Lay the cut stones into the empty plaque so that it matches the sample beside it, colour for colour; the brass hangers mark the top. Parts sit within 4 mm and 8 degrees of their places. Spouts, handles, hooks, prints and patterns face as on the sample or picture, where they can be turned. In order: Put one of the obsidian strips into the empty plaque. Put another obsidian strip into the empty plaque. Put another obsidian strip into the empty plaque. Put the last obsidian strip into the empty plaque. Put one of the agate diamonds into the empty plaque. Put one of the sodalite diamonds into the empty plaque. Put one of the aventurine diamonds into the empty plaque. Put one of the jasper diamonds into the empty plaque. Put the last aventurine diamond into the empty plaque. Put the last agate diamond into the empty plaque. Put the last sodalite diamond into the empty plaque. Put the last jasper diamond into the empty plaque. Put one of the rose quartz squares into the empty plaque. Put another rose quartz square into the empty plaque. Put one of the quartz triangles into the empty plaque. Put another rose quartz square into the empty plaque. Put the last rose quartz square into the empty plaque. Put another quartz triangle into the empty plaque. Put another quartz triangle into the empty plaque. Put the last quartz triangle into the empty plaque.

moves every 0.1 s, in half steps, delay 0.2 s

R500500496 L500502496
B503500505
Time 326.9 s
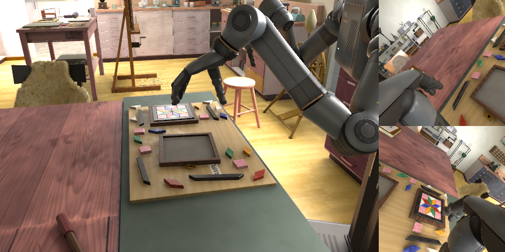C525 R550574550498600502402498521096t517487622i529606624m506607625r482607621e621584588 L509572444498600500598502480096t517513622i529394623m506393625r482393621e593584401

B509500517
R493504495 L496506496 B518501535
R491506493 L493508493 B527501552
R489506491 B533502563
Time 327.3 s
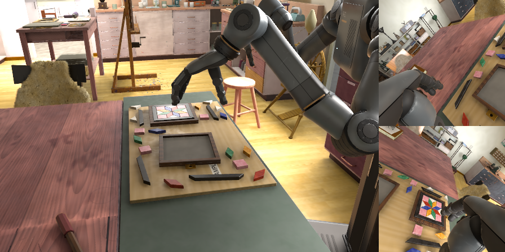C525 R546574547498600502402497518096t517487622i529606624m506607625r482607621e618584588 L508571441498600500598502483096t517513622i529394623m506393625r482393621e593584400

R482512504500500498500 B537503574
L470508534 B537503572
B535502562
B530501553
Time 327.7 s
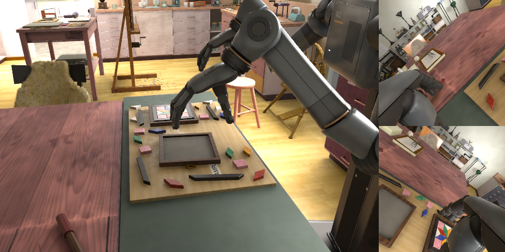C525 R524573521497600503400497498096t517487622i529606623m506607625r482607621e590584583 L508572409498600501600502502096t517513622i529394623m506393625r482393621e594583393

B522501543
L504506479 B513501530
R499500494
R497504512 L493498513
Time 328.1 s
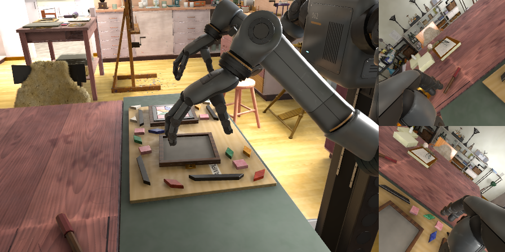C525 R507574506498600501401498484096t517487622i529606623m506607625r482607621e563584573 L507572393499600499599501517096t517513622i529394623m506393625r482393621e595583386

hold
L498502502
hold
hold
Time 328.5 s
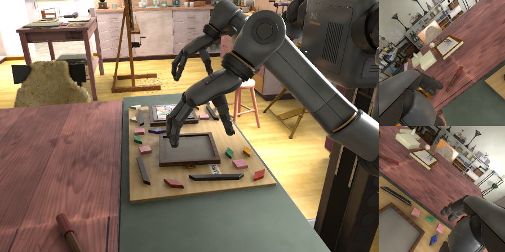C525 R506574507498600501401498483096t517487622i529606623m506607625r482607621e560584572 L507571394498600499598502517096t517513622i529394623m506393625r482393621e596583385

hold
hold
hold
hold
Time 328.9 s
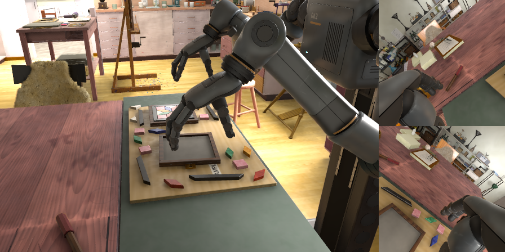C525 R506574506497600501401498483096t517487622i529606623m506607625r482607621e561584572 L507572393499600499598502517096t517513622i529394623m506393625r482393621e596583385

R496504498 L496506496
R496512500e509512505 L496512498e516514498
R498526500e507526505 L496524502e516528498
R498540498e507540505 L496540500e516542498
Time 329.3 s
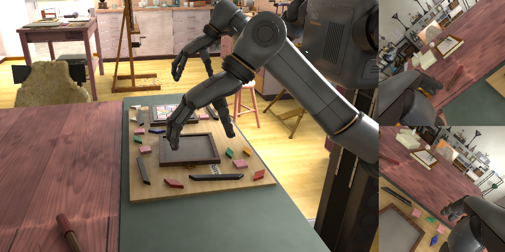C525 R506574506497600501401498483096t517487622i529606623m506607625r482607621e561584572 L507572393498600499598502517096t517513622i529394623m506393625r482393621e596583385

R496552498e511546507 L496552498e520548500
R496558498e515548508 L496558498e522552501
R496552498e511546507 L496552500e518548500
R498544500e507542505 L496542500e516546498
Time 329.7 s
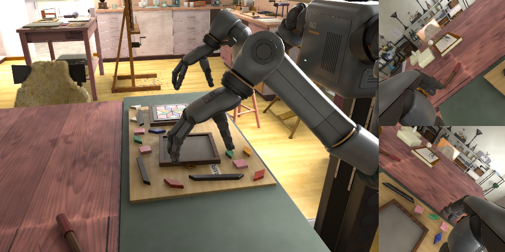C525 R506582506497600501401498483096t517487622i529606623m506607625r482607621e561591572 L507579393499600499598502517096t517513622i529394623m506393625r482393621e597590385

R498540500e504542504 L496540500e514544498
R496544498e506542503 L496544500e514546498
R496544498e506544503 L496546498e516546498
R498542498e504542504 L496542498e514544498
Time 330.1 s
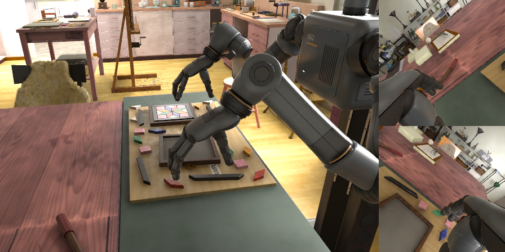C525 R506593506497600501401498483096t517487622i529606623m506607625r482607621e562601572 L507590393498600499598502517096t517513622i529394623m506393625r482393621e598599385

R498542498e504542504 L496542500e514544498
R498540498e502542504 L496538500e512544499
R496530500e498538500 L496530500e506540497
hold
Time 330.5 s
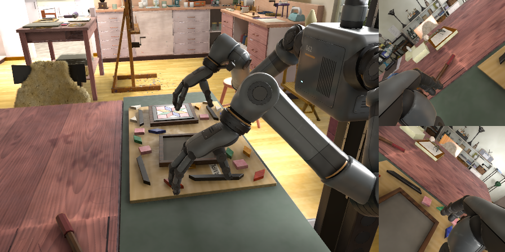C525 R506602506497600501401498483096t517487622i529606623m506607625r482607621e562610572 L507599393499600499598502517096t517513622i529394623m506393625r482393621e598608385

R498506498 L498506498
hold
hold
hold
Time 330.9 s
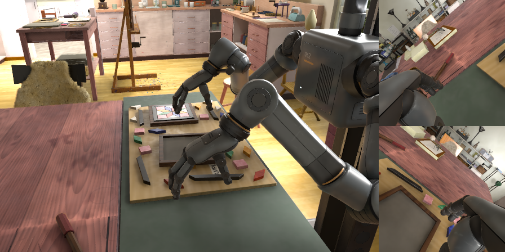C525 R506604506497600501401498483096t517487622i529606623m506607625r482607621e561614572 L507601393498600499598502517096t517513622i529394623m506393625r482393621e597613385

hold
Rr500499500
Rr502482501
Rr504452490
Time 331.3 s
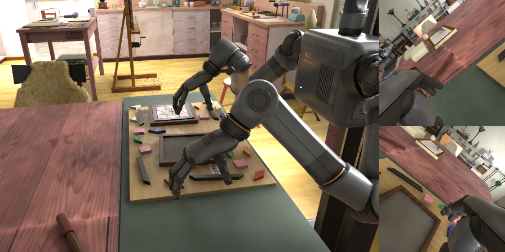C525 R506604506497600501401498483096t517487622i529606623m506607625r482607621e561614572 L507602393498600499598502517096t517513622i529394623m506393625r482393621e597613385

Rr505439462
Rr503458451
hold
Rr500498482
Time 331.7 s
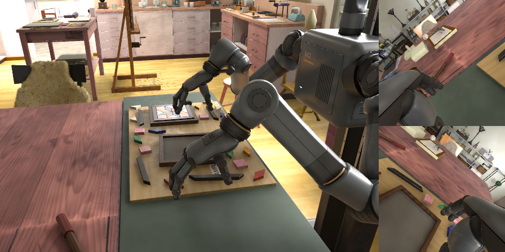C525 R506604506497600501401498483096t517487622i529606623m506607625r487546596e561614572 L507602393499600499598502517096t517513622i529394623m506393625r482393621e597613385

Rr500500492
R496504498t500502501i500498501m500498500
R489506491t500507502i499493501m500492500r500500498 L501504492
R482510480t500511502i499489501m500488500 L508504481500502500500
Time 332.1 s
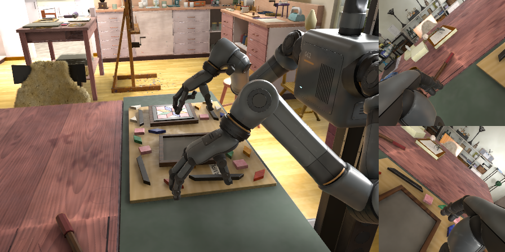C525 R506604506497600501401498483096t517487622i529606624m506607625r487540568e561614572 L507602393499600499598502517096t517513622i529394623m506393625r482393621e597613385

R468514463500498500500t500510501i499488500m500488500 L518504466500506500500
R454518451500496500500t500512500i499489500m500488500 L525504453500510498500
R447522440500494500500t500510500i499488500m500488500 L530504444502510498500
R442526432498494500500t500510500i499488500m500488500 L532502444502508498500
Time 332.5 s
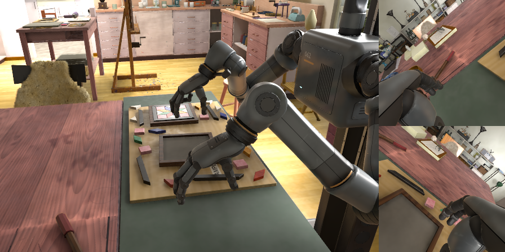C525 R502606501498600501402498482077t517499624i528592625m506593625r487540567e558614569 L511602388498600499599502514096t517513622i529394623m506393625r482393621e600613384

R440526428498496500500t500511500i499489500m500488500 L527502453500506500500
R438526429498496500500t500510500i499488500m500488500 L518504466500506500500
R436526429498494500500t500509500i499489500m500488500 L508504481
R436528429500494500500t500509500i499494500m500495500 L501504490
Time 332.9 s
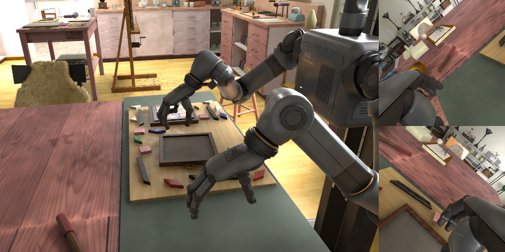C525 R490610486498600501402499479049t517512624i526577625m506578625r487540567e550611560 L518602377499600500600501509096t517513622i529394623m506393625r482393621e606613382

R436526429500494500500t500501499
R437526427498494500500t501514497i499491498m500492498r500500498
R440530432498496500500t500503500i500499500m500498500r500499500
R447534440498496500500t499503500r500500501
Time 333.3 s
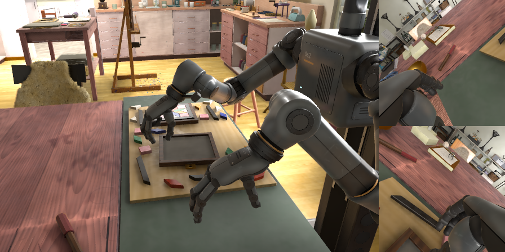C525 R476615472499600501403500475032t517520623i526569625m506570625r487540567e542606548 L519602375499600500600501508096t517513622i529394623m506393625r482393621e608613382

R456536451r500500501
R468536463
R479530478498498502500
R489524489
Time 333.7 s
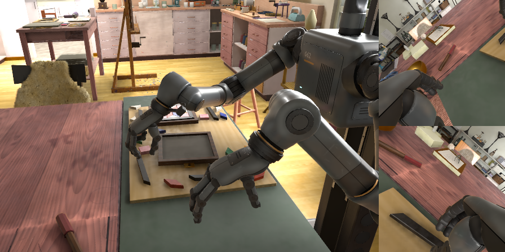C525 R466622460500600500404500473026t517526623i525568625m506568625r487540567e538602537 L519602375499600500600501508096t517513622i529394623m506393625r482393621e607613382

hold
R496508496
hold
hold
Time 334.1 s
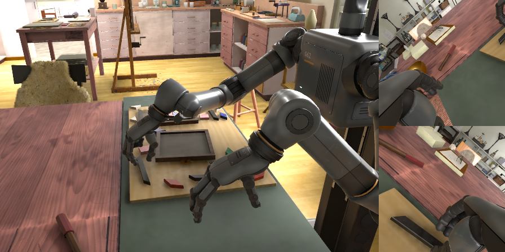C525 R465625458499600500404499472026t516526623i525568625m506568625r487540567e538601534 L519602375499600500600501508096t517513622i529394623m506393625r482393621e607613382

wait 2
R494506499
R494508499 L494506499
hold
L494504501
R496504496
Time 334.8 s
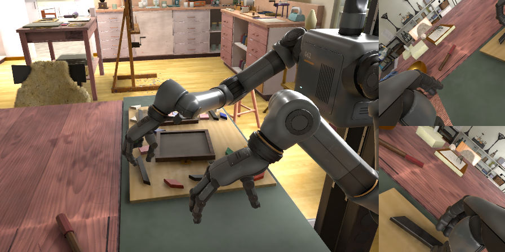C525 R464625458499600499404499472026t516526623i525568625m506568625r487540567e538601534 L518602375499600500600501508096t517513622i529394623m506393625r482393621e607613382

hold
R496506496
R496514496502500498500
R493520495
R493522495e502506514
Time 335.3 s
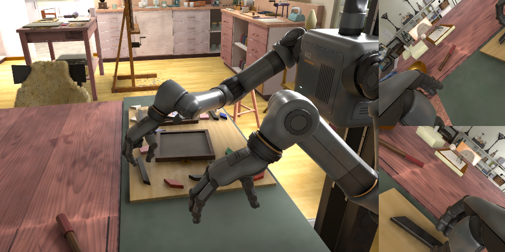C525 R464625458499600499404499472026t516526623i525568625m506568625r487540567e538601534 L518602375499600500600501508096t517513622i529394623m506393625r482393621e607613382

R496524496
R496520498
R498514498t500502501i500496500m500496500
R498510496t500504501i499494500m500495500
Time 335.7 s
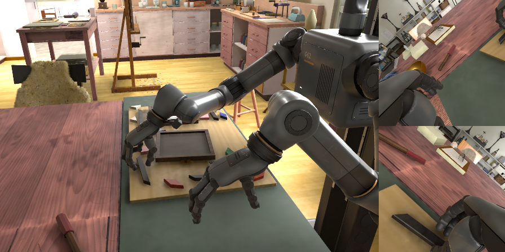C525 R464629457500600500404500472026t516526623i525568625m506568625r487540567e538601534 L518602375499600500600501508096t517513622i529394623m506393625r482393621e607613382

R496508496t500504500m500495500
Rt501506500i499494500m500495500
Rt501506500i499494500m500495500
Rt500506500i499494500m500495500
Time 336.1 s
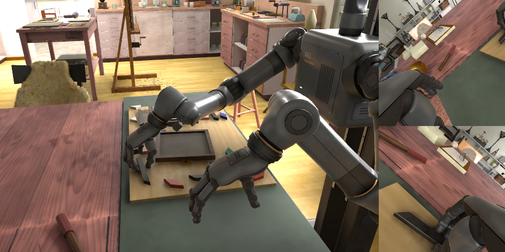C525 R464630457500600500404500472019t516528624i525563625m506564625r487540567e539602534 L518602375499600500600501508096t517513622i529394623m506393625r482393621e607613382

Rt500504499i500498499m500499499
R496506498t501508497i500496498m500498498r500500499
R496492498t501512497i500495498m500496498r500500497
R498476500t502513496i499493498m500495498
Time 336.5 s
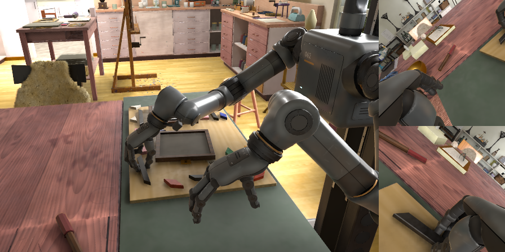C525 R464630457500600500404500472014t516529625i525559626m506560625r487540567e539602534 L518602375499600500600501508096t517513622i529394623m506393625r482393621e607613382

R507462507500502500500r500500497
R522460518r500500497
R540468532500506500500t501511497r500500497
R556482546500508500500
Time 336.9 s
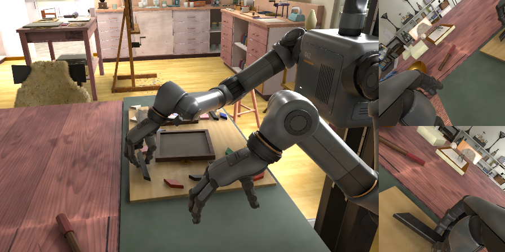C525 R465626458500600500404500472013t516531624i525560625m506560625r487540564e538601535 L518602375499600500600501508096t517513622i529394623m506393625r482393621e607613382

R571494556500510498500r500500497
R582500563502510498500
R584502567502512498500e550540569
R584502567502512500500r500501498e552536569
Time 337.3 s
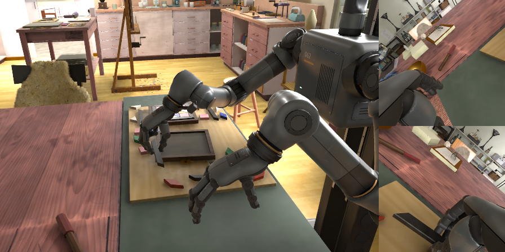C525 R477620467500600500403499478013t516531624i525560625m506560625r487540560e543607544 L518602375499600500600501508096t517513622i529394623m506393625r482393621e607613382

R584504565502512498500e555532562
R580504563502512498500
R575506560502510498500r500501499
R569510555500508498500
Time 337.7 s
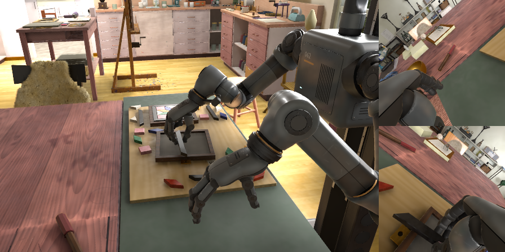C525 R496620482499600500401499486013t516531624i525560625m506560625r487541558e553615557 L518602375499600500600501508096t517513622i529394623m506393625r482393621e607613382

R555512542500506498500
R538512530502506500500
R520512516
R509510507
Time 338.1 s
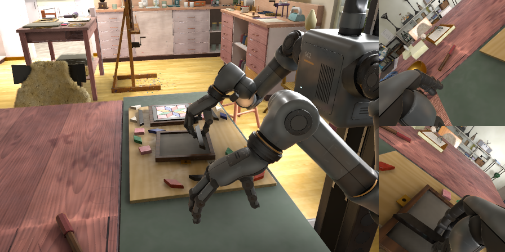C525 R510621493499600500400499492013t516531624i525560625m506560625r487542557e565619567 L518602375499600500600501508096t517513622i529394623m506393625r482393621e607613382

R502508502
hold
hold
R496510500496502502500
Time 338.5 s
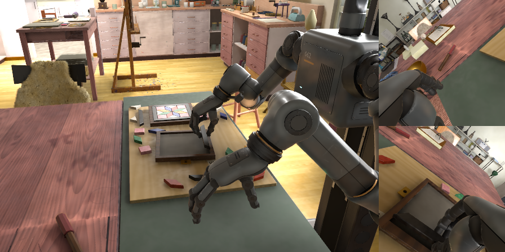C525 R514623496499600501400499494013t516531624i525560625m506560625r487542557e568620569 L518602375499600500600501508096t517513622i529394623m506393625r482393621e607613382

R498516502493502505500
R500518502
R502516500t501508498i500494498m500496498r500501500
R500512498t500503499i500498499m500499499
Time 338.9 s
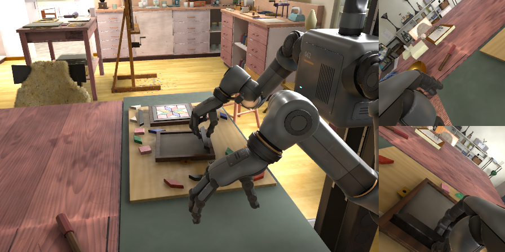C525 R514624496497600498400497495013t516531624i525560625m506560625r487542557e570620571 L518602375499600500600501508096t517513622i529394623m506393625r482393621e607613382

R498508498t500499500i500501500m500501500r500499500
R498502500t500499500i500502500m500502500r500499500
R498500500t500499500i500502500m500502500
Rt500498500i500502500m500502500
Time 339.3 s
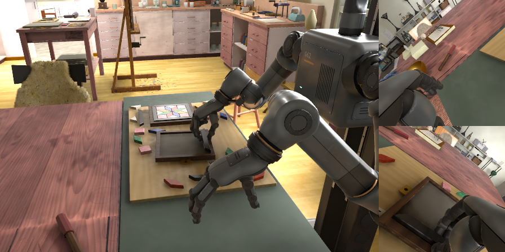C525 R515626496497600497400497495014t516530624i525560625m506561624r486543557e572621572 L518602375499600500600501508096t517513622i529394623m506393625r482393621e607613382

Ri501505500m500503500r500499503
Rt501499500r500499505
Ri500502500r500499505
R498502500r500499506
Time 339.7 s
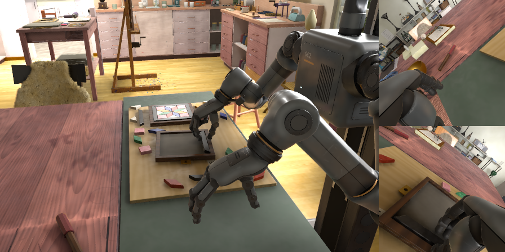C525 R515625496497600497400497495019t516528624i525563625m506563624r487542557e572621572 L518602375499600500600501508096t517513622i529394623m506393625r482393621e607613382

R498494498r500500505
R496488500t500499500i500501499m500501500
R485482508r500500502
R470480516i500501500m500501500
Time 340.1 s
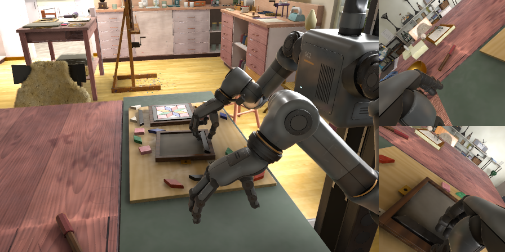C525 R515625496497600497400497495021t517528624i525566625m506565624r487540565e571620571 L518602375499600500600501508096t517513622i529394623m506393625r482393621e607613382

R443484527500498500500e486486516
R416492538e482480522
R403498553500498498500
R405500565500496498500
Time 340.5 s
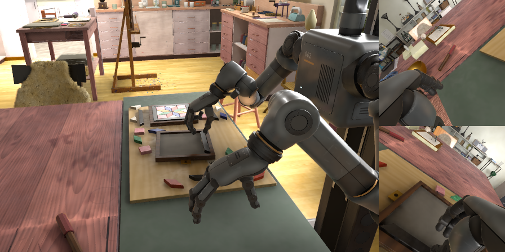C525 R509620500497600497400497494023t517527624i525567625m506566624r487540567e568619572 L518602375499600500600501508096t517513622i529394623m506393625r482393621e607613382

R422504577502496500500
R439504583502496502500
R455504584
R461504581500498500500
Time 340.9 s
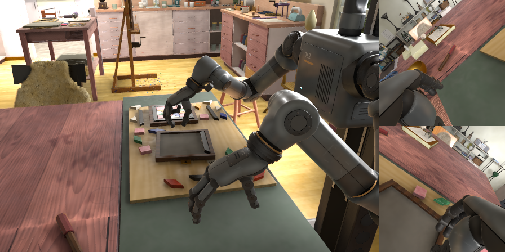C525 R490619513499600498400498492023t517527624i525567625m506566624r487540567e565614577 L518602375499600500600501508096t517513622i529394623m506393625r482393621e607613382

R450504576500496500500
R434504572500496500500
R424504571502496500500
R424504573
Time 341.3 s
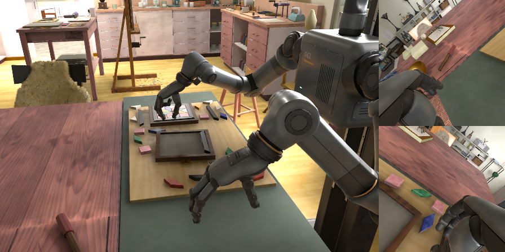C525 R482620528499600498401498490023t517527624i525567625m506566624r487540567e568611583 L518602375499600500600501508096t517513622i529394623m506393625r482393621e607613382

R424502573500498500500
R426504571500496500500
R431510566
R438516559502498500500
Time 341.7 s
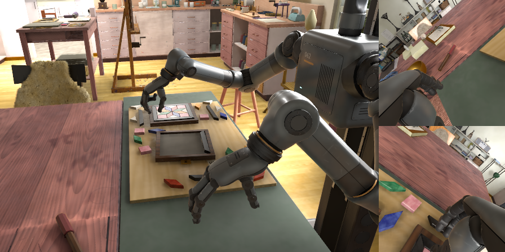C525 R465619546499600499401499486023t517527624i525567625m506566624r487540567e562606585 L518602375499600500600501508096t517513622i529394623m506393625r482393621e607613382

R451522546
R465526532
R478526519
R487520508500498500500
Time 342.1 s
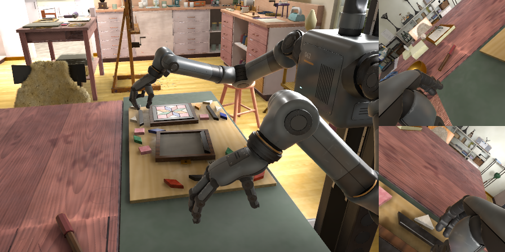C525 R453621559500600499401500484023t517527624i525567625m506566624r487540567e556601584 L518602375499600500600501508096t517513622i529394623m506393625r482393621e607613382

hold
hold
hold
hold
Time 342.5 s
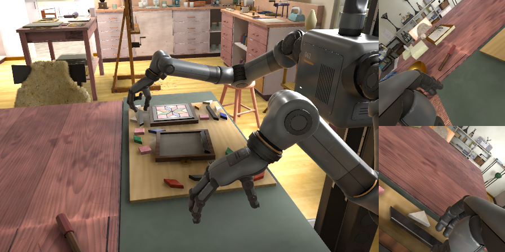C525 R450625561500600499401500483023t517527624i525567625m506566624r487540567e555601583 L518602375499600500600501508096t517513622i529394623m506393625r482393621e607613382

R494514499
R494524497
R494528499502500500500
R496524500
R496520500
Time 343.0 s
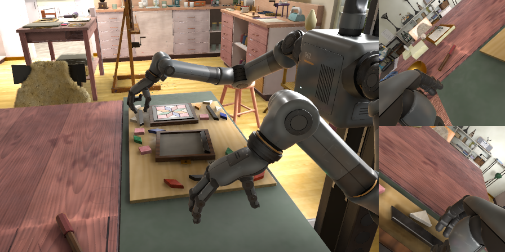C525 R450627561500600499401500483023t517527624i525567625m506566624r487540567e555602582 L518602375499600500600501508096t517513622i529394623m506393625r482393621e607613382

R496516500t500503500i500496500m500497500
Rt500506500i499494500m500495500
R496508500i499494500m500495500
Rt500505500i499494500m500495500
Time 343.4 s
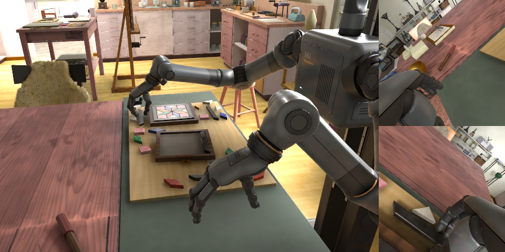C525 R450630561500600500401500483023t517527624i525567625m506566624r487540567e556603582 L518602375499600500600501508096t517513622i529394623m506393625r482393621e607613382

Rt500501500i500498500m500499500
Rt501505499i500497499m500499499r500500499
Rt501509497i500496498m500497498r500500497
R494508501t501512496i500494498m500496498
R493508507r500500497
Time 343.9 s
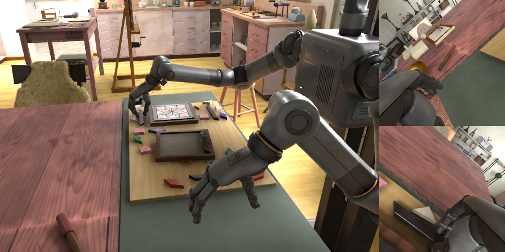C525 R450630561500600500401500483014t517530624i525561625m506562625r487540567e556603582 L518602375499600500600501508096t517513622i529394623m506393625r482393621e607613382

R493506513m500495498r500500497
R492506521r500500497
R491506523i499493498r500500497
R492506519
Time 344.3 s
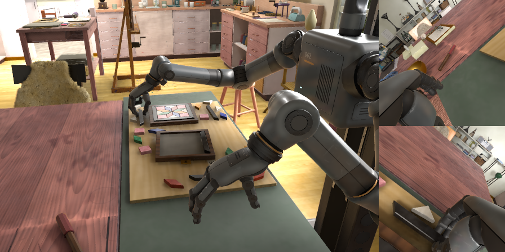C525 R450630562500600500401500483013t517532623i525561625m506561624r487540563e556602582 L518602375499600500600501508096t517513622i529394623m506393625r482393621e607613382

R493506513t501508498i500495499m500496499r500500498
Rt500503500i500499500m500499500r500500501
R494506503t500499500i500501500m500501500
Ri500502500m500502500
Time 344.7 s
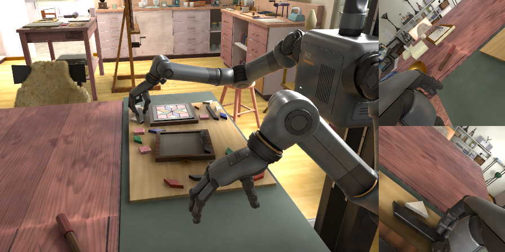C525 R449630566500600500401500483013t516532623i525561625m506561624r487540559e556602583 L518602375499600500600501508096t517513622i529394623m506393625r482393621e607613382

Rt500499500i500502500m500502500
Rt500498500i500503500m500503500
Rt500496500i500505500m500503500
Rt500496500i500505500
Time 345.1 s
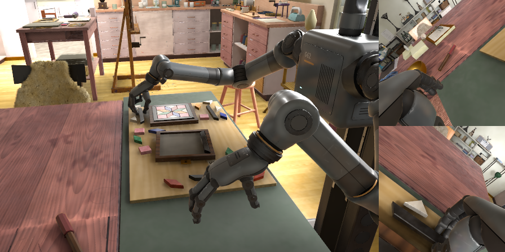C525 R449630566500600500401500483016t516530624i525562625m506563625r487540561e556602583 L518602375499600500600501508096t517513622i529394623m506393625r482393621e607613382

Rt500496500i500504500
Ri500503500
hold
R494502501
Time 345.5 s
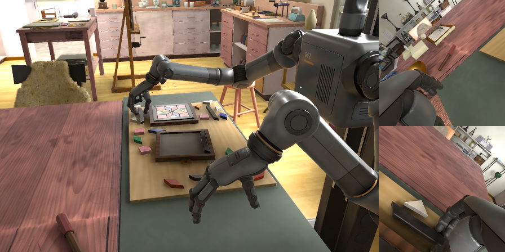C525 R449630566500600500401500483023t516526624i525566625m506566625r487540561e556602583 L518602375499600500600501508096t517513622i529394623m506393625r482393621e607613382

R496498498t501499499
R495494494498502500500t500501500i500501500r500500501
R497490488i500499500m500501500r500500503
R500490482r500500504
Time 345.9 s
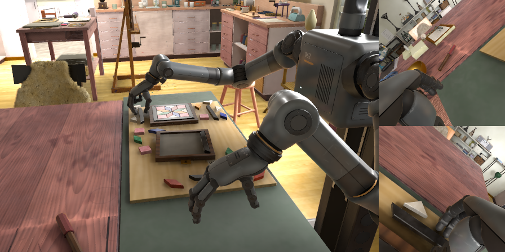C525 R449629566500600500401500483026t517525623i525568625m506566625r487540561e556601583 L518602375499600500600501508096t517513622i529394623m506393625r482393621e607613382

R500494480t500501500r500500504
R498500482
R497502488r500500502
R497504494
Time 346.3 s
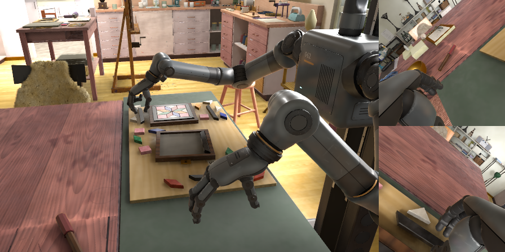C525 R450627562500600500401500484025t516526623i525567625m506567625r487540565e556602583 L518602375499600500600501508096t517513622i529394623m506393625r482393621e607613382

hold
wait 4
R494504503
hold
hold
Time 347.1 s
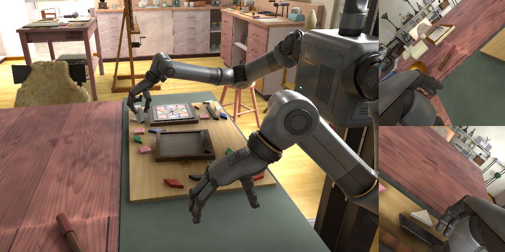C525 R450627561500600500401500484024t516526623i525567625m506567625r487540567e555602582 L518602375499600500600501508096t517513622i529394623m506393625r482393621e607613382

hold
R496506498500496498500i500499500
R498508498500492498500
R498514498
R496520498500498500500
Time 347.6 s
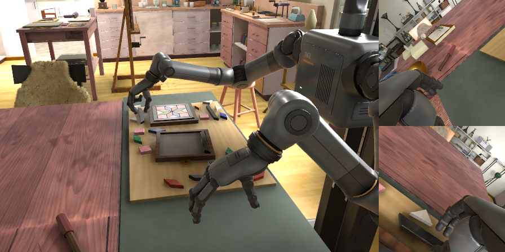C525 R450627561500600500401500483024t516526623i525567625m506567625r487540567e555602582 L518602375499600500600501508096t517513622i529394623m506393625r482393621e607613382

R496522500
R496516500t500502500i500497500m500497500
R496510500t500504500i500495500m500495500
R494508501t500504500i499495500m500495500
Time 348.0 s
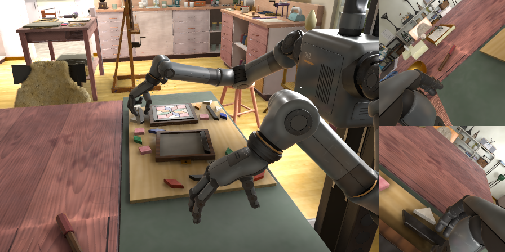C525 R450630561500600500402500480024t516526623i525566625m506567625r487540567e556602582 L518602375499600500600501508096t517513622i529394623m506393625r482393621e607613382

Rt500504500i499494500m500495500
Rt500504500i499494500m500495500
Rt501500500i500498500m500499500
Rt501505499i500498499m500499499r500500499
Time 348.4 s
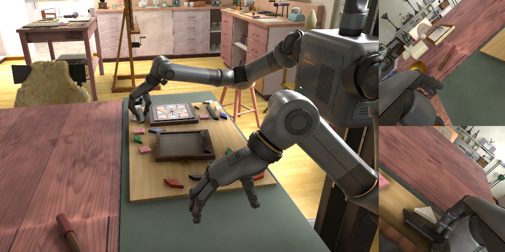C525 R450630561500600500402500480016t516530623i525562625m506562625r487540567e556602582 L518602375499600500600501508096t517513622i529394623m506393625r482393621e607613382

R496506500t501509497i500496498m500497498r500500497
R496492500t501511497i500495498m500496498
R498476498r500500497
R500462486t501510497i499493498m500495498r500500497
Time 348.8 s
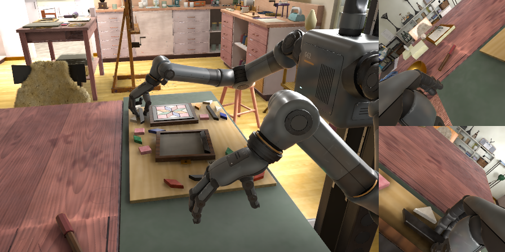C525 R450630561500600500402500480014t517530623i525560625m506561625r487540565e556602582 L518602375499600500600501508096t517513622i529394623m506393625r482393621e607613382

R505460471500502500500r500500497
R514468450r500500497
R522480431500504500500
R530492414500506498500r500501497
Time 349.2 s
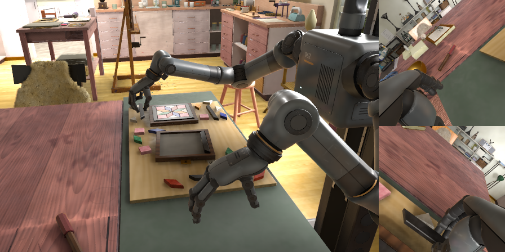C525 R451623558500600500402500481013t517531623i525560625m506560625r487540562e555601583 L518602375499600500600501508096t517513622i529394623m506393625r482393621e607613382

R533498404500506498500
R535502397500504500500
R537504397500504500500r500501499e509518487
R537504397500506500500
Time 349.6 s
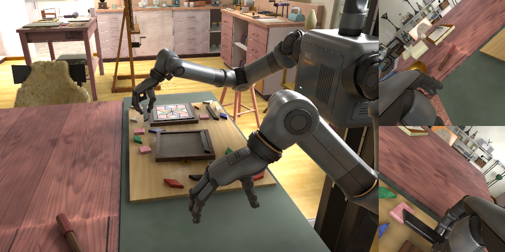C525 R458620540500600500401500485013t517531623i525560625m506560625r487541558e555604579 L518602375499600500600501508096t517513622i529394623m506393625r482393621e607613382

R537502397500506500500
R537502397500504498500
R537504399500504498500
R534506406500504500500
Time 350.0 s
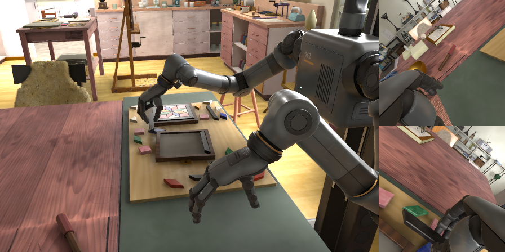C525 R467620518499600500401499489013t517531623i525560625m506560625r487542557e554608572 L518602375499600500600501508096t517513622i529394623m506393625r482393621e607613382

R529508418500504500500
R521510437
R515514454500502500500
R507514473
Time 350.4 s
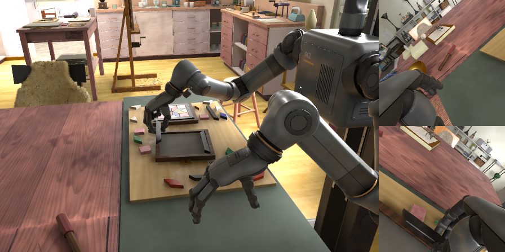C525 R475620499500600500400500492013t517531623i525560625m506560625r487542557e551611562 L518602375499600500600501508096t517513622i529394623m506393625r482393621e607613382

R502510486
hold
hold
R496504498
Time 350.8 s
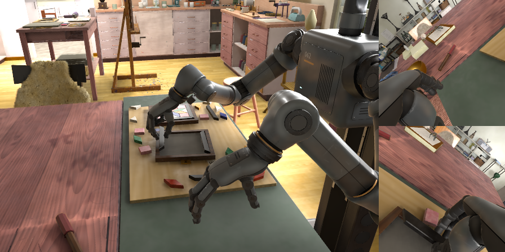C525 R478622492499600500400499493013t517531623i525560625m506560625r487542557e550612558 L518602375499600500600501508096t517513622i529394623m506393625r482393621e607613382

hold
R498504498
R500510500496502502500
R502518502494502505500
R500522502
R494518501t500508498i500495498m500496498r500501499e512502519
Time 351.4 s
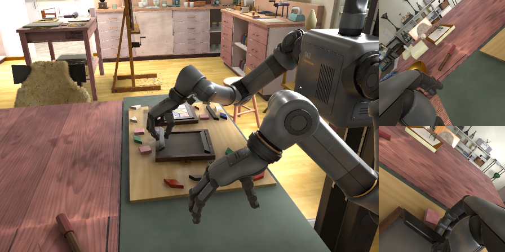C525 R478623492499600499400499494013t517531623i525560625m506560625r487542557e551613559 L518602375499600500600501508096t517513622i529394623m506393625r482393621e607613382

R494514501t500503500i500498500m500499500r500501500
R496508498t500499500i500501500m500501500r500499500
R498504498i500501500m500501500r500499501
R496500498t500499500i500502500m500502500
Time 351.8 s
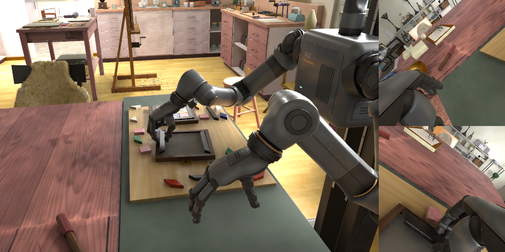C525 R478626492497600498400497494014t516530623i525560625m506560625r486543557e553613561 L518602375499600500600501508096t517513622i529394623m506393625r482393621e607613382

Rt500498500i500503500m500503500
Ri500504500m500504500r500500501
Rt501500500i500504500r500499505
Rr500499505
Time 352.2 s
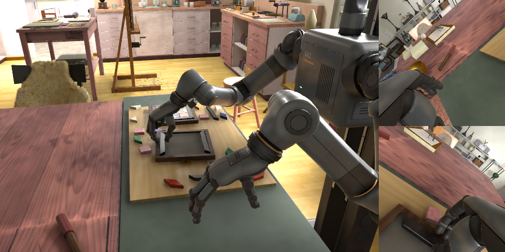C525 R478626492497600498400497494018t516528623i525562625m506563625r487542558e552613560 L518602375499600500600501508096t517513622i529394623m506393625r482393621e607613382

Ri500501500r500499506
Rr500500504
R498504498r500500503
Rr500500502
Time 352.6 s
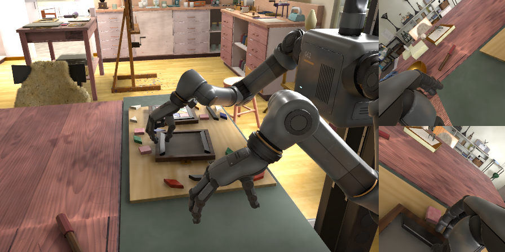C525 R478626492497600498400497494021t517528623i525566625m506566625r487540563e552613560 L518602375499600500600501508096t517513622i529394623m506393625r482393621e607613382

hold
R498504498
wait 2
R496494498
R498486496500498500500t500497500i500502500m500502500
R505480489500492500500
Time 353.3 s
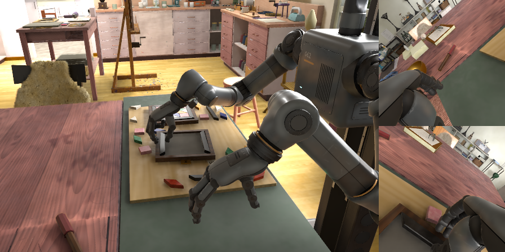C525 R478626492497600498400497494021t517528623i525566625m506566625r487540567e553613560 L518602375499600500600501508096t517513622i529394623m506393625r482393621e607613382

R514478480500482500500
R528482465500468500500
R541490451502456498500
R551498438502446498500
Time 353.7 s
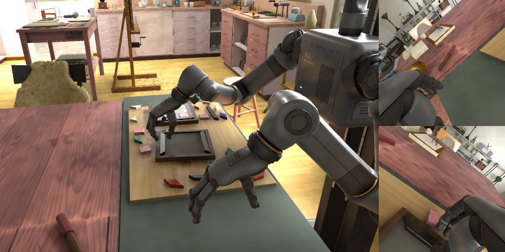C525 R480621490497600498401497488026t517526623i525568625m506568625r487540567e551612560 L518602375499600500600501508096t517513622i529394623m506393625r482393621e607613382

R556500429500440498500
R560502427500436498500
R562504427500434498500
R562504427500434498500
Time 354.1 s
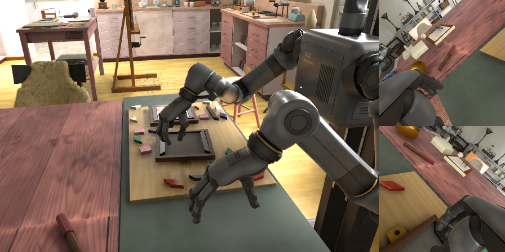C525 R491619478499600498413498451026t517525623i525568625m506568625r487540567e551612560 L518602375499600500600501508096t517513622i529394623m506393625r482393621e607613382

R560502427500436500500
R560502427500436500500
R560504429500436498500
R555508433500442498500
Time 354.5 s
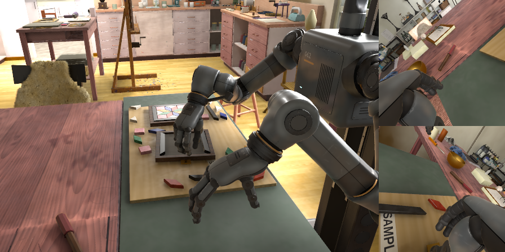C525 R503619464500600499441499419026t517525623i525568625m506568625r487540567e548610557 L518602375499600500600501508096t517513622i529394623m506393625r482393621e607613382

R550514440500448500500
R539522453500458500500
R526526467500470498500
R514522480500484498500
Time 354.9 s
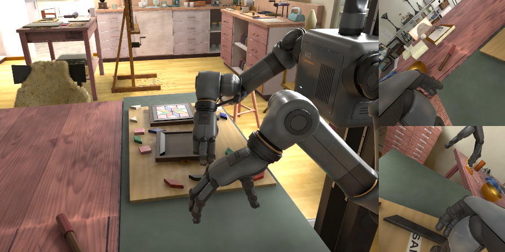C525 R517620448500600500487500401026t517525623i525568625m506568625r487540567e543607549 L518602375499600500600501508096t517513622i529394623m506393625r482393621e607613382

R503518492500494500500
R500510496500498500500
hold
hold
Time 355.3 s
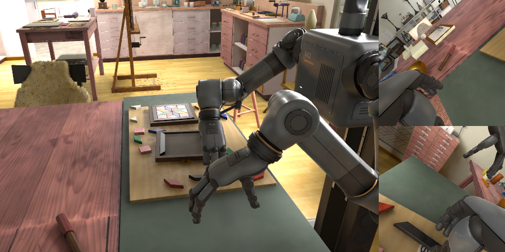C525 R521624443500600500502500400026t517525623i525568625m506568625r487540567e543607546 L518602375499600500600501508096t517513622i529394623m506393625r482393621e607613382

hold
R496516500
R496526500
R496528500
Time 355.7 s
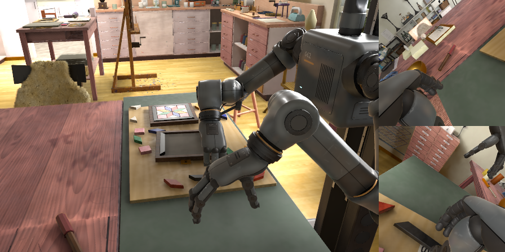C525 R521625443500600500502500400026t517525623i525568625m506568625r487540567e543607546 L518602375499600500600501508096t517513622i529394623m506393625r482393621e607613382

R496524500500498502500
R498520500
R498516498500500500500t500503500i500495499m500497500
Rt500505500i499493499m500495500
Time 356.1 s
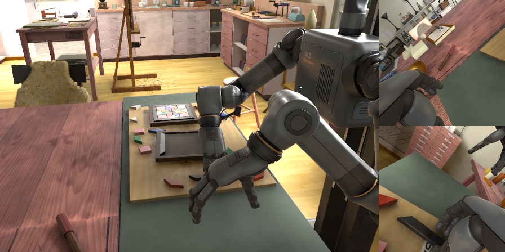C525 R521630444500600500503500400026t517525623i525568625m506568625r487540567e544608547 L518602375499600500600501508096t517513622i529394623m506393625r482393621e607613382

R498506498t500505500m500494500
R498506498t500505500i500496500m500494500
Rt500504500i500496500m500494500
Rt500500499i500496500m500499500
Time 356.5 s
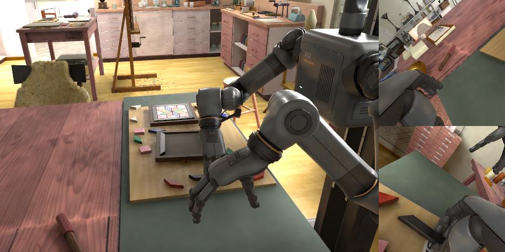C525 R521631444500600500502500400016t517529624i525562624m506562625r487540567e545609547 L518602375499600500600501508096t517513622i529394623m506393625r482393621e607613382

Rt500503499i500499500m500498499
R496504498t501508498i500499499m500497498r500500499
R496492500t501512498i500497499m500495498r500500497
R496476500t501512497
R493462511i500495498m500494498r500500497
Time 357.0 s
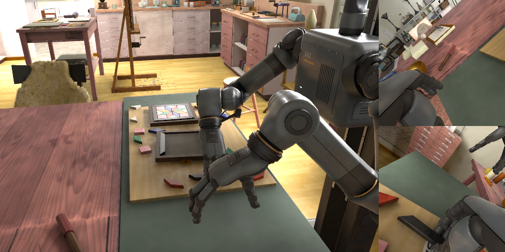C525 R521631444500600500502500400014t517529623i525560625m506560625r487540566e545609547 L518602375499600500600501508096t517513622i529394623m506393625r482393621e607613382

R487458526i500494498r500500497
R477466547r500500497
R469480566r500500497
R463492585500498498500
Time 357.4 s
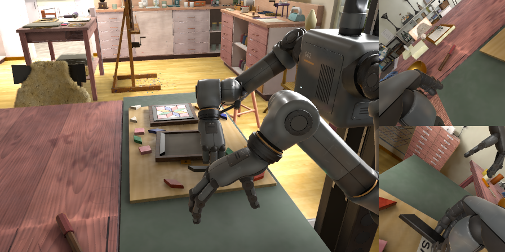C525 R521625445500600500502500400013t517531623i525561625m506560625r487540563e543607548 L518602375499600500600501508096t517513622i529394623m506393625r482393621e607613382

R460500595r500501497
R459502597500498500500
R457502598500496500500
R457502599r500501499
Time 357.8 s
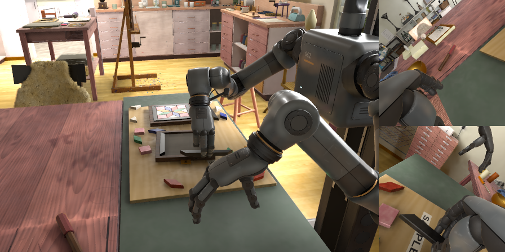C525 R514620464500600500503500400013t517531623i525560624m506560625r487541559e545605561 L518602375499600500600501508096t517513622i529394623m506393625r482393621e607613382

R457504599
R459504599
R459504597500498500500e534490554
R460506589
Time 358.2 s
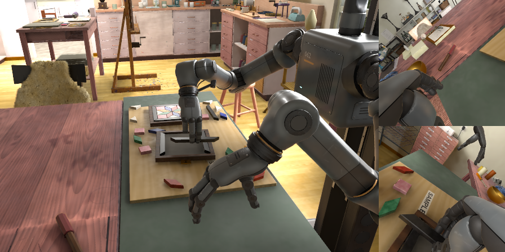C525 R507620482500600499505499400013t517531623i525560624m506560625r487542557e550603574 L518602375499600500600501508096t517513622i529394623m506393625r482393621e607613382

R465508578
R473510561502498500500
R479512545
R487512526
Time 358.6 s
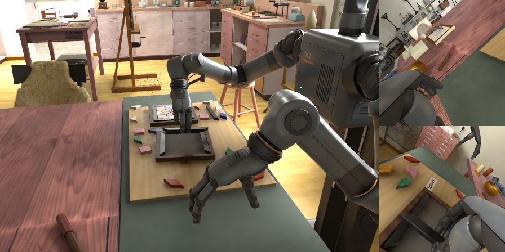C525 R498621504499600499506499400013t517531623i525560624m506560625r487542557e554601582 L518602375499600500600501508096t517513622i529394623m506393625r482393621e607613382

R491510511
hold
hold
hold
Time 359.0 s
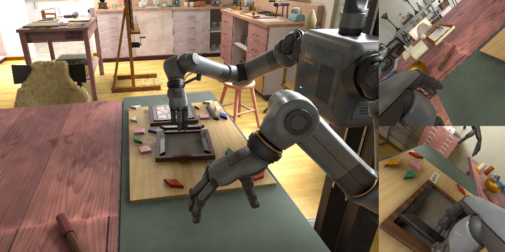C525 R496623511500600500507500400013t517531623i525560624m506560625r487542557e556600584 L518602375499600500600501508096t517513622i529394623m506393625r482393621e607613382

R496510498498496498500
R496516498496492498500
R496518498
R496516500498498500500t500508498i500496499m500496498
R496512500t500503499i500499499m500499499
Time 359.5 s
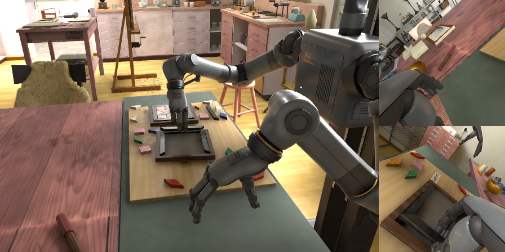C525 R496624511500600498510498401013t517531623i525560624m506560625r487542557e556601584 L518602375499600500600501508096t517513622i529394623m506393625r482393621e607613382

Rt500499500i500501500m500501500
R496502500t500499500i500501500m500501500
R496500500t500498500i500502500m500502500
Rt500498500i500503500m500502500
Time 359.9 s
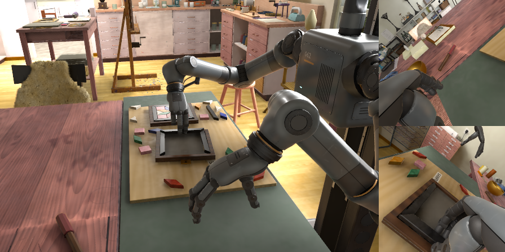C525 R496626511500600498511498401015t517530624i525561624m506561625r487542557e556601584 L518602375499600500600501508096t517513622i529394623m506393625r482393621e607613382

Ri500503500m500504500r500499501
R496502498r500499505
Rt500501500i500501500r500499505
Ri500501500r500499506
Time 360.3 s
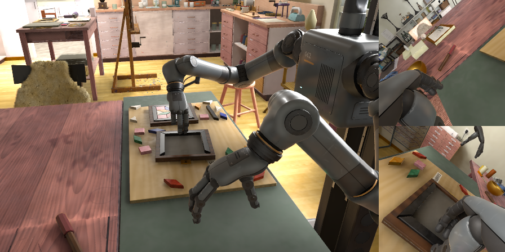C525 R496626511500600498511498401020t517528624i525564624m506564625r487542557e556601584 L518602375499600500600501508096t517513622i529394623m506393625r482393621e607613382

Rr500499505
R496500500
R496492500r500500502
R500484504500496500500t500497500i500502500m500502499
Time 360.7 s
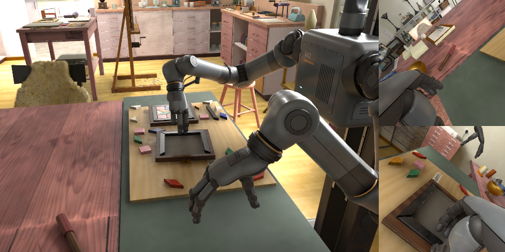C525 R496625511500600498511498401021t517528624i525565625m506566625r487540564e556601584 L518602375499600500600501508096t517513622i529394623m506393625r482393621e607613382

R507480511498488498500
R519482524494478499500i500502500m500502500
R531488539490466497500
R544494549489454495500
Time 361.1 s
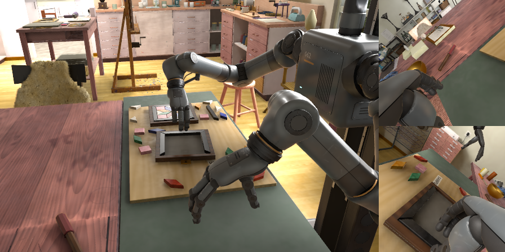C525 R497622512500600497515497401024t517526624i525567625m506567624r487540566e556600584 L518602375499600500600501508096t517513622i529394623m506393625r482393621e607613382

R553500558487446495500
R556504564487440493500e534468550
R556504564489438491500e525438560
R556502564491438489500e521424560
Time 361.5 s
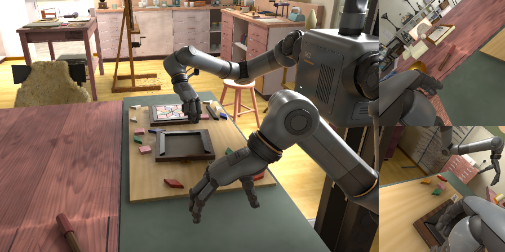C525 R507620522504599490545489411026t517526624i525568625m506568625r487540566e560599589 L518602375499600500600501508096t517513622i529394623m506393625r482393621e607613382

R557504562491440489500e520420554
R557504562492440487500e522420548
R557504562494438487500e519418540
R557504562494438487500e518416534
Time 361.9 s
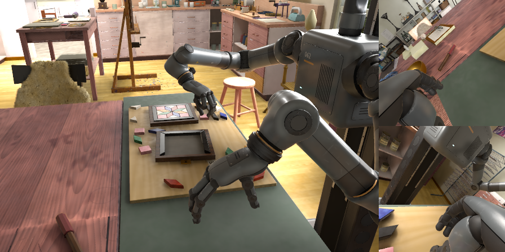C525 R520620535516598487578480441026t517526624i525568625m506568625r487540566e561586598 L518602375499600500600501508096t517513622i529394623m506393625r482393621e607613382

R557504562496438484500e516400530
R555506558498440486500e508386521
R550508555500446486500e508384515 Le514508502
R541512546501456488500e509406507
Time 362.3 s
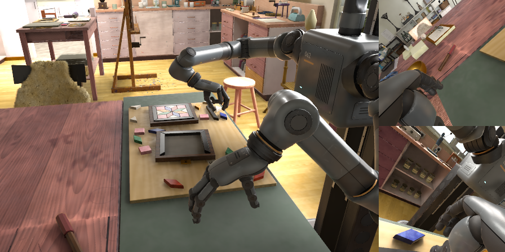C525 R534620549530595494594470482026t517526624i525568625m506568625r487540566e561572602 L518602375499600500600501508096t517513622i529394623m506393625r482393621e607613382

R530514535501468492500e517432508
R519516522501480494500e517462508
R507514511502488496500e519474510
R500510504
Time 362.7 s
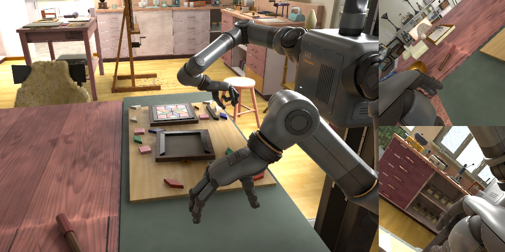C525 R544621559538592505591462513026t517526624i525568625m506568625r487540566e559556602 L518602375499600500600501508096t517513622i529394623m506393625r482393621e607613382

hold
hold
R496514500
R496524498502500500500
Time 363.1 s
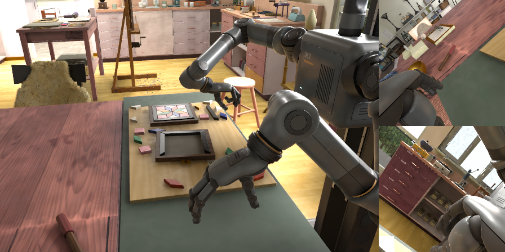C525 R546623560539592508590460518026t517526624i525568625m506568625r487540566e558555602 L518602375499600500600501508096t517513622i529394623m506393625r482393621e607613382

R496524498
R496518500
R496510498
R494506497
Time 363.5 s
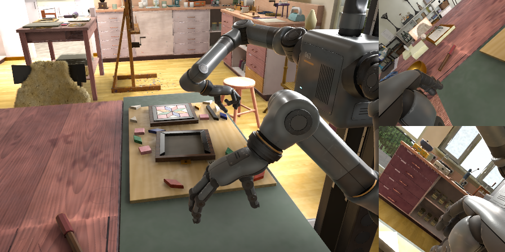C525 R546626560539591508590460518026t517526624i525568625m506568625r487540566e557557601 L518602375499600500600501508096t517513622i529394623m506393625r482393621e607613382

R491504493
R489504489
R488502485
R488502485
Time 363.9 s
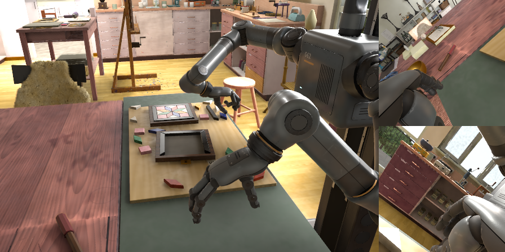C525 R545627560539592508590460518026t517526623i525568625m506568625r487540566e557558601 L518602375499600500600501508096t517513622i529394623m506393625r482393621e607613382

R488504485
R486504487
R489502493
R494498497
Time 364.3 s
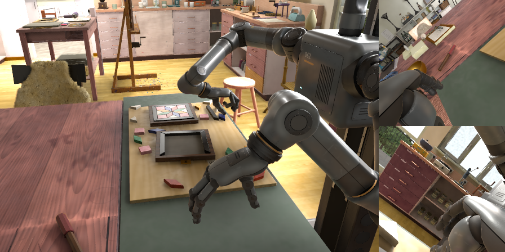C525 R543627557539592509590460518025t517526623i525568625m506568625r487540566e554559599 L518602375499600500600501508096t517513622i529394623m506393625r482393621e607613382

R496490498
R496486500e517466512
R492490503498500504500
R487498508499500508500
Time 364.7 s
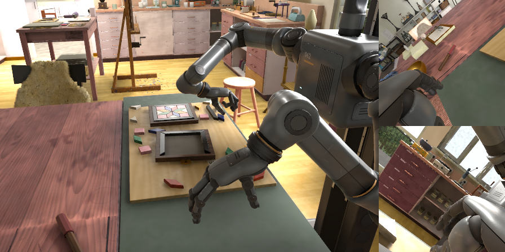C525 R542626556539592508590460518026t517526624i525568625m506568625r487540566e554559599 L518602375499600500600501508096t517513622i529394623m506393625r482393621e607613382

R477502513498500514500
R468502518497498523500
R462502522495498529500
R458504523493500531500
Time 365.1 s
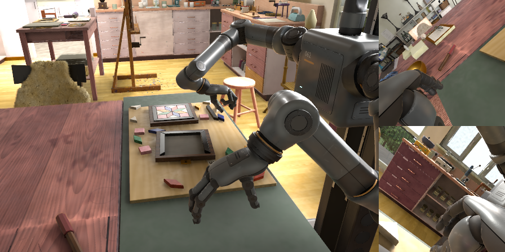C525 R540624557534594507592466518026t517526624i525568625m506568625r487540566e555556600 L518602375499600500600501508096t517513622i529394623m506393625r482393621e607613382

R458504523493500531500
R464504520495500527500
R472504517496500521500
R477506513498500514500
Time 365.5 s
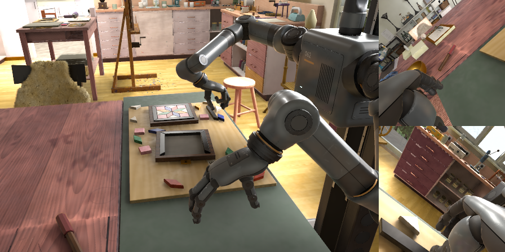C525 R532624562512599503597487520026t517526624i525568625m506568625r487540566e560552603 L518602375499600500600501508096t517513622i529394623m506393625r482393621e607613382

R485506508499500510500
R492506503
hold
hold
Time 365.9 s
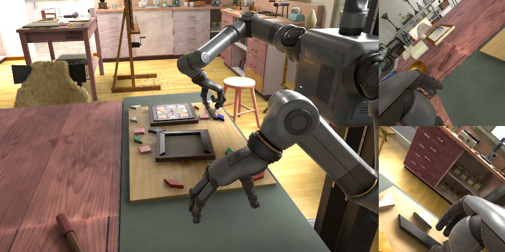C525 R527625564501600501598499520026t517526624i525568625m506568625r487540566e563550604 L518602375499600500600501508096t517513622i529394623m506393625r482393621e607613382

hold
R494512499498500498500t500503500i500499500m500498500
R494522497t500507499i500497500m500497499r500500499
R496526496t500502500i500499500m500499500r500500501
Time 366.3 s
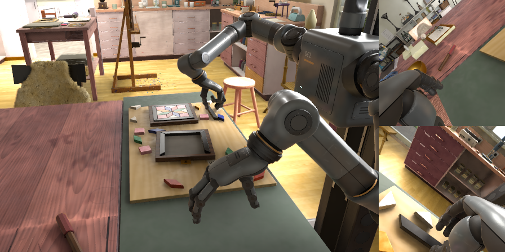C525 R527625564500600501598500520026t517526624i525568625m506568625r487540566e564550604 L518602375499600500600501508096t517513622i529394623m506393625r482393621e607613382

R496524498t500498500r500500501
R496518500
R496514500t500502500i500497500m500497500
R496510500t500504500i500495500m500495500
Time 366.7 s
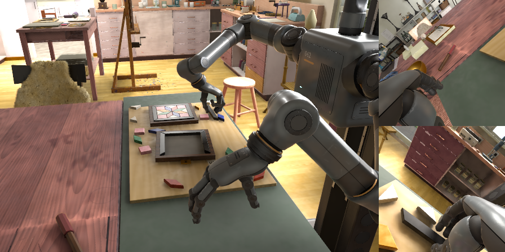C525 R527630564501600501598499520022t517528623i525567625m506566625r487540567e562552604 L518602375499600500600501508096t517513622i529394623m506393625r482393621e607613382

Rt500504500m500495500
Rt500504500i500495500m500495500
Rt500499500i500495500m500499500
Rt500501500i500499500m500499500
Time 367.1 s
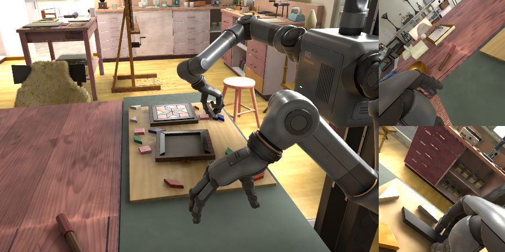C525 R527631564501600501598499520016t517530624i525562625m506562625r487540567e562553604 L518602375499600500600501508096t517513622i529394623m506393625r482393621e607613382

Rt500505499i500499499m500497499r500500499
R496502500t501510498i500498499m500495498r500500497
R496490500t501512497i500496499
R496474496r500500497
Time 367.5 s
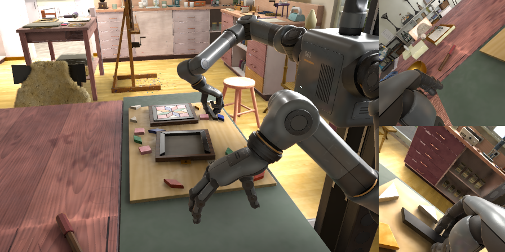C525 R527631564501600501598499520014t517530624i525561625m506561625r487540566e562552604 L518602375499600500600501508096t517513622i529394623m506393625r482393621e607613382

R490462487500506500500t501511497i499494498m500494497r500500497
R487460473500516500500r500500497
R480468450500526498500r500500497
R472478429498536498500
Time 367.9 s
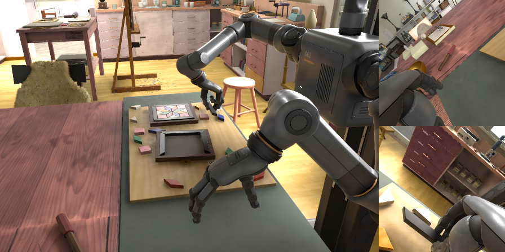C525 R526625562500600501599499517013t517532624i525561625m506560625r487540562e562551604 L518602375499600500600501508096t517513622i529394623m506393625r482393621e607613382

R466492413498546500500m500494498r500500497
R463498404500552500500e480494486
R462502400500554498500
R462502398498554500500r500501499
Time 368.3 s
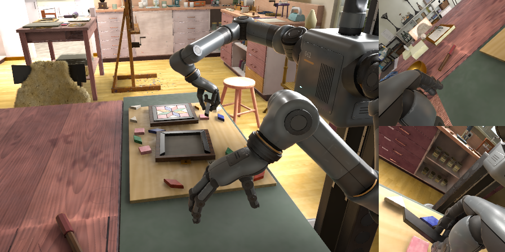C525 R521620546501600500599499487013t517531624i525561625m506560625r487540559e556553600 L518602375499600500600501508096t517513622i529394623m506393625r482393621e607613382

R462502398498556500500
R462502398498556500500
R462504398498554500500r500501499
R460504398498554502500
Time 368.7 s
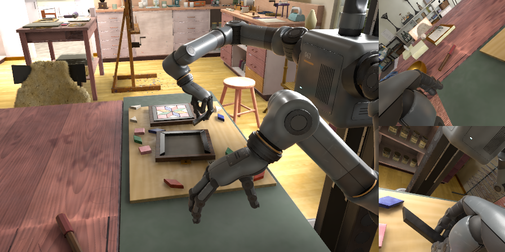C525 R514620525501600500586499449013t517531624i525561625m506560625r487541558e547556593 L518602375499600500600501508096t517513622i529394623m506393625r482393621e607613382

R460502396498556502500e488490487
R462502398498556500500e486488487
R462502398498554502500e486490487
R462504400498554502500e486488483
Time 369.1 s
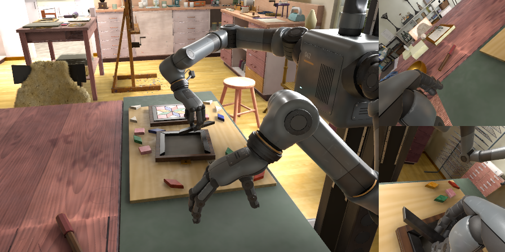C525 R507620503501600500559499419013t517531624i525561625m506560625r487542557e541559586 L518602375499600500600501508096t517513622i529394623m506393625r482393621e607613382

R463504406496550502500
R468508417496544502500
R475512436498534502500
R479512454498524502500
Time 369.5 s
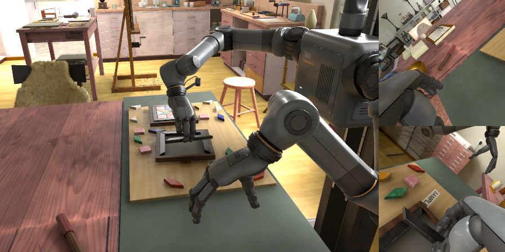C525 R500621482501600499525499403013t517531624i525561625m506560625r487542557e535560578 L518602375499600500600501508096t517513622i529394623m506393625r482393621e607613382

R485512474498514502500
R490510487500508502500
hold
hold
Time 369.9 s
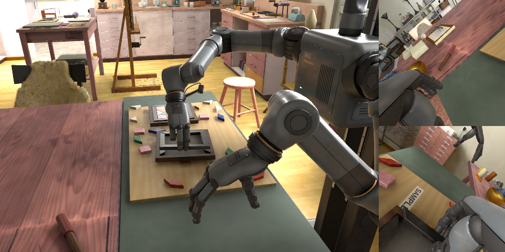C525 R497622473500600499509499400013t517531624i525561625m506560625r487542557e532561572 L518602375499600500600501508096t517513622i529394623m506393625r482393621e607613382

hold
hold
hold
R494502501
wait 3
R494512503500496496500
R496520502501494494500
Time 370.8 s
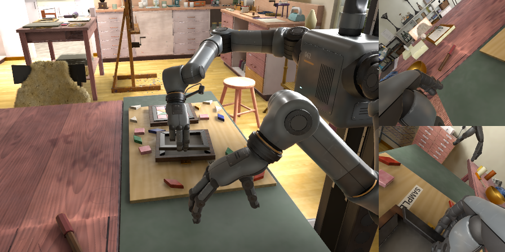C525 R497623473499600499508499400013t517531624i525561625m506560625r487542557e531561572 L518602375499600500600501508096t517513622i529394623m506393625r482393621e607613382

R498520500501494494500
R496518498t500508498i500496499m500496499r500501500
R496512500t500503500i500499500m500499500r500501500
R496508500t500499500i500501500m500501500r500499500
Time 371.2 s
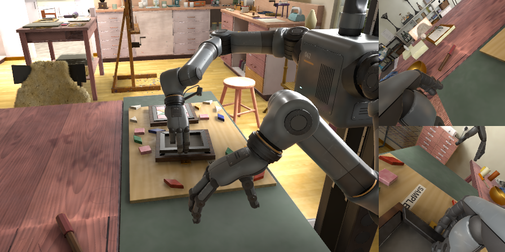C525 R497625474502600499511499401013t517531624i525561625m506560625r487542557e531563571 L518602375499600500600501508096t517513622i529394623m506393625r482393621e607613382

R494502501t500499500i500501500r500499500
R494498499t500498500i500502500m500502500
R494488499t500498500i500502500m500502500
R496480498i500503500m500504500r500499503e508468521
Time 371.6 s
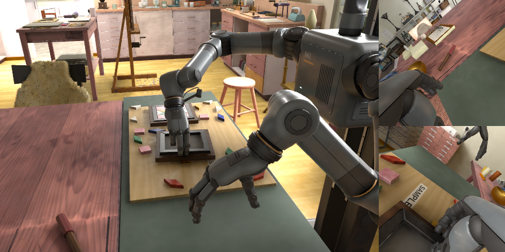C525 R497626474503600499512499401016t517530624i525562625m506562625r487542557e531564571 L518602375499600500600501508096t517513622i529394623m506393625r482393621e607613382

R496476500r500499505
R496480500r500499507
R496490498r500499506
Rr500500504
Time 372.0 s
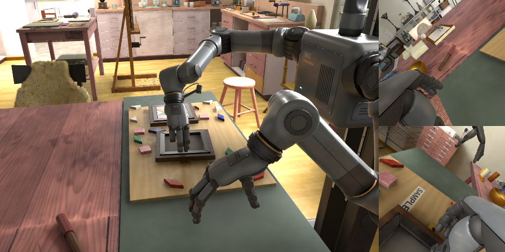C525 R497622474502600499512499401021t517528624i525565625m506565625r487541559e531561571 L518602375499600500600501508096t517513622i529394623m506393625r482393621e607613382

Rr500500503
hold
Rm500500499
Rt500496500i501506501m500496497
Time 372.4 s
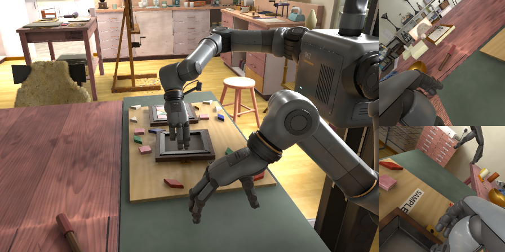C525 R497621474503600499512499401021t517528624i525565625m506566625r487540567e531560571 L518602375499600500600501508096t517513622i529394623m506393625r482393621e607613382

Rt500484502i502519503m500485486
Rt500470501i503530501m500478468
Rt500466497i503531497m500483462
Rt500476496i502520496m500494471
Rm500499486
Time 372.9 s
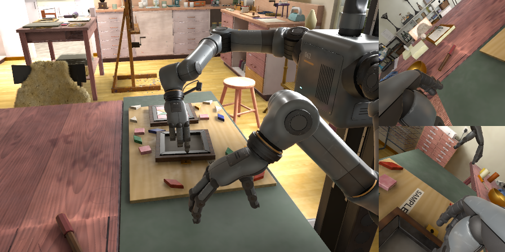C525 R497621474503600499512499401040t516511626i527585628m506549608r487540567e531560571 L518602375499600500600501508096t517513622i529394623m506393625r482393621e607613382

Rm500500495
Rm500501496
Rm500501496
R496502498e513514523
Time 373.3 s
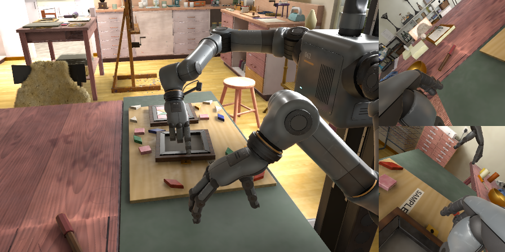C525 R497621474503600499512499401069t516488622i529605624m506543579r487540567e531560571 L518602375499600500600501508096t517513622i529394623m506393625r482393621e607613382

Re514544521
R496504500e518560520
Re520564516
R496504498e523568511
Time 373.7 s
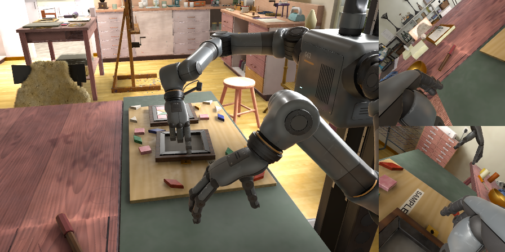C525 R497620473503600499512499401070t516487622i529605624m506544575r487540567e532566572 L518602375499600500600501508096t517513622i529394623m506393625r482393621e607613382

Re525570503
R498504498e526572495
Re529574487
Re530572480
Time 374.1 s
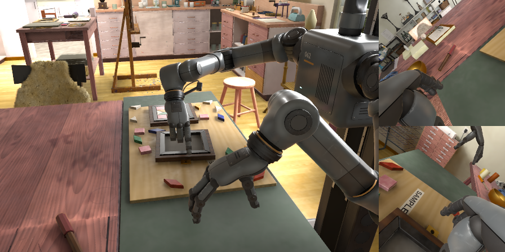C525 R497620473502600499512499401070t516487622i529605624m506544575r487540567e535582570 L518602375499600500600501508096t517513622i529394623m506393625r482393621e607613382

R496504498e523550487
R496506498502500498500e514522500
R496504498
hold
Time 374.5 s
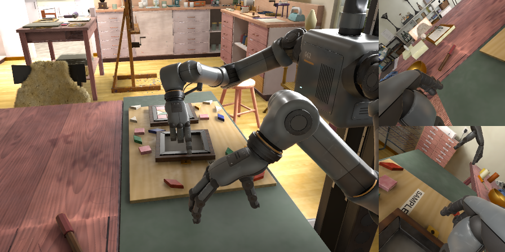C525 R497620474502600499511499401070t516487622i529605624m506544575r487540567e540597564 L518602375499600500600501508096t517513622i529394623m506393625r482393621e607613382

hold
hold
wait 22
R497500512498504500500t501510502i500497501
R497498530496510500500t500515502i499491501
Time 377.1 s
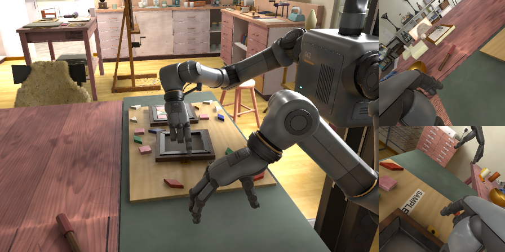C525 R497620474503600500512499401070t516487622i529605624m506544575r487540567e540597563 L518602375499600500600501508096t517513622i529394623m506393625r482393621e607613382

R498498555496520500500t500516501i499489501
R498500575494526501500t500511500i499489500
R500504593492532501500t500510500i499489500
R500504605490536501500t500512500i499489500
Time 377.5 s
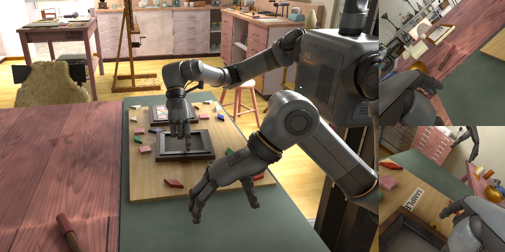C525 R497620480502600498504497400052t517502624i528596625m506544575r487540567e543598570 L518602375499600500600501508096t517513622i529394623m506393625r482393621e607613382

R501504611490538501500t500513500i499489500
R502504610492538501500i499489500
R502504610492538503500t500497500i500499500
R501504611492538503500t500501499i500496499m500500499r500500499e620492567
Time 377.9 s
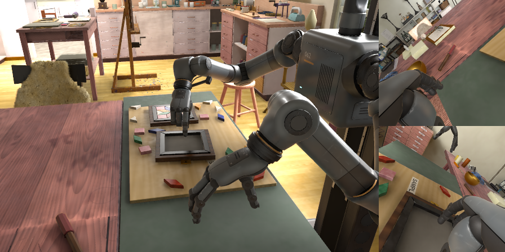C525 R498620501499600490478490403030t517516624i527582625m506544575r487540567e560600588 L518602375499600500600501508096t517513622i529394623m506393625r482393621e607613382

R499504611492538503500t500499500i500497500m500501500r500500499
R495504611493538505500t500503500i500495500r500500501
R489504614493538505500t500499500i500499500m500500501r500500501
R487506616494540505500t500505499i500496499m500500499r500500499
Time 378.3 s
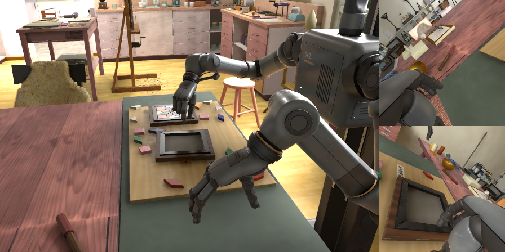C525 R499620522494599485455484412026t517518623i526577625m506544574r487540566e581599600 L518602375499600500600501508096t517513622i529394623m506393625r482393621e607613382

R489506618495540507500t500502500i500498500m500499500r500500499
R495506617495538507500t500502500i500498500
R501506615497538506500t500505499i499494499m500500498r500500499
R506508610497538506500t500501500i500499500m500501500r500500501
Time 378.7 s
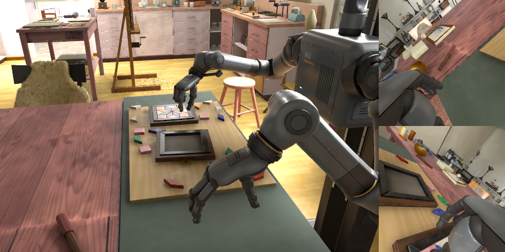C525 R498619546485597483433477430021t517520623i526572624m506544574r487540566e599599604 L518602375499600500600501508096t517513622i529394623m506393625r482393621e607613382

R515510595497536506500t500499500i500502500m500500501e593520471
R521512576499532506500i500503501
R518516554499524506500
R510518537498516504500
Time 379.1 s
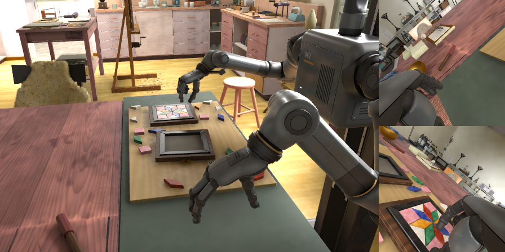C525 R499620573474595485416470454018t517522623i526570624m506544574r487540567e614602601 L518602375499600500600501508096t517513622i529394623m506393625r482393621e607613382

R504518522500510502500
R499514510500506500500
R496508502
hold
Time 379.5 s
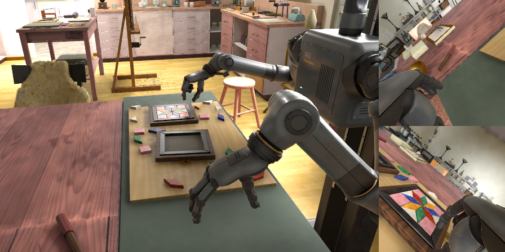C525 R502622582469594488412467466020t517521623i526571625m506544575r487540567e621605597 L518602375499600500600501508096t517513622i529394623m506393625r482393621e607613382

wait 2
R498504498
R498504496
hold
R498504498
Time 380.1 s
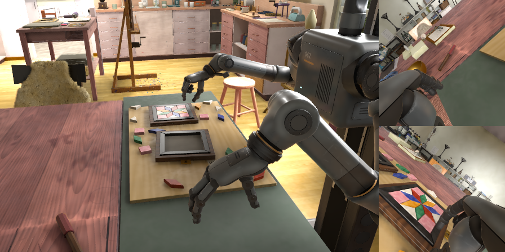C525 R502623582469594489412467467020t517521623i526571625m506544575r487540567e621605596 L518602375499600500600501508096t517513622i529394623m506393625r482393621e607613382

hold
hold
R496514496
R493524493
R493524495
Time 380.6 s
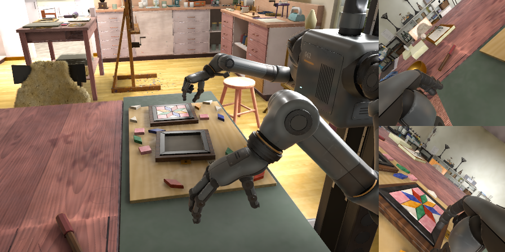C525 R502623582469594489412467467020t517521623i526571625m506544575r487540567e622605596 L518602375499600500600501508096t517513622i529394623m506393625r482393621e607613382

R496518496
R498510498
R502506498
R508506497
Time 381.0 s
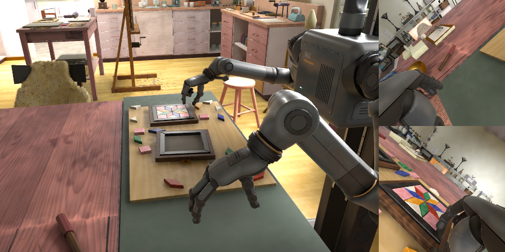C525 R502626581469594489412467467020t517521623i526571625m506544575r487540567e622606595 L518602375499600500600501508096t517513622i529394623m506393625r482393621e607613382

R511504495t500499501
R513504494
R515504494t500498501
R515504494
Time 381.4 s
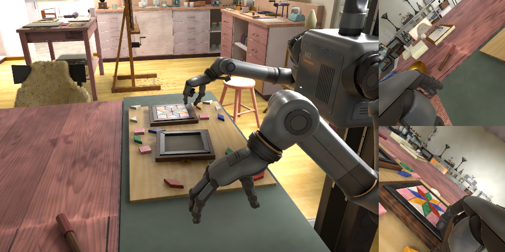C525 R504626581469594489412467467019t517522623i526571625m506544575r487540567e624606595 L518602375499600500600501508096t517513622i529394623m506393625r482393621e607613382

R513504494
R508504497t500498500
R500500498
R496492498
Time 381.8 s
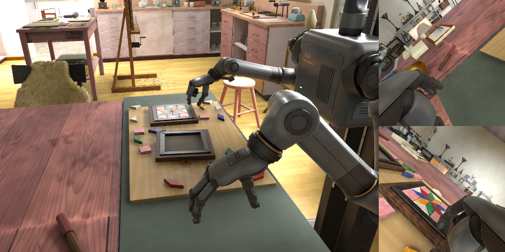C525 R508626580469594489411467467020t517521624i526571625m506544575r487540567e627605593 L518602375499600500600501508096t517513622i529394623m506393625r482393621e607613382

R496486498t500500499
R498490500502500498500t500501500
R502498502503500494500
R506502501505500487500
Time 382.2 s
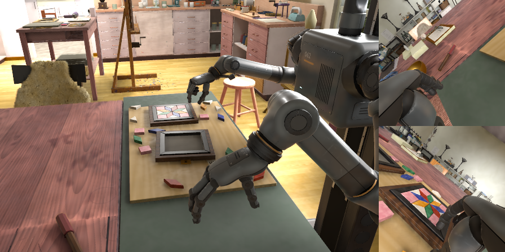C525 R508624580469594489411467467021t517520624i526571625m506544575r487540567e628605594 L518602375499600500600501508096t517513622i529394623m506393625r482393621e607613382

R510504501506500481500
R514504500507500477500
R516504500507498475500
R516504500507498475500
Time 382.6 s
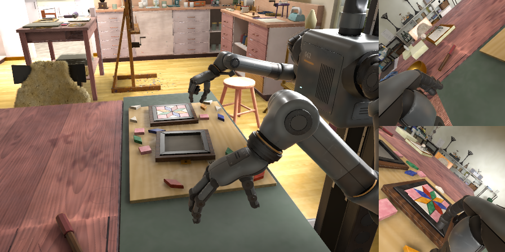C525 R510624580477597492409476466020t517521624i526571625m506544575r487540567e626602597 L518602375499600500600501508096t517513622i529394623m506393625r482393621e607613382

R516506500508500479500
R514506498504500483500
R510506497503500488500
R504506498
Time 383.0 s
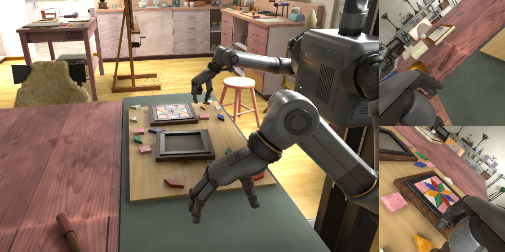C525 R516624581495600499406495465020t517521624i526571625m506544575r487540567e623596602 L518602375499600500600501508096t517513622i529394623m506393625r482393621e607613382

R498506498502500496500
R496506498
hold
hold
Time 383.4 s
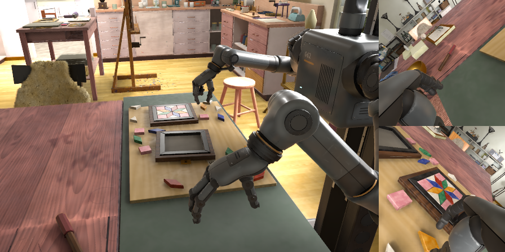C525 R517625581500600500406500465020t517521624i526571625m506544575r487540567e622594603 L518602375499600500600501508096t517513622i529394623m506393625r482393621e607613382

hold
R502514498500502500500
R506522497500506500500
R504526498
R498524498
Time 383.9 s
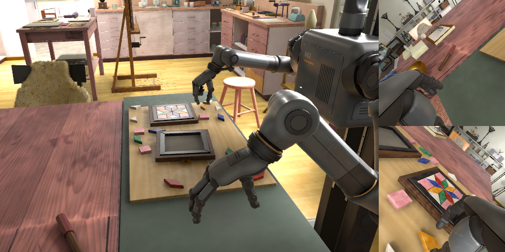C525 R518626581500600501406501466020t517521624i526571625m506544575r487540567e623594603 L518602375499600500600501508096t517513622i529394623m506393625r482393621e607613382

R496520498
R496516498t500504500i500497500
R498512498t500506500i499495500
Rt500506500i499494500
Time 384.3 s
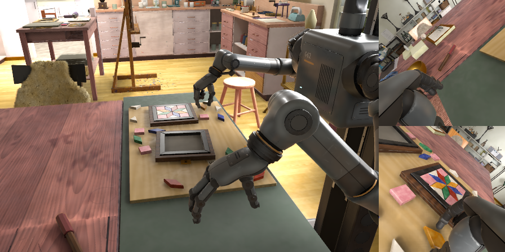C525 R518630581500600501405500468020t517521624i526571625m506544575r487540567e624596602 L518602375499600500600501508096t517513622i529394623m506393625r482393621e607613382

Rt500505500i499494500
Rt500505500i499494500
Rt501503499i500497499
R496506500t501507498i500493498m500500497r500500497
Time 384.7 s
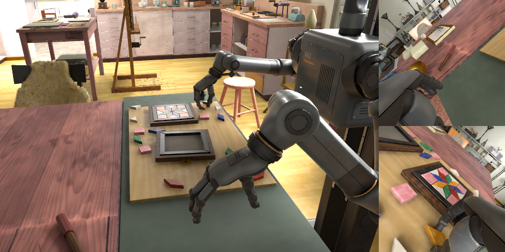C525 R519630581500600501405500468012t517526624i525566625m506544575r487540567e624596602 L518602375499600500600501508096t517513622i529394623m506393625r482393621e607613382

R496504500
R496490498t501508498i499492498m500500497r500500497
R496474496m500500497r500500497
R490464487498496500500
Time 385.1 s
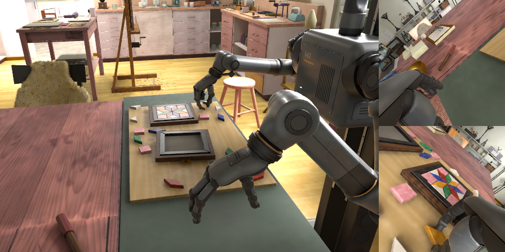C525 R518630581500600501405500468010t516527624i525565625m506544573r487540565e624596602 L518602375499600500600501508096t517513622i529394623m506393625r482393621e607613382

R483460476498490500500m500500497r500500497
R464468464500482500500
R446480454500476500500m500500497r500501497
R442492432500470500500
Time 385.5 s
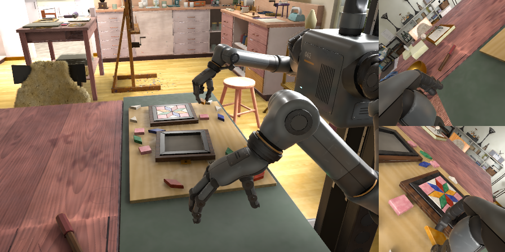C525 R517622578500600500407500463010t516528623i525565625m506544569r487540561e621594604 L518602375499600500600501508096t517513622i529394623m506393625r482393621e607613382

R447500409498466500500
R452502395498464500500m500501498r500501499
R457502390498464500500
R463502383498464500500
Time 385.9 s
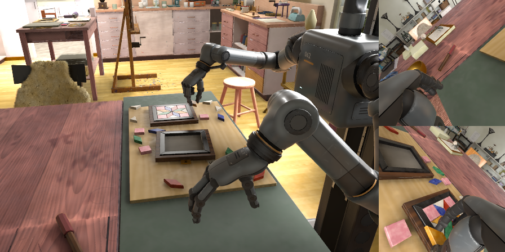C525 R506620562500600501418501443010t516528623i525565625m506544566r487541558e605591608 L518602375499600500600501508096t517513622i529394623m506393625r482393621e607613382

R470504379498462502500
R486504377498462502500
R502504375498464500500
R516502377498464500500
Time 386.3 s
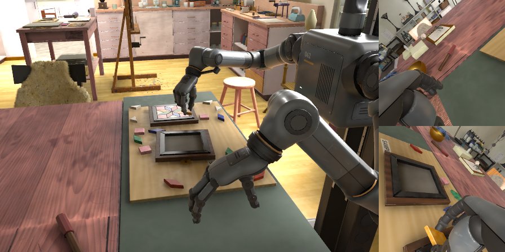C525 R500620538500600502436501423010t516528623i525565625m506545565r487542558e584588607 L518602375499600500600501508096t517513622i529394623m506393625r482393621e607613382

R523502381496464500500
R526502388498464500500
R524504395498466500500
R511506404498468500500
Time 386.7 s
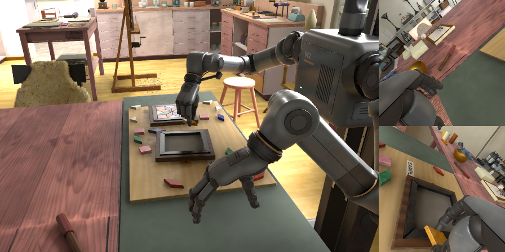C525 R504620513500600501459501409010t516528623i525565625m506545565r487542558e569592599 L518602375499600500600501508096t517513622i529394623m506393625r482393621e607613382

R496508416498470500500
R489510435498478500500
R489514453500484500500
R493512473500492500500
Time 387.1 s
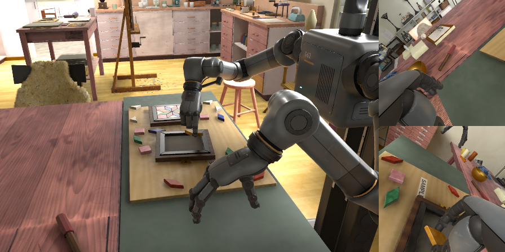C525 R506621494499600501481500402010t516528623i525565625m506545565r487542558e556596588 L518602375499600500600501508096t517513622i529394623m506393625r482393621e607613382

R496508486498496500500
hold
hold
R496504500
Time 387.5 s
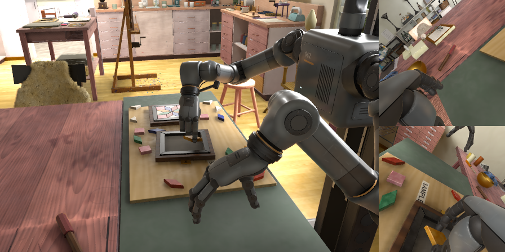C525 R505622489499600500487500401010t516528623i525565625m506545565r487542558e552597583 L518602375499600500600501508096t517513622i529394623m506393625r482393621e607613382

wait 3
R496502500
hold
R496502500
hold
hold
R496512502498502500500
R499520506496504500500
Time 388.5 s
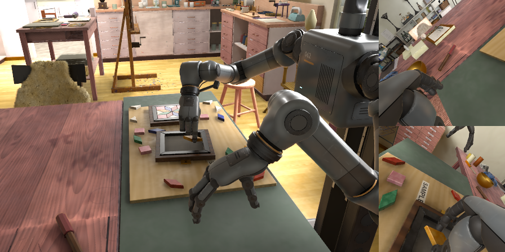C525 R505622489499600500487500401010t516528623i525565625m506545565r487542558e552597583 L518602375499600500600501508096t517513622i529394623m506393625r482393621e607613382

R498522504
R498522500t503507499i499491498
R498520498
R498516500t502506499i499494498
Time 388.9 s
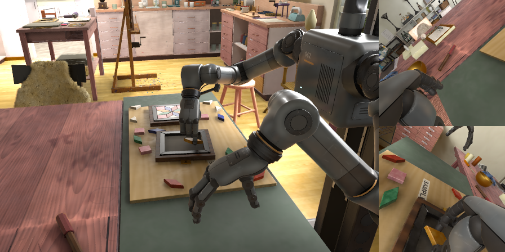C525 R505625490499600498486498401010t516528623i525565625m506545565r487542558e554599584 L518602375499600500600501508096t517513622i529394623m506393625r482393621e607613382

R498510500t500503499i500498499
Rt499500500i500501500
Rt499499500i500502500
R496502498t500498500i500502500
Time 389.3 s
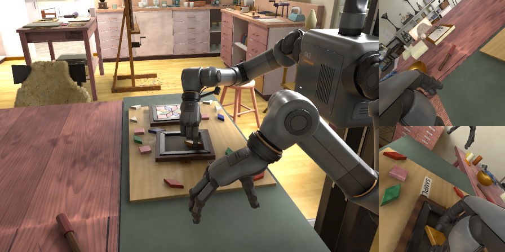C525 R506628490499600498485498401012t517527624i525565625m506545565r487542558e555599584 L518602375499600500600501508096t517513622i529394623m506393625r482393621e607613382

Rt500498500i500502500
Rt500497500i500504500m500500501
R496502500t500499500i500503500m500499505r500499504
Ri500501500m500499507r500498506
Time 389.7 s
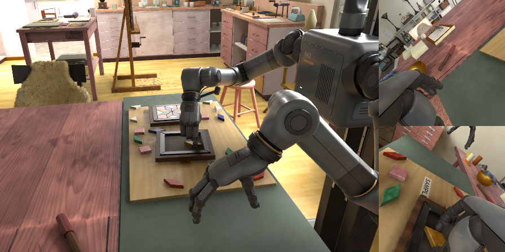C525 R506628490499600498486498401015t516525624i525568625m506545565r487542558e555599584 L518602375499600500600501508096t517513622i529394623m506393625r482393621e607613382

R496500498t501500500m500500507r500499506
R496492498r500500505
R498482500t500498500i500501500m500500503r500500503
R503476512500492500500t500497500i500502500
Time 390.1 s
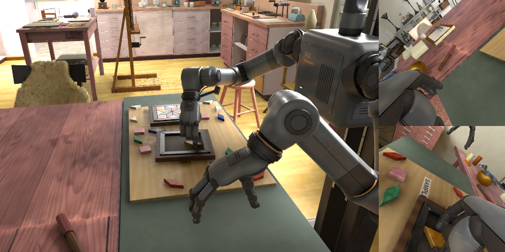C525 R505627490499600498486498401017t517524624i526570625m506544573r487540564e555599584 L518602375499600500600501508096t517513622i529394623m506393625r482393621e607613382

R507472525500482500500
R515478545500470500500
R525486560500460500500
R533494575502448498500
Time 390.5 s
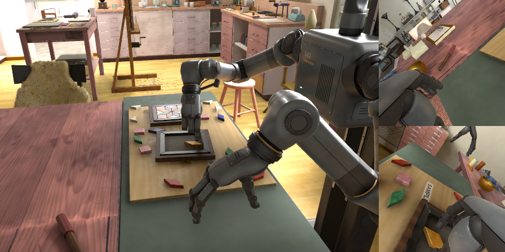C525 R507622492499600498492498400020t517521624i526571625m506544575r487540566e555597586 L518602375499600500600501508096t517513622i529394623m506393625r482393621e607613382

R538500586502440498500
R541504592502438500500
R540504590500438500500
R540502590502436498500
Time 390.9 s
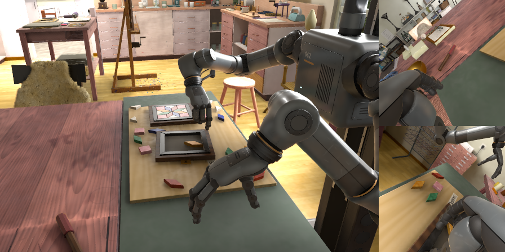C525 R514620508499600499528499404020t517521624i526571625m506544575r487540566e559592594 L518602375499600500600501508096t517513622i529394623m506393625r482393621e607613382

R538502590502436498500
R538504590502438500500
R538506590502438500500e546434547
R536510584502442500500e546410549
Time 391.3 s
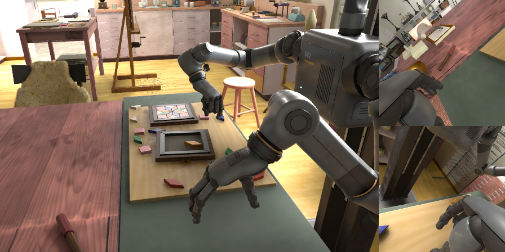C525 R525619530499600499572500431020t517521624i526571625m506544575r487540566e565587600 L518602375499600500600501508096t517513622i529394623m506393625r482393621e607613382

R530514573502448500500e543398543
R523520558502460500500e538414530
R515524541502472500500e535438522
R505524524502484500500
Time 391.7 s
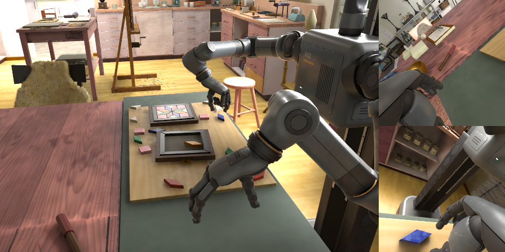C525 R533621547499600499594501465020t517521624i526571625m506544575r487540566e571574607 L518602375499600500600501508096t517513622i529394623m506393625r482393621e607613382

R499518512500492500500
hold
R494506501
hold
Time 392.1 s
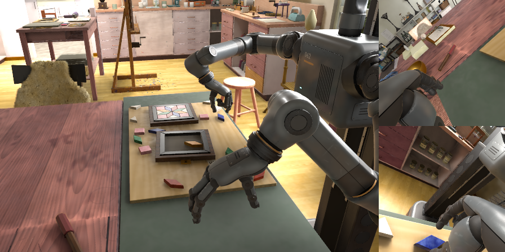C525 R535625551499600500597500476020t517521624i526571625m506544575r487540566e573570608 L518602375499600500600501508096t517513622i529394623m506393625r482393621e607613382

hold
R496514496502500500500
R496526496504500498500
R496528498
R494524501
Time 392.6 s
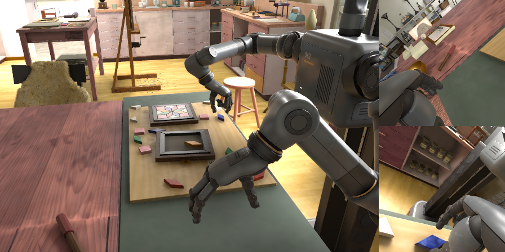C525 R536626551499600500597501476020t517521624i526571625m506544575r487540566e573571608 L518602375499600500600501508096t517513622i529394623m506393625r482393621e607613382

R494518499
R494514499t500504500i499495500
R496510498t500507500i499493500
R496508500i499493500
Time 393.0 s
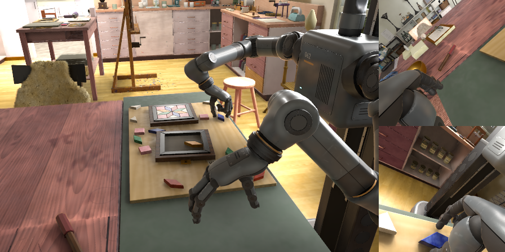C525 R536630551500600501597500476020t517521624i526571625m506544575r487540566e572574607 L518602375499600500600501508096t517513622i529394623m506393625r482393621e607613382

Rt500505500i499492500
Rt500502500i499492499
Rt501503499i500493498
Rt501507498i499491497m500500497r500500497
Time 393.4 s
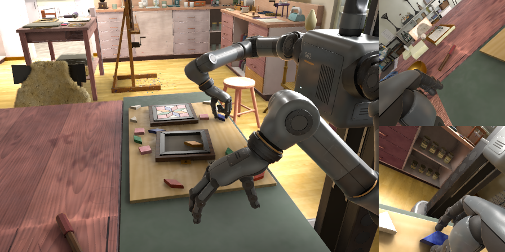C525 R536631551500600501597500476012t517527624i525566626m506544575r487540566e572574607 L518602375499600500600501508096t517513622i529394623m506393625r482393621e607613382

R494504499t501508498i499493497
R494492499t501509498i499491497m500500497r500500497
R492476499m500500497r500500497
R489464493500508500500m500500497r500500497
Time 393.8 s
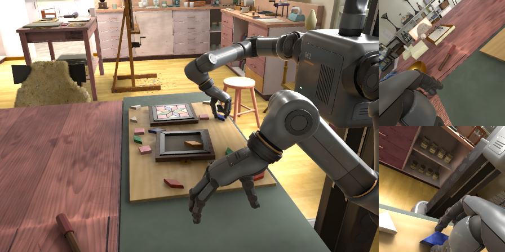C525 R536631551501600501597500476011t516527624i525564625m506544572r487540564e572574607 L518602375499600500600501508096t517513622i529394623m506393625r482393621e607613382

R486460485500518500500
R481466474500532500500m500500497r500501497
R474478467500546500500
R469492457498556500500
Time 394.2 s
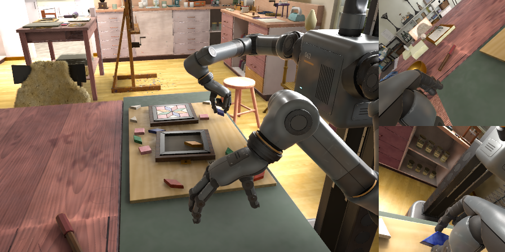C525 R535624550500600502596500471010t516527624i525564625m506544569r487540561e572571608 L518602375499600500600501508096t517513622i529394623m506393625r482393621e607613382

R466500451498564500500m500501498r500501499
R466502451498566500500
R466502451498566500500
R466504450498568500500
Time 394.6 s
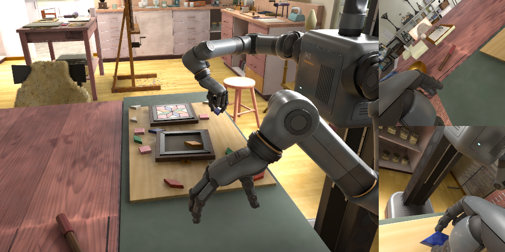C525 R530620541501600502577501436010t516527624i525564625m506544566r487542558e572571608 L518602375499600500600501508096t517513622i529394623m506393625r482393621e607613382

R462504450498568500500e530458515
R452502451498566500500e521462512
R444502452498566500500
R436504451498566500500
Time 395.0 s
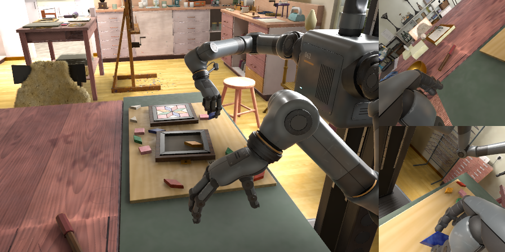C525 R525620532501600501543501410011t516527624i525564625m506545565r487542558e573570608 L518602375499600500600501508096t517513622i529394623m506393625r482393621e607613382

R432504449498566500500
R434504447498566502500
R435504445498566502500t503508499
R439504441500566502500
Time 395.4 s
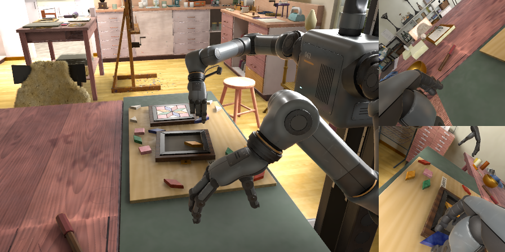C525 R512620520502600500490501400011t516527624i525564625m506545565r487542558e569571606 L518602375499600500600501508096t517513622i529394623m506393625r482393621e607613382

R445504438500566502500
R454504435500566502500
R464504434500566502500
R476504434500568502500
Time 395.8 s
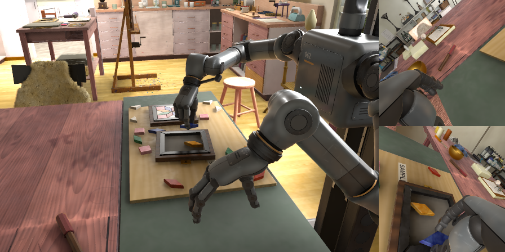C525 R501620508502600500445501417011t517527624i525564625m506545565r487542558e561579600 L518602375499600500600501508096t517513622i529394623m506393625r482393621e607613382

R489504439500568502500
R506504447500566502500
R520504460502564502500
R525506471502560502500
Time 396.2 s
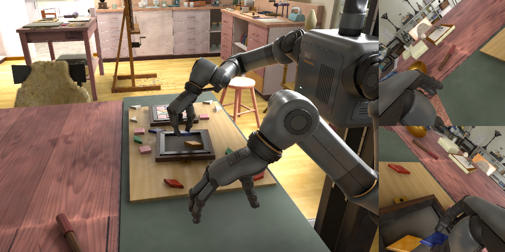C525 R496620496502600499415501448011t517527624i525564625m506545565r487542558e551591587 L518602375499600500600501508096t517513622i529394623m506393625r482393621e607613382

R522508479502554502500
R510512483502542500500
R498514482500530500500
R494514487500518500500
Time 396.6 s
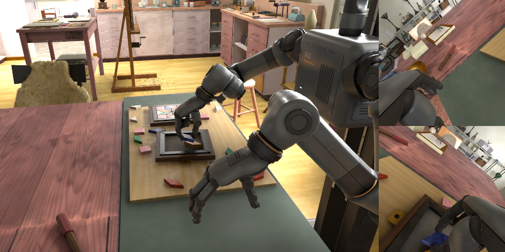C525 R500621488499600499400499497011t517527624i525564625m506545565r487542558e546599573 L518602375499600500600501508096t517513622i529394623m506393625r482393621e607613382

R495510493
R498506498502502500500
hold
R498504498
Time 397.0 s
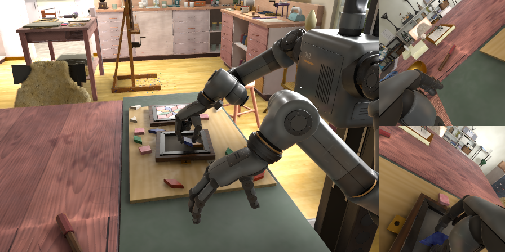C525 R500623485499600498401499512011t517527624i525564625m506545565r487542558e544601567 L518602375499600500600501508096t517513622i529394623m506393625r482393621e607613382

hold
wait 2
R496508498502498498500
R494516501504498498500
R496520500
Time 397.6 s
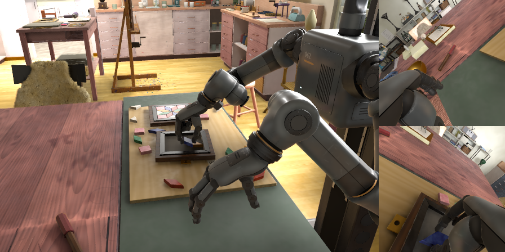C525 R500623485499600499401499512011t517527624i525564625m506545565r487542558e544601567 L518602375499600500600501508096t517513622i529394623m506393625r482393621e607613382

R498522498502502500500
R500520498
R500516498t501507499i500494499
Rt500502500i500498500
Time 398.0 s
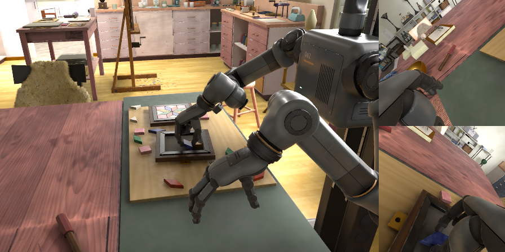C525 R500626485500600501401500512011t517527624i525564625m506545565r487542558e544602567 L518602375499600500600501508096t517513622i529394623m506393625r482393621e607613382

R498506498t500499500i500501500
Rt500498500
R498502498t500498500i500501500
Rt500498500i500502500
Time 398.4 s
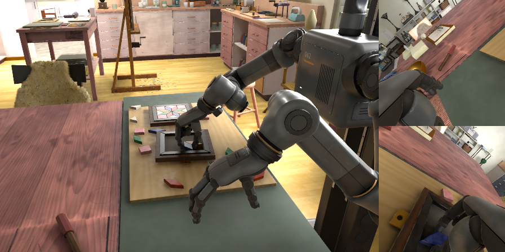C525 R500628485500600501401500512013t516526624i525565626m506545565r487542558e545603566 L518602375499600500600501508096t517513622i529394623m506393625r482393621e607613382

Rt500496500i500504500
Rt500498499m500499503r500499503
Rt500500499m500500505r500499505
R498502500m500499507r500499505
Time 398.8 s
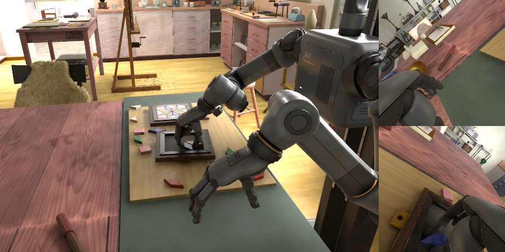C525 R500627485500600501401500512017t516523624i525567626m506545565r487542558e545603566 L518602375499600500600501508096t517513622i529394623m506393625r482393621e607613382

R498492500i500500499r500499505
R496482500t500499500i500502499m500500504r500499504e495488507
R484474504500492500500t500498500
R469472510500484500500i500502500
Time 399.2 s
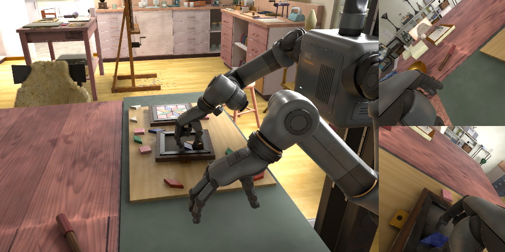C525 R500627485500600501401500512017t516523623i526569626m506544572r487541563e545602566 L518602375499600500600501508096t517513622i529394623m506393625r482393621e607613382

R448480520500472498500m500500501
R431488528500460498500
R413496534498450500500
R404500539498444500500
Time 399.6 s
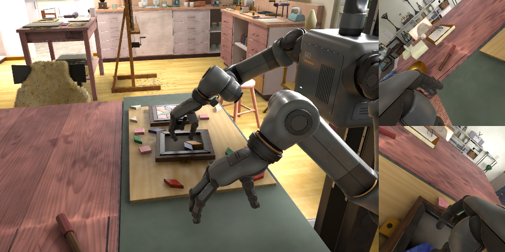C525 R495621488500600502400500500020t516521623i526571625m506544574r487540566e543598570 L518602375499600500600501508096t517513622i529394623m506393625r482393621e607613382

R398504542498442500500
R398504542498442500500
R404508539496446500500
R411512534496452500500
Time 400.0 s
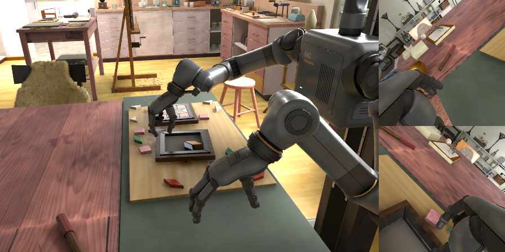C525 R476620496500600502408501461020t516521623i526571625m506544575r487540566e543590578 L518602375499600500600501508096t517513622i529394623m506393625r482393621e607613382

R432520526498464502500
R450524518498474502500
R469524512500486500500
R483518506500494500500
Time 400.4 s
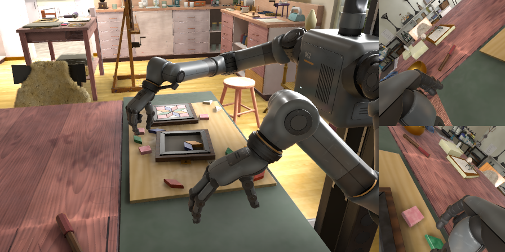C525 R459621503500600500427500432020t516521623i526571625m506544575r487540566e540585576 L518602375499600500600501508096t517513622i529394623m506393625r482393621e607613382

hold
R494506501
hold
hold
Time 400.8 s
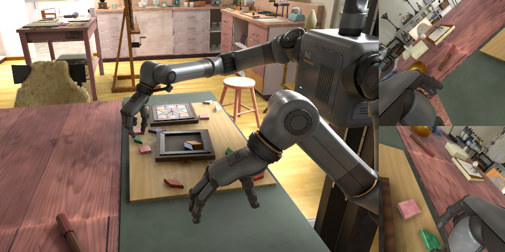C525 R455625504500600500432500427020t516521623i526571625m506544575r487540566e538585574 L518602375499600500600501508096t517513622i529394623m506393625r482393621e607613382

hold
R494514499500498500500
R492524497500496500500
R494528497
R494526499
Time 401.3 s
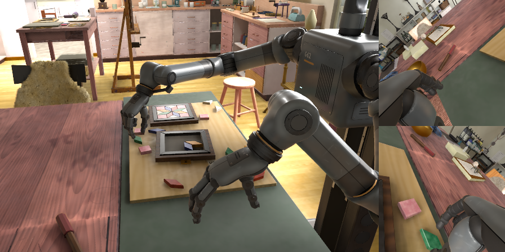C525 R455626504500600500433500426020t516521623i526571625m506544575r487540566e538586574 L518602375499600500600501508096t517513622i529394623m506393625r482393621e607613382

R494520501
R494516501t501503500i500498500
Rt501505500i500496500
R494508501
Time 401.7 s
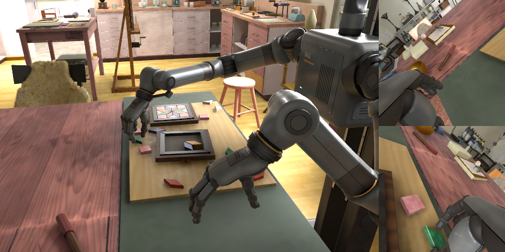C525 R455630504500600500433500426020t516521623i526571625m506544575r487540566e539587573 L518602375499600500600501508096t517513622i529394623m506393625r482393621e607613382

Rt500504500i500496500
Rt500503500i500496500
Rt500503500i500496500
Rt500501500i500499500
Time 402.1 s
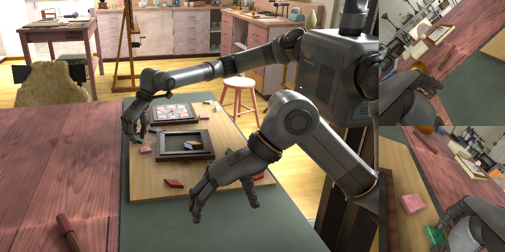C525 R455631504500600500433500426013t517526623i525567625m506544575r487540566e539588573 L518602375499600500600501508096t517513622i529394623m506393625r482393621e607613382

Rt500504499i499496499m500500498r500500499
Rt500506498i499495498m500500497r500500497
Rt500507498i499493498m500500497
R494506501t501506499m500500497r500500497
Rm500500497r500500497
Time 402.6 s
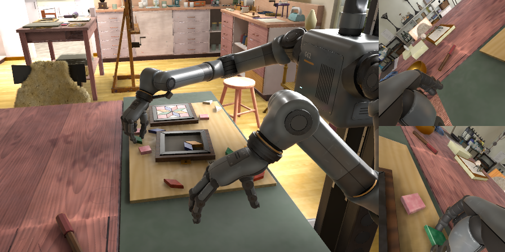C525 R455631504500600500433500426011t517527623i525565625m506544573r487540565e539588573 L518602375499600500600501508096t517513622i529394623m506393625r482393621e607613382

Rm500500497r500500497
Rm500500497r500500497
hold
R494498499m500500497r500501498
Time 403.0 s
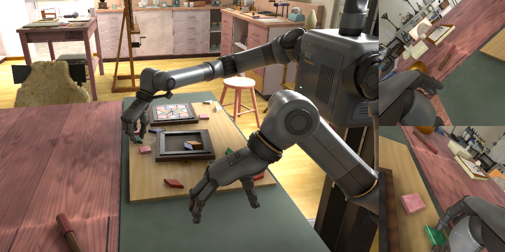C525 R455631504500600500433500426010t516528623i525565625m506544569r487540561e539588573 L518602375499600500600501508096t517513622i529394623m506393625r482393621e607613382

R494484499
R500468498500496500500
R512462497500488500500
R528464495500474500500
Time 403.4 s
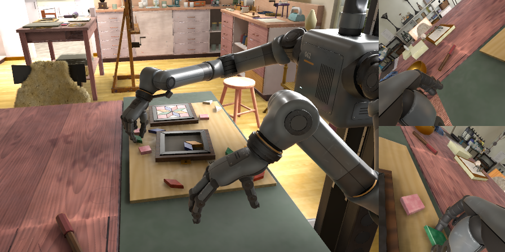C525 R455629504500600500433500426011t516527623i525565625m506544566r487541558e539587573 L518602375499600500600501508096t517513622i529394623m506393625r482393621e607613382

R545472493500460500500e519476546
R561484489500448498500e524478548
R575496487500438498500
R581502485498434498500
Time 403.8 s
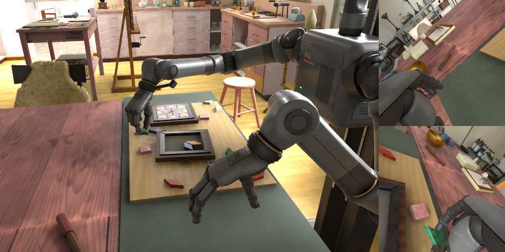C525 R461621503499600500448500415011t516527623i525565625m506544565r487541558e539584577 L518602375499600500600501508096t517513622i529394623m506393625r482393621e607613382

R583504485498432498500
R585502484500430498500
R585504486500430498500
R581506485500434498500
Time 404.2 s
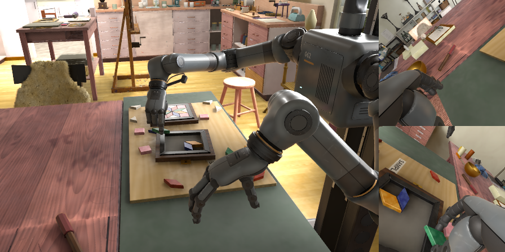C525 R479620500499600500492500400011t516527623i525565625m506544565r487541558e542583580 L518602375499600500600501508096t517513622i529394623m506393625r482393621e607613382

R573506486500440498500
R559508489500450498500t502506499r500501500
R543512491500462498500
R527514493500474498500
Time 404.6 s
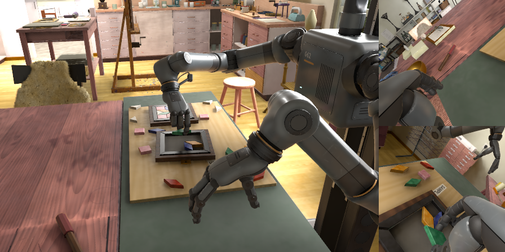C525 R497621497499600500540500408011t516527623i525565625m506544565r487541558e542584580 L518602375499600500600501508096t517513622i529394623m506393625r482393621e607613382

R512512497500486498500
R504510498
hold
hold
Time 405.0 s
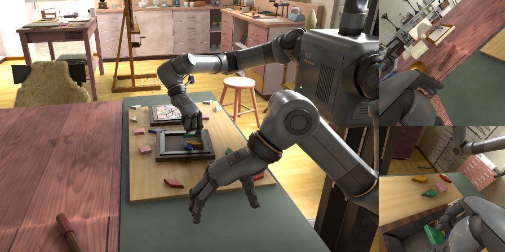C525 R504622496500600500558500418011t517527623i525565625m506544565r487542558e541585579 L518602375499600500600501508096t517513622i529394623m506393625r482393621e607613382

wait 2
R494502499
R494500499
hold
R496502498
hold
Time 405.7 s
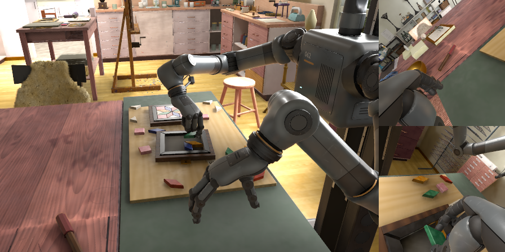C525 R505623496500600500558499419011t517527623i525565625m506544565r487542558e541586579 L518602375499600500600501508096t517513622i529394623m506393625r482393621e607613382

hold
R496510502500494502500
R494518505498488504500
R496522502
R496520498
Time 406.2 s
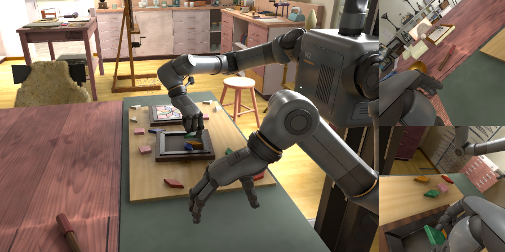C525 R505623496500600500559500420011t517527623i525565625m506544565r487542558e541586579 L518602375499600500600501508096t517513622i529394623m506393625r482393621e607613382

R498516496
R498514498t502505499i500495499
R496510498t501502500i500498500
R496508498t500499500i500501500
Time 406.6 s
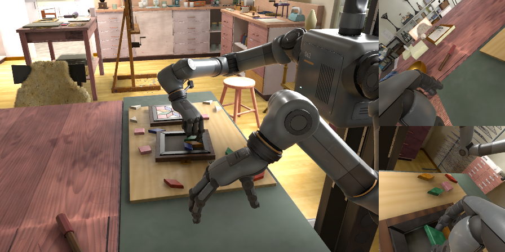C525 R505627496499600499562500422011t517527623i525565625m506544565r487542558e542587578 L518602375499600500600501508096t517513622i529394623m506393625r482393621e607613382

R496504498t499499500i500501500
R496500498t499498500i500502500
Rt500498500
Rm500500501r500500501
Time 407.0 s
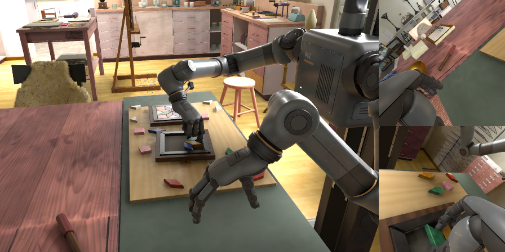C525 R505628496499600499562500422013t517526624i525567625m506544565r487542558e542588578 L518602375499600500600501508096t517513622i529394623m506393625r482393621e607613382

Ri500501500m500500505r500499504
Ri500501500m500500506r500499505
R496502500i500501500m500500506r500499505
R496492500m500500504r500499504
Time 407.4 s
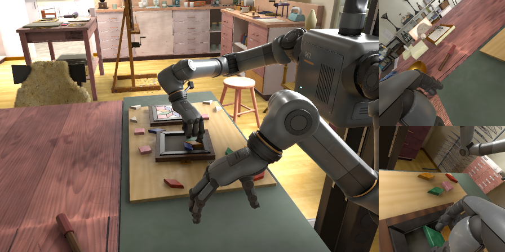C525 R505627496499600499562500422015t517524624i525568625m506544569r487541561e542587578 L518602375499600500600501508096t517513622i529394623m506393625r482393621e607613382

R498482498t500498500i500502500m500500503r500499503e504480522
R503476490500502500500t500497500i500503500
R514474478500504500500r500500501
R530478460500508498500
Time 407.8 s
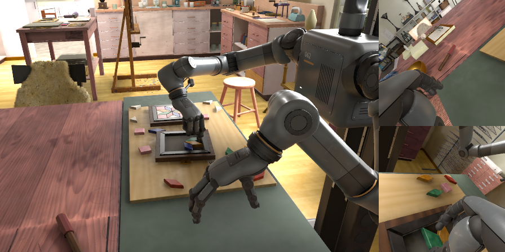C525 R505624496498600499562500422017t517523624i526570625m506544574r487540566e541586579 L518602375499600500600501508096t517513622i529394623m506393625r482393621e607613382

R542486447500512498500
R553494436502514498500
R560500427502514500500
R564502422500516500500
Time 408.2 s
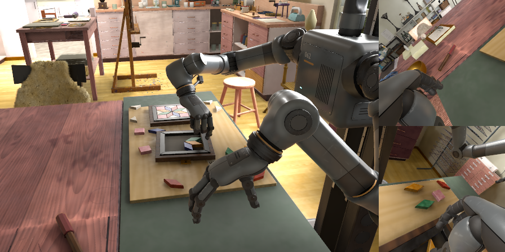C525 R513620487499600500557500418020t517521624i526572625m506544574r487540566e541586578 L518602375499600500600501508096t517513622i529394623m506393625r482393621e607613382

R566504422498516498500
R566502422498516498500
R566502424500516500500
R566502424500516500500
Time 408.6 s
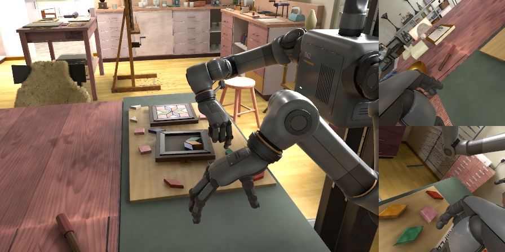C525 R528620471499600500547501411020t517521624i526572625m506544574r487540567e539589573 L518602375499600500600501508096t517513622i529394623m506393625r482393621e607613382

R566504424500516500500
R560508429500514498500
R553514438500512498500
R541520453500510500500
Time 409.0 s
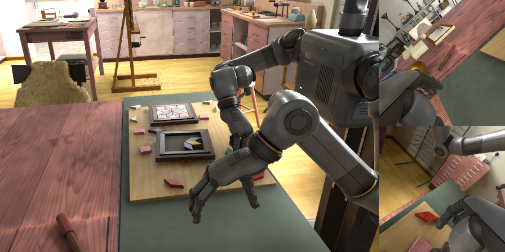C525 R541620457499600501537501407020t517521624i526572625m506544574r487540567e536592563 L518602375499600500600501508096t517513622i529394623m506393625r482393621e607613382

R528524467500508500500
R514522480
R505518489
R500512496
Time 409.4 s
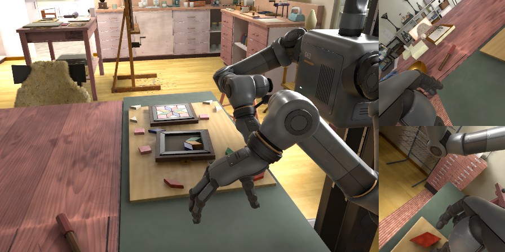C525 R551624446500600501529501404020t517521624i526572625m506544574r487540567e536596554 L518602375499600500600501508096t517513622i529394623m506393625r482393621e607613382

hold
hold
hold
R496514502500502502500
R496524502498502502500
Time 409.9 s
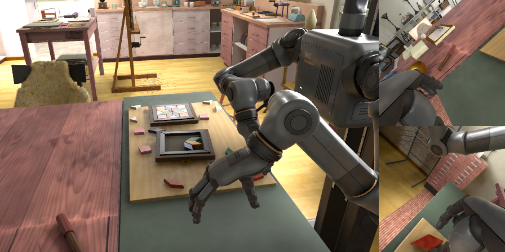C525 R551625445500600501529501404020t517521624i526572625m506544574r487540567e536597553 L518602375499600500600501508096t517513622i529394623m506393625r482393621e607613382

R496526500
R496524500
R498520500
R498514500t500503500i500497500
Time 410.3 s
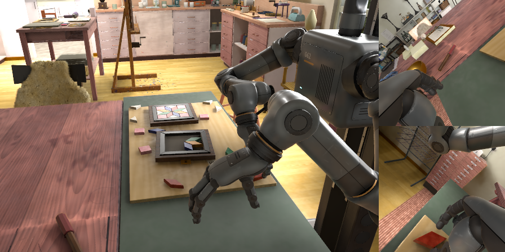C525 R551628445499600500528500404020t517521624i526572625m506544574r487540567e538599555 L518602375499600500600501508096t517513622i529394623m506393625r482393621e607613382

R496510498t500506500i499494500
hold
Rt500505500i499494500
Rt500504500i499493500
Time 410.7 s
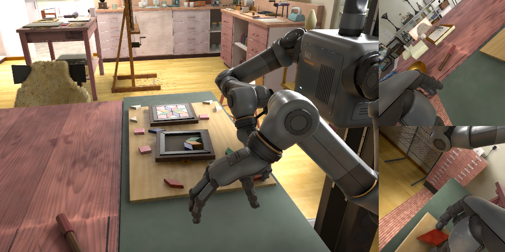C525 R551631445499600500528500404016t517524624i526569625m506544574r487540567e538599555 L518602375499600500600501508096t517513622i529394623m506393625r482393621e607613382

Rt500499500i500497499
Rt501503499i500494498m500500499r500500499
R498504500t501507498i500493497m500500497r500500497
R498490500
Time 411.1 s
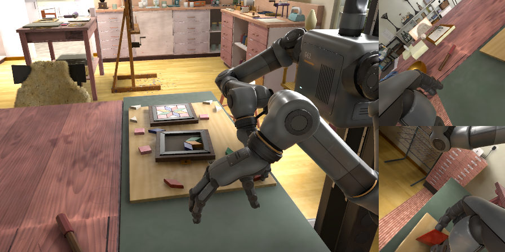C525 R551631445500600500528500404012t517527624i525565626m506544574r487540567e538599555 L518602375499600500600501508096t517513622i529394623m506393625r482393621e607613382

R496474500m500500497r500500497
R487462506m500500497r500500497
R474460515500496500500m500500497r500500497
R455468525500492500500
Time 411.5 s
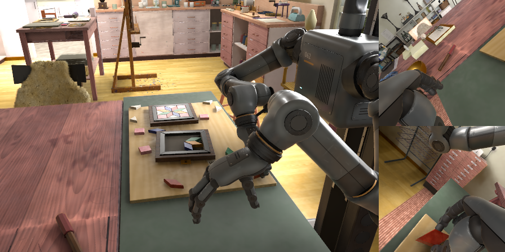C525 R551628445499600500528500404010t516527623i525565625m506544571r487540563e538598555 L518602375499600500600501508096t517513622i529394623m506393625r482393621e607613382

R438480537500488500500m500500497r500501498
R423490547500486498500
R413498552500486498500
R410502555500486500500m500501498r500501498
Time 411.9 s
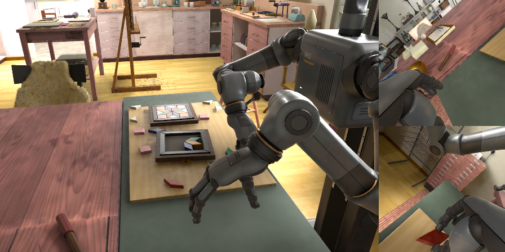C525 R545621450499600500532500405010t516527623i525565625m506544568r487540561e536593559 L518602375499600500600501508096t517513622i529394623m506393625r482393621e607613382

R408504555502484500500
R410504555502484500500
R410502555500484500500
R410502555500484502500
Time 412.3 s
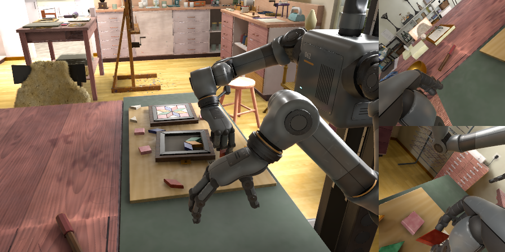C525 R525620463500600500543500410011t516527623i525565625m506545565r487542558e536589565 L518602375499600500600501508096t517513622i529394623m506393625r482393621e607613382

R412504554500486502500
R417506550500486500500
R427508545500486500500
R442512535500490500500
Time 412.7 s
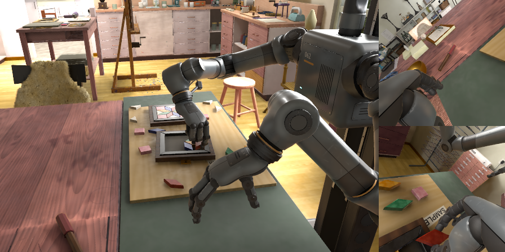C525 R506620475499600499554500416011t516527623i525565625m506545565r487542558e534586566 L518602375499600500600501508096t517513622i529394623m506393625r482393621e607613382

R456514523502494502500
R473512513
R485510506500498500500
hold
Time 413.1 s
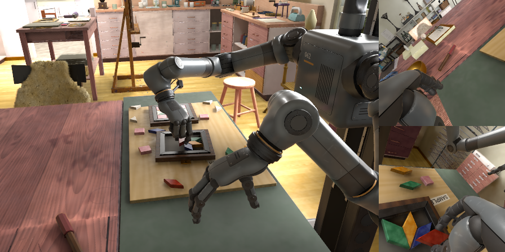C525 R494622483499600499560500420011t516527623i525565625m506545565r487542558e533584563 L518602375499600500600501508096t517513622i529394623m506393625r482393621e607613382

hold
hold
R493510495504500502500
R493518493506500501500
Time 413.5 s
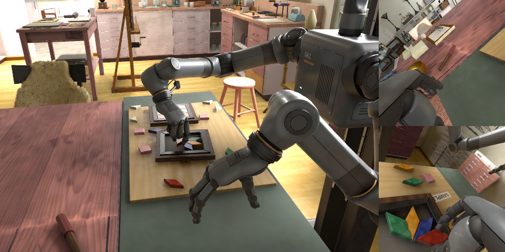C525 R493623484499600499561499421011t516527623i525565625m506545565r487542558e532584563 L518602375499600500600501508096t517513622i529394623m506393625r482393621e607613382

R495518494504500502500
R496516496
R496516496
R496514496t501505499i499495499
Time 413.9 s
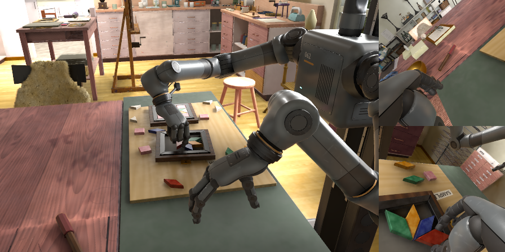C525 R493625483498600502561502421011t516527623i525565625m506545565r487542558e532584561 L518602375499600500600501508096t517513622i529394623m506393625r482393621e607613382

R496510498t501502500i500498500
R496508498t500499500i500501500
R496504498t500499500i500501500
R496500498t500498500i500502500
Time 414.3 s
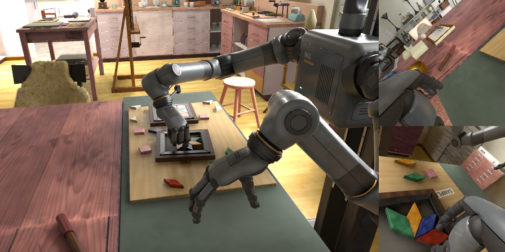C525 R493627483498600502561503421011t516527623i525565625m506545565r487542558e532585561 L518602375499600500600501508096t517513622i529394623m506393625r482393621e607613382

hold
Rm500500501r500500501
Rt500499500i500501500m500499505r500499505
Ri500501500m500499507r500499505
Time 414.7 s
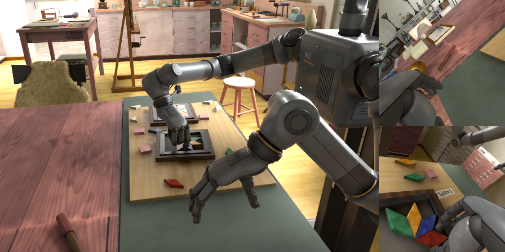C525 R493627483498600502561503421014t516525623i525567625m506545565r487542558e532585561 L518602375499600500600501508096t517513622i529394623m506393625r482393621e607613382

R494502499i500501500m500499507r500499505
R494494499i500501500m500500505r500499504
R496484498t500497500i500502500
R506476497500498500500i500503500r500500502
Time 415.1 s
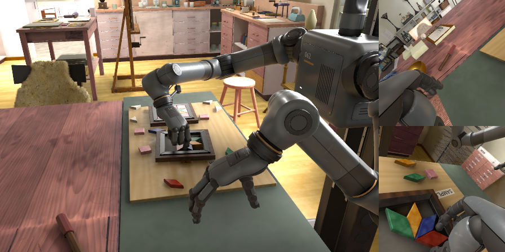C525 R493627483498600502561503421015t516524623i525568625m506544572r487541563e532585561 L518602375499600500600501508096t517513622i529394623m506393625r482393621e607613382

R519474494500494498500
R537480492500488498500r500500501e508486533
R555488490500484498500t501499500
R573494486500480498500
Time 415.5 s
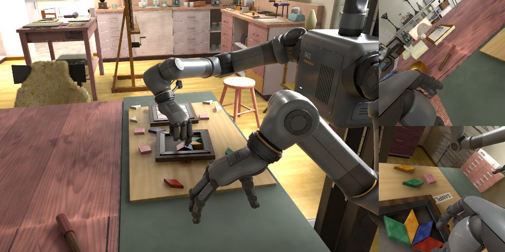C525 R495622482498600502563502422019t516522623i526571625m506544574r487540566e532584562 L518602375499600500600501508096t517513622i529394623m506393625r482393621e607613382

R581500485500476498500
R585504484500476498500
R585504484500476498500
R579508487500478496500
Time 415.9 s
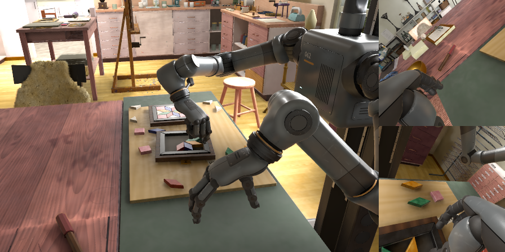C525 R511620480499600502573502432020t517521623i526572625m506544574r487540567e534584565 L518602375499600500600501508096t517513622i529394623m506393625r482393621e607613382

R569514488498480496500
R553520490498484498500
R535524492500488498500
R519522494
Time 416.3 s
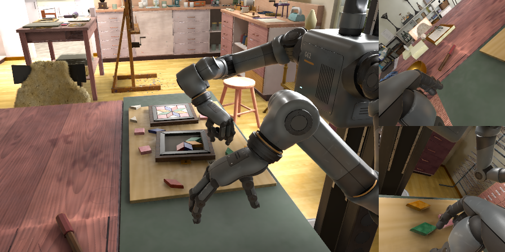C525 R527620477499600501583501444020t517521623i526572625m506544574r487540567e535587566 L518602375499600500600501508096t517513622i529394623m506393625r482393621e607613382

R506518497500498500500
R500510498
hold
hold
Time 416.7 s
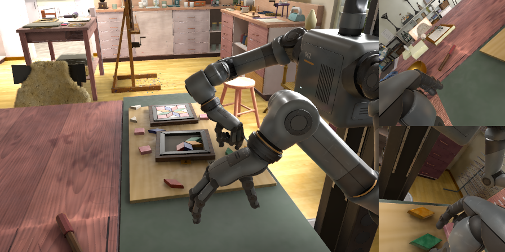C525 R534625476500600501587501450020t517521623i526572625m506544574r487540567e536589566 L518602375499600500600501508096t517513622i529394623m506393625r482393621e607613382

hold
R496514500
R498524500500498500500
R498528500
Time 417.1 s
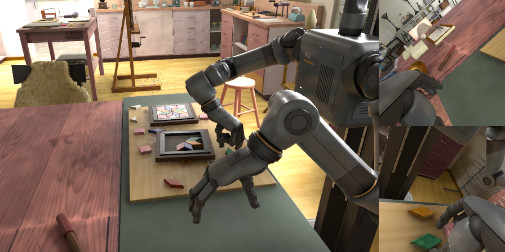C525 R534625476499600501587501450020t517521623i526572625m506544574r487540567e536590566 L518602375499600500600501508096t517513622i529394623m506393625r482393621e607613382

R496524500
R496518498
R496514498t500503500i500497500
Rt500505500i500494500
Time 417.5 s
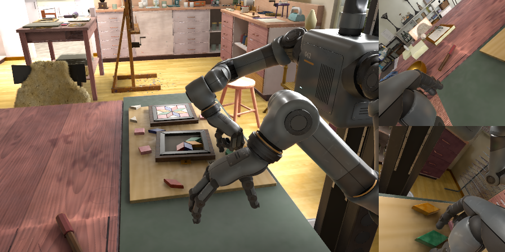C525 R534630476500600501587501451020t517521623i526572625m506544574r487540567e537591566 L518602375499600500600501508096t517513622i529394623m506393625r482393621e607613382

R498506498
Rt500504500i500494500
Rt500503500i500494500
R496506500t500499500i500496500
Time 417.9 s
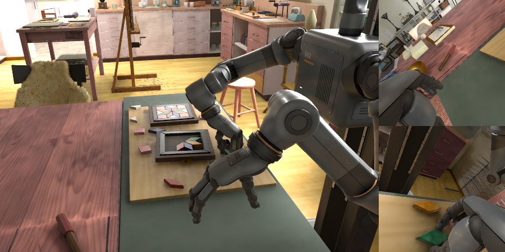C525 R534631476500600501587501451013t517526623i525567625m506544574r487540567e538592566 L518602375499600500600501508096t517513622i529394623m506393625r482393621e607613382

Rt500503499i500495498r500500499
R494504501t500506498i499493497m500500497r500500497
R496490498t501507499
R494474499500502500500t501508499m500500497r500500497
R486462502500508500500m500500497r500500497
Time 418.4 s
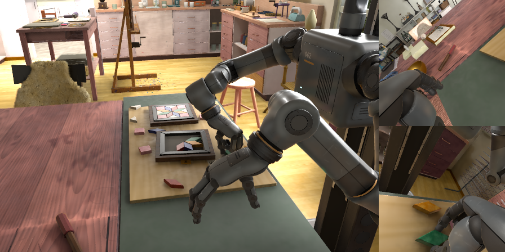C525 R534631476500600501587501451011t516526623i525564625m506544574r487540565e538592566 L518602375499600500600501508096t517513622i529394623m506393625r482393621e607613382

R474460505500516500500m500500497r500500497
R455468509500528498500t502506499m500500497r500500497e504476532
R437478513500538498500e508476539
R424490519500548500500m500500497r500501498
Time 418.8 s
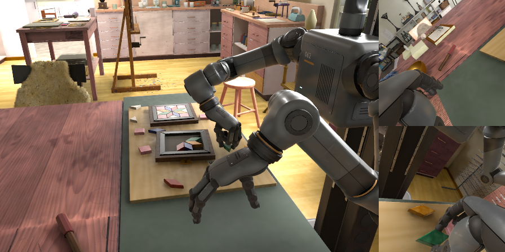C525 R533625477499600501585501447011t516527623i525564625m506544570r487540562e537589568 L518602375499600500600501508096t517513622i529394623m506393625r482393621e607613382

R418500521500556500500
R412504522500560500500
R412504522500558502500
R414504522498558502500
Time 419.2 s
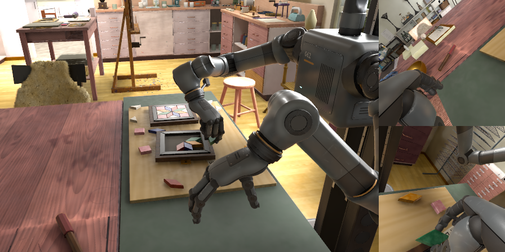C525 R518620481500600501560500420011t517527624i525564625m506544566r487541559e538586573 L518602375499600500600501508096t517513622i529394623m506393625r482393621e607613382

R414504522498558502500
R420504521500554500500
R428508518500548500500
R443512513500536502500
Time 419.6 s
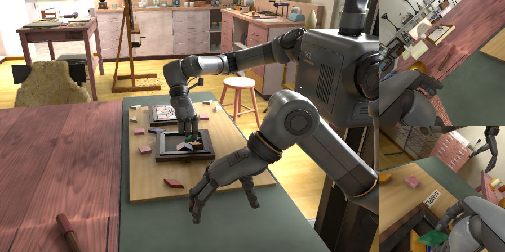C525 R502620485500600500526500403011t517527624i525564625m506544566r487541559e541585578 L518602375499600500600501508096t517513622i529394623m506393625r482393621e607613382

R459514509500524502500
R474512505500514502500
R486510502500508500500
hold
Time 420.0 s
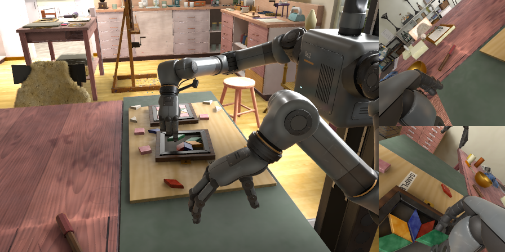C525 R488622489500600500493500400011t517527624i525564625m506544566r487541559e541585578 L518602375499600500600501508096t517513622i529394623m506393625r482393621e607613382

hold
hold
R498510498504498500500
R498518496506498499500
R498522496504500500500
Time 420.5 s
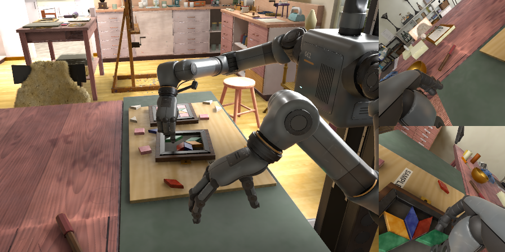C525 R487623489500600500489500401011t517527624i525564625m506544566r487541559e541586578 L518602375499600500600501508096t517513622i529394623m506393625r482393621e607613382

R496522496502504500500
R496520496
R496514498t501505499i500495499r500501499
R496510498t500502500i500498500r500501500
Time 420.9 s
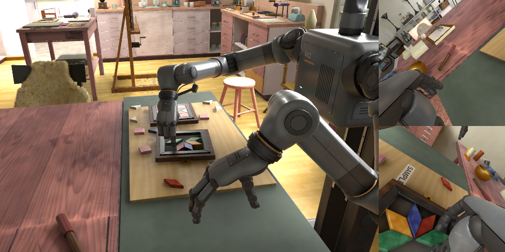C525 R487626488500600503489503401011t517527624i525564625m506544566r487541559e541587577 L518602375499600500600501508096t517513622i529394623m506393625r482393621e607613382

Rt500499500i500501500r500499500
Rt500499500i500501500r500499501
R496500498t500498500i500502500
Rt500498500i500502500
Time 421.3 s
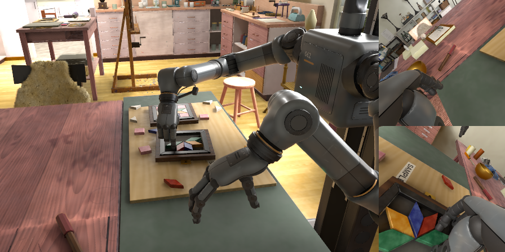C525 R487628488500600503488503401012t516526624i525565625m506544566r487542558e541587577 L518602375499600500600501508096t517513622i529394623m506393625r482393621e607613382

hold
Ri500502500m500500504r500500504
Rm500500506r500499505
R496502500m500500506r500499505
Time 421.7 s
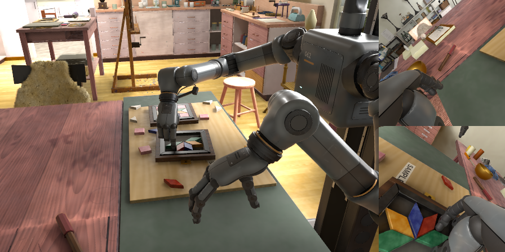C525 R487628488500600503488503401015t516524624i525567625m506544566r487541559e541587577 L518602375499600500600501508096t517513622i529394623m506393625r482393621e607613382

R496492500m500500505r500500504
R498482498t500498500i500502500
R508474497500492500500t500497500i500503500m500500502
R524474495500484498500r500500501
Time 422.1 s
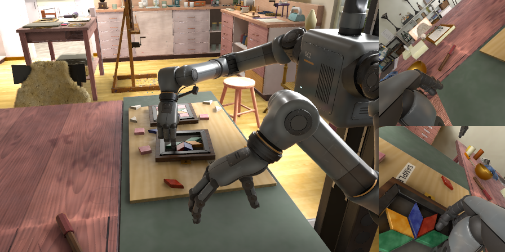C525 R487627488500600503488503401016t516524624i526569625m506544573r487540565e541587577 L518602375499600500600501508096t517513622i529394623m506393625r482393621e607613382

R547478493498472498500m500500501e511482529
R571484488498460498500e514484531
R591492484498448500500
R601500483500442500500
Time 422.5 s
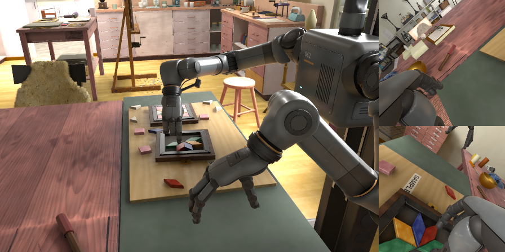C525 R493621487500600503500503400020t516521624i526572625m506544575r487540567e541585579 L518602375499600500600501508096t517513622i529394623m506393625r482393621e607613382

R605504482500438498500
R607504482500438496500
R609504482500438496500
R607504482500440498500
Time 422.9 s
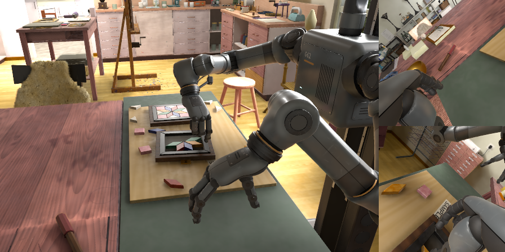C525 R512619484498600502535503406020t516521624i526572625m506544575r487540567e542585579 L518602375499600500600501508096t517513622i529394623m506393625r482393621e607613382

R599508483498442498500
R587514484500450496500
R567520488500462496500
R547524491500472498500
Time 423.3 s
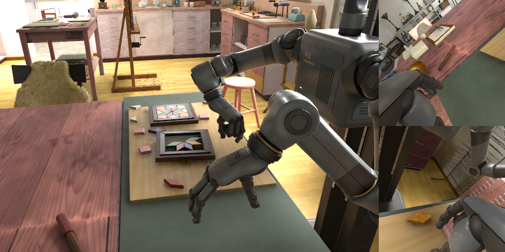C525 R538620481498600501576502435020t516521624i526572625m506544575r487540567e540588575 L518602375499600500600501508096t517513622i529394623m506393625r482393621e607613382

R526522495500484500500
R510516497500492500500
R502512498
R498506498
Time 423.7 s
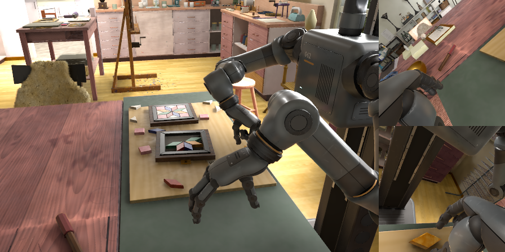C525 R549624479499600500588501453020t516521624i526572625m506544575r487540567e539591571 L518602375499600500600501508096t517513622i529394623m506393625r482393621e607613382

hold
hold
R496514500
R496524502
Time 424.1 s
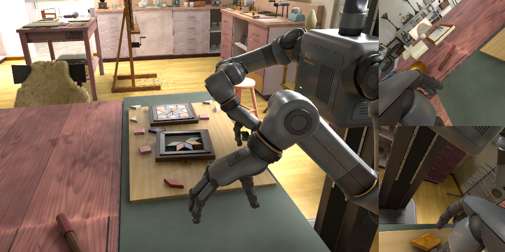C525 R550625479499600500589501454020t516521624i526572625m506544575r487540567e539591571 L518602375499600500600501508096t517513622i529394623m506393625r482393621e607613382

R496526500
R496524498
R498518498
R498514498t501504500i500497500
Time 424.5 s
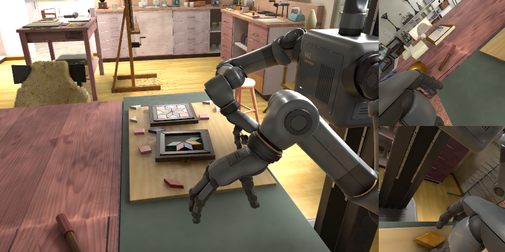C525 R550629479500600500589501454020t516521624i526572625m506544575r487540567e540592572 L518602375499600500600501508096t517513622i529394623m506393625r482393621e607613382

Rt500506500i499495500
R498506500i499495500
Rt500505500i499494500
Rt500504500i499494500
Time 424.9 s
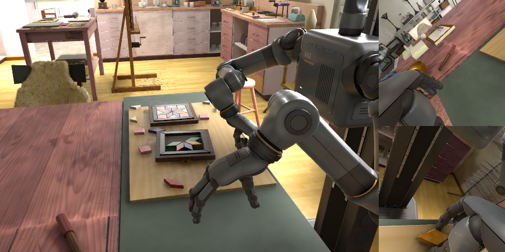C525 R550631479499600500589501454016t517524624i526569625m506544575r487540567e541593572 L518602375499600500600501508096t517513622i529394623m506393625r482393621e607613382

R496504498t501500500i500498500
Rt501504499i500495498m500500499r500500499
R496502498t501507498i500493497m500500497r500500497
R498490498
R496474498500502500500t501508498i500493498m500500497r500500497e495480511
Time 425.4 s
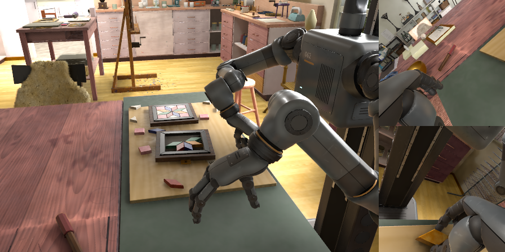C525 R550631479500600500589501454011t517526624i525565625m506544575r487540567e541593572 L518602375499600500600501508096t517513622i529394623m506393625r482393621e607613382

R488464501502508500500m500500497r500500497
R476460505500518498500t501507499m500500497r500500497
R463468510500532498500
R449478514500544500500m500500497r500500497
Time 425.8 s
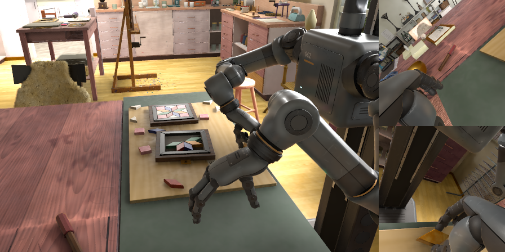C525 R549626479499600501588501452010t516528623i525565625m506544571r487540563e540590572 L518602375499600500600501508096t517513622i529394623m506393625r482393621e607613382

R436490517500554500500
R428498520500560500500
R426504521500562500500m500501498r500501499
R426504521500564500500
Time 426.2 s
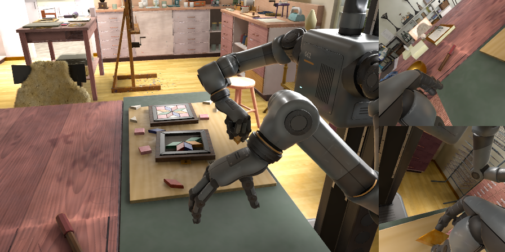C525 R539620482500600501569500428010t516528624i525565625m506544567r487540559e543587579 L518602375499600500600501508096t517513622i529394623m506393625r482393621e607613382

R426504521500564500500
R426502521500564500500
R424502521500564500500
R426504521500564502500
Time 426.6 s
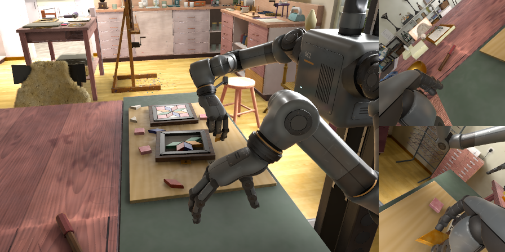C525 R524620487501600501528500404011t516528624i525565625m506545565r487541558e548585587 L518602375499600500600501508096t517513622i529394623m506393625r482393621e607613382

R426504521500564502500
R428504520500564500500
R426504521500562500500
R428504520500562502500
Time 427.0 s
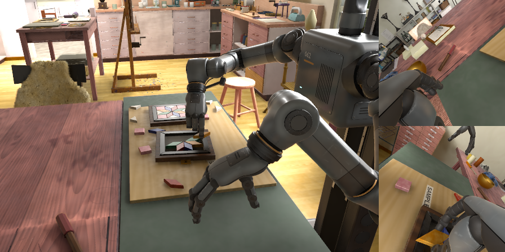C525 R509620491501600500480500402011t516528624i525565625m506545565r487541558e551584591 L518602375499600500600501508096t517513622i529394623m506393625r482393621e607613382

R434506518502558502500
R441510515502552500500
R453514511500540500500
R465514508500530500500
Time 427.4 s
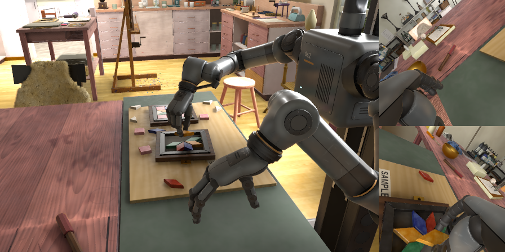C525 R494620495500600500439500421011t516528624i525565625m506545565r487541558e551586590 L518602375499600500600501508096t517513622i529394623m506393625r482393621e607613382

R479514506502518500500
R488510501500508502500
R494506501500502502500
hold
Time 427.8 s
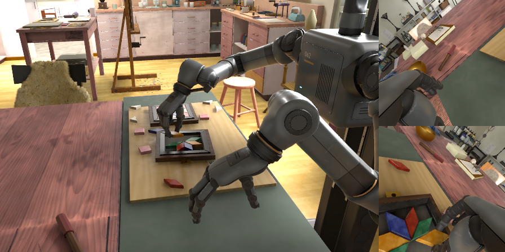C525 R487622497501600500422501437011t516528624i525565625m506545565r487541558e550589587 L518602375499600500600501508096t517513622i529394623m506393625r482393621e607613382

hold
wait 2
R500512496502502498500t502507498r500501500
R502518496502504496500
R498520496502504496500
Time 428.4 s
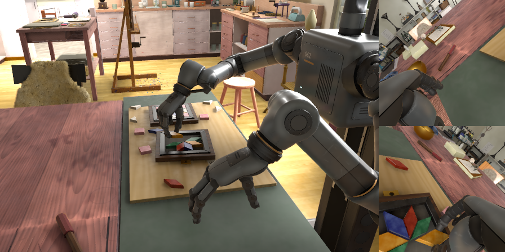C525 R487623498500600500422500438011t516528624i525565625m506545565r487541558e551590587 L518602375499600500600501508096t517513622i529394623m506393625r482393621e607613382

R496520496502504498500
R496518496
R496514496t502505499i500495499
R496510498t501502500i500498500
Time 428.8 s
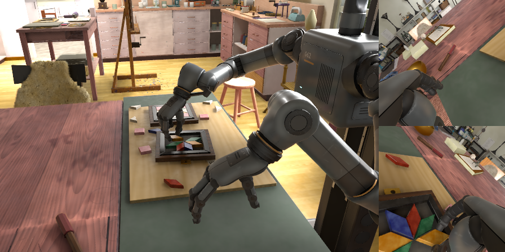C525 R487626497502600501420502440011t516528623i525565625m506545565r487542558e550591586 L518602375499600500600501508096t517513622i529394623m506393625r482393621e607613382

Rt500499500i500501500
hold
R496500500t500498500i500502500
Rt500498500i500502500
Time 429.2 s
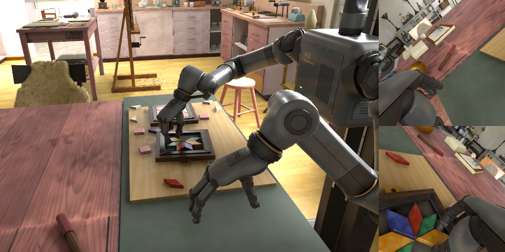C525 R487627497502600501420503441012t516527624i525566625m506545565r487542558e550592585 L518602375499600500600501508096t517513622i529394623m506393625r482393621e607613382

hold
Rm500499504r500499504
Rt500499500i500501500m500500506r500498506
R498502498m500500506r500499506
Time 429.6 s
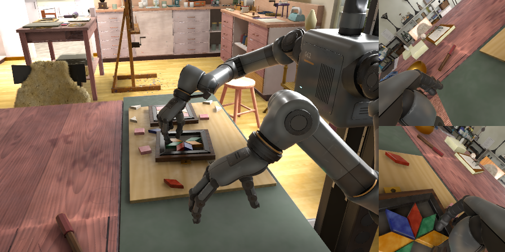C525 R487627497502600501420502441015t516525623i525568625m506545565r487542558e550592585 L518602375499600500600501508096t517513622i529394623m506393625r482393621e607613382

R498494498m500500505r500499504
R496484500t500497500i500502500r500500503
R489476509498498500500i500503500m500500502
R482474518498494500500t501498500
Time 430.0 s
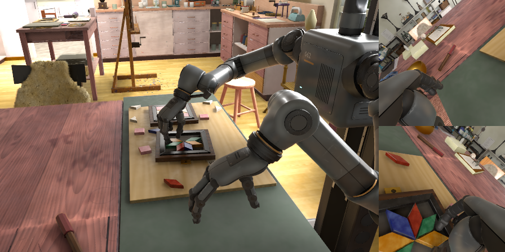C525 R487626496502600501420503441016t516524623i526569625m506544572r487540565e550591585 L518602375499600500600501508096t517513622i529394623m506393625r482393621e607613382

R472478533498488500500m500500501
R461486549500482500500
R454494560500478502500
R449500566498478502500
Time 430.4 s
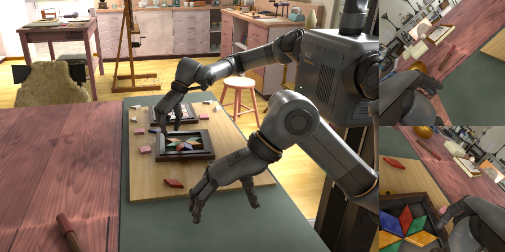C525 R484621501502600501423502437020t517522623i526572625m506544574r487541567e550588588 L518602375499600500600501508096t517513622i529394623m506393625r482393621e607613382

R449508566498478500500
R454514558498480500500
R465520544498484502500
R474524533500490502500
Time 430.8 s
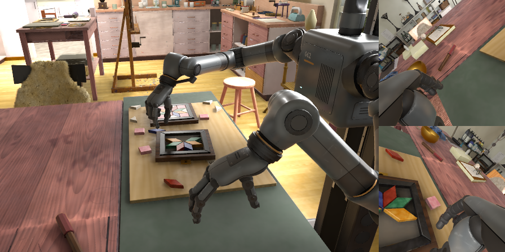C525 R475620514501600500434501425020t517522623i526572625m506544575r487541567e551583592 L518602375499600500600501508096t517513622i529394623m506393625r482393621e607613382

R482524520500494500500
R489518509
hold
R496506500
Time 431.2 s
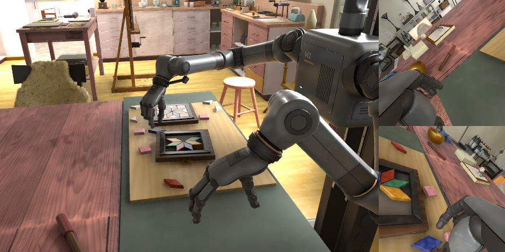C525 R470623521500600500441500419020t517522623i526572625m506544575r487541567e552583592 L518602375499600500600501508096t517513622i529394623m506393625r482393621e607613382

hold
hold
R494514501502500500500
R492522499502498500500e514488519
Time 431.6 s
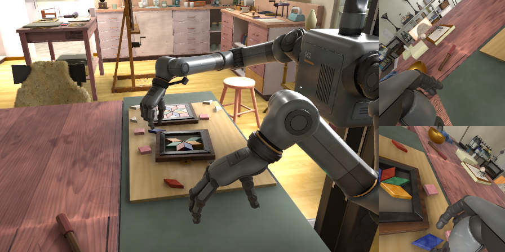C525 R470625522500600500442500419020t517522623i526572625m506544575r487541567e552583592 L518602375499600500600501508096t517513622i529394623m506393625r482393621e607613382

R492526499
R494524501
R496520502
R496514502t500503500i500497500
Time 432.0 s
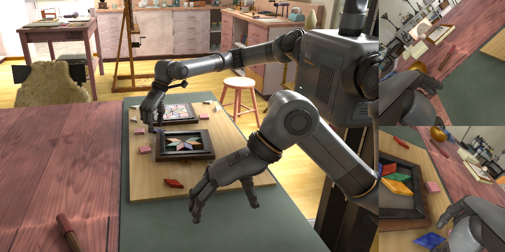C525 R469629521500600501443501418020t517522623i526572625m506544575r487541567e551584591 L518602375499600500600501508096t517513622i529394623m506393625r482393621e607613382

R494510501t500505500i500495500
Ri500495500
Rt500504500i500495500
Rt500504500i500494500
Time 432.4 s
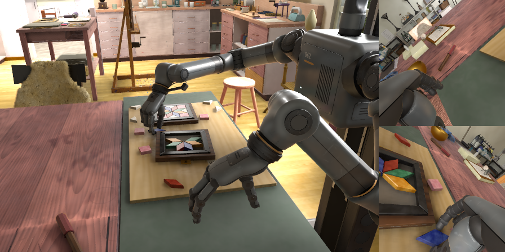C525 R469631521500600500442500418015t517525623i525568625m506544575r487541567e551585591 L518602375499600500600501508096t517513622i529394623m506393625r482393621e607613382

Rt500501500i500494500
Rt500502500i500496499
R496504500t501506498i500494497m500500497r500500497
R496492500
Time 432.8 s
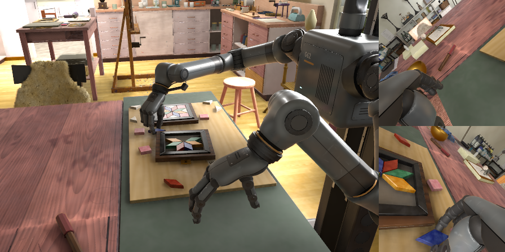C525 R469631521500600500442500418012t517526624i525565626m506544575r487541567e551585591 L518602375499600500600501508096t517513622i529394623m506393625r482393621e607613382

R496474500500502500500t501509498i500493498m500500497r500500497
R500462496500508500500t501508499m500500497r500500497
R509460489500518500500i499492499m500500497r500500497
R520468480500532500500t501507499m500500497r500500497
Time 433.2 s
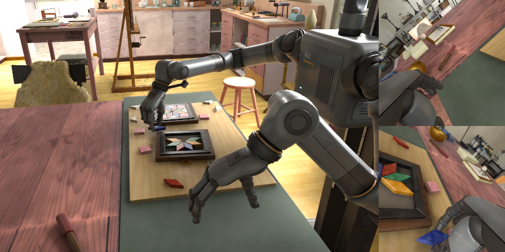C525 R470627521500600501441500419010t516528623i525565625m506544571r487541563e551584591 L518602375499600500600501508096t517513622i529394623m506393625r482393621e607613382

R531480472500546500500
R540492463500556498500m500500497r500501498
R546502459500564498500
R547504456500568500500
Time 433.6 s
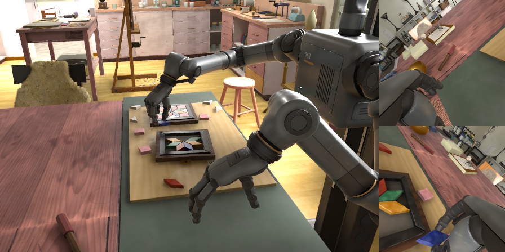C525 R476620517500600501422501438010t516527624i525564625m506544568r487541560e554582594 L518602375499600500600501508096t517513622i529394623m506393625r482393621e607613382

R547504456500566500500
R544506459500562500500
R536508464500556500500
R527510473500544500500
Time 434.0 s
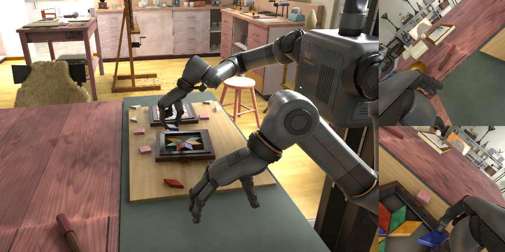C525 R487620508500600500402500482010t516527624i525564625m506544566r487542559e553589590 L518602375499600500600501508096t517513622i529394623m506393625r482393621e607613382

R520512480500530498500
R511514489502518498500
R503512494
hold
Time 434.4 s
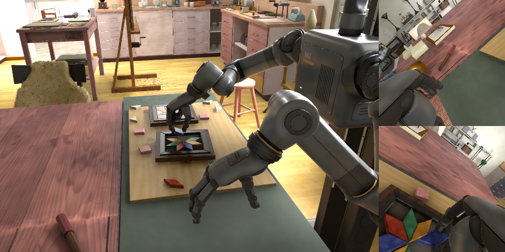C525 R492621503500600500400500509010t516527624i525564625m506544566r487542559e549595582 L518602375499600500600501508096t517513622i529394623m506393625r482393621e607613382

R498504498500500500500
R498504498t503507499m500500499r500501499
hold
hold
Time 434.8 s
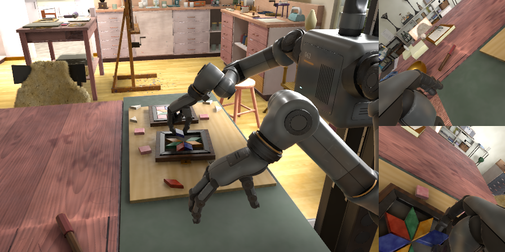C525 R493622503500600501401500513010t516527624i525564625m506544566r487542559e549596580 L518602375499600500600501508096t517513622i529394623m506393625r482393621e607613382

hold
hold
R498504498
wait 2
R496510502498496498500
R496516504498492498500
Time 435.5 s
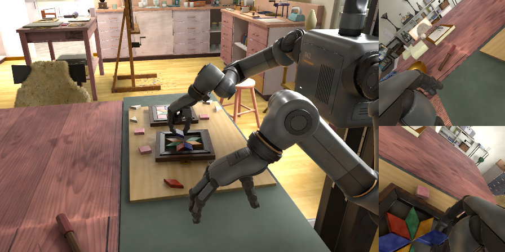C525 R493623502500600501401500513011t517527624i525564625m506544565r486543558e549596580 L518602375499600500600501508096t517513622i529394623m506393625r482393621e607613382

R496520502498498500500
R496522500500506500500
R496520498
R498516498500502500500t501506498i500494498
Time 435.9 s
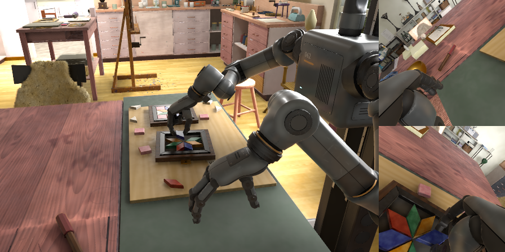C525 R493625503500600499401500510011t517527624i525564625m506544565r486543558e550597582 L518602375499600500600501508096t517513622i529394623m506393625r482393621e607613382

R498512498t500502500i500498500
Rt500499500i500501500
Rt500499500i500501500
R496502498t500498500i500502500
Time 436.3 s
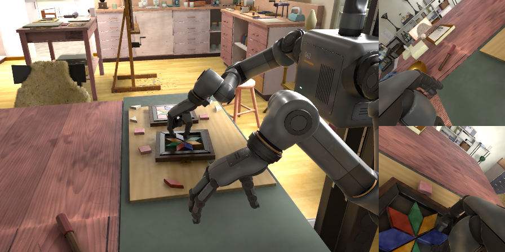C525 R493628503500600499401500513011t517527624i525565625m506544565r486543558e551598581 L518602375499600500600501508096t517513622i529394623m506393625r482393621e607613382

Rt500498500i500502500e506490513
R498502500t500496500i500504500
Rt500498500m500500504r500499504
Rm500500506r500499505
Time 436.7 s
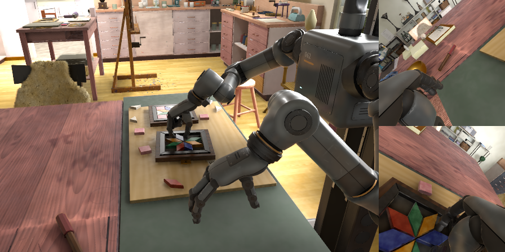C525 R493627503500600499401500513015t517524624i525567626m506544565r486543558e551597581 L518602375499600500600501508096t517513622i529394623m506393625r482393621e607613382

R496502498t500501500i500500499m500500506r500499505
R496492498m500500505r500499505
R498482496t500499500i500501500m500500504
R496474486500492500500i500502500
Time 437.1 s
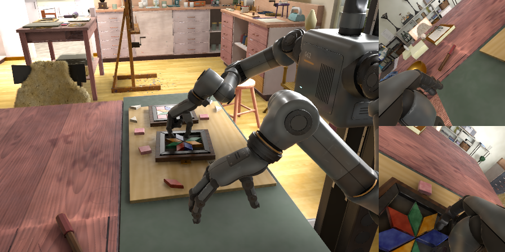C525 R493627503500600499401500513018t517522624i526570626m506544570r487541562e551597581 L518602375499600500600501508096t517513622i529394623m506393625r482393621e607613382

R495472472500484500500t500498500r500500501
R495478452500472500500
R492486432500462500500
R492496416500452500500
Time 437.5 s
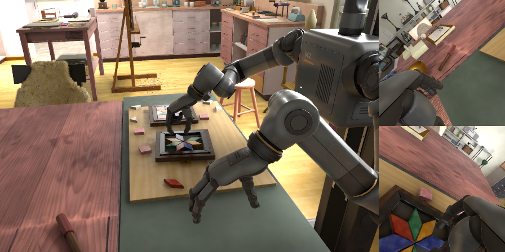C525 R493622501500600499400500509019t517522624i526571625m506544574r487541566e548596580 L518602375499600500600501508096t517513622i529394623m506393625r482393621e607613382

R491500406500444500500
R491502402500442500500e470484467
R491504402498442500500e470482463
R491504400498442500500
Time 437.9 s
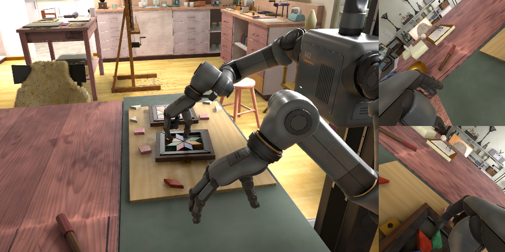C525 R492620486500600500402500478020t517521624i526571625m506544574r487541566e542594573 L518602375499600500600501508096t517513622i529394623m506393625r482393621e607613382

R493504400498442500500
R493504400498442500500
R491504402498444500500
R490508411498448500500
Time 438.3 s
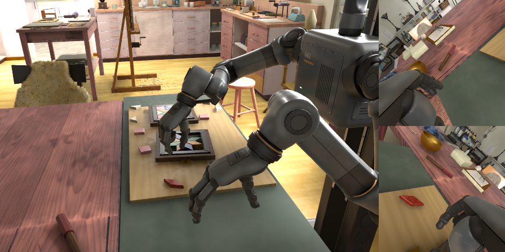C525 R491619462500600500424501435020t517521624i526571625m506544574r487541566e535591561 L518602375499600500600501508096t517513622i529394623m506393625r482393621e607613382

R491514419498452500500
R493522438500464500500
R493526457500474500500
R495524474498484500500
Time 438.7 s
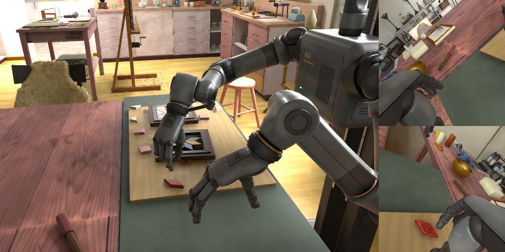C525 R489620443500600500455500411020t517521624i526571625m506544574r487541566e530587546 L518602375499600500600501508096t517513622i529394623m506393625r482393621e607613382

R494518487
R495512494500498500500
hold
hold
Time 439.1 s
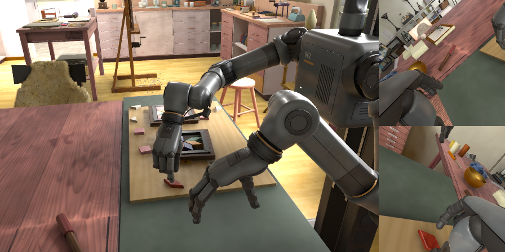C525 R489624437500600500467500406020t517521624i526571625m506544574r487541566e530587540 L518602375499600500600501508096t517513622i529394623m506393625r482393621e607613382

hold
hold
R494502499
hold
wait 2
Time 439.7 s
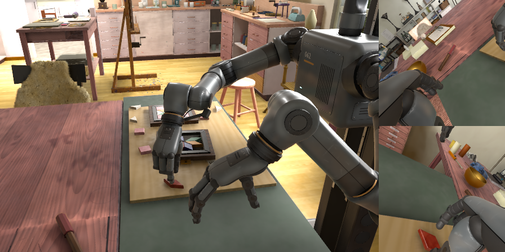C525 R489625437500600500467500406020t517521624i526571625m506544574r487541566e530587540 L518602375499600500600501508096t517513622i529394623m506393625r482393621e607613382

R496516498
R496526498500498500500
R496528498
R496524496
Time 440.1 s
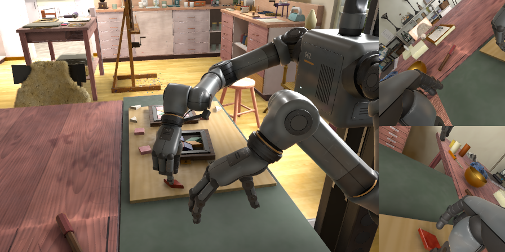C525 R489625437500600500467500406020t517521624i526571625m506544574r487541566e530587540 L518602375499600500600501508096t517513622i529394623m506393625r482393621e607613382

R496520496
R496516498t500505499i500498500
R496512498t500507500i500495500
Rt500506500
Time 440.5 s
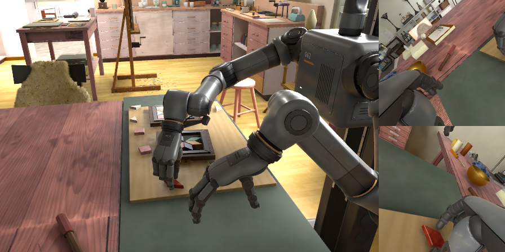C525 R489630437500600500468500405020t517521624i526571625m506544574r487541566e530589539 L518602375499600500600501508096t517513622i529394623m506393625r482393621e607613382

Rt500504500i500495500
Rt500505500i499495500
Rt500502500i500499500
Rt501506499i500496499m500500499r500500499
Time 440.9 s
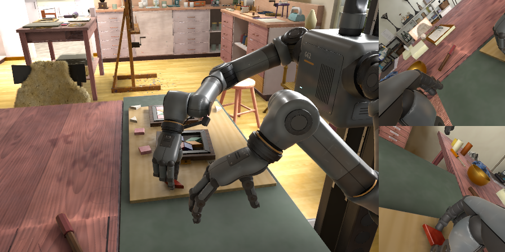C525 R489631437500600500468500405012t517527624i525566625m506544574r487541566e531589539 L518602375499600500600501508096t517513622i529394623m506393625r482393621e607613382

R496504498t501507498i500494498m500500497r500500497
R496492498t501509498i500492498
R496476500500502500500m500500497r500500497
R497462510500508500500m500500497r500500497
R501460524500514500500m500500497r500500497
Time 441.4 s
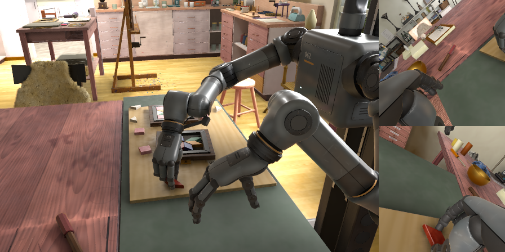C525 R489630437500600500468500405010t516528624i525565625m506544572r487541564e531589539 L518602375499600500600501508096t517513622i529394623m506393625r482393621e607613382

R503468546500526500500e501492564
R507480564500538498500m500500497r500501497
R509492579500548498500
R512500589500554500500
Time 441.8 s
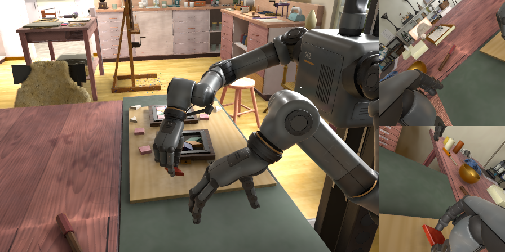C525 R490622442500600500457500410010t516528624i525565625m506544569r487541561e530587546 L518602375499600500600501508096t517513622i529394623m506393625r482393621e607613382

R513504593500558500500
R513504595502558498500
R513504595502558498500
R513504595502558500500
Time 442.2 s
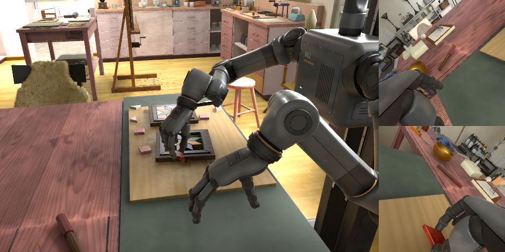C525 R493620461499600499426499433010t516528624i525565625m506544566r487542558e536591562 L518602375499600500600501508096t517513622i529394623m506393625r482393621e607613382

R513506595502558500500m500501499r500501500
R511504595502558498500e536502554
R508508588502554498500e531500547
R502510574502546498500
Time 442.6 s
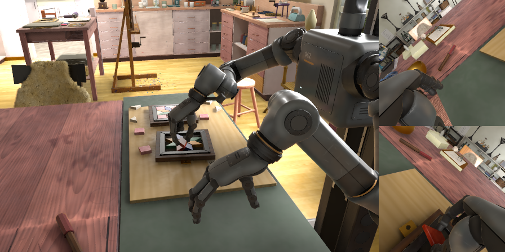C525 R496620482499600499405499470010t516528624i525565625m506544566r487542558e543595574 L518602375499600500600501508096t517513622i529394623m506393625r482393621e607613382

R505514558502536498500
R509514543502526500500
R507514527502516500500
R501510512502508498500
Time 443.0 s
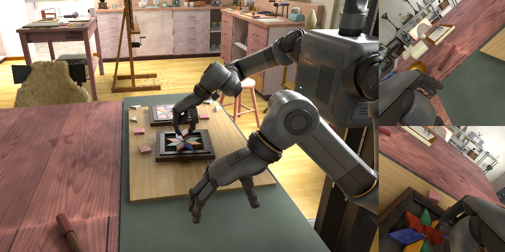C525 R498621498500600499400500504010t516528624i525565625m506545565r487543558e549596581 L518602375499600500600501508096t517513622i529394623m506393625r482393621e607613382

R496508502
R496506498502500500500
hold
hold
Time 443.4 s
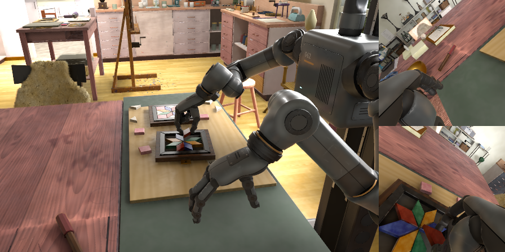C525 R500622502500600499401500512010t516528624i525565625m506545565r487543558e551596582 L518602375499600500600501508096t517513622i529394623m506393625r482393621e607613382

hold
hold
R498504500
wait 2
R498504498
hold
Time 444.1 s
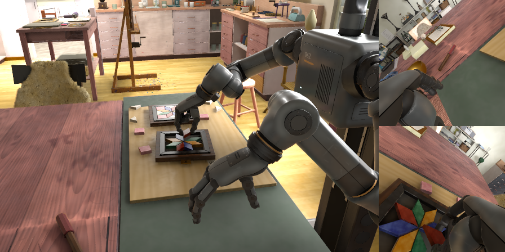C525 R500623502500600500401500512010t516528624i525565625m506545565r487543558e551596583 L518602375499600500600501508096t517513622i529394623m506393625r482393621e607613382

hold
R500508498500504500500t503508498
R502514500498508500500
R500514500
R498510498t501505499i499494499
R496508498t500502500i500498500
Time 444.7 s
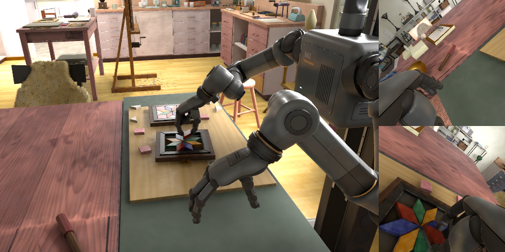C525 R500624502499600499401499515010t517529624i525566625m506545565r487543558e551597582 L518602375499600500600501508096t517513622i529394623m506393625r482393621e607613382

Rt500499500i500501500
Rt500499500
R498500498t500498500i500502500
R498492498t500498500i500502500
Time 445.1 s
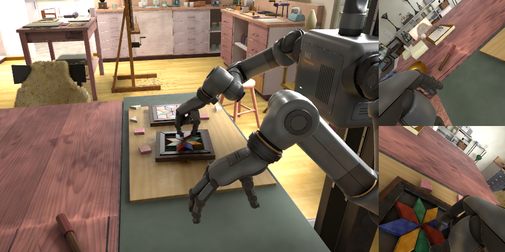C525 R500625502499600499401499516012t517527624i525567625m506545565r487543558e551598582 L518602375499600500600501508096t517513622i529394623m506393625r482393621e607613382

R498484498t500497500i500503500
R498482500i500501500m500499504r500499504
R496484500m500500506r500499505
R496492498m500500506r500499505
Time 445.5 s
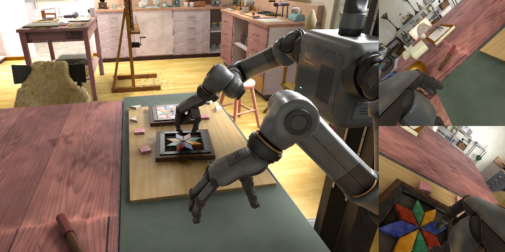C525 R500622502499600499401499516016t517525624i526570625m506545566r487542558e551597582 L518602375499600500600501508096t517513622i529394623m506393625r482393621e607613382

R498500498500502500500m500500505r500499504
Rr500499503
Rm500499502r500499502
hold
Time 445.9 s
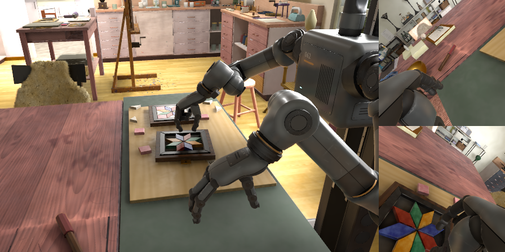C525 R500620502499600499401499517017t517524624i526569625m506544573r487541565e550597581 L518602375499600500600501508096t517513622i529394623m506393625r482393621e607613382

Rt500496501i500505501m500500505
Rt500485502i502517502m500505523
Rt500473500i503527500m500529543
Rt500470497i503526497m500552541
Rt500478496i502519496m500554523
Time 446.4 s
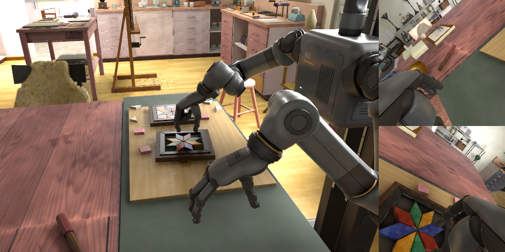C525 R500620502499600499401499517026t516518625i526577627m506544583r487540566e550597581 L518602375499600500600501508096t517513622i529394623m506393625r482393621e607613382

Rm500533505
Rm500516500
hold
R494502501t500502501i499493501m500495500
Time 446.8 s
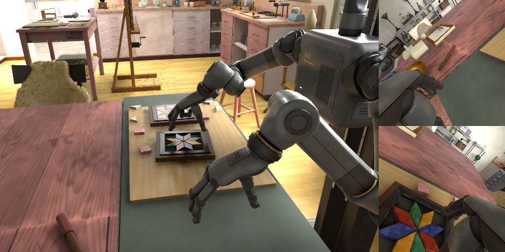C525 R500620502499600499401499517096t516488622i529605624m506602624r487540566e550597581 L518602375499600500600501508096t517513622i529394623m506393625r482393621e607613382

R482502504500498500500t500508502i499488501m500488500
R467500510500494500500t500511502i499486501m500488500
R448500518500492500500t500511501i499488500m500488500e505476524
R431502528500490500500t500512500i499488500m500488500
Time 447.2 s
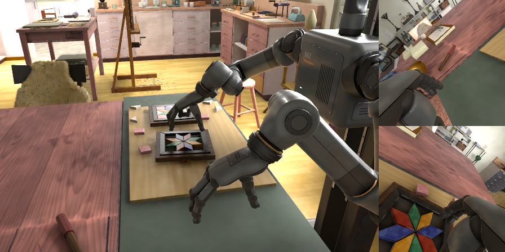C525 R498620503499600499401499515087t516492623i528596625m506597624r487540566e550597582 L518602375499600500600501508096t517513622i529394623m506393625r482393621e607613382

R415504534500486500500t500510500i499489500m500488500
R402504539500484500500t500510500i500495500m500495500
R398504540500484500500t500510500i500496500m500495500
R398504540500484500500t501500500i500498500m500498500
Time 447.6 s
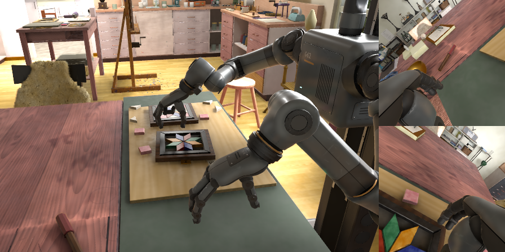C525 R483620509500600500400500506059t517506624i527581625m506582625r487540566e549592584 L518602375499600500600501508096t517513622i529394623m506393625r482393621e607613382

R406508539500484502500t500503500i500495500m500495500r500501498
R413512534500486502500i500499500m500498500r500500501
R432522526500490502500t500504500r500500501
R452526518500492502500t500501500i500500499m500499500
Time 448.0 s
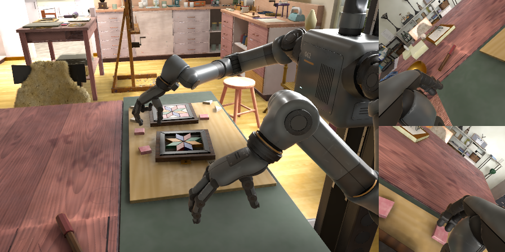C525 R463620518500600500400500494049t517512624i526577625m506578625r487541565e546588583 L518602375499600500600501508096t517513622i529394623m506393625r482393621e607613382

R471526509t500502500i500501500m500501500
R484518504
R492512501e513490523
hold
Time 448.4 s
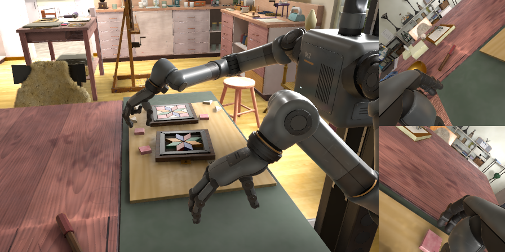C525 R454624521499600500401500490047t517515624i526578625m506578625r487540567e544588581 L518602375499600500600501508096t517513622i529394623m506393625r482393621e607613382

Rm500499500
hold
hold
R496514498498500498500
R494522499
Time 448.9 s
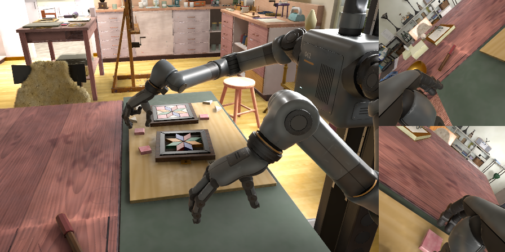C525 R454625521499600500401499490046t517515624i526578625m506578625r487540567e544588581 L518602375499600500600501508096t517513622i529394623m506393625r482393621e607613382

R494526499500498498500
R496524498
R496520498
R496514498t500503500i500497500m500497500
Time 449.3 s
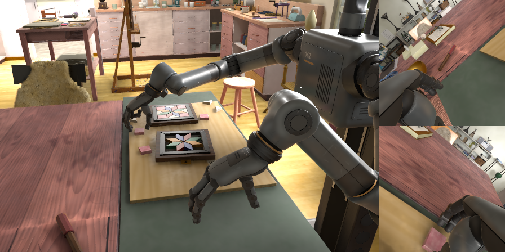C525 R454628521500600500401500489046t517515624i526578625m506578625r487540567e544589581 L518602375499600500600501508096t517513622i529394623m506393625r482393621e607613382

R496510500t500505500i500495500m500495500
R496508500t500505500i500495500m500495500
Rt500505500i499495500m500495500
Rt500505500i499495500m500495500
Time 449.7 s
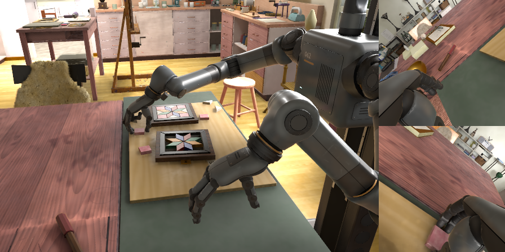C525 R454631521500600500401500489039t517519624i526575625m506574625r487540567e545590580 L518602375499600500600501508096t517513622i529394623m506393625r482393621e607613382

Rt500500499i499494500m500499500
Rt500504499i500498499m500499499
Rt501509498i500498499m500497499r500500498
Rt501511498i500498499r500500497
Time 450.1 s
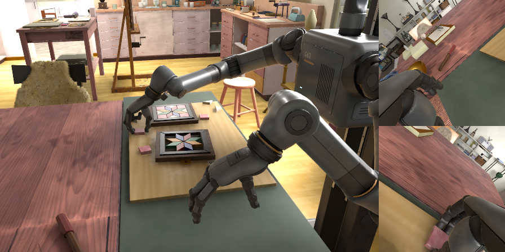C525 R454631521500600500401500489035t517519624i526570625m506571625r487540567e545590580 L518602375499600500600501508096t517513622i529394623m506393625r482393621e607613382

R496496498r500500497
R494482499t500508499i500496499m500496499r500500497
R500468496r500500497
R511462491r500500497
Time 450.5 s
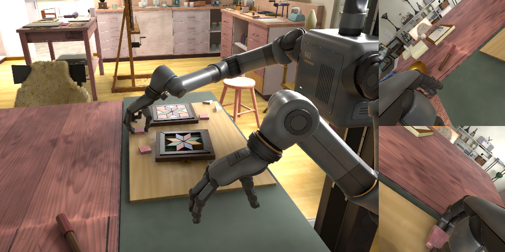C525 R454630520500600500401500489033t517522623i526572625m506572625r487540563e545590580 L518602375499600500600501508096t517513622i529394623m506393625r482393621e607613382

R528464481500502500500
R545472471t501508499r500500497
R560486461500504498500
R571496456
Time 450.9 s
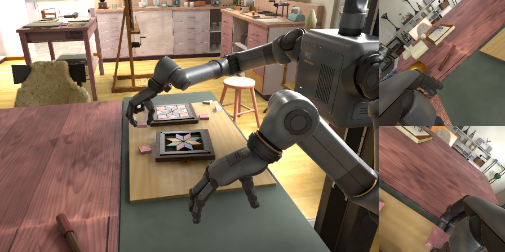C525 R458622518500600500401500489033t516522624i526571624m506571625r487540560e545588582 L518602375499600500600501508096t517513622i529394623m506393625r482393621e607613382

R575504453500502500500r500501499
R569506456500502500500e520506520
R556512463e516504514
R539514473500502498500r500501499e514504513
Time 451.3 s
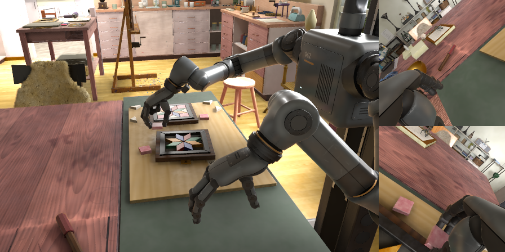C525 R473620510499600500400499491033t517522624i526571624m506571625r487541558e547590583 L518602375499600500600501508096t517513622i529394623m506393625r482393621e607613382

R526514481
R513512488
R503508494
R498506498
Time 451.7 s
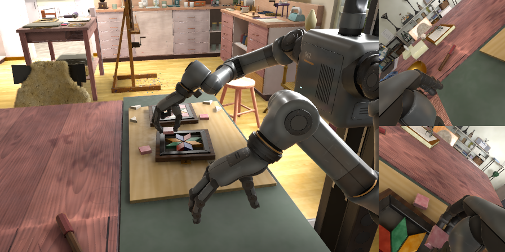C525 R484622503500600500400499493033t517522624i526571624m506571625r487542557e548592583 L518602375499600500600501508096t517513622i529394623m506393625r482393621e607613382

hold
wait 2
R500510500502500500500
R502518500504500502500
R500516500
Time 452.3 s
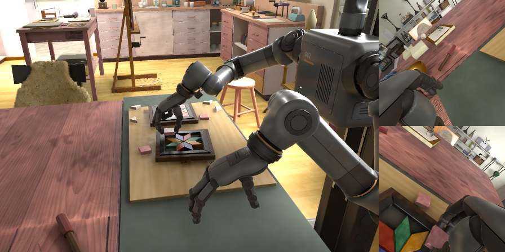C525 R484622503500600500400500493033t517522624i526571624m506571625r487542557e549592583 L518602375499600500600501508096t517513622i529394623m506393625r482393621e607613382

R498510500t501506499i500497500m500497499r500501500
R496508500t500502500i500499500m500499500r500501500
Rt500499500i500501500m500501500r500499500
R496502498t500499500i500501500m500501500r500499500
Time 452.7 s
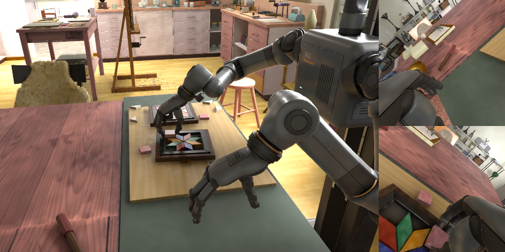C525 R485624503499600501400499493033t517522624i526571624m506571625r487542557e549593583 L518602375499600500600501508096t517513622i529394623m506393625r482393621e607613382

R498500498t500498500i500502500m500502500
Rt500498500i500503500m500503500
Rt500498500i500502500r500500501
Rr500499505
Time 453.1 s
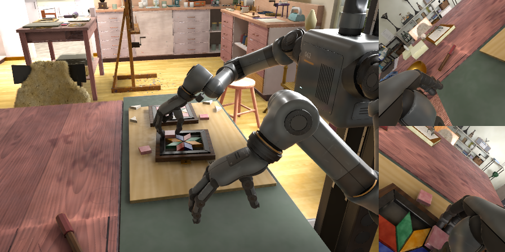C525 R484625503499600501400499493036t517520624i526573625m506573625r487542557e549593583 L518602375499600500600501508096t517513622i529394623m506393625r482393621e607613382

Rr500499505
R498500500500498500500r500499506
R503488508500492500500r500499505
R508476519500482500500t500498500i500502500m500502500
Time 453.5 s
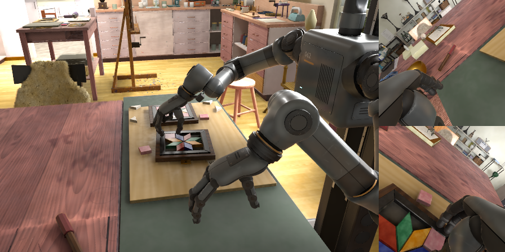C525 R485624503499600501400499493041t516518624i526575625m506576625r487541561e549593583 L518602375499600500600501508096t517513622i529394623m506393625r482393621e607613382

R518478536500468498500t500497500i500503500m500503500r500500502
R524488550500456498500
R523496562500444500500r500500501
R520502570498438500500
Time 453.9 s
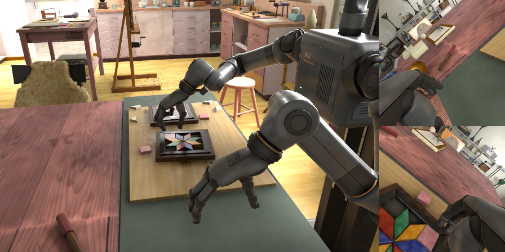C525 R487620508499600501402499479044t516517624i526577625m506577625r487540566e553589590 L518602375499600500600501508096t517513622i529394623m506393625r482393621e607613382

R527502575498436498500
R535500579498436500500
R540498572498440500500
R543500563498444500500
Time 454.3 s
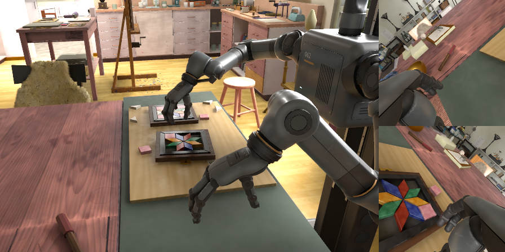C525 R494620522499600501421500439046t516515624i526578625m506578625r487540567e567575605 L518602375499600500600501508096t517513622i529394623m506393625r482393621e607613382

R541502556500446500500
R538504548500448500500
R535506544502448500500
R531512547502448498500e515382470
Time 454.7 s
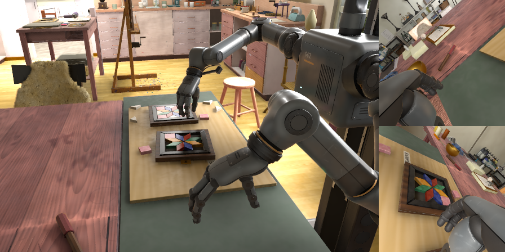C525 R505620537498600500455499411046t516515624i526578625m506578625r487540567e579553611 L518602375499600500600501508096t517513622i529394623m506393625r482393621e607613382

R528518549502450498500e507410473
R517524540500458498500e504440481
R510524531500470498500
R508526517502482496500
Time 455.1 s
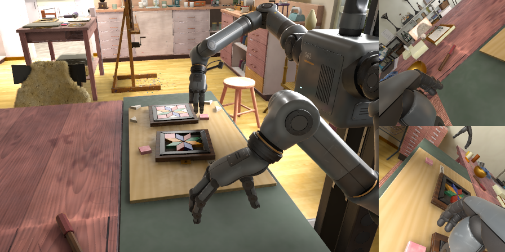C525 R515621548498600500491500400046t516515624i526578625m506578625r487540567e582540608 L518602375499600500600501508096t517513622i529394623m506393625r482393621e607613382

R499520506502490498500
hold
R492508497
hold
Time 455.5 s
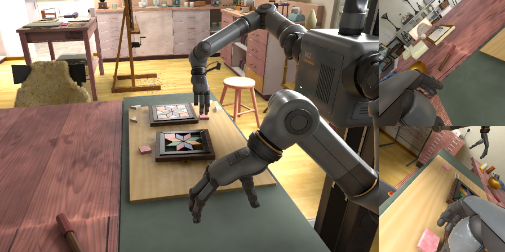C525 R518624553499600500506500400046t516515624i526578625m506578625r487540567e582542609 L518602375499600500600501508096t517513622i529394623m506393625r482393621e607613382

hold
hold
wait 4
R495516493500498496500
R499528490501496494500
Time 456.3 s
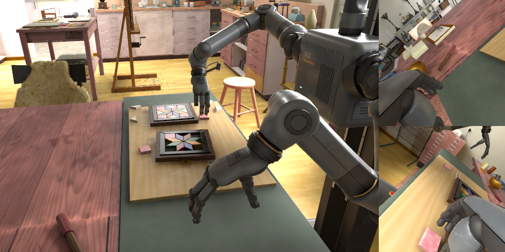C525 R518625553499600500507500400046t516515624i526578625m506578625r487540567e581542609 L518602375499600500600501508096t517513622i529394623m506393625r482393621e607613382

R497532492
R493526495
R494520497
R494516499t500504500i500497500m500497500
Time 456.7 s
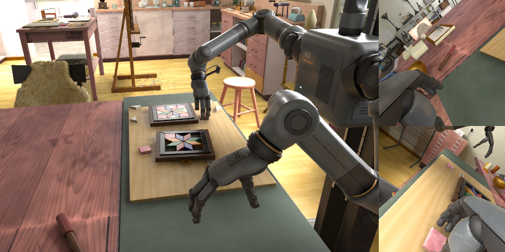C525 R519629552502600501508501400046t516515624i526578625m506578625r487540567e581547610 L518602375499600500600501508096t517513622i529394623m506393625r482393621e607613382

R492512499t500506500i500495500m500494500
R492508497i500495500
Rt500505500i500495500m500494500
Rt500505500i500495500m500494500
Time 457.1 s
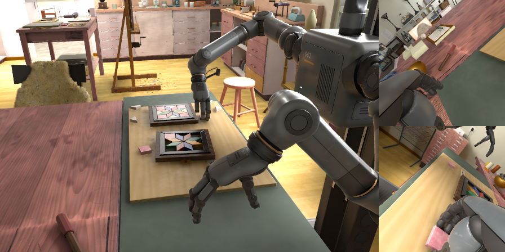C525 R519631552501600501508501400039t516519624i526574625m506574625r487540567e580549610 L518602375499600500600501508096t517513622i529394623m506393625r482393621e607613382

Rt501500500i500498500m500497500
Rt501504499m500498499
R492504499t501509498i500497499m500497498r500500497
R492492499t500510498
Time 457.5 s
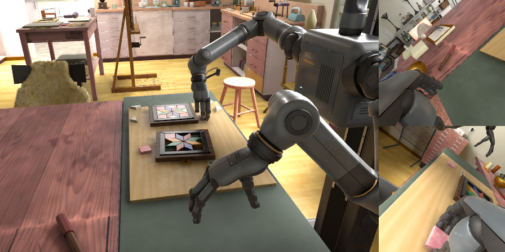C525 R519631552501600501508501400035t517520624i526571625m506571625r487540567e580549610 L518602375499600500600501508096t517513622i529394623m506393625r482393621e607613382

R491476495i500495499m500496499r500500497
R490464483m500495499r500500497
R486460467r500500497
R480468446r500500497
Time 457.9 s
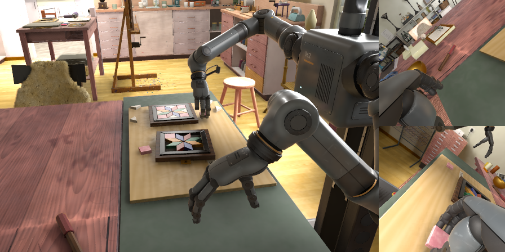C525 R519627552501600501508501400033t516522624i526571625m506572625r487540563e581547610 L518602375499600500600501508096t517513622i529394623m506393625r482393621e607613382

R478480426498500498500
R475492408r500501497
R474500398
R476502394500500500500
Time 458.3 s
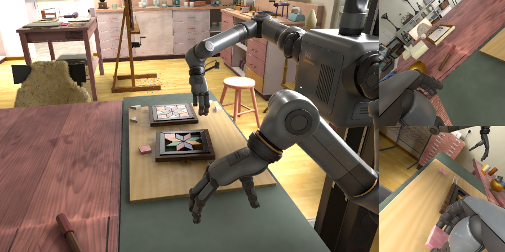C525 R516621540502600501508501400033t516522624i526571625m506571625r487540560e578552610 L518602375499600500600501508096t517513622i529394623m506393625r482393621e607613382

R476502396r500501499
R477504404498500500500
R480508414498500500500
R484512433r500501499
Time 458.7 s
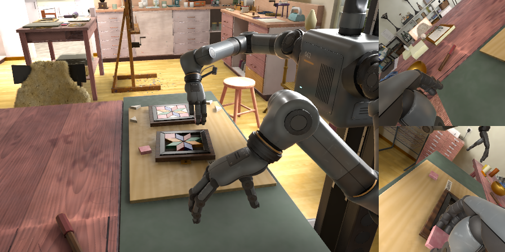C525 R512621517502600501508501400033t516522624i526571625m506571625r487542557e565569605 L518602375499600500600501508096t517513622i529394623m506393625r482393621e607613382

R487512453
R491510475
R493508489
R494506497
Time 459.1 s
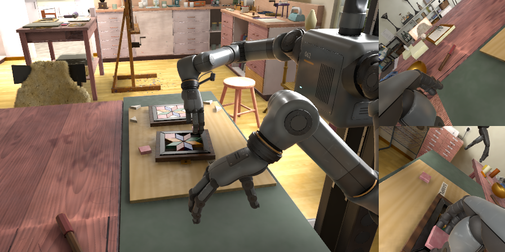C525 R510622505502600501508501400033t516522624i526571625m506571625r486543557e555577597 L518602375499600500600501508096t517513622i529394623m506393625r482393621e607613382

hold
R496504498
hold
hold
R492508501500502500500
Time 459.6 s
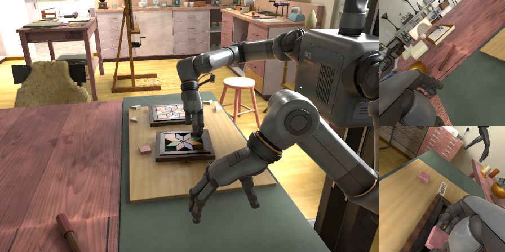C525 R509623504502600501508501400033t516522624i526571625m506571625r486543556e555578596 L518602375499600500600501508096t517513622i529394623m506393625r482393621e607613382

R490514503500502502500
R492514503
Rt501506499i500497499m500497499
R494506501t500502500i500499500m500499500
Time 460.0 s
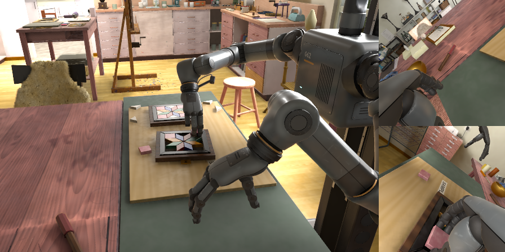C525 R509625504501600501507501400033t516522624i526571625m506571625r486543556e555579596 L518602375499600500600501508096t517513622i529394623m506393625r482393621e607613382

Rt500499500i500501500m500501500
R496502498t500499500i500501500m500501500
R496500498t500498500i500502500m500502500
Rt500498500i500503500m500503500
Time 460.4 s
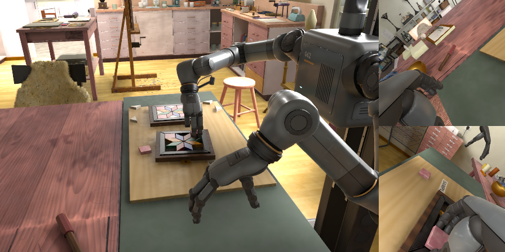C525 R509625505501600501507501400036t516520624i526572625m506572625r486543556e555579596 L518602375499600500600501508096t517513622i529394623m506393625r482393621e607613382

hold
Rr500499505
Rr500497506
R496502500r500498507
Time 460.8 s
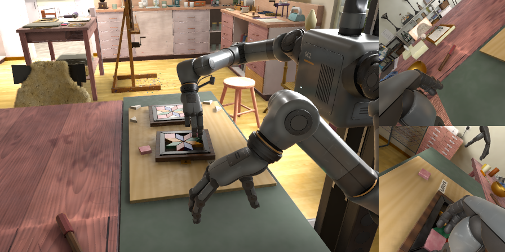C525 R509625504501600501507501400040t516518624i526575625m506575625r486543557e555579596 L518602375499600500600501508096t517513622i529394623m506393625r482393621e607613382

Rr500499505
R494502501r500500504
Rt501500500
hold
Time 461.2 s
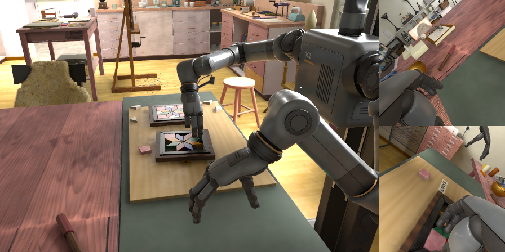C525 R509625505501600501507501400041t516518624i526575625m506575625r487540565e555579596 L518602375499600500600501508096t517513622i529394623m506393625r482393621e607613382

hold
R499486512498492500500
R505472530498482500500t500503500i500497500m500497500
R514476553500468500500t500502500i500499500m500498500
R522488570500456500500t500506499i500497500m500497499r500500499
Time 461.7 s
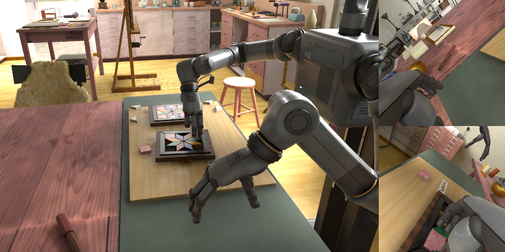C525 R509624505501600500510500400041t517518624i526575625m506575625r487540566e555578597 L518602375499600500600501508096t517513622i529394623m506393625r482393621e607613382

R528498587500446500500t500503500i500497500m500497500r500500501
R533502599500438500500t500503500i500498500m500498500r500500499
R534504605500432500500t500500501i500499500r500500501
R536504607502432500500t500502500i500498500m500499500r500501500
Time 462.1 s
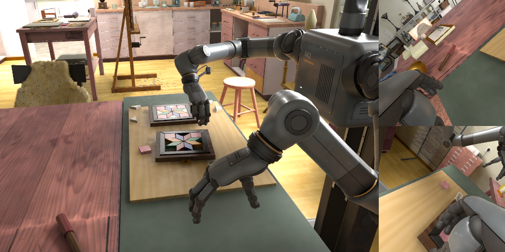C525 R514620520500600500539500408033t517522623i526572625m506572624r487540566e560573601 L518602375499600500600501508096t517513622i529394623m506393625r482393621e607613382

R534504607502432500500t499500500i500499500r500500501
R534502607502432500500
R534504605502434500500t500499500e555422526
R534504605502434500500e557408522
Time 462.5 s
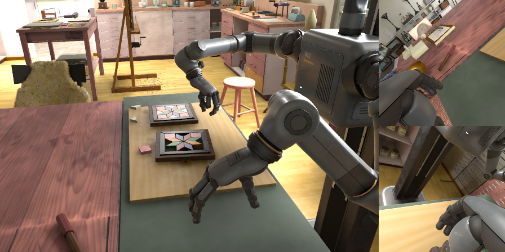C525 R523620543499600500579501438030t517524624i526570625m506570625r487541567e567568606 L518602375499600500600501508096t517513622i529394623m506393625r482393621e607613382

R531508597502438500500e556402516
R526514586502444500500
R518522568502456500500
R509526547500468500500
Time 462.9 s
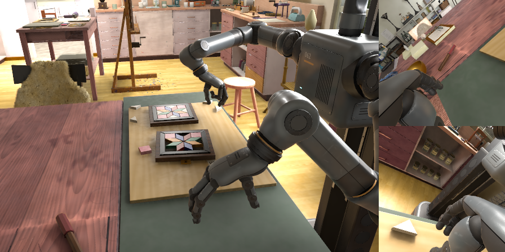C525 R531620564499600500598501481031t517523624i526570625m506570625r487540567e574558609 L518602375499600500600501508096t517513622i529394623m506393625r482393621e607613382

R501522528500482500500
R497518512502492500500
hold
hold
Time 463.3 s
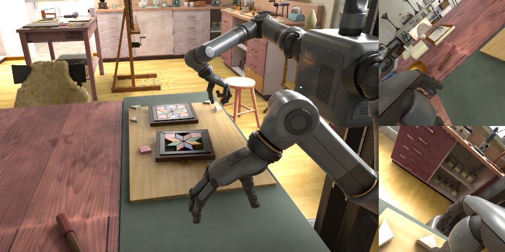C525 R535624575499600499600501506031t517523624i526570625m506570625r487540567e578552610 L518602375499600500600501508096t517513622i529394623m506393625r482393621e607613382

hold
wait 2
R494506499
R496506498
hold
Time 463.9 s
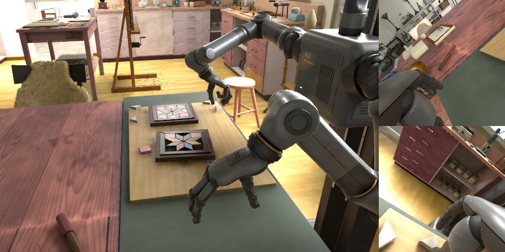C525 R535625576499600500600501507031t517523624i526570625m506570625r487540567e578552610 L518602375499600500600501508096t517513622i529394623m506393625r482393621e607613382

hold
hold
R492514499500498498500
R492522499502498498500
R492526497
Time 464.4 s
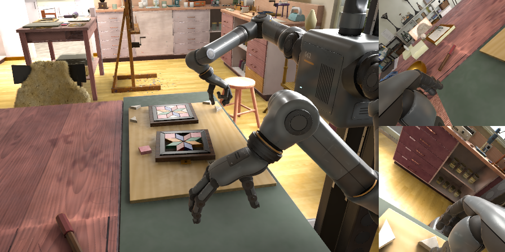C525 R535625576499600500600501507031t517523624i526570625m506570625r487540567e579552610 L518602375499600500600501508096t517513622i529394623m506393625r482393621e607613382

R494524499
R494520499500500498500
R494514501t500503500i500497500m500497500
R494510501t500506500i500495500m500495500
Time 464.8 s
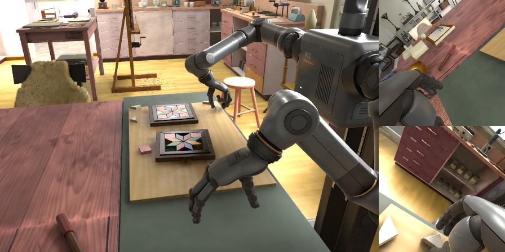C525 R535629576500600501600500508031t517523624i526570625m506570625r487540567e578556610 L518602375499600500600501508096t517513622i529394623m506393625r482393621e607613382

R494508499m500495500
R494506499t500505500i500495500m500495500
Rt500505500i500495500m500495500
Rt500505500i500495500m500495500
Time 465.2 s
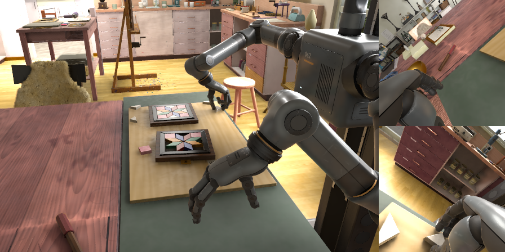C525 R535631576501600501600499508022t517527624i525566625m506566625r487540567e577558610 L518602375499600500600501508096t517513622i529394623m506393625r482393621e607613382

Rt500501500i500499500m500495500
R494504499t500504499i500498500m500499500
R494492499t501508498i500497499m500498499r500500498
R492476497500502500500t501510497i500496498m500498498r500500497
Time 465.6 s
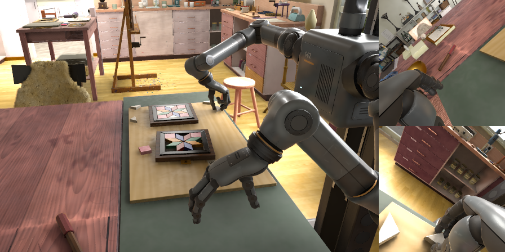C525 R535631576501600501600499508016t517529624i525562625m506561625r487540567e577558610 L518602375499600500600501508096t517513622i529394623m506393625r482393621e607613382

R486464487500508500500i500495499m500496498r500500497
R481460476500516500500t500508498r500500497
R469468457498528500500r500500497
R461480438498540498500r500500497
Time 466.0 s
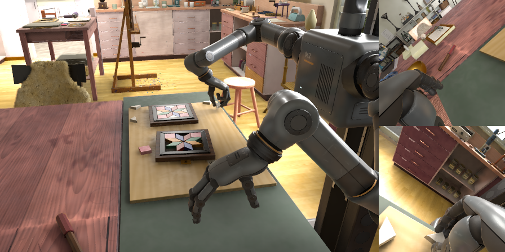C525 R535626575501600501600499506015t517531624i525562625m506561625r487540564e577556610 L518602375499600500600501508096t517513622i529394623m506393625r482393621e607613382

R453492423500548498500
R448500415500554498500t501508498i500495498r500501497
R446502412498558500500
R446504414498560500500
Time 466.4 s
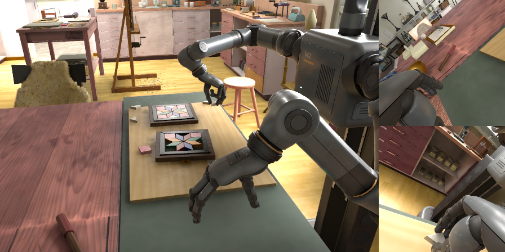C525 R529620565501600501599499484015t516530624i525562625m506561625r487540561e571563608 L518602375499600500600501508096t517513622i529394623m506393625r482393621e607613382

R446504414498560500500
R446504412498558500500
R446504412500558500500
R446502412500558502500
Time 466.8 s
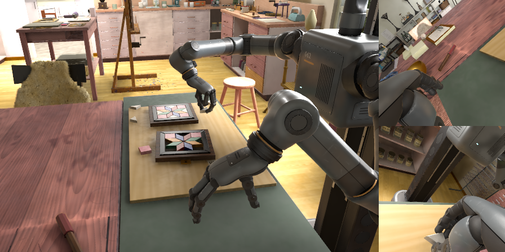C525 R518620543502600501580499440015t516530624i525562625m506561625r487541559e562572603 L518602375499600500600501508096t517513622i529394623m506393625r482393621e607613382

R446502412498558502500
R446504414498558502500
R451506421498554502500e496496498
R456508429498548502500
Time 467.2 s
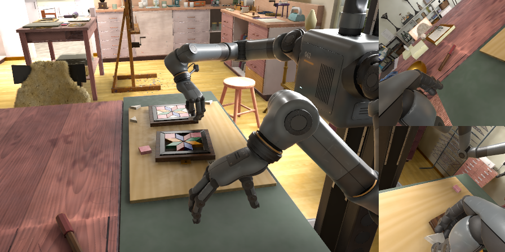C525 R507620524502600501549500413015t516530624i525562625m506561625r487541559e556577597 L518602375499600500600501508096t517513622i529394623m506393625r482393621e607613382

R463512444498538502500
R473514461498526502500
R484514480498514502500
R489510491498508502500
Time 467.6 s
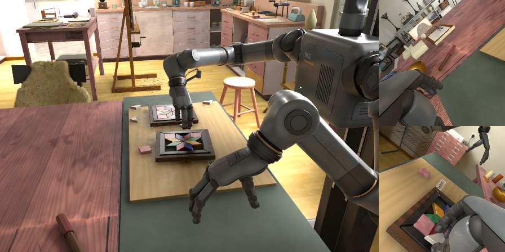C525 R499621509502600500515500401015t516530624i525562625m506561625r487541559e551580592 L518602375499600500600501508096t517513622i529394623m506393625r482393621e607613382

hold
hold
hold
hold
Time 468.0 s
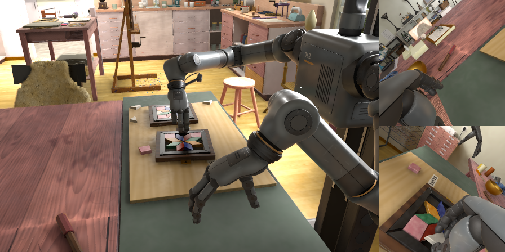C525 R497623506501600499508499400015t516530624i525562625m506561625r487541559e550581591 L518602375499600500600501508096t517513622i529394623m506393625r482393621e607613382

hold
R492504501
hold
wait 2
R496510500
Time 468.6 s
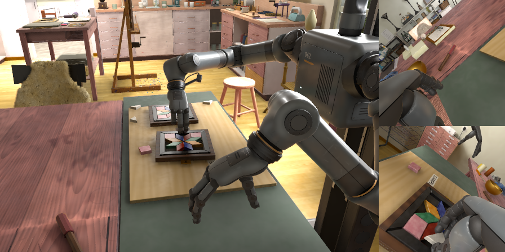C525 R497623506501600499508499400015t516530624i525562625m506561625r487541559e550581591 L518602375499600500600501508096t517513622i529394623m506393625r482393621e607613382

R496516500498500500500
R496514500
R496508498t502506499i500496499r500501499
Rt501502500i500499500m500499500r500501500
Rt500499500i500501500m500501500r500499500
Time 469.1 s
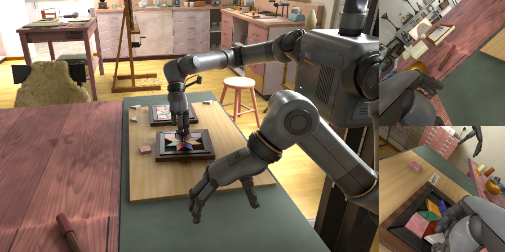C525 R497625506501600498508498400015t516530624i525562625m506561625r487541559e551582591 L518602375499600500600501508096t517513622i529394623m506393625r482393621e607613382

Ri500501500m500502500r500499501
R496500500t499499500i500502500m500502500
Rt500498500i500503500m500503500
Rt500496500i501505500m500506500r500500501
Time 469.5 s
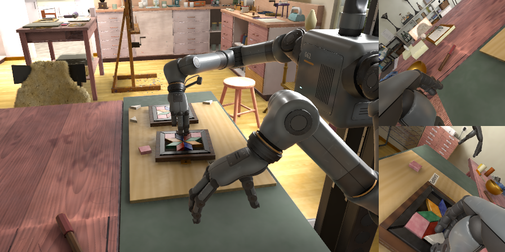C525 R497625506500600498508498400018t517528624i525563625m506562625r487541559e551582591 L518602375499600500600501508096t517513622i529394623m506393625r482393621e607613382

Rt500497500m500505500r500499504
Ri500502500r500499505
R492500499r500500505
R483488492500496500500r500500504
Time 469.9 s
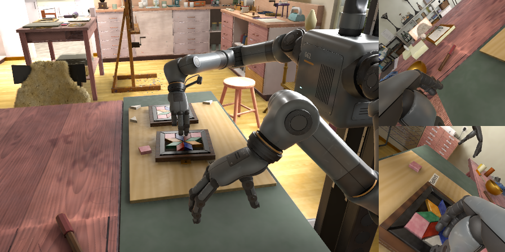C525 R497624506500600498508498400025t517526624i525567625m506567625r487541560e551582591 L518602375499600500600501508096t517513622i529394623m506393625r482393621e607613382

R470478483500494500500t500499500i500501500m500501500
R450480471500490500500t500493500i501507500m500507500
R433490459502484500500t500490500i501510500m500509500
R418498449502480500500
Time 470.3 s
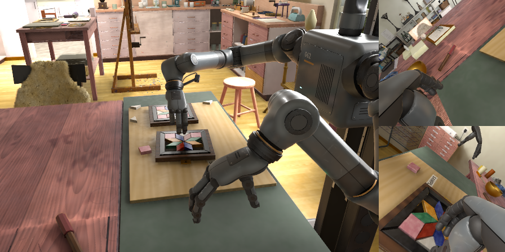C525 R494622504500600498511498401027t516525624i525568625m506569625r487540566e548582589 L518602375499600500600501508096t517513622i529394623m506393625r482393621e607613382

R409504444502480502500
R411508444502480502500
R418514449502482502500
R431520462502486502500
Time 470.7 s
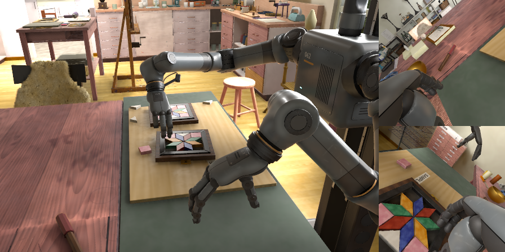C525 R479620494501600499524499403046t516516624i526578625m506577625r487540566e535582570 L518602375499600500600501508096t517513622i529394623m506393625r482393621e607613382

R444526472500490504500
R462524484
R477518493500498502500
R484512498
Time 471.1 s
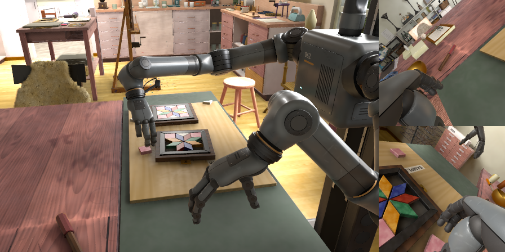C525 R466623486500600500535500406046t516515624i526578625m506578625r487540566e527577548 L518602375499600500600501508096t517513622i529394623m506393625r482393621e607613382

hold
R488504497
hold
hold
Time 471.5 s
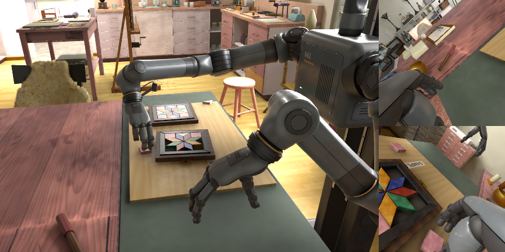C525 R464625485500600500536500407046t516515624i526578625m506578625r487540566e526577544 L518602375499600500600501508096t517513622i529394623m506393625r482393621e607613382

hold
hold
R490504499
hold
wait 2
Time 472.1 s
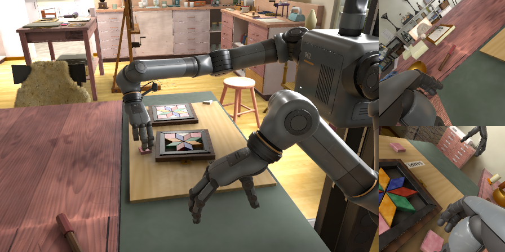C525 R464625485499600500536501407046t516515624i526578625m506578625r487540566e526577545 L518602375499600500600501508096t517513622i529394623m506393625r482393621e607613382

R487514495
R485522496500500498500
R485526496
R485524496
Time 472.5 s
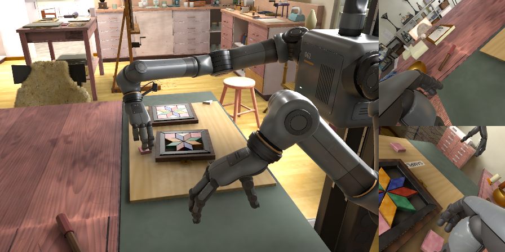C525 R464626485499600500536501407046t516515624i526578625m506578625r487540566e526577544 L518602375499600500600501508096t517513622i529394623m506393625r482393621e607613382

R488520497
R488516497t500505500i500497500m500496500
R488512497t500507500i499494500m500494500
Rm500494500
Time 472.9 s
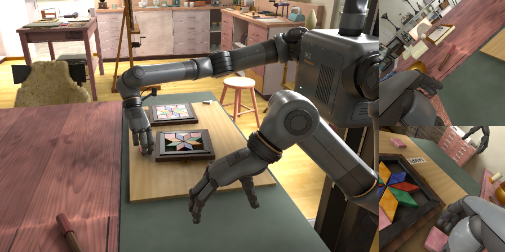C525 R464630485500600500536500407046t516515624i526578625m506578625r487540566e527578542 L518602375499600500600501508096t517513622i529394623m506393625r482393621e607613382

R488506497t500505500i499494500m500494500
Rt500501500i499494500m500499500
Rt500502499i500498499m500498499
Rt501507499i500498499m500497499r500500499
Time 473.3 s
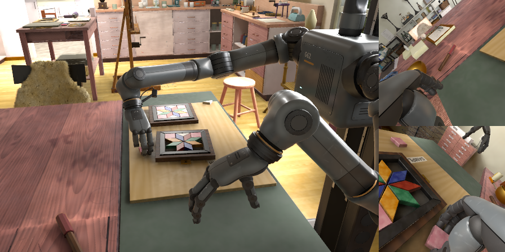C525 R464631485500600500536500407035t516521624i526572625m506572625r487540566e527579542 L518602375499600500600501508096t517513622i529394623m506393625r482393621e607613382

R486504498t501511498i500497499m500496499r500500497
R488490497m500496499
R490476497i500496499r500500497e504492554
R500464496498502500500t501508498i500495499r500500497
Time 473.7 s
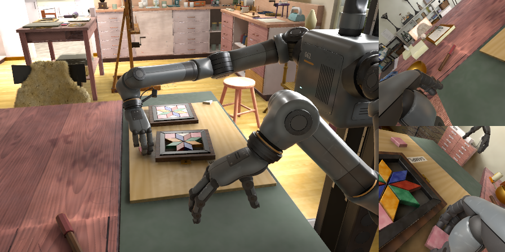C525 R464631485500600500536500407033t516521624i526571625m506571625r487540565e527578542 L518602375499600500600501508096t517513622i529394623m506393625r482393621e607613382

R518460496498504498500r500500497
R542468495500508498500
R560480495500512498500m500495499r500500497
R578490493498516498500
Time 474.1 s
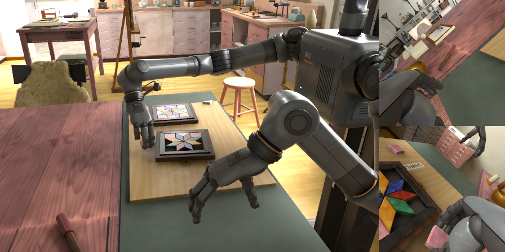C525 R467623484500600500535500406033t517522623i526571625m506571625r487540561e527577548 L518602375499600500600501508096t517513622i529394623m506393625r482393621e607613382

R590496492498518498500
R595502489500516498500r500501498e548508599
R593502487500516498500
R587504490498516498500
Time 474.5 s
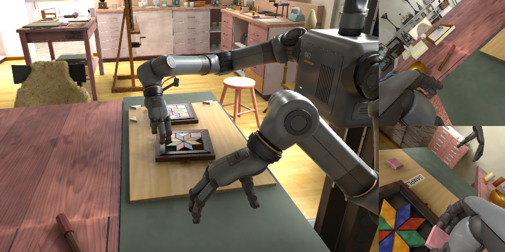C525 R483620484500600500523500403033t517521623i526571625m506571625r487540558e533583566 L518602375499600500600501508096t517513622i529394623m506393625r482393621e607613382

R578506491498514498500r500502499
R558510493500510500500
R540512493500506500500
R520512496500504498500
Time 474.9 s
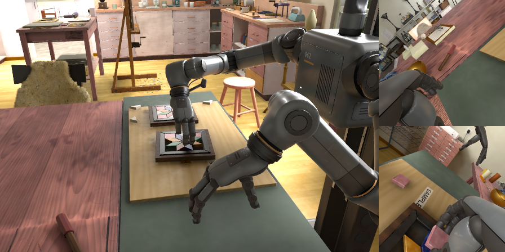C525 R503621482501600500512500401033t517521623i526571625m506571625r487542557e541584579 L518602375499600500600501508096t517513622i529394623m506393625r482393621e607613382

R508510497
hold
hold
hold
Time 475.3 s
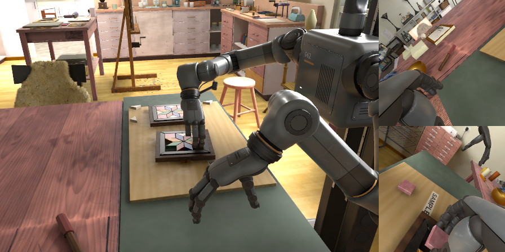C525 R509622481501600500508500400033t517521623i526571625m506571625r486543556e543585582 L518602375499600500600501508096t517513622i529394623m506393625r482393621e607613382

hold
hold
R494502499
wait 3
R498512500498500502500
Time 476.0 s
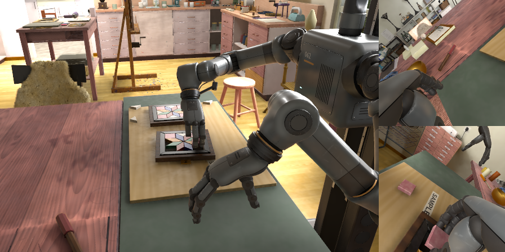C525 R509622481501600500508500400033t517521623i526571625m506571625r486543556e543585581 L518602375499600500600501508096t517513622i529394623m506393625r482393621e607613382

R500518502498498504500
R500516504498498504500
Rt500506500i500497500m500497499
R496506498t500502500i500499500m500499500
Rt500499500i500501500m500501500
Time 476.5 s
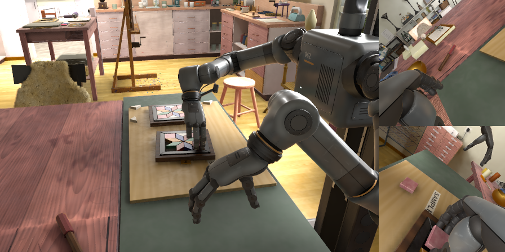C525 R510625482499600499509499400033t517521623i526571625m506571625r486543556e544586582 L518602375499600500600501508096t517513622i529394623m506393625r482393621e607613382

hold
R496500500t500499500i500502500m500502500
Rt500498500i500503500m500503500
hold
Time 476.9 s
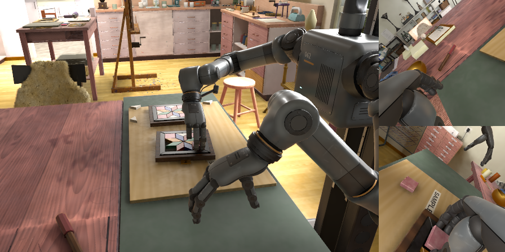C525 R509625482498600499509499400036t516520624i526572625m506572625r486543556e544586582 L518602375499600500600501508096t517513622i529394623m506393625r482393621e607613382

Rm500502500r500498504
Rr500497506
R498500498r500498508
R509488491500498500500m500500499
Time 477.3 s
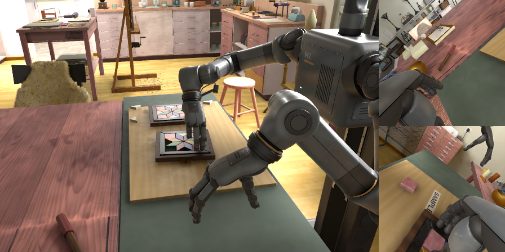C525 R509625482498600499509499400041t516518624i526575625m506575625r487542557e545586583 L518602375499600500600501508096t517513622i529394623m506393625r482393621e607613382

R522476481500496500500t500498500i500502500m500502499r500500504
R541478469502494498500i500503500m500503500
R558488459502490498500
R573498449502488498500m500501500r500500501
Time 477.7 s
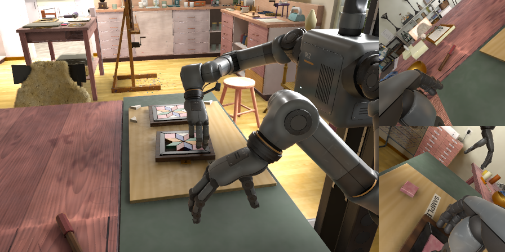C525 R512622480498600499510499401042t516517624i526576625m506576624r487540565e544586582 L518602375499600500600501508096t517513622i529394623m506393625r482393621e607613382

R580502443502488498500
R578508445502488498500
R571514450500488500500
R556520461500490500500
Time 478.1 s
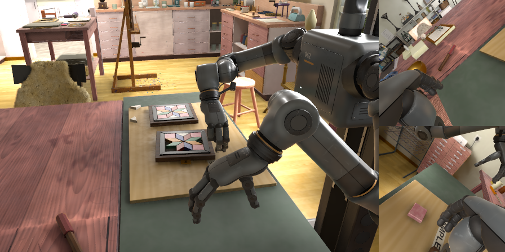C525 R525620472499600500517500401045t516516624i526578625m506578625r487540566e541588577 L518602375499600500600501508096t517513622i529394623m506393625r482393621e607613382

R537524474500494498500
R520522484500496498500
R509518491
hold
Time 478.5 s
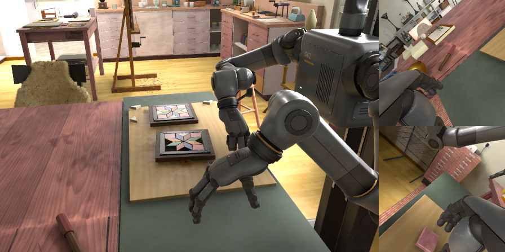C525 R540623462500600501525501403045t516516624i526578625m506578625r487540567e539591570 L518602375499600500600501508096t517513622i529394623m506393625r482393621e607613382

hold
hold
R496512502
R494522503
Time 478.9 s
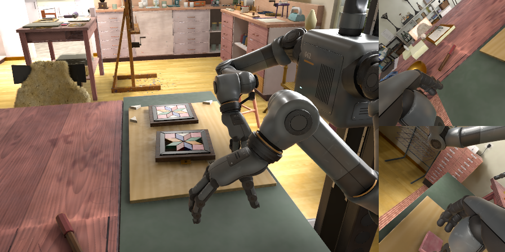C525 R542625460500600501526501403045t516516624i526578625m506578625r487540567e539593570 L518602375499600500600501508096t517513622i529394623m506393625r482393621e607613382

R494526503
R496524500500500502500
R496520500
R498514498t501503500i500497500m500497500
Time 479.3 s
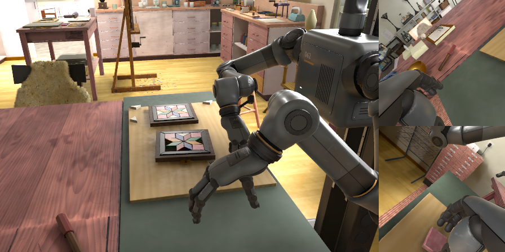C525 R541629461500600500526500403045t516516624i526578625m506578625r487540567e540594570 L518602375499600500600501508096t517513622i529394623m506393625r482393621e607613382

R498510498t501505500i500495500m500495500
Rt500505500i499495500m500495500
Rt500504500i499494500m500495500
R496504500t500504500i499494500m500495500
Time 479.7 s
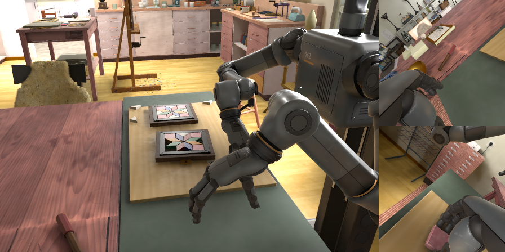C525 R542631461499600501526501403038t517519624i526574625m506574625r487540567e541595570 L518602375499600500600501508096t517513622i529394623m506393625r482393621e607613382

Rt500500499i500499500m500499500
Rt500505499i500499499m500499499r500500499
Rt501509499i500497499m500498499r500500497
hold
R498496498i500495499m500496499r500500497
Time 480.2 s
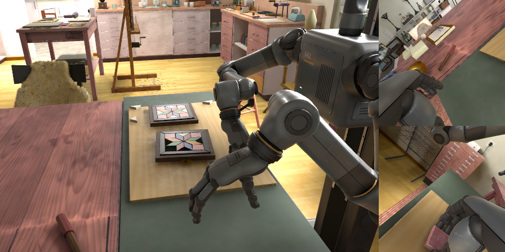C525 R541631461499600500526501403035t517520623i526571625m506572625r487540567e541595570 L518602375499600500600501508096t517513622i529394623m506393625r482393621e607613382

R498482498r500500497
R492468501500504498500r500500497
R482460504500512498500r500500497
R469462508500524500500
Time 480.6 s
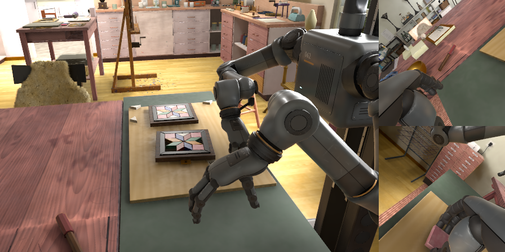C525 R541629461499600500526501403033t517522624i526571625m506572624r487540563e541594570 L518602375499600500600501508096t517513622i529394623m506393625r482393621e607613382

R451472510500536500500r500501497
R435486513500548500500
R425498517502558500500
R424502521500564500500r500501499
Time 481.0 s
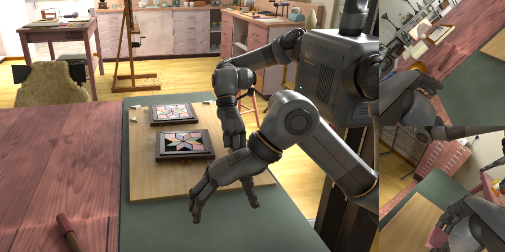C525 R535621463500600500509500400033t517521624i526571624m506571624r487540559e540591572 L518602375499600500600501508096t517513622i529394623m506393625r482393621e607613382

R426504524500564500500
R433504528500564500500
R435504530500564500500
R435504530502564502500
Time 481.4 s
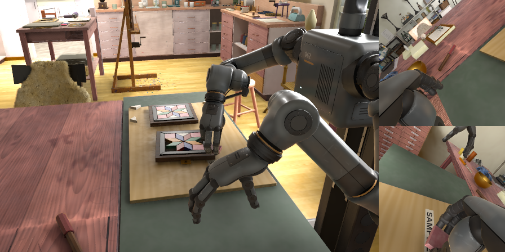C525 R520620467500600500464500407033t517521624i526571624m506571624r487542557e543593575 L518602375499600500600501508096t517513622i529394623m506393625r482393621e607613382

R430504526502566502500
R428504522500564502500
R428504522500564500500e492504481
R432506522502562500500e487500477
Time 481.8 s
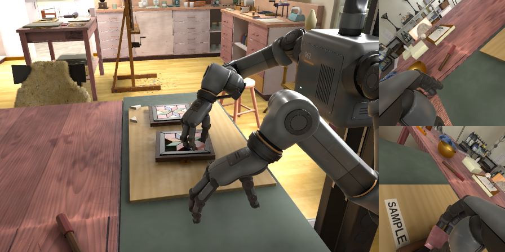C525 R506620473500600500425500434033t517521624i526571624m506571624r487542557e544595574 L518602375499600500600501508096t517513622i529394623m506393625r482393621e607613382

R436508519502556502500
R445510516502546502500
R461512510500534500500
R475514507500522500500
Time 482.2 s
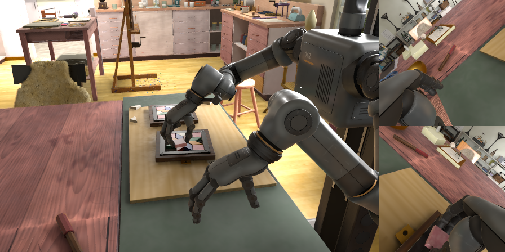C525 R492620478500600500403500475033t517521624i526571624m506571624r487542557e541597568 L518602375499600500600501508096t517513622i529394623m506393625r482393621e607613382

R486512504502512500500
R492510501
R496506498
R498504498500500500500
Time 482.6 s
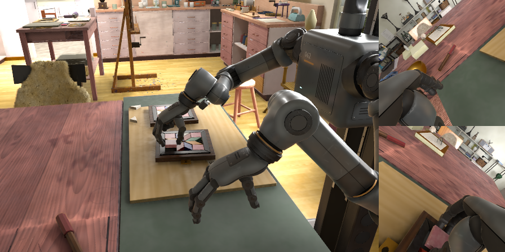C525 R486622481500600500400500493033t517521624i526571624m506571624r487542557e540597564 L518602375499600500600501508096t517513622i529394623m506393625r482393621e607613382

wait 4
R498504498
hold
hold
R498512498
R496518496502500498500
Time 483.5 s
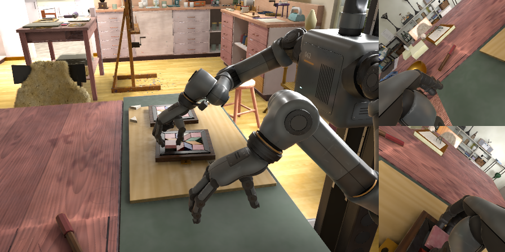C525 R486623480500600501400500494033t517521624i526571624m506571624r487542557e540598564 L518602375499600500600501508096t517513622i529394623m506393625r482393621e607613382

R496516496
Rt500506499i500497500m500497500r500501499
R498506500t500502500i500499500m500499500r500501500
Rt500499500i500501500m500501500r500499500
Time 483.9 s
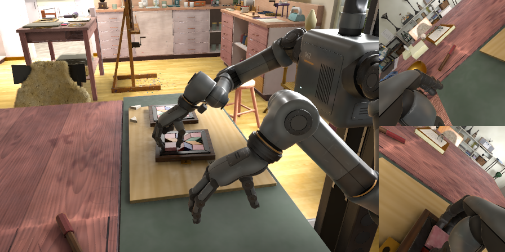C525 R486625480501600501400501494033t517521624i526571624m506571624r487542557e540598563 L518602375499600500600501508096t517513622i529394623m506393625r482393621e607613382

Rt500499500i500501500r500499501
R496500498t500498500i500502500m500502500
Rt500498500i500503500m500503500
Rt500497500i500502500r500500501
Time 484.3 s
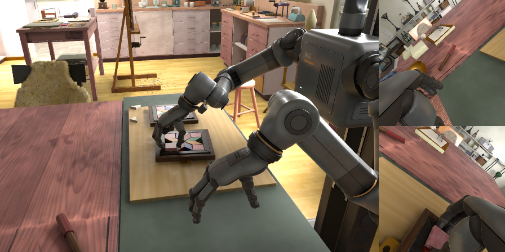C525 R486625480501600501400501494036t517520624i526573625m506573625r487542557e540598563 L518602375499600500600501508096t517513622i529394623m506393625r482393621e607613382

Rt500499500r500499504
Ri500501500r500499505
Rr500499506
R498498498r500500505
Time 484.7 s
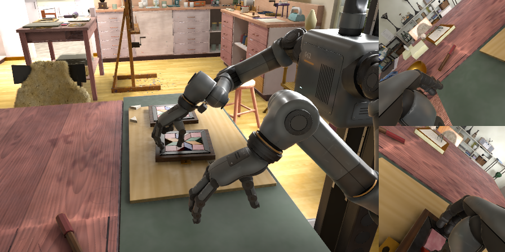C525 R486625480501600501400501494041t517518624i526575625m506576625r487541560e540598563 L518602375499600500600501508096t517513622i529394623m506393625r482393621e607613382

R498490500t500503500i500497500m500497500r500500504
R501484510500504500500t500505499i500498499m500498499r500500502
R507484527500508500500t500503500i500498500m500498500
R514488549500516500500t500503500i500499500m500499500
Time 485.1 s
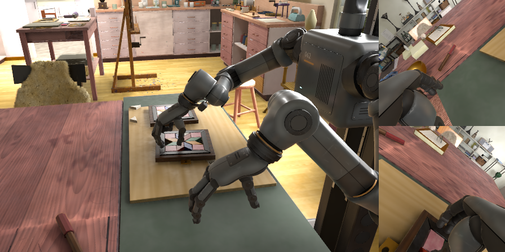C525 R486623481501600501400501494038t517519624i526574625m506574625r487540566e540598563 L518602375499600500600501508096t517513622i529394623m506393625r482393621e607613382

R520494570500522500500t501506499i500497500m500497499r500500498e529500557
R526498586500526500500t500499500i500499500m500499500r500500501e538498566
R527502596500530498500r500500501
R511504593500532498500r500500501
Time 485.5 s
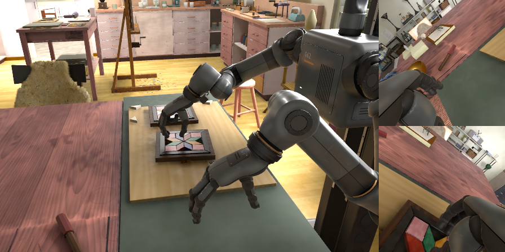C525 R490620493500600501400500507030t517525623i526572624m506572624r487540566e543598570 L518602375499600500600501508096t517513622i529394623m506393625r482393621e607613382

R492504587502532500500
R480504587502532500500
R480504589502532500500e538488548
R489504596500532500500e544484553
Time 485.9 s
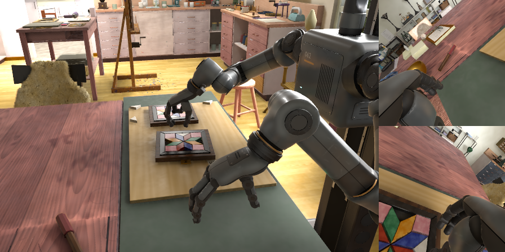C525 R493619510500600500404500527034t517521624i526572625m506572625r487540567e551598581 L518602375499600500600501508096t517513622i529394623m506393625r482393621e607613382

R498504603500532500500e555484558
R510504610500532498500e568482563
R521504616502532500500
R532504619502532500500
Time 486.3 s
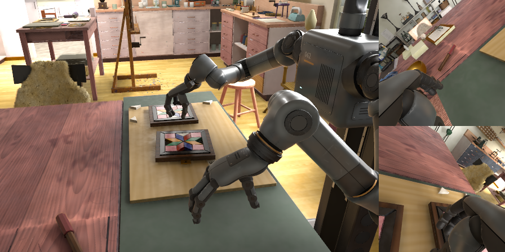C525 R491620534500600500414500552034t517521624i526572625m506572625r487540567e559596590 L518602375499600500600501508096t517513622i529394623m506393625r482393621e607613382

R540504618500532500500
R548504617500532500500
R553504615502532500500
R561504610502532500500
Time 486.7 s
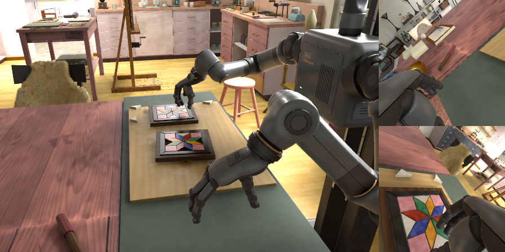C525 R498620556500600499427501568034t517521624i526572625m506572625r487540567e575592602 L518602375499600500600501508096t517513622i529394623m506393625r482393621e607613382

R570504605502532498500
R579508592502530498500
R579514574502528500500
R559522556502522500500
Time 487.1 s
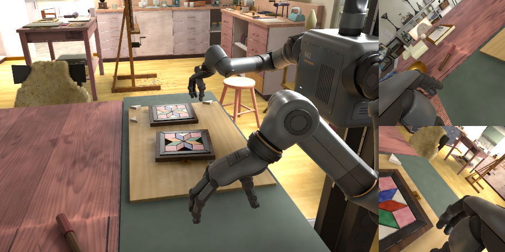C525 R514620583500600499447501585034t517521624i526572625m506572625r487540567e597590608 L518602375499600500600501508096t517513622i529394623m506393625r482393621e607613382

R533526539502514498500
R513524523502508498500
R503520510
R498514502500502500500
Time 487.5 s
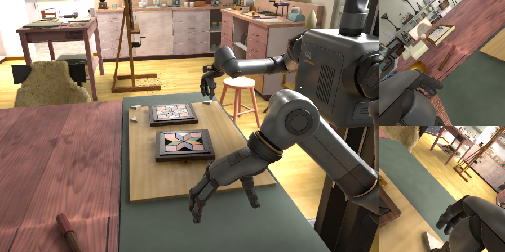C525 R525623594500600500459500591034t517521624i526572625m506572625r487540567e613592607 L518602375499600500600501508096t517513622i529394623m506393625r482393621e607613382

hold
hold
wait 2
R495514493
R495522491e532496496
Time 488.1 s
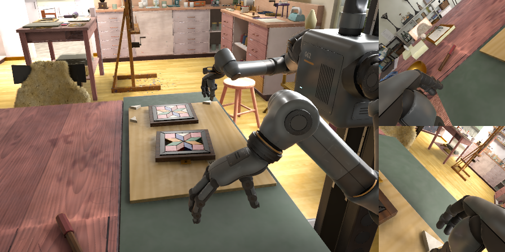C525 R525625595500600500461499592034t517521624i526572625m506572625r487540567e615592606 L518602375499600500600501508096t517513622i529394623m506393625r482393621e607613382

R495526493498498500500
R496524496
R498520496
R498516498t500503500i500498500m500497500
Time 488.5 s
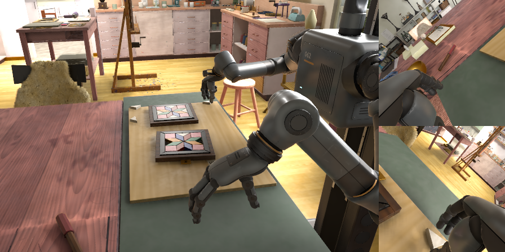C525 R525628594500600500460500592034t517521624i526572625m506572625r487540567e615592606 L518602375499600500600501508096t517513622i529394623m506393625r482393621e607613382

R496512498t500506500i500495500m500495500
Rm500495500
R496506496t500505500i500495500m500495500
Rt500504500i500495500m500495500
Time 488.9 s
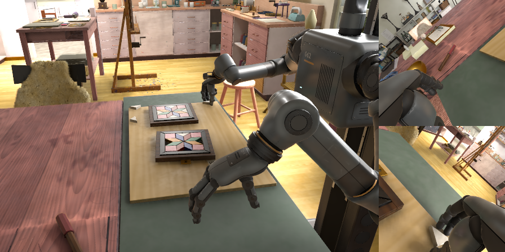C525 R525630594499600500460500592029t517524624i526570625m506569625r487540567e615593606 L518602375499600500600501508096t517513622i529394623m506393625r482393621e607613382

Rt501500500i500499500m500499500
Rt501504499i500499499m500499499r500500499
R498504498t501507498i500498499m500498498r500500497
R496490498
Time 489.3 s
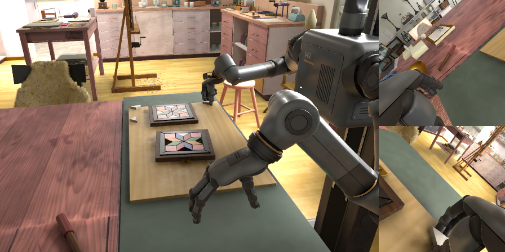C525 R525630593499600500460500592023t517526624i525566625m506566625r487540567e615593606 L518602375499600500600501508096t517513622i529394623m506393625r482393621e607613382

R494476497i500496499m500496499r500500497
R486464487500496500500t500506499r500500497
R475460475500490500500r500500497
R447470458500482498500r500500497e467486510
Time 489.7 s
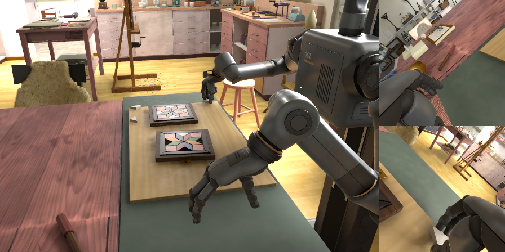C525 R525628593499600500460500592022t517527623i525567624m506566624r487540564e615593606 L518602375499600500600501508096t517513622i529394623m506393625r482393621e607613382

R421482441500476498500e439482513
R410492418500470500500m500497499r500501498e424486507
R412500399498466500500e423492499
R421504388498464500500
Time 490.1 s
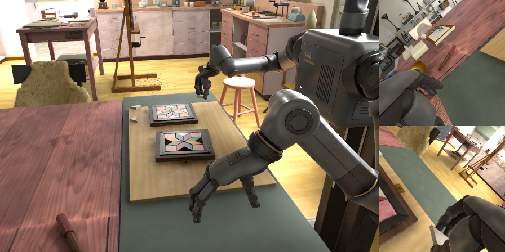C525 R515620585500600500449500586022t517527624i525566624m506565624r487540560e602590608 L518602375499600500600501508096t517513622i529394623m506393625r482393621e607613382

R430504383498462500500
R438504378498462502500
R446506377496464502500
R454506378496464500500
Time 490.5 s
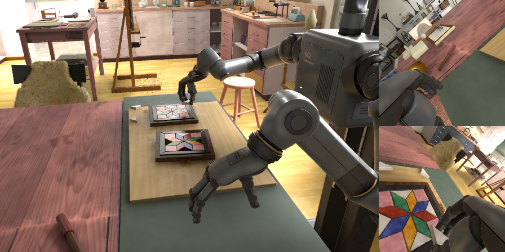C525 R501620567500600501431500573022t517527624i525566624m506566624r487541559e580589605 L518602375499600500600501508096t517513622i529394623m506393625r482393621e607613382

R462504381498464500500e448512466
R473504384498464500500e454508467
R483504389498464500500
R496504396498462500500
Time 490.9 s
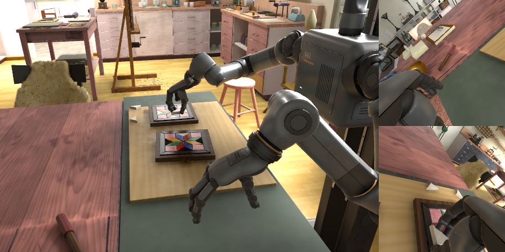C525 R491620541500600500415500552022t517527624i525566624m506566624r487541559e563593595 L518602375499600500600501508096t517513622i529394623m506393625r482393621e607613382

R503504403498462500500
R504504407498464500500
R496504410498466500500
R482506411498468500500e472498469
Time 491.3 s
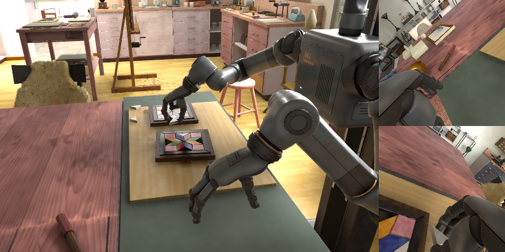C525 R489620516500600500403500524022t517527624i525566624m506566624r487541559e554596586 L518602375499600500600501508096t517513622i529394623m506393625r482393621e607613382

R471508419498470500500e470494467
R472512435498478500500e479496474
R479514454498484500500
R487512473500490500500
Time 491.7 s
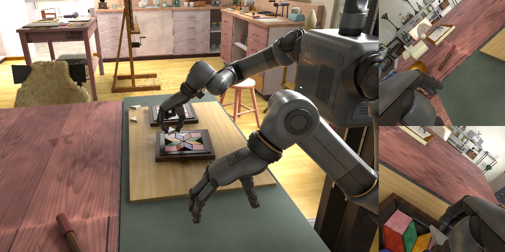C525 R487620500500600500400500503022t517527624i525566624m506566624r487541559e546596577 L518602375499600500600501508096t517513622i529394623m506393625r482393621e607613382

R492510487
R495508494
R496506498498500500500
hold
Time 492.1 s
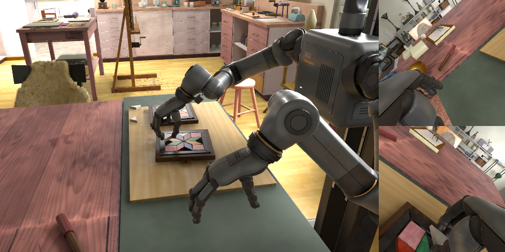C525 R483622491500600500400500492022t517527624i525566624m506566624r487541559e543596572 L518602375499600500600501508096t517513622i529394623m506393625r482393621e607613382

hold
R498510504502500498500
R499518506
R498516504502498498500
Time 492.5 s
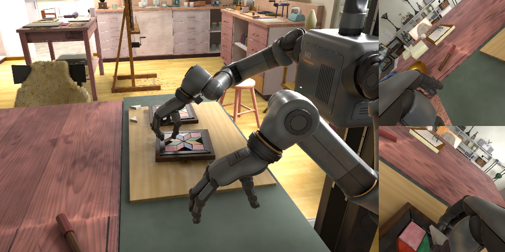C525 R483622491500600499400500492022t517527624i525566624m506566624r487541559e544596572 L518602375499600500600501508096t517513622i529394623m506393625r482393621e607613382

R498510502t500505499i500498500m500498500r500501499
R498506500t500502500i500499500m500499500r500500499
R498506498t500499500i500501500m500501500r500499500
R496504498500502500500t500499500i500501500r500499501
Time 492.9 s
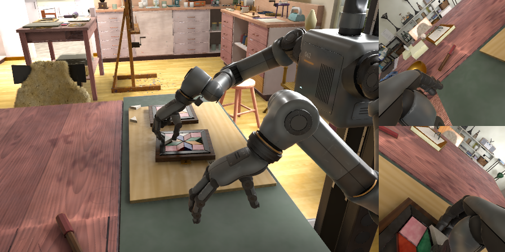C525 R484624492501600500400501491022t517527624i525566624m506566624r487541559e544597573 L518602375499600500600501508096t517513622i529394623m506393625r482393621e607613382

R496500498t500498500i500502500m500502500
Rt500498500i500502500m500502500
R498502498m500502500r500500501
Rm500502500r500500504
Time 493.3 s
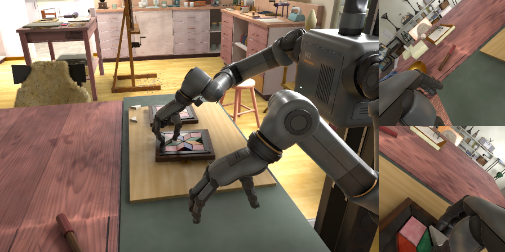C525 R484624492501600500400501492026t516525624i525568625m506567625r487541559e544597573 L518602375499600500600501508096t517513622i529394623m506393625r482393621e607613382

Rr500499505
R496502500i500501500r500499505
R489490509500498500500r500500504
R480476522t500499500i500501500
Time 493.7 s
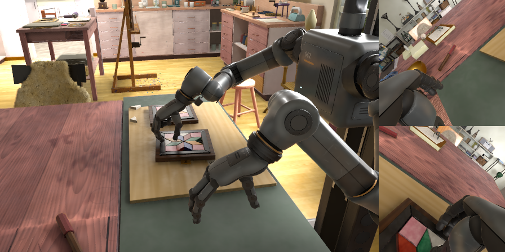C525 R484624492501600500400501492029t516524624i526569625m506570625r487541562e544597573 L518602375499600500600501508096t517513622i529394623m506393625r482393621e607613382

R468478540500496500500
R458490555500494500500
R448500570500492500500
R441502579500492500500
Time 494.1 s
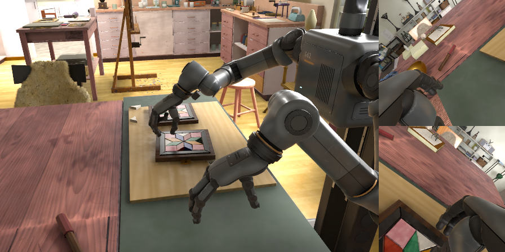C525 R480620497501600501401501490030t516523624i526570625m506570625r487540566e544594576 L518602375499600500600501508096t517513622i529394623m506393625r482393621e607613382

R439504581500492500500
R439504581498490500500e526468551
R437504584498490500500
R437502584500492500500
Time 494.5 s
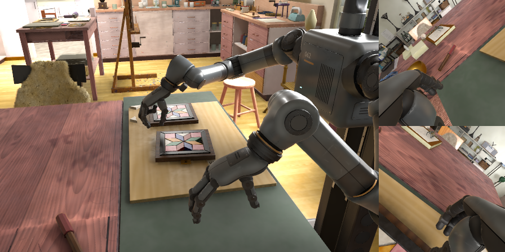C525 R469620513501600501401501484031t516523624i526570625m506570625r487541566e548591583 L518602375499600500600501508096t517513622i529394623m506393625r482393621e607613382

R439502583500492502500
R437504584498492502500
R442508577498494500500
R449514566500494500500
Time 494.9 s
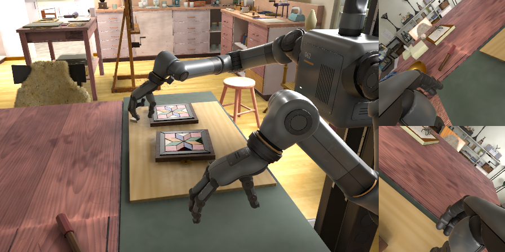C525 R457620531501600500403501476031t516523624i526570625m506570625r487541566e549586588 L518602375499600500600501508096t517513622i529394623m506393625r482393621e607613382

R459522551
R470526538500496502500
R480522522
R487518512
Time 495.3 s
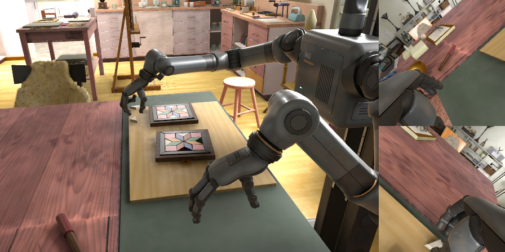C525 R447621544501600500404501472031t516523624i526570625m506570625r487541566e547584587 L518602375499600500600501508096t517513622i529394623m506393625r482393621e607613382

hold
R494506503
hold
hold
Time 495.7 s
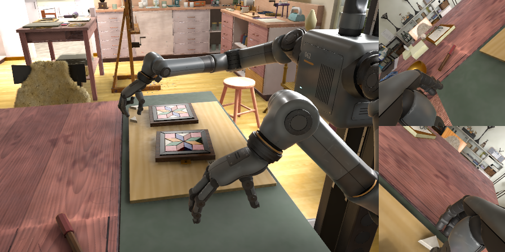C525 R444625548500600500404500470031t516523624i526570625m506570625r487541566e547585587 L518602375499600500600501508096t517513622i529394623m506393625r482393621e607613382

hold
hold
hold
R492504503
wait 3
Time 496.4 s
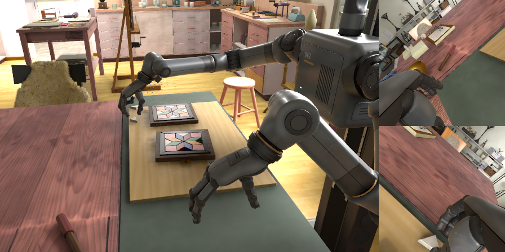C525 R444625548500600500404500471031t516523624i526570625m506570625r487541566e547585587 L518602375499600500600501508096t517513622i529394623m506393625r482393621e607613382

R494514499
R494524497500500498500
R494530499
R494526499
R494520501
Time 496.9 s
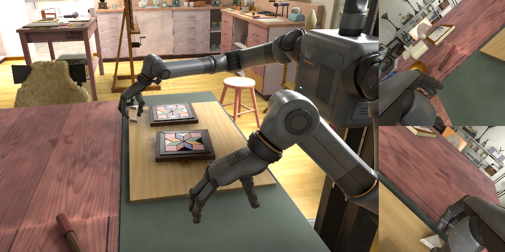C525 R444627548501600500404501470031t516523624i526570625m506570625r487541566e547585586 L518602375499600500600501508096t517513622i529394623m506393625r482393621e607613382

R494514501t500504500i500497500m500497500
Rt500506500i500495500m500494500
R494508503t500506500
R494506503t500505500i500495500m500494500
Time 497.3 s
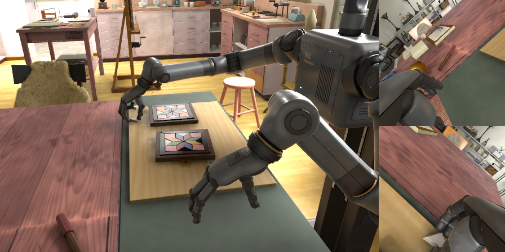C525 R444630548501600500404501470027t516525624i525569625m506568625r487541566e547587585 L518602375499600500600501508096t517513622i529394623m506393625r482393621e607613382

Rt500505500i500495500m500494500
Rt500505500i500495500m500494500
Rt501503499i500499500m500499499
R494504501t501507498i500498499m500498498r500500499
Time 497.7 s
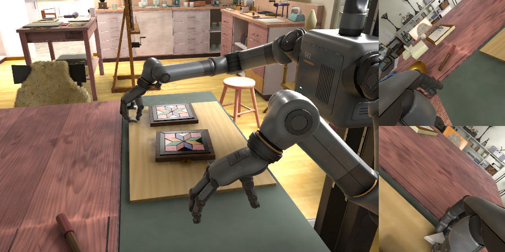C525 R444630548501600500404501470016t516530624i525563625m506562625r487541566e547587585 L518602375499600500600501508096t517513622i529394623m506393625r482393621e607613382

R494492501t501508498m500497498r500500497
R496476498t501508498i500496499m500496499
R505464491r500500497
R518460482500502500500t500507498r500500497
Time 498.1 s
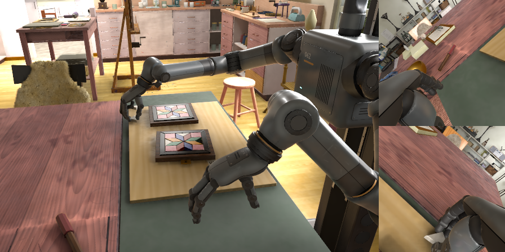C525 R444629548501600500404501470015t517531624i525564625m506562625r487541564e547587585 L518602375499600500600501508096t517513622i529394623m506393625r482393621e607613382

R535468468500504500500e535476546
R551480454500506500500r500500497e541484546
R568492440500508498500e545494543
R575500433498508498500
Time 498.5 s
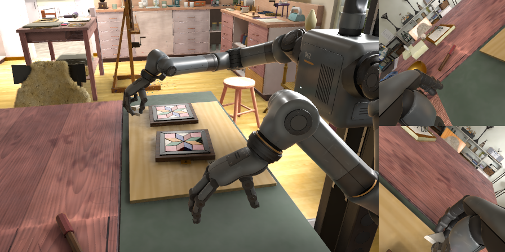C525 R450621542500600500404500472015t516531624i525563625m506561625r487541561e549584589 L518602375499600500600501508096t517513622i529394623m506393625r482393621e607613382

R579504431500508498500m500496498r500501498
R579504431500508498500
R578504429500508498500
R578504429500508498500
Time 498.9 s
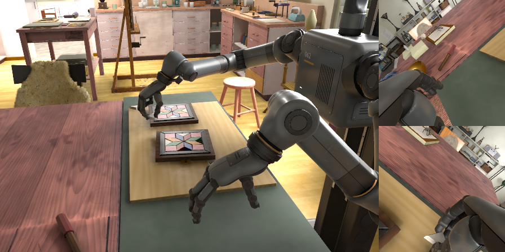C525 R468620528500600500402500478015t516531624i525563625m506561625r487541558e554586593 L518602375499600500600501508096t517513622i529394623m506393625r482393621e607613382

R578502429500508498500
R574504427500508498500
R562504423500508498500
R553504417500508498500e478520466
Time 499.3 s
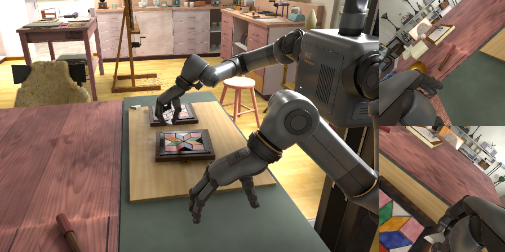C525 R486620513500600500401500485015t516531624i525563625m506561625r487542558e556590592 L518602375499600500600501508096t517513622i529394623m506393625r482393621e607613382

R566506428500508498500e485518472
R581510449500508498500
R573512466
R549514474500502500500
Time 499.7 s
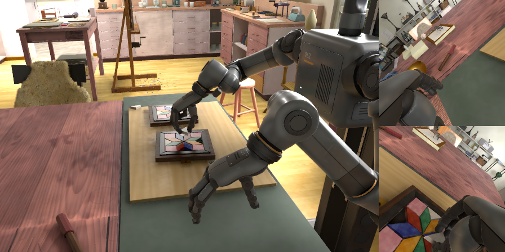C525 R500620498501600500400501491015t516531624i525563625m506561625r487542558e551595584 L518602375499600500600501508096t517513622i529394623m506393625r482393621e607613382

R524512483502502500500
R509510489
hold
R498506498
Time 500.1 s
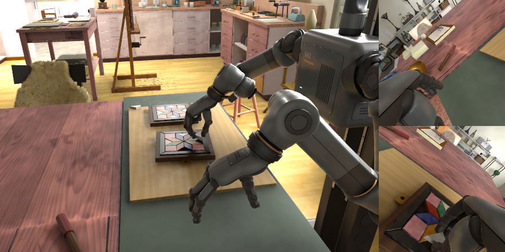C525 R510622494500600500400500494015t516531624i525563625m506561625r487542558e551599580 L518602375499600500600501508096t517513622i529394623m506393625r482393621e607613382

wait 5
R498502498
hold
hold
R498504498
hold
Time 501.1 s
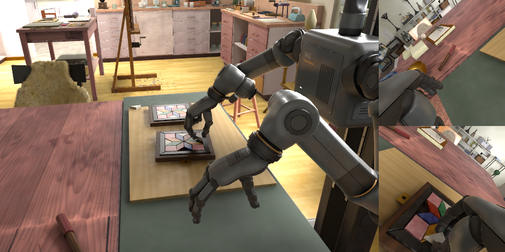C525 R510622493501600500400501494015t516531624i525563625m506561625r487542558e551600580 L518602375499600500600501508096t517513622i529394623m506393625r482393621e607613382

R500508500
R502514504498502502500
R502516504498502504500
R500512502
R498508500t500504499i500498499m500498499
R496508500t501500500i500499500m500499500
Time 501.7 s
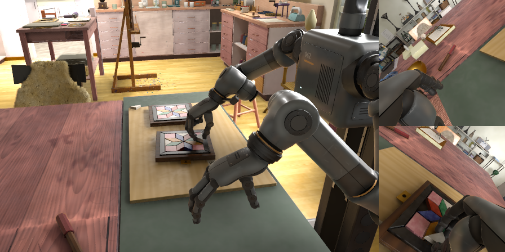C525 R511624493499600499400499494015t516531624i525563625m506561625r487542558e552600581 L518602375499600500600501508096t517513622i529394623m506393625r482393621e607613382

Rt500499500i500501500m500501500
R498502500t500499500i500502500m500502500
R498500498t500498500i500503500m500503500
Rt500497500i500503500m500503500
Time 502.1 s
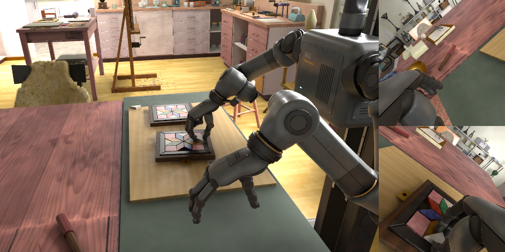C525 R511625494499600499400499494017t517529624i525564625m506562625r487542558e553601581 L518602375499600500600501508096t517513622i529394623m506393625r482393621e607613382

Rt500497500i500503500m500505500r500499503
Rr500499505
Rr500499506
R498498500r500500505
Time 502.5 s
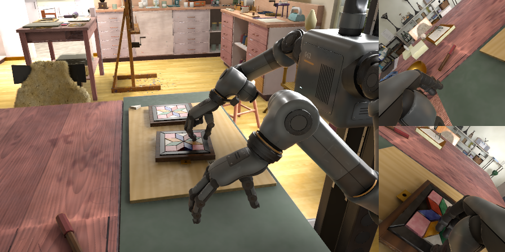C525 R511625494499600499400499495024t517526624i525567625m506566625r487541558e553600581 L518602375499600500600501508096t517513622i529394623m506393625r482393621e607613382

R498492500r500500504
R491486505500502500500t500495500i500504500m500504500
R481484514500506500500
R459486527500514500500
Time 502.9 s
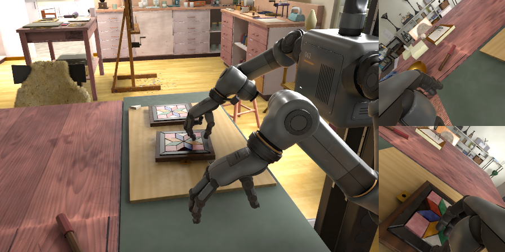C525 R511624494499600499400499495026t516526624i525568625m506568625r487540565e553600581 L518602375499600500600501508096t517513622i529394623m506393625r482393621e607613382

R430490538500522500500
R416496554502528498500e498480516
R418500574502534500500e507478527
R434502590500538500500e522482538
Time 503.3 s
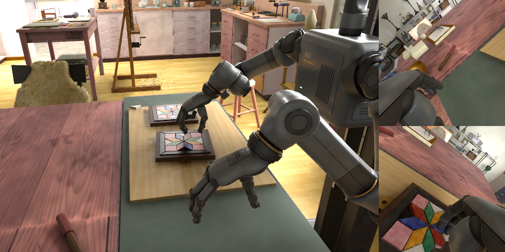C525 R503620499499600499400499504035t516521624i526572625m506572625r487540566e552599581 L518602375499600500600501508096t517513622i529394623m506393625r482393621e607613382

R457504601500538500500e535486546
R461504601500538500500e535486544
R446504595500538500500e524486532
R432504588502538500500e510484521
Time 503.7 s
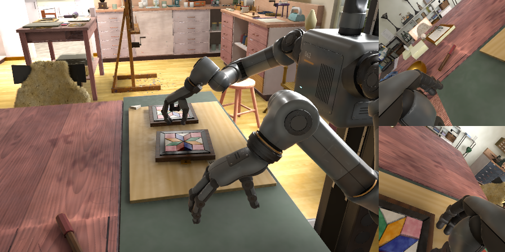C525 R489619518499600500405500530035t516521624i526572625m506572625r487540566e554595586 L518602375499600500600501508096t517513622i529394623m506393625r482393621e607613382

R427504587502538500500
R428504589502538500500
R428504589500536500500
R427504587500536502500
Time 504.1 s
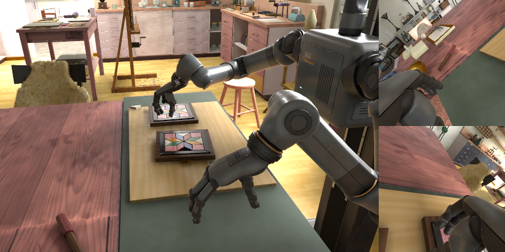C525 R477619537500600500417500556035t516521624i526572625m506572625r487540566e554593589 L518602375499600500600501508096t517513622i529394623m506393625r482393621e607613382

R427504587500538502500
R425504587502538500500e484478498
R425504587502538500500e479474492
R429508585500536502500
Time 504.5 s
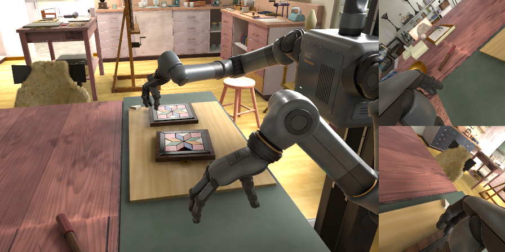C525 R462619557500600500436500577035t516521624i526572625m506572625r487540566e550591585 L518602375499600500600501508096t517513622i529394623m506393625r482393621e607613382

R434514576500532502500
R443520563500526500500
R455526547500520500500
R467528530502512502500
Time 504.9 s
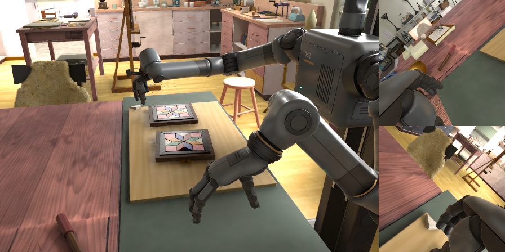C525 R448620575500600500458500591035t516521624i526572625m506572625r487540566e541586578 L518602375499600500600501508096t517513622i529394623m506393625r482393621e607613382

R478524515502506502500
R487516506
hold
R492508499
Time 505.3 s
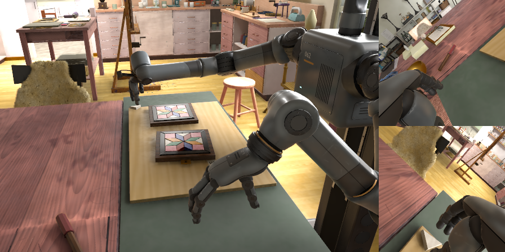C525 R442624582500600500468500595035t516521624i526572625m506572625r487540566e536584571 L518602375499600500600501508096t517513622i529394623m506393625r482393621e607613382

hold
hold
R490516497498502500500
R487526495
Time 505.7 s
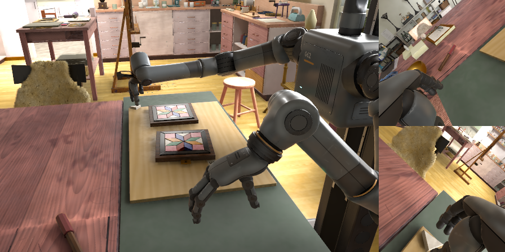C525 R442625582499600500468500595035t516521624i526572625m506572625r487540566e536585571 L518602375499600500600501508096t517513622i529394623m506393625r482393621e607613382

R487530495
R490528499
R492524499
R492518501t500505500i500496500m500496500
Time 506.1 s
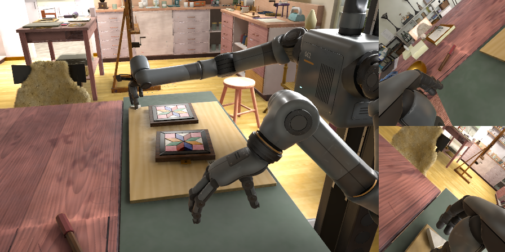C525 R441628582499600500469500595035t516521624i526572625m506572625r487540566e536585569 L518602375499600500600501508096t517513622i529394623m506393625r482393621e607613382

R490514501t500507500i499494500m500494500
Rt500507500i499494500m500494500
R492508499t500506500i499494500m500494500
Rt501500500i499494500m500494500
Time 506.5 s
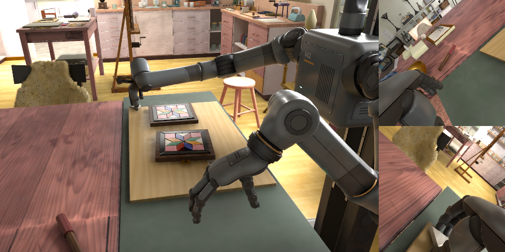C525 R441631582499600500469500595028t516525624i525569625m506569625r487540566e536586569 L518602375499600500600501508096t517513622i529394623m506393625r482393621e607613382

Rt501504499i500497499m500498499
Rt501509498i500497499m500498498r500500497
R492506499
R492494501t501510498i500496499m500496499r500500497
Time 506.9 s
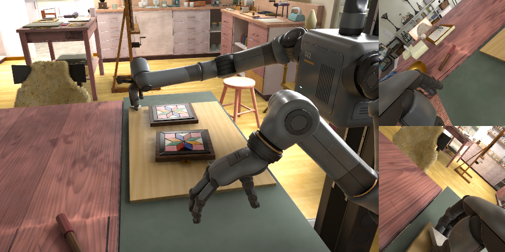C525 R441631582499600500469500595023t517525624i525565625m506565625r487540566e536586569 L518602375499600500600501508096t517513622i529394623m506393625r482393621e607613382

R492478501500498498500r500500497
R497466490500492498500
R505462475498482500500r500500497e534496565
R515470458498468500500e547502577
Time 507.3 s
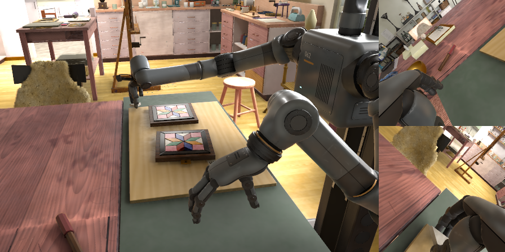C525 R441627581500600500468500595022t517527624i525565625m506565625r487540562e536586569 L518602375499600500600501508096t517513622i529394623m506393625r482393621e607613382

R528482444500454498500
R534494430500442498500t500509498r500501498
R539500419498434498500
R541504415498432498500
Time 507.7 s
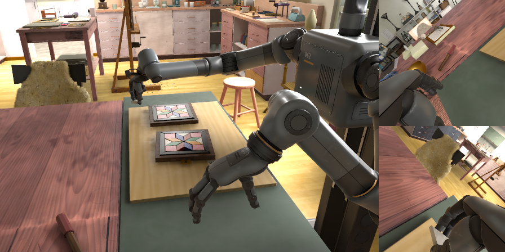C525 R447620571500600500443500582022t517527624i525565625m506565625r487541560e542586579 L518602375499600500600501508096t517513622i529394623m506393625r482393621e607613382

R543504415498432500500e557494560
R541504415498432500500e552488554
R541504415498430498500
R542506413498430498500
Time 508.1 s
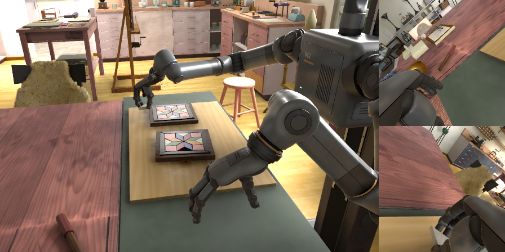C525 R457620553500600500411500545022t516527624i525565625m506565625r487541558e551588589 L518602375499600500600501508096t517513622i529394623m506393625r482393621e607613382

R540504413498432498500
R541504415498432498500
R541504415498430500500
R541504415498430500500
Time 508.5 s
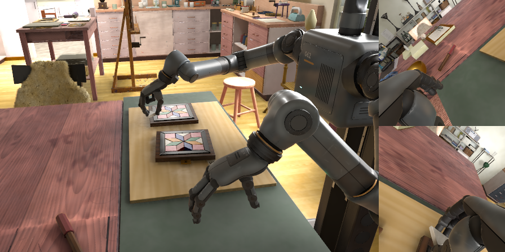C525 R467620535501600500400501495022t516527624i525565625m506565625r487541558e556587593 L518602375499600500600501508096t517513622i529394623m506393625r482393621e607613382

R540504413498432498500
R540502413498432498500
R540502413498430500500
R541502415498430500500
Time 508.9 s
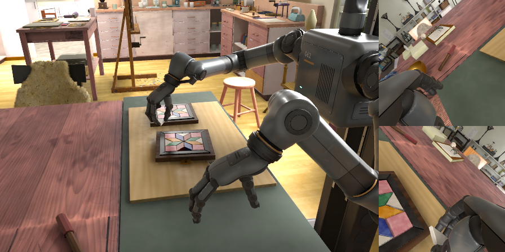C525 R477620517501600501415501447022t516527624i525565625m506565625r487541558e556587593 L518602375499600500600501508096t517513622i529394623m506393625r482393621e607613382

R540504413498432498500
R540502413500432498500
R541504415500434500500
R537504421498438500500
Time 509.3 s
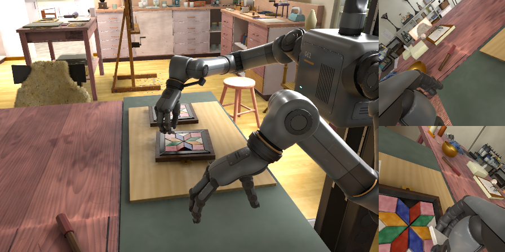C525 R487620498501600501453501412022t516527624i525565625m506565625r487541558e550587588 L518602375499600500600501508096t517513622i529394623m506393625r482393621e607613382

R532508430498444500500
R524510447500456500500
R516514462500470498500
R507512477500484498500t502508498r500501500
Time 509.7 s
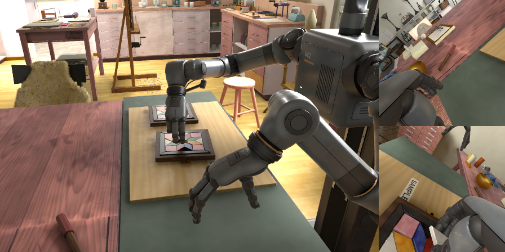C525 R496621482500600501496501400022t516527624i525565625m506565625r487541558e542588578 L518602375499600500600501508096t517513622i529394623m506393625r482393621e607613382

R503510490500492500500
R498506496
hold
hold
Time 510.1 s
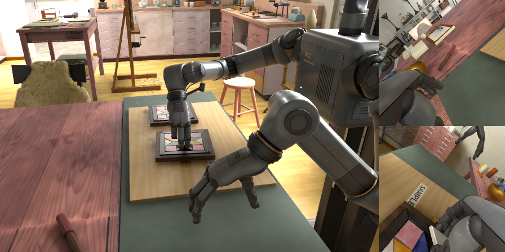C525 R498622479500600501508501400022t517527624i525565625m506565625r487542558e539589573 L518602375499600500600501508096t517513622i529394623m506393625r482393621e607613382

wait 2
R498510502498498500500
R499516506496496498500
R498516504496498498500
R496510502t500506499i500496499m500497499
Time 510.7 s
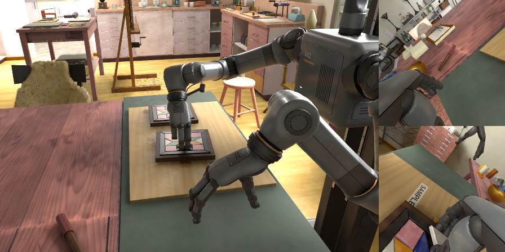C525 R498623479500600500508500400022t517527624i525565625m506565625r487542558e540589573 L518602375499600500600501508096t517513622i529394623m506393625r482393621e607613382

R496506500t500502500i500499500m500499500
Rt500499500i500501500m500501500
Rt500499500i500502500
R496502498t500498500i500502500m500502500
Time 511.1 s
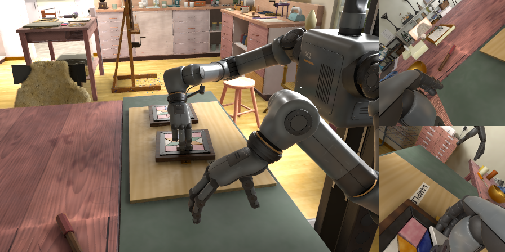C525 R498625479500600499509499400023t516526624i525565625m506565625r487542558e541590574 L518602375499600500600501508096t517513622i529394623m506393625r482393621e607613382

Rt500498500i500503500m500503500
Rt500497500i500504500m500504500r500499501
Rt500499500r500499504
Ri500501499m500501499r500498506
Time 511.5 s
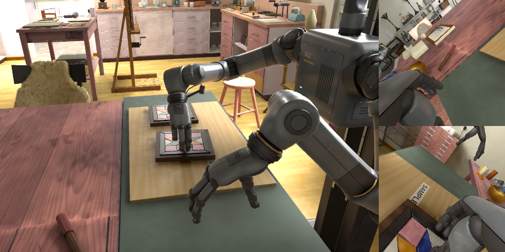C525 R498625479500600499509499400028t516524624i525569625m506568625r487542558e541590574 L518602375499600500600501508096t517513622i529394623m506393625r482393621e607613382

R496500500r500499505
R495482511500502500500r500499504
R493464527500504500500
R491460547502508500500r500500502
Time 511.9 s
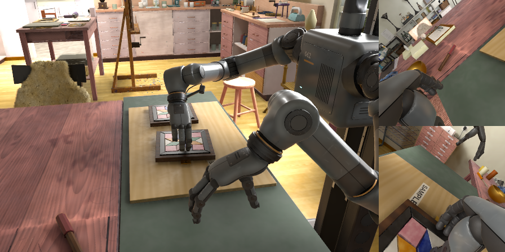C525 R498624480500600499509499400031t516523624i526570624m506570625r487540564e541590574 L518602375499600500600501508096t517513622i529394623m506393625r482393621e607613382

R489464566502512500500t500498499i500502500m500503500e532464569
R487466584500514500500t500492499i501508500m500508500
R486466592500516500500t500487500i501513500m500513500
R488468588502516498500t500488500i501512500m500512500
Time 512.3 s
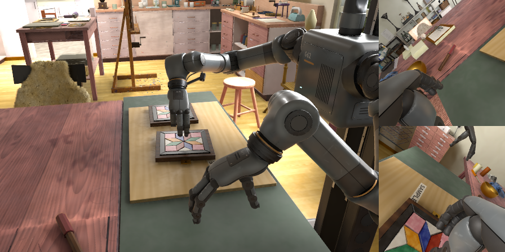C525 R497615491500600500502500400033t516522623i526572624m506572624r487540567e543586581 L518602375499600500600501508096t517513622i529394623m506393625r482393621e607613382

R489472578502514498500m500507500
R489480560502510500500
R491486543502506500500
R493492525500504500500
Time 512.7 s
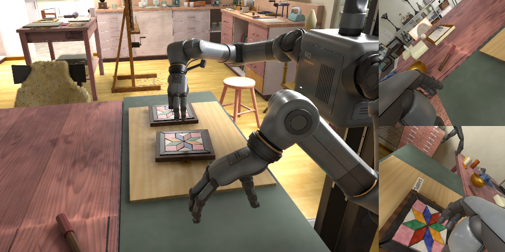C525 R496608509500600500491500400059t516509623i527585624m506585625r487540567e552579593 L518602375499600500600501508096t517513622i529394623m506393625r482393621e607613382

R493498511
R492502503
hold
hold
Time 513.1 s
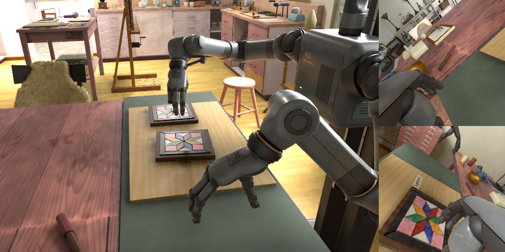C525 R495606514499600500489500401060t516509623i527585624m506585625r487540567e555577597 L518602375499600500600501508096t517513622i529394623m506393625r482393621e607613382

hold
hold
hold
hold
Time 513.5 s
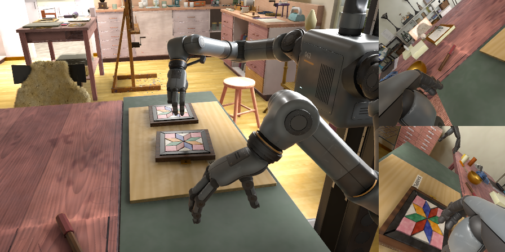C525 R495606514499600501489501401060t516509623i527585624m506585625r487540567e555577596 L518602375499600500600501508096t517513622i529394623m506393625r482393621e607613382

R496502500
hold
hold
hold
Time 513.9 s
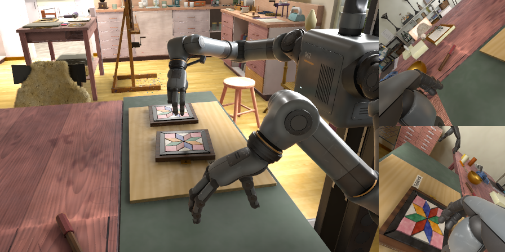C525 R495606514499600501489501401060t516509623i527585624m506585625r487540567e555577596 L518602375499600500600501508096t517513622i529394623m506393625r482393621e607613382

done
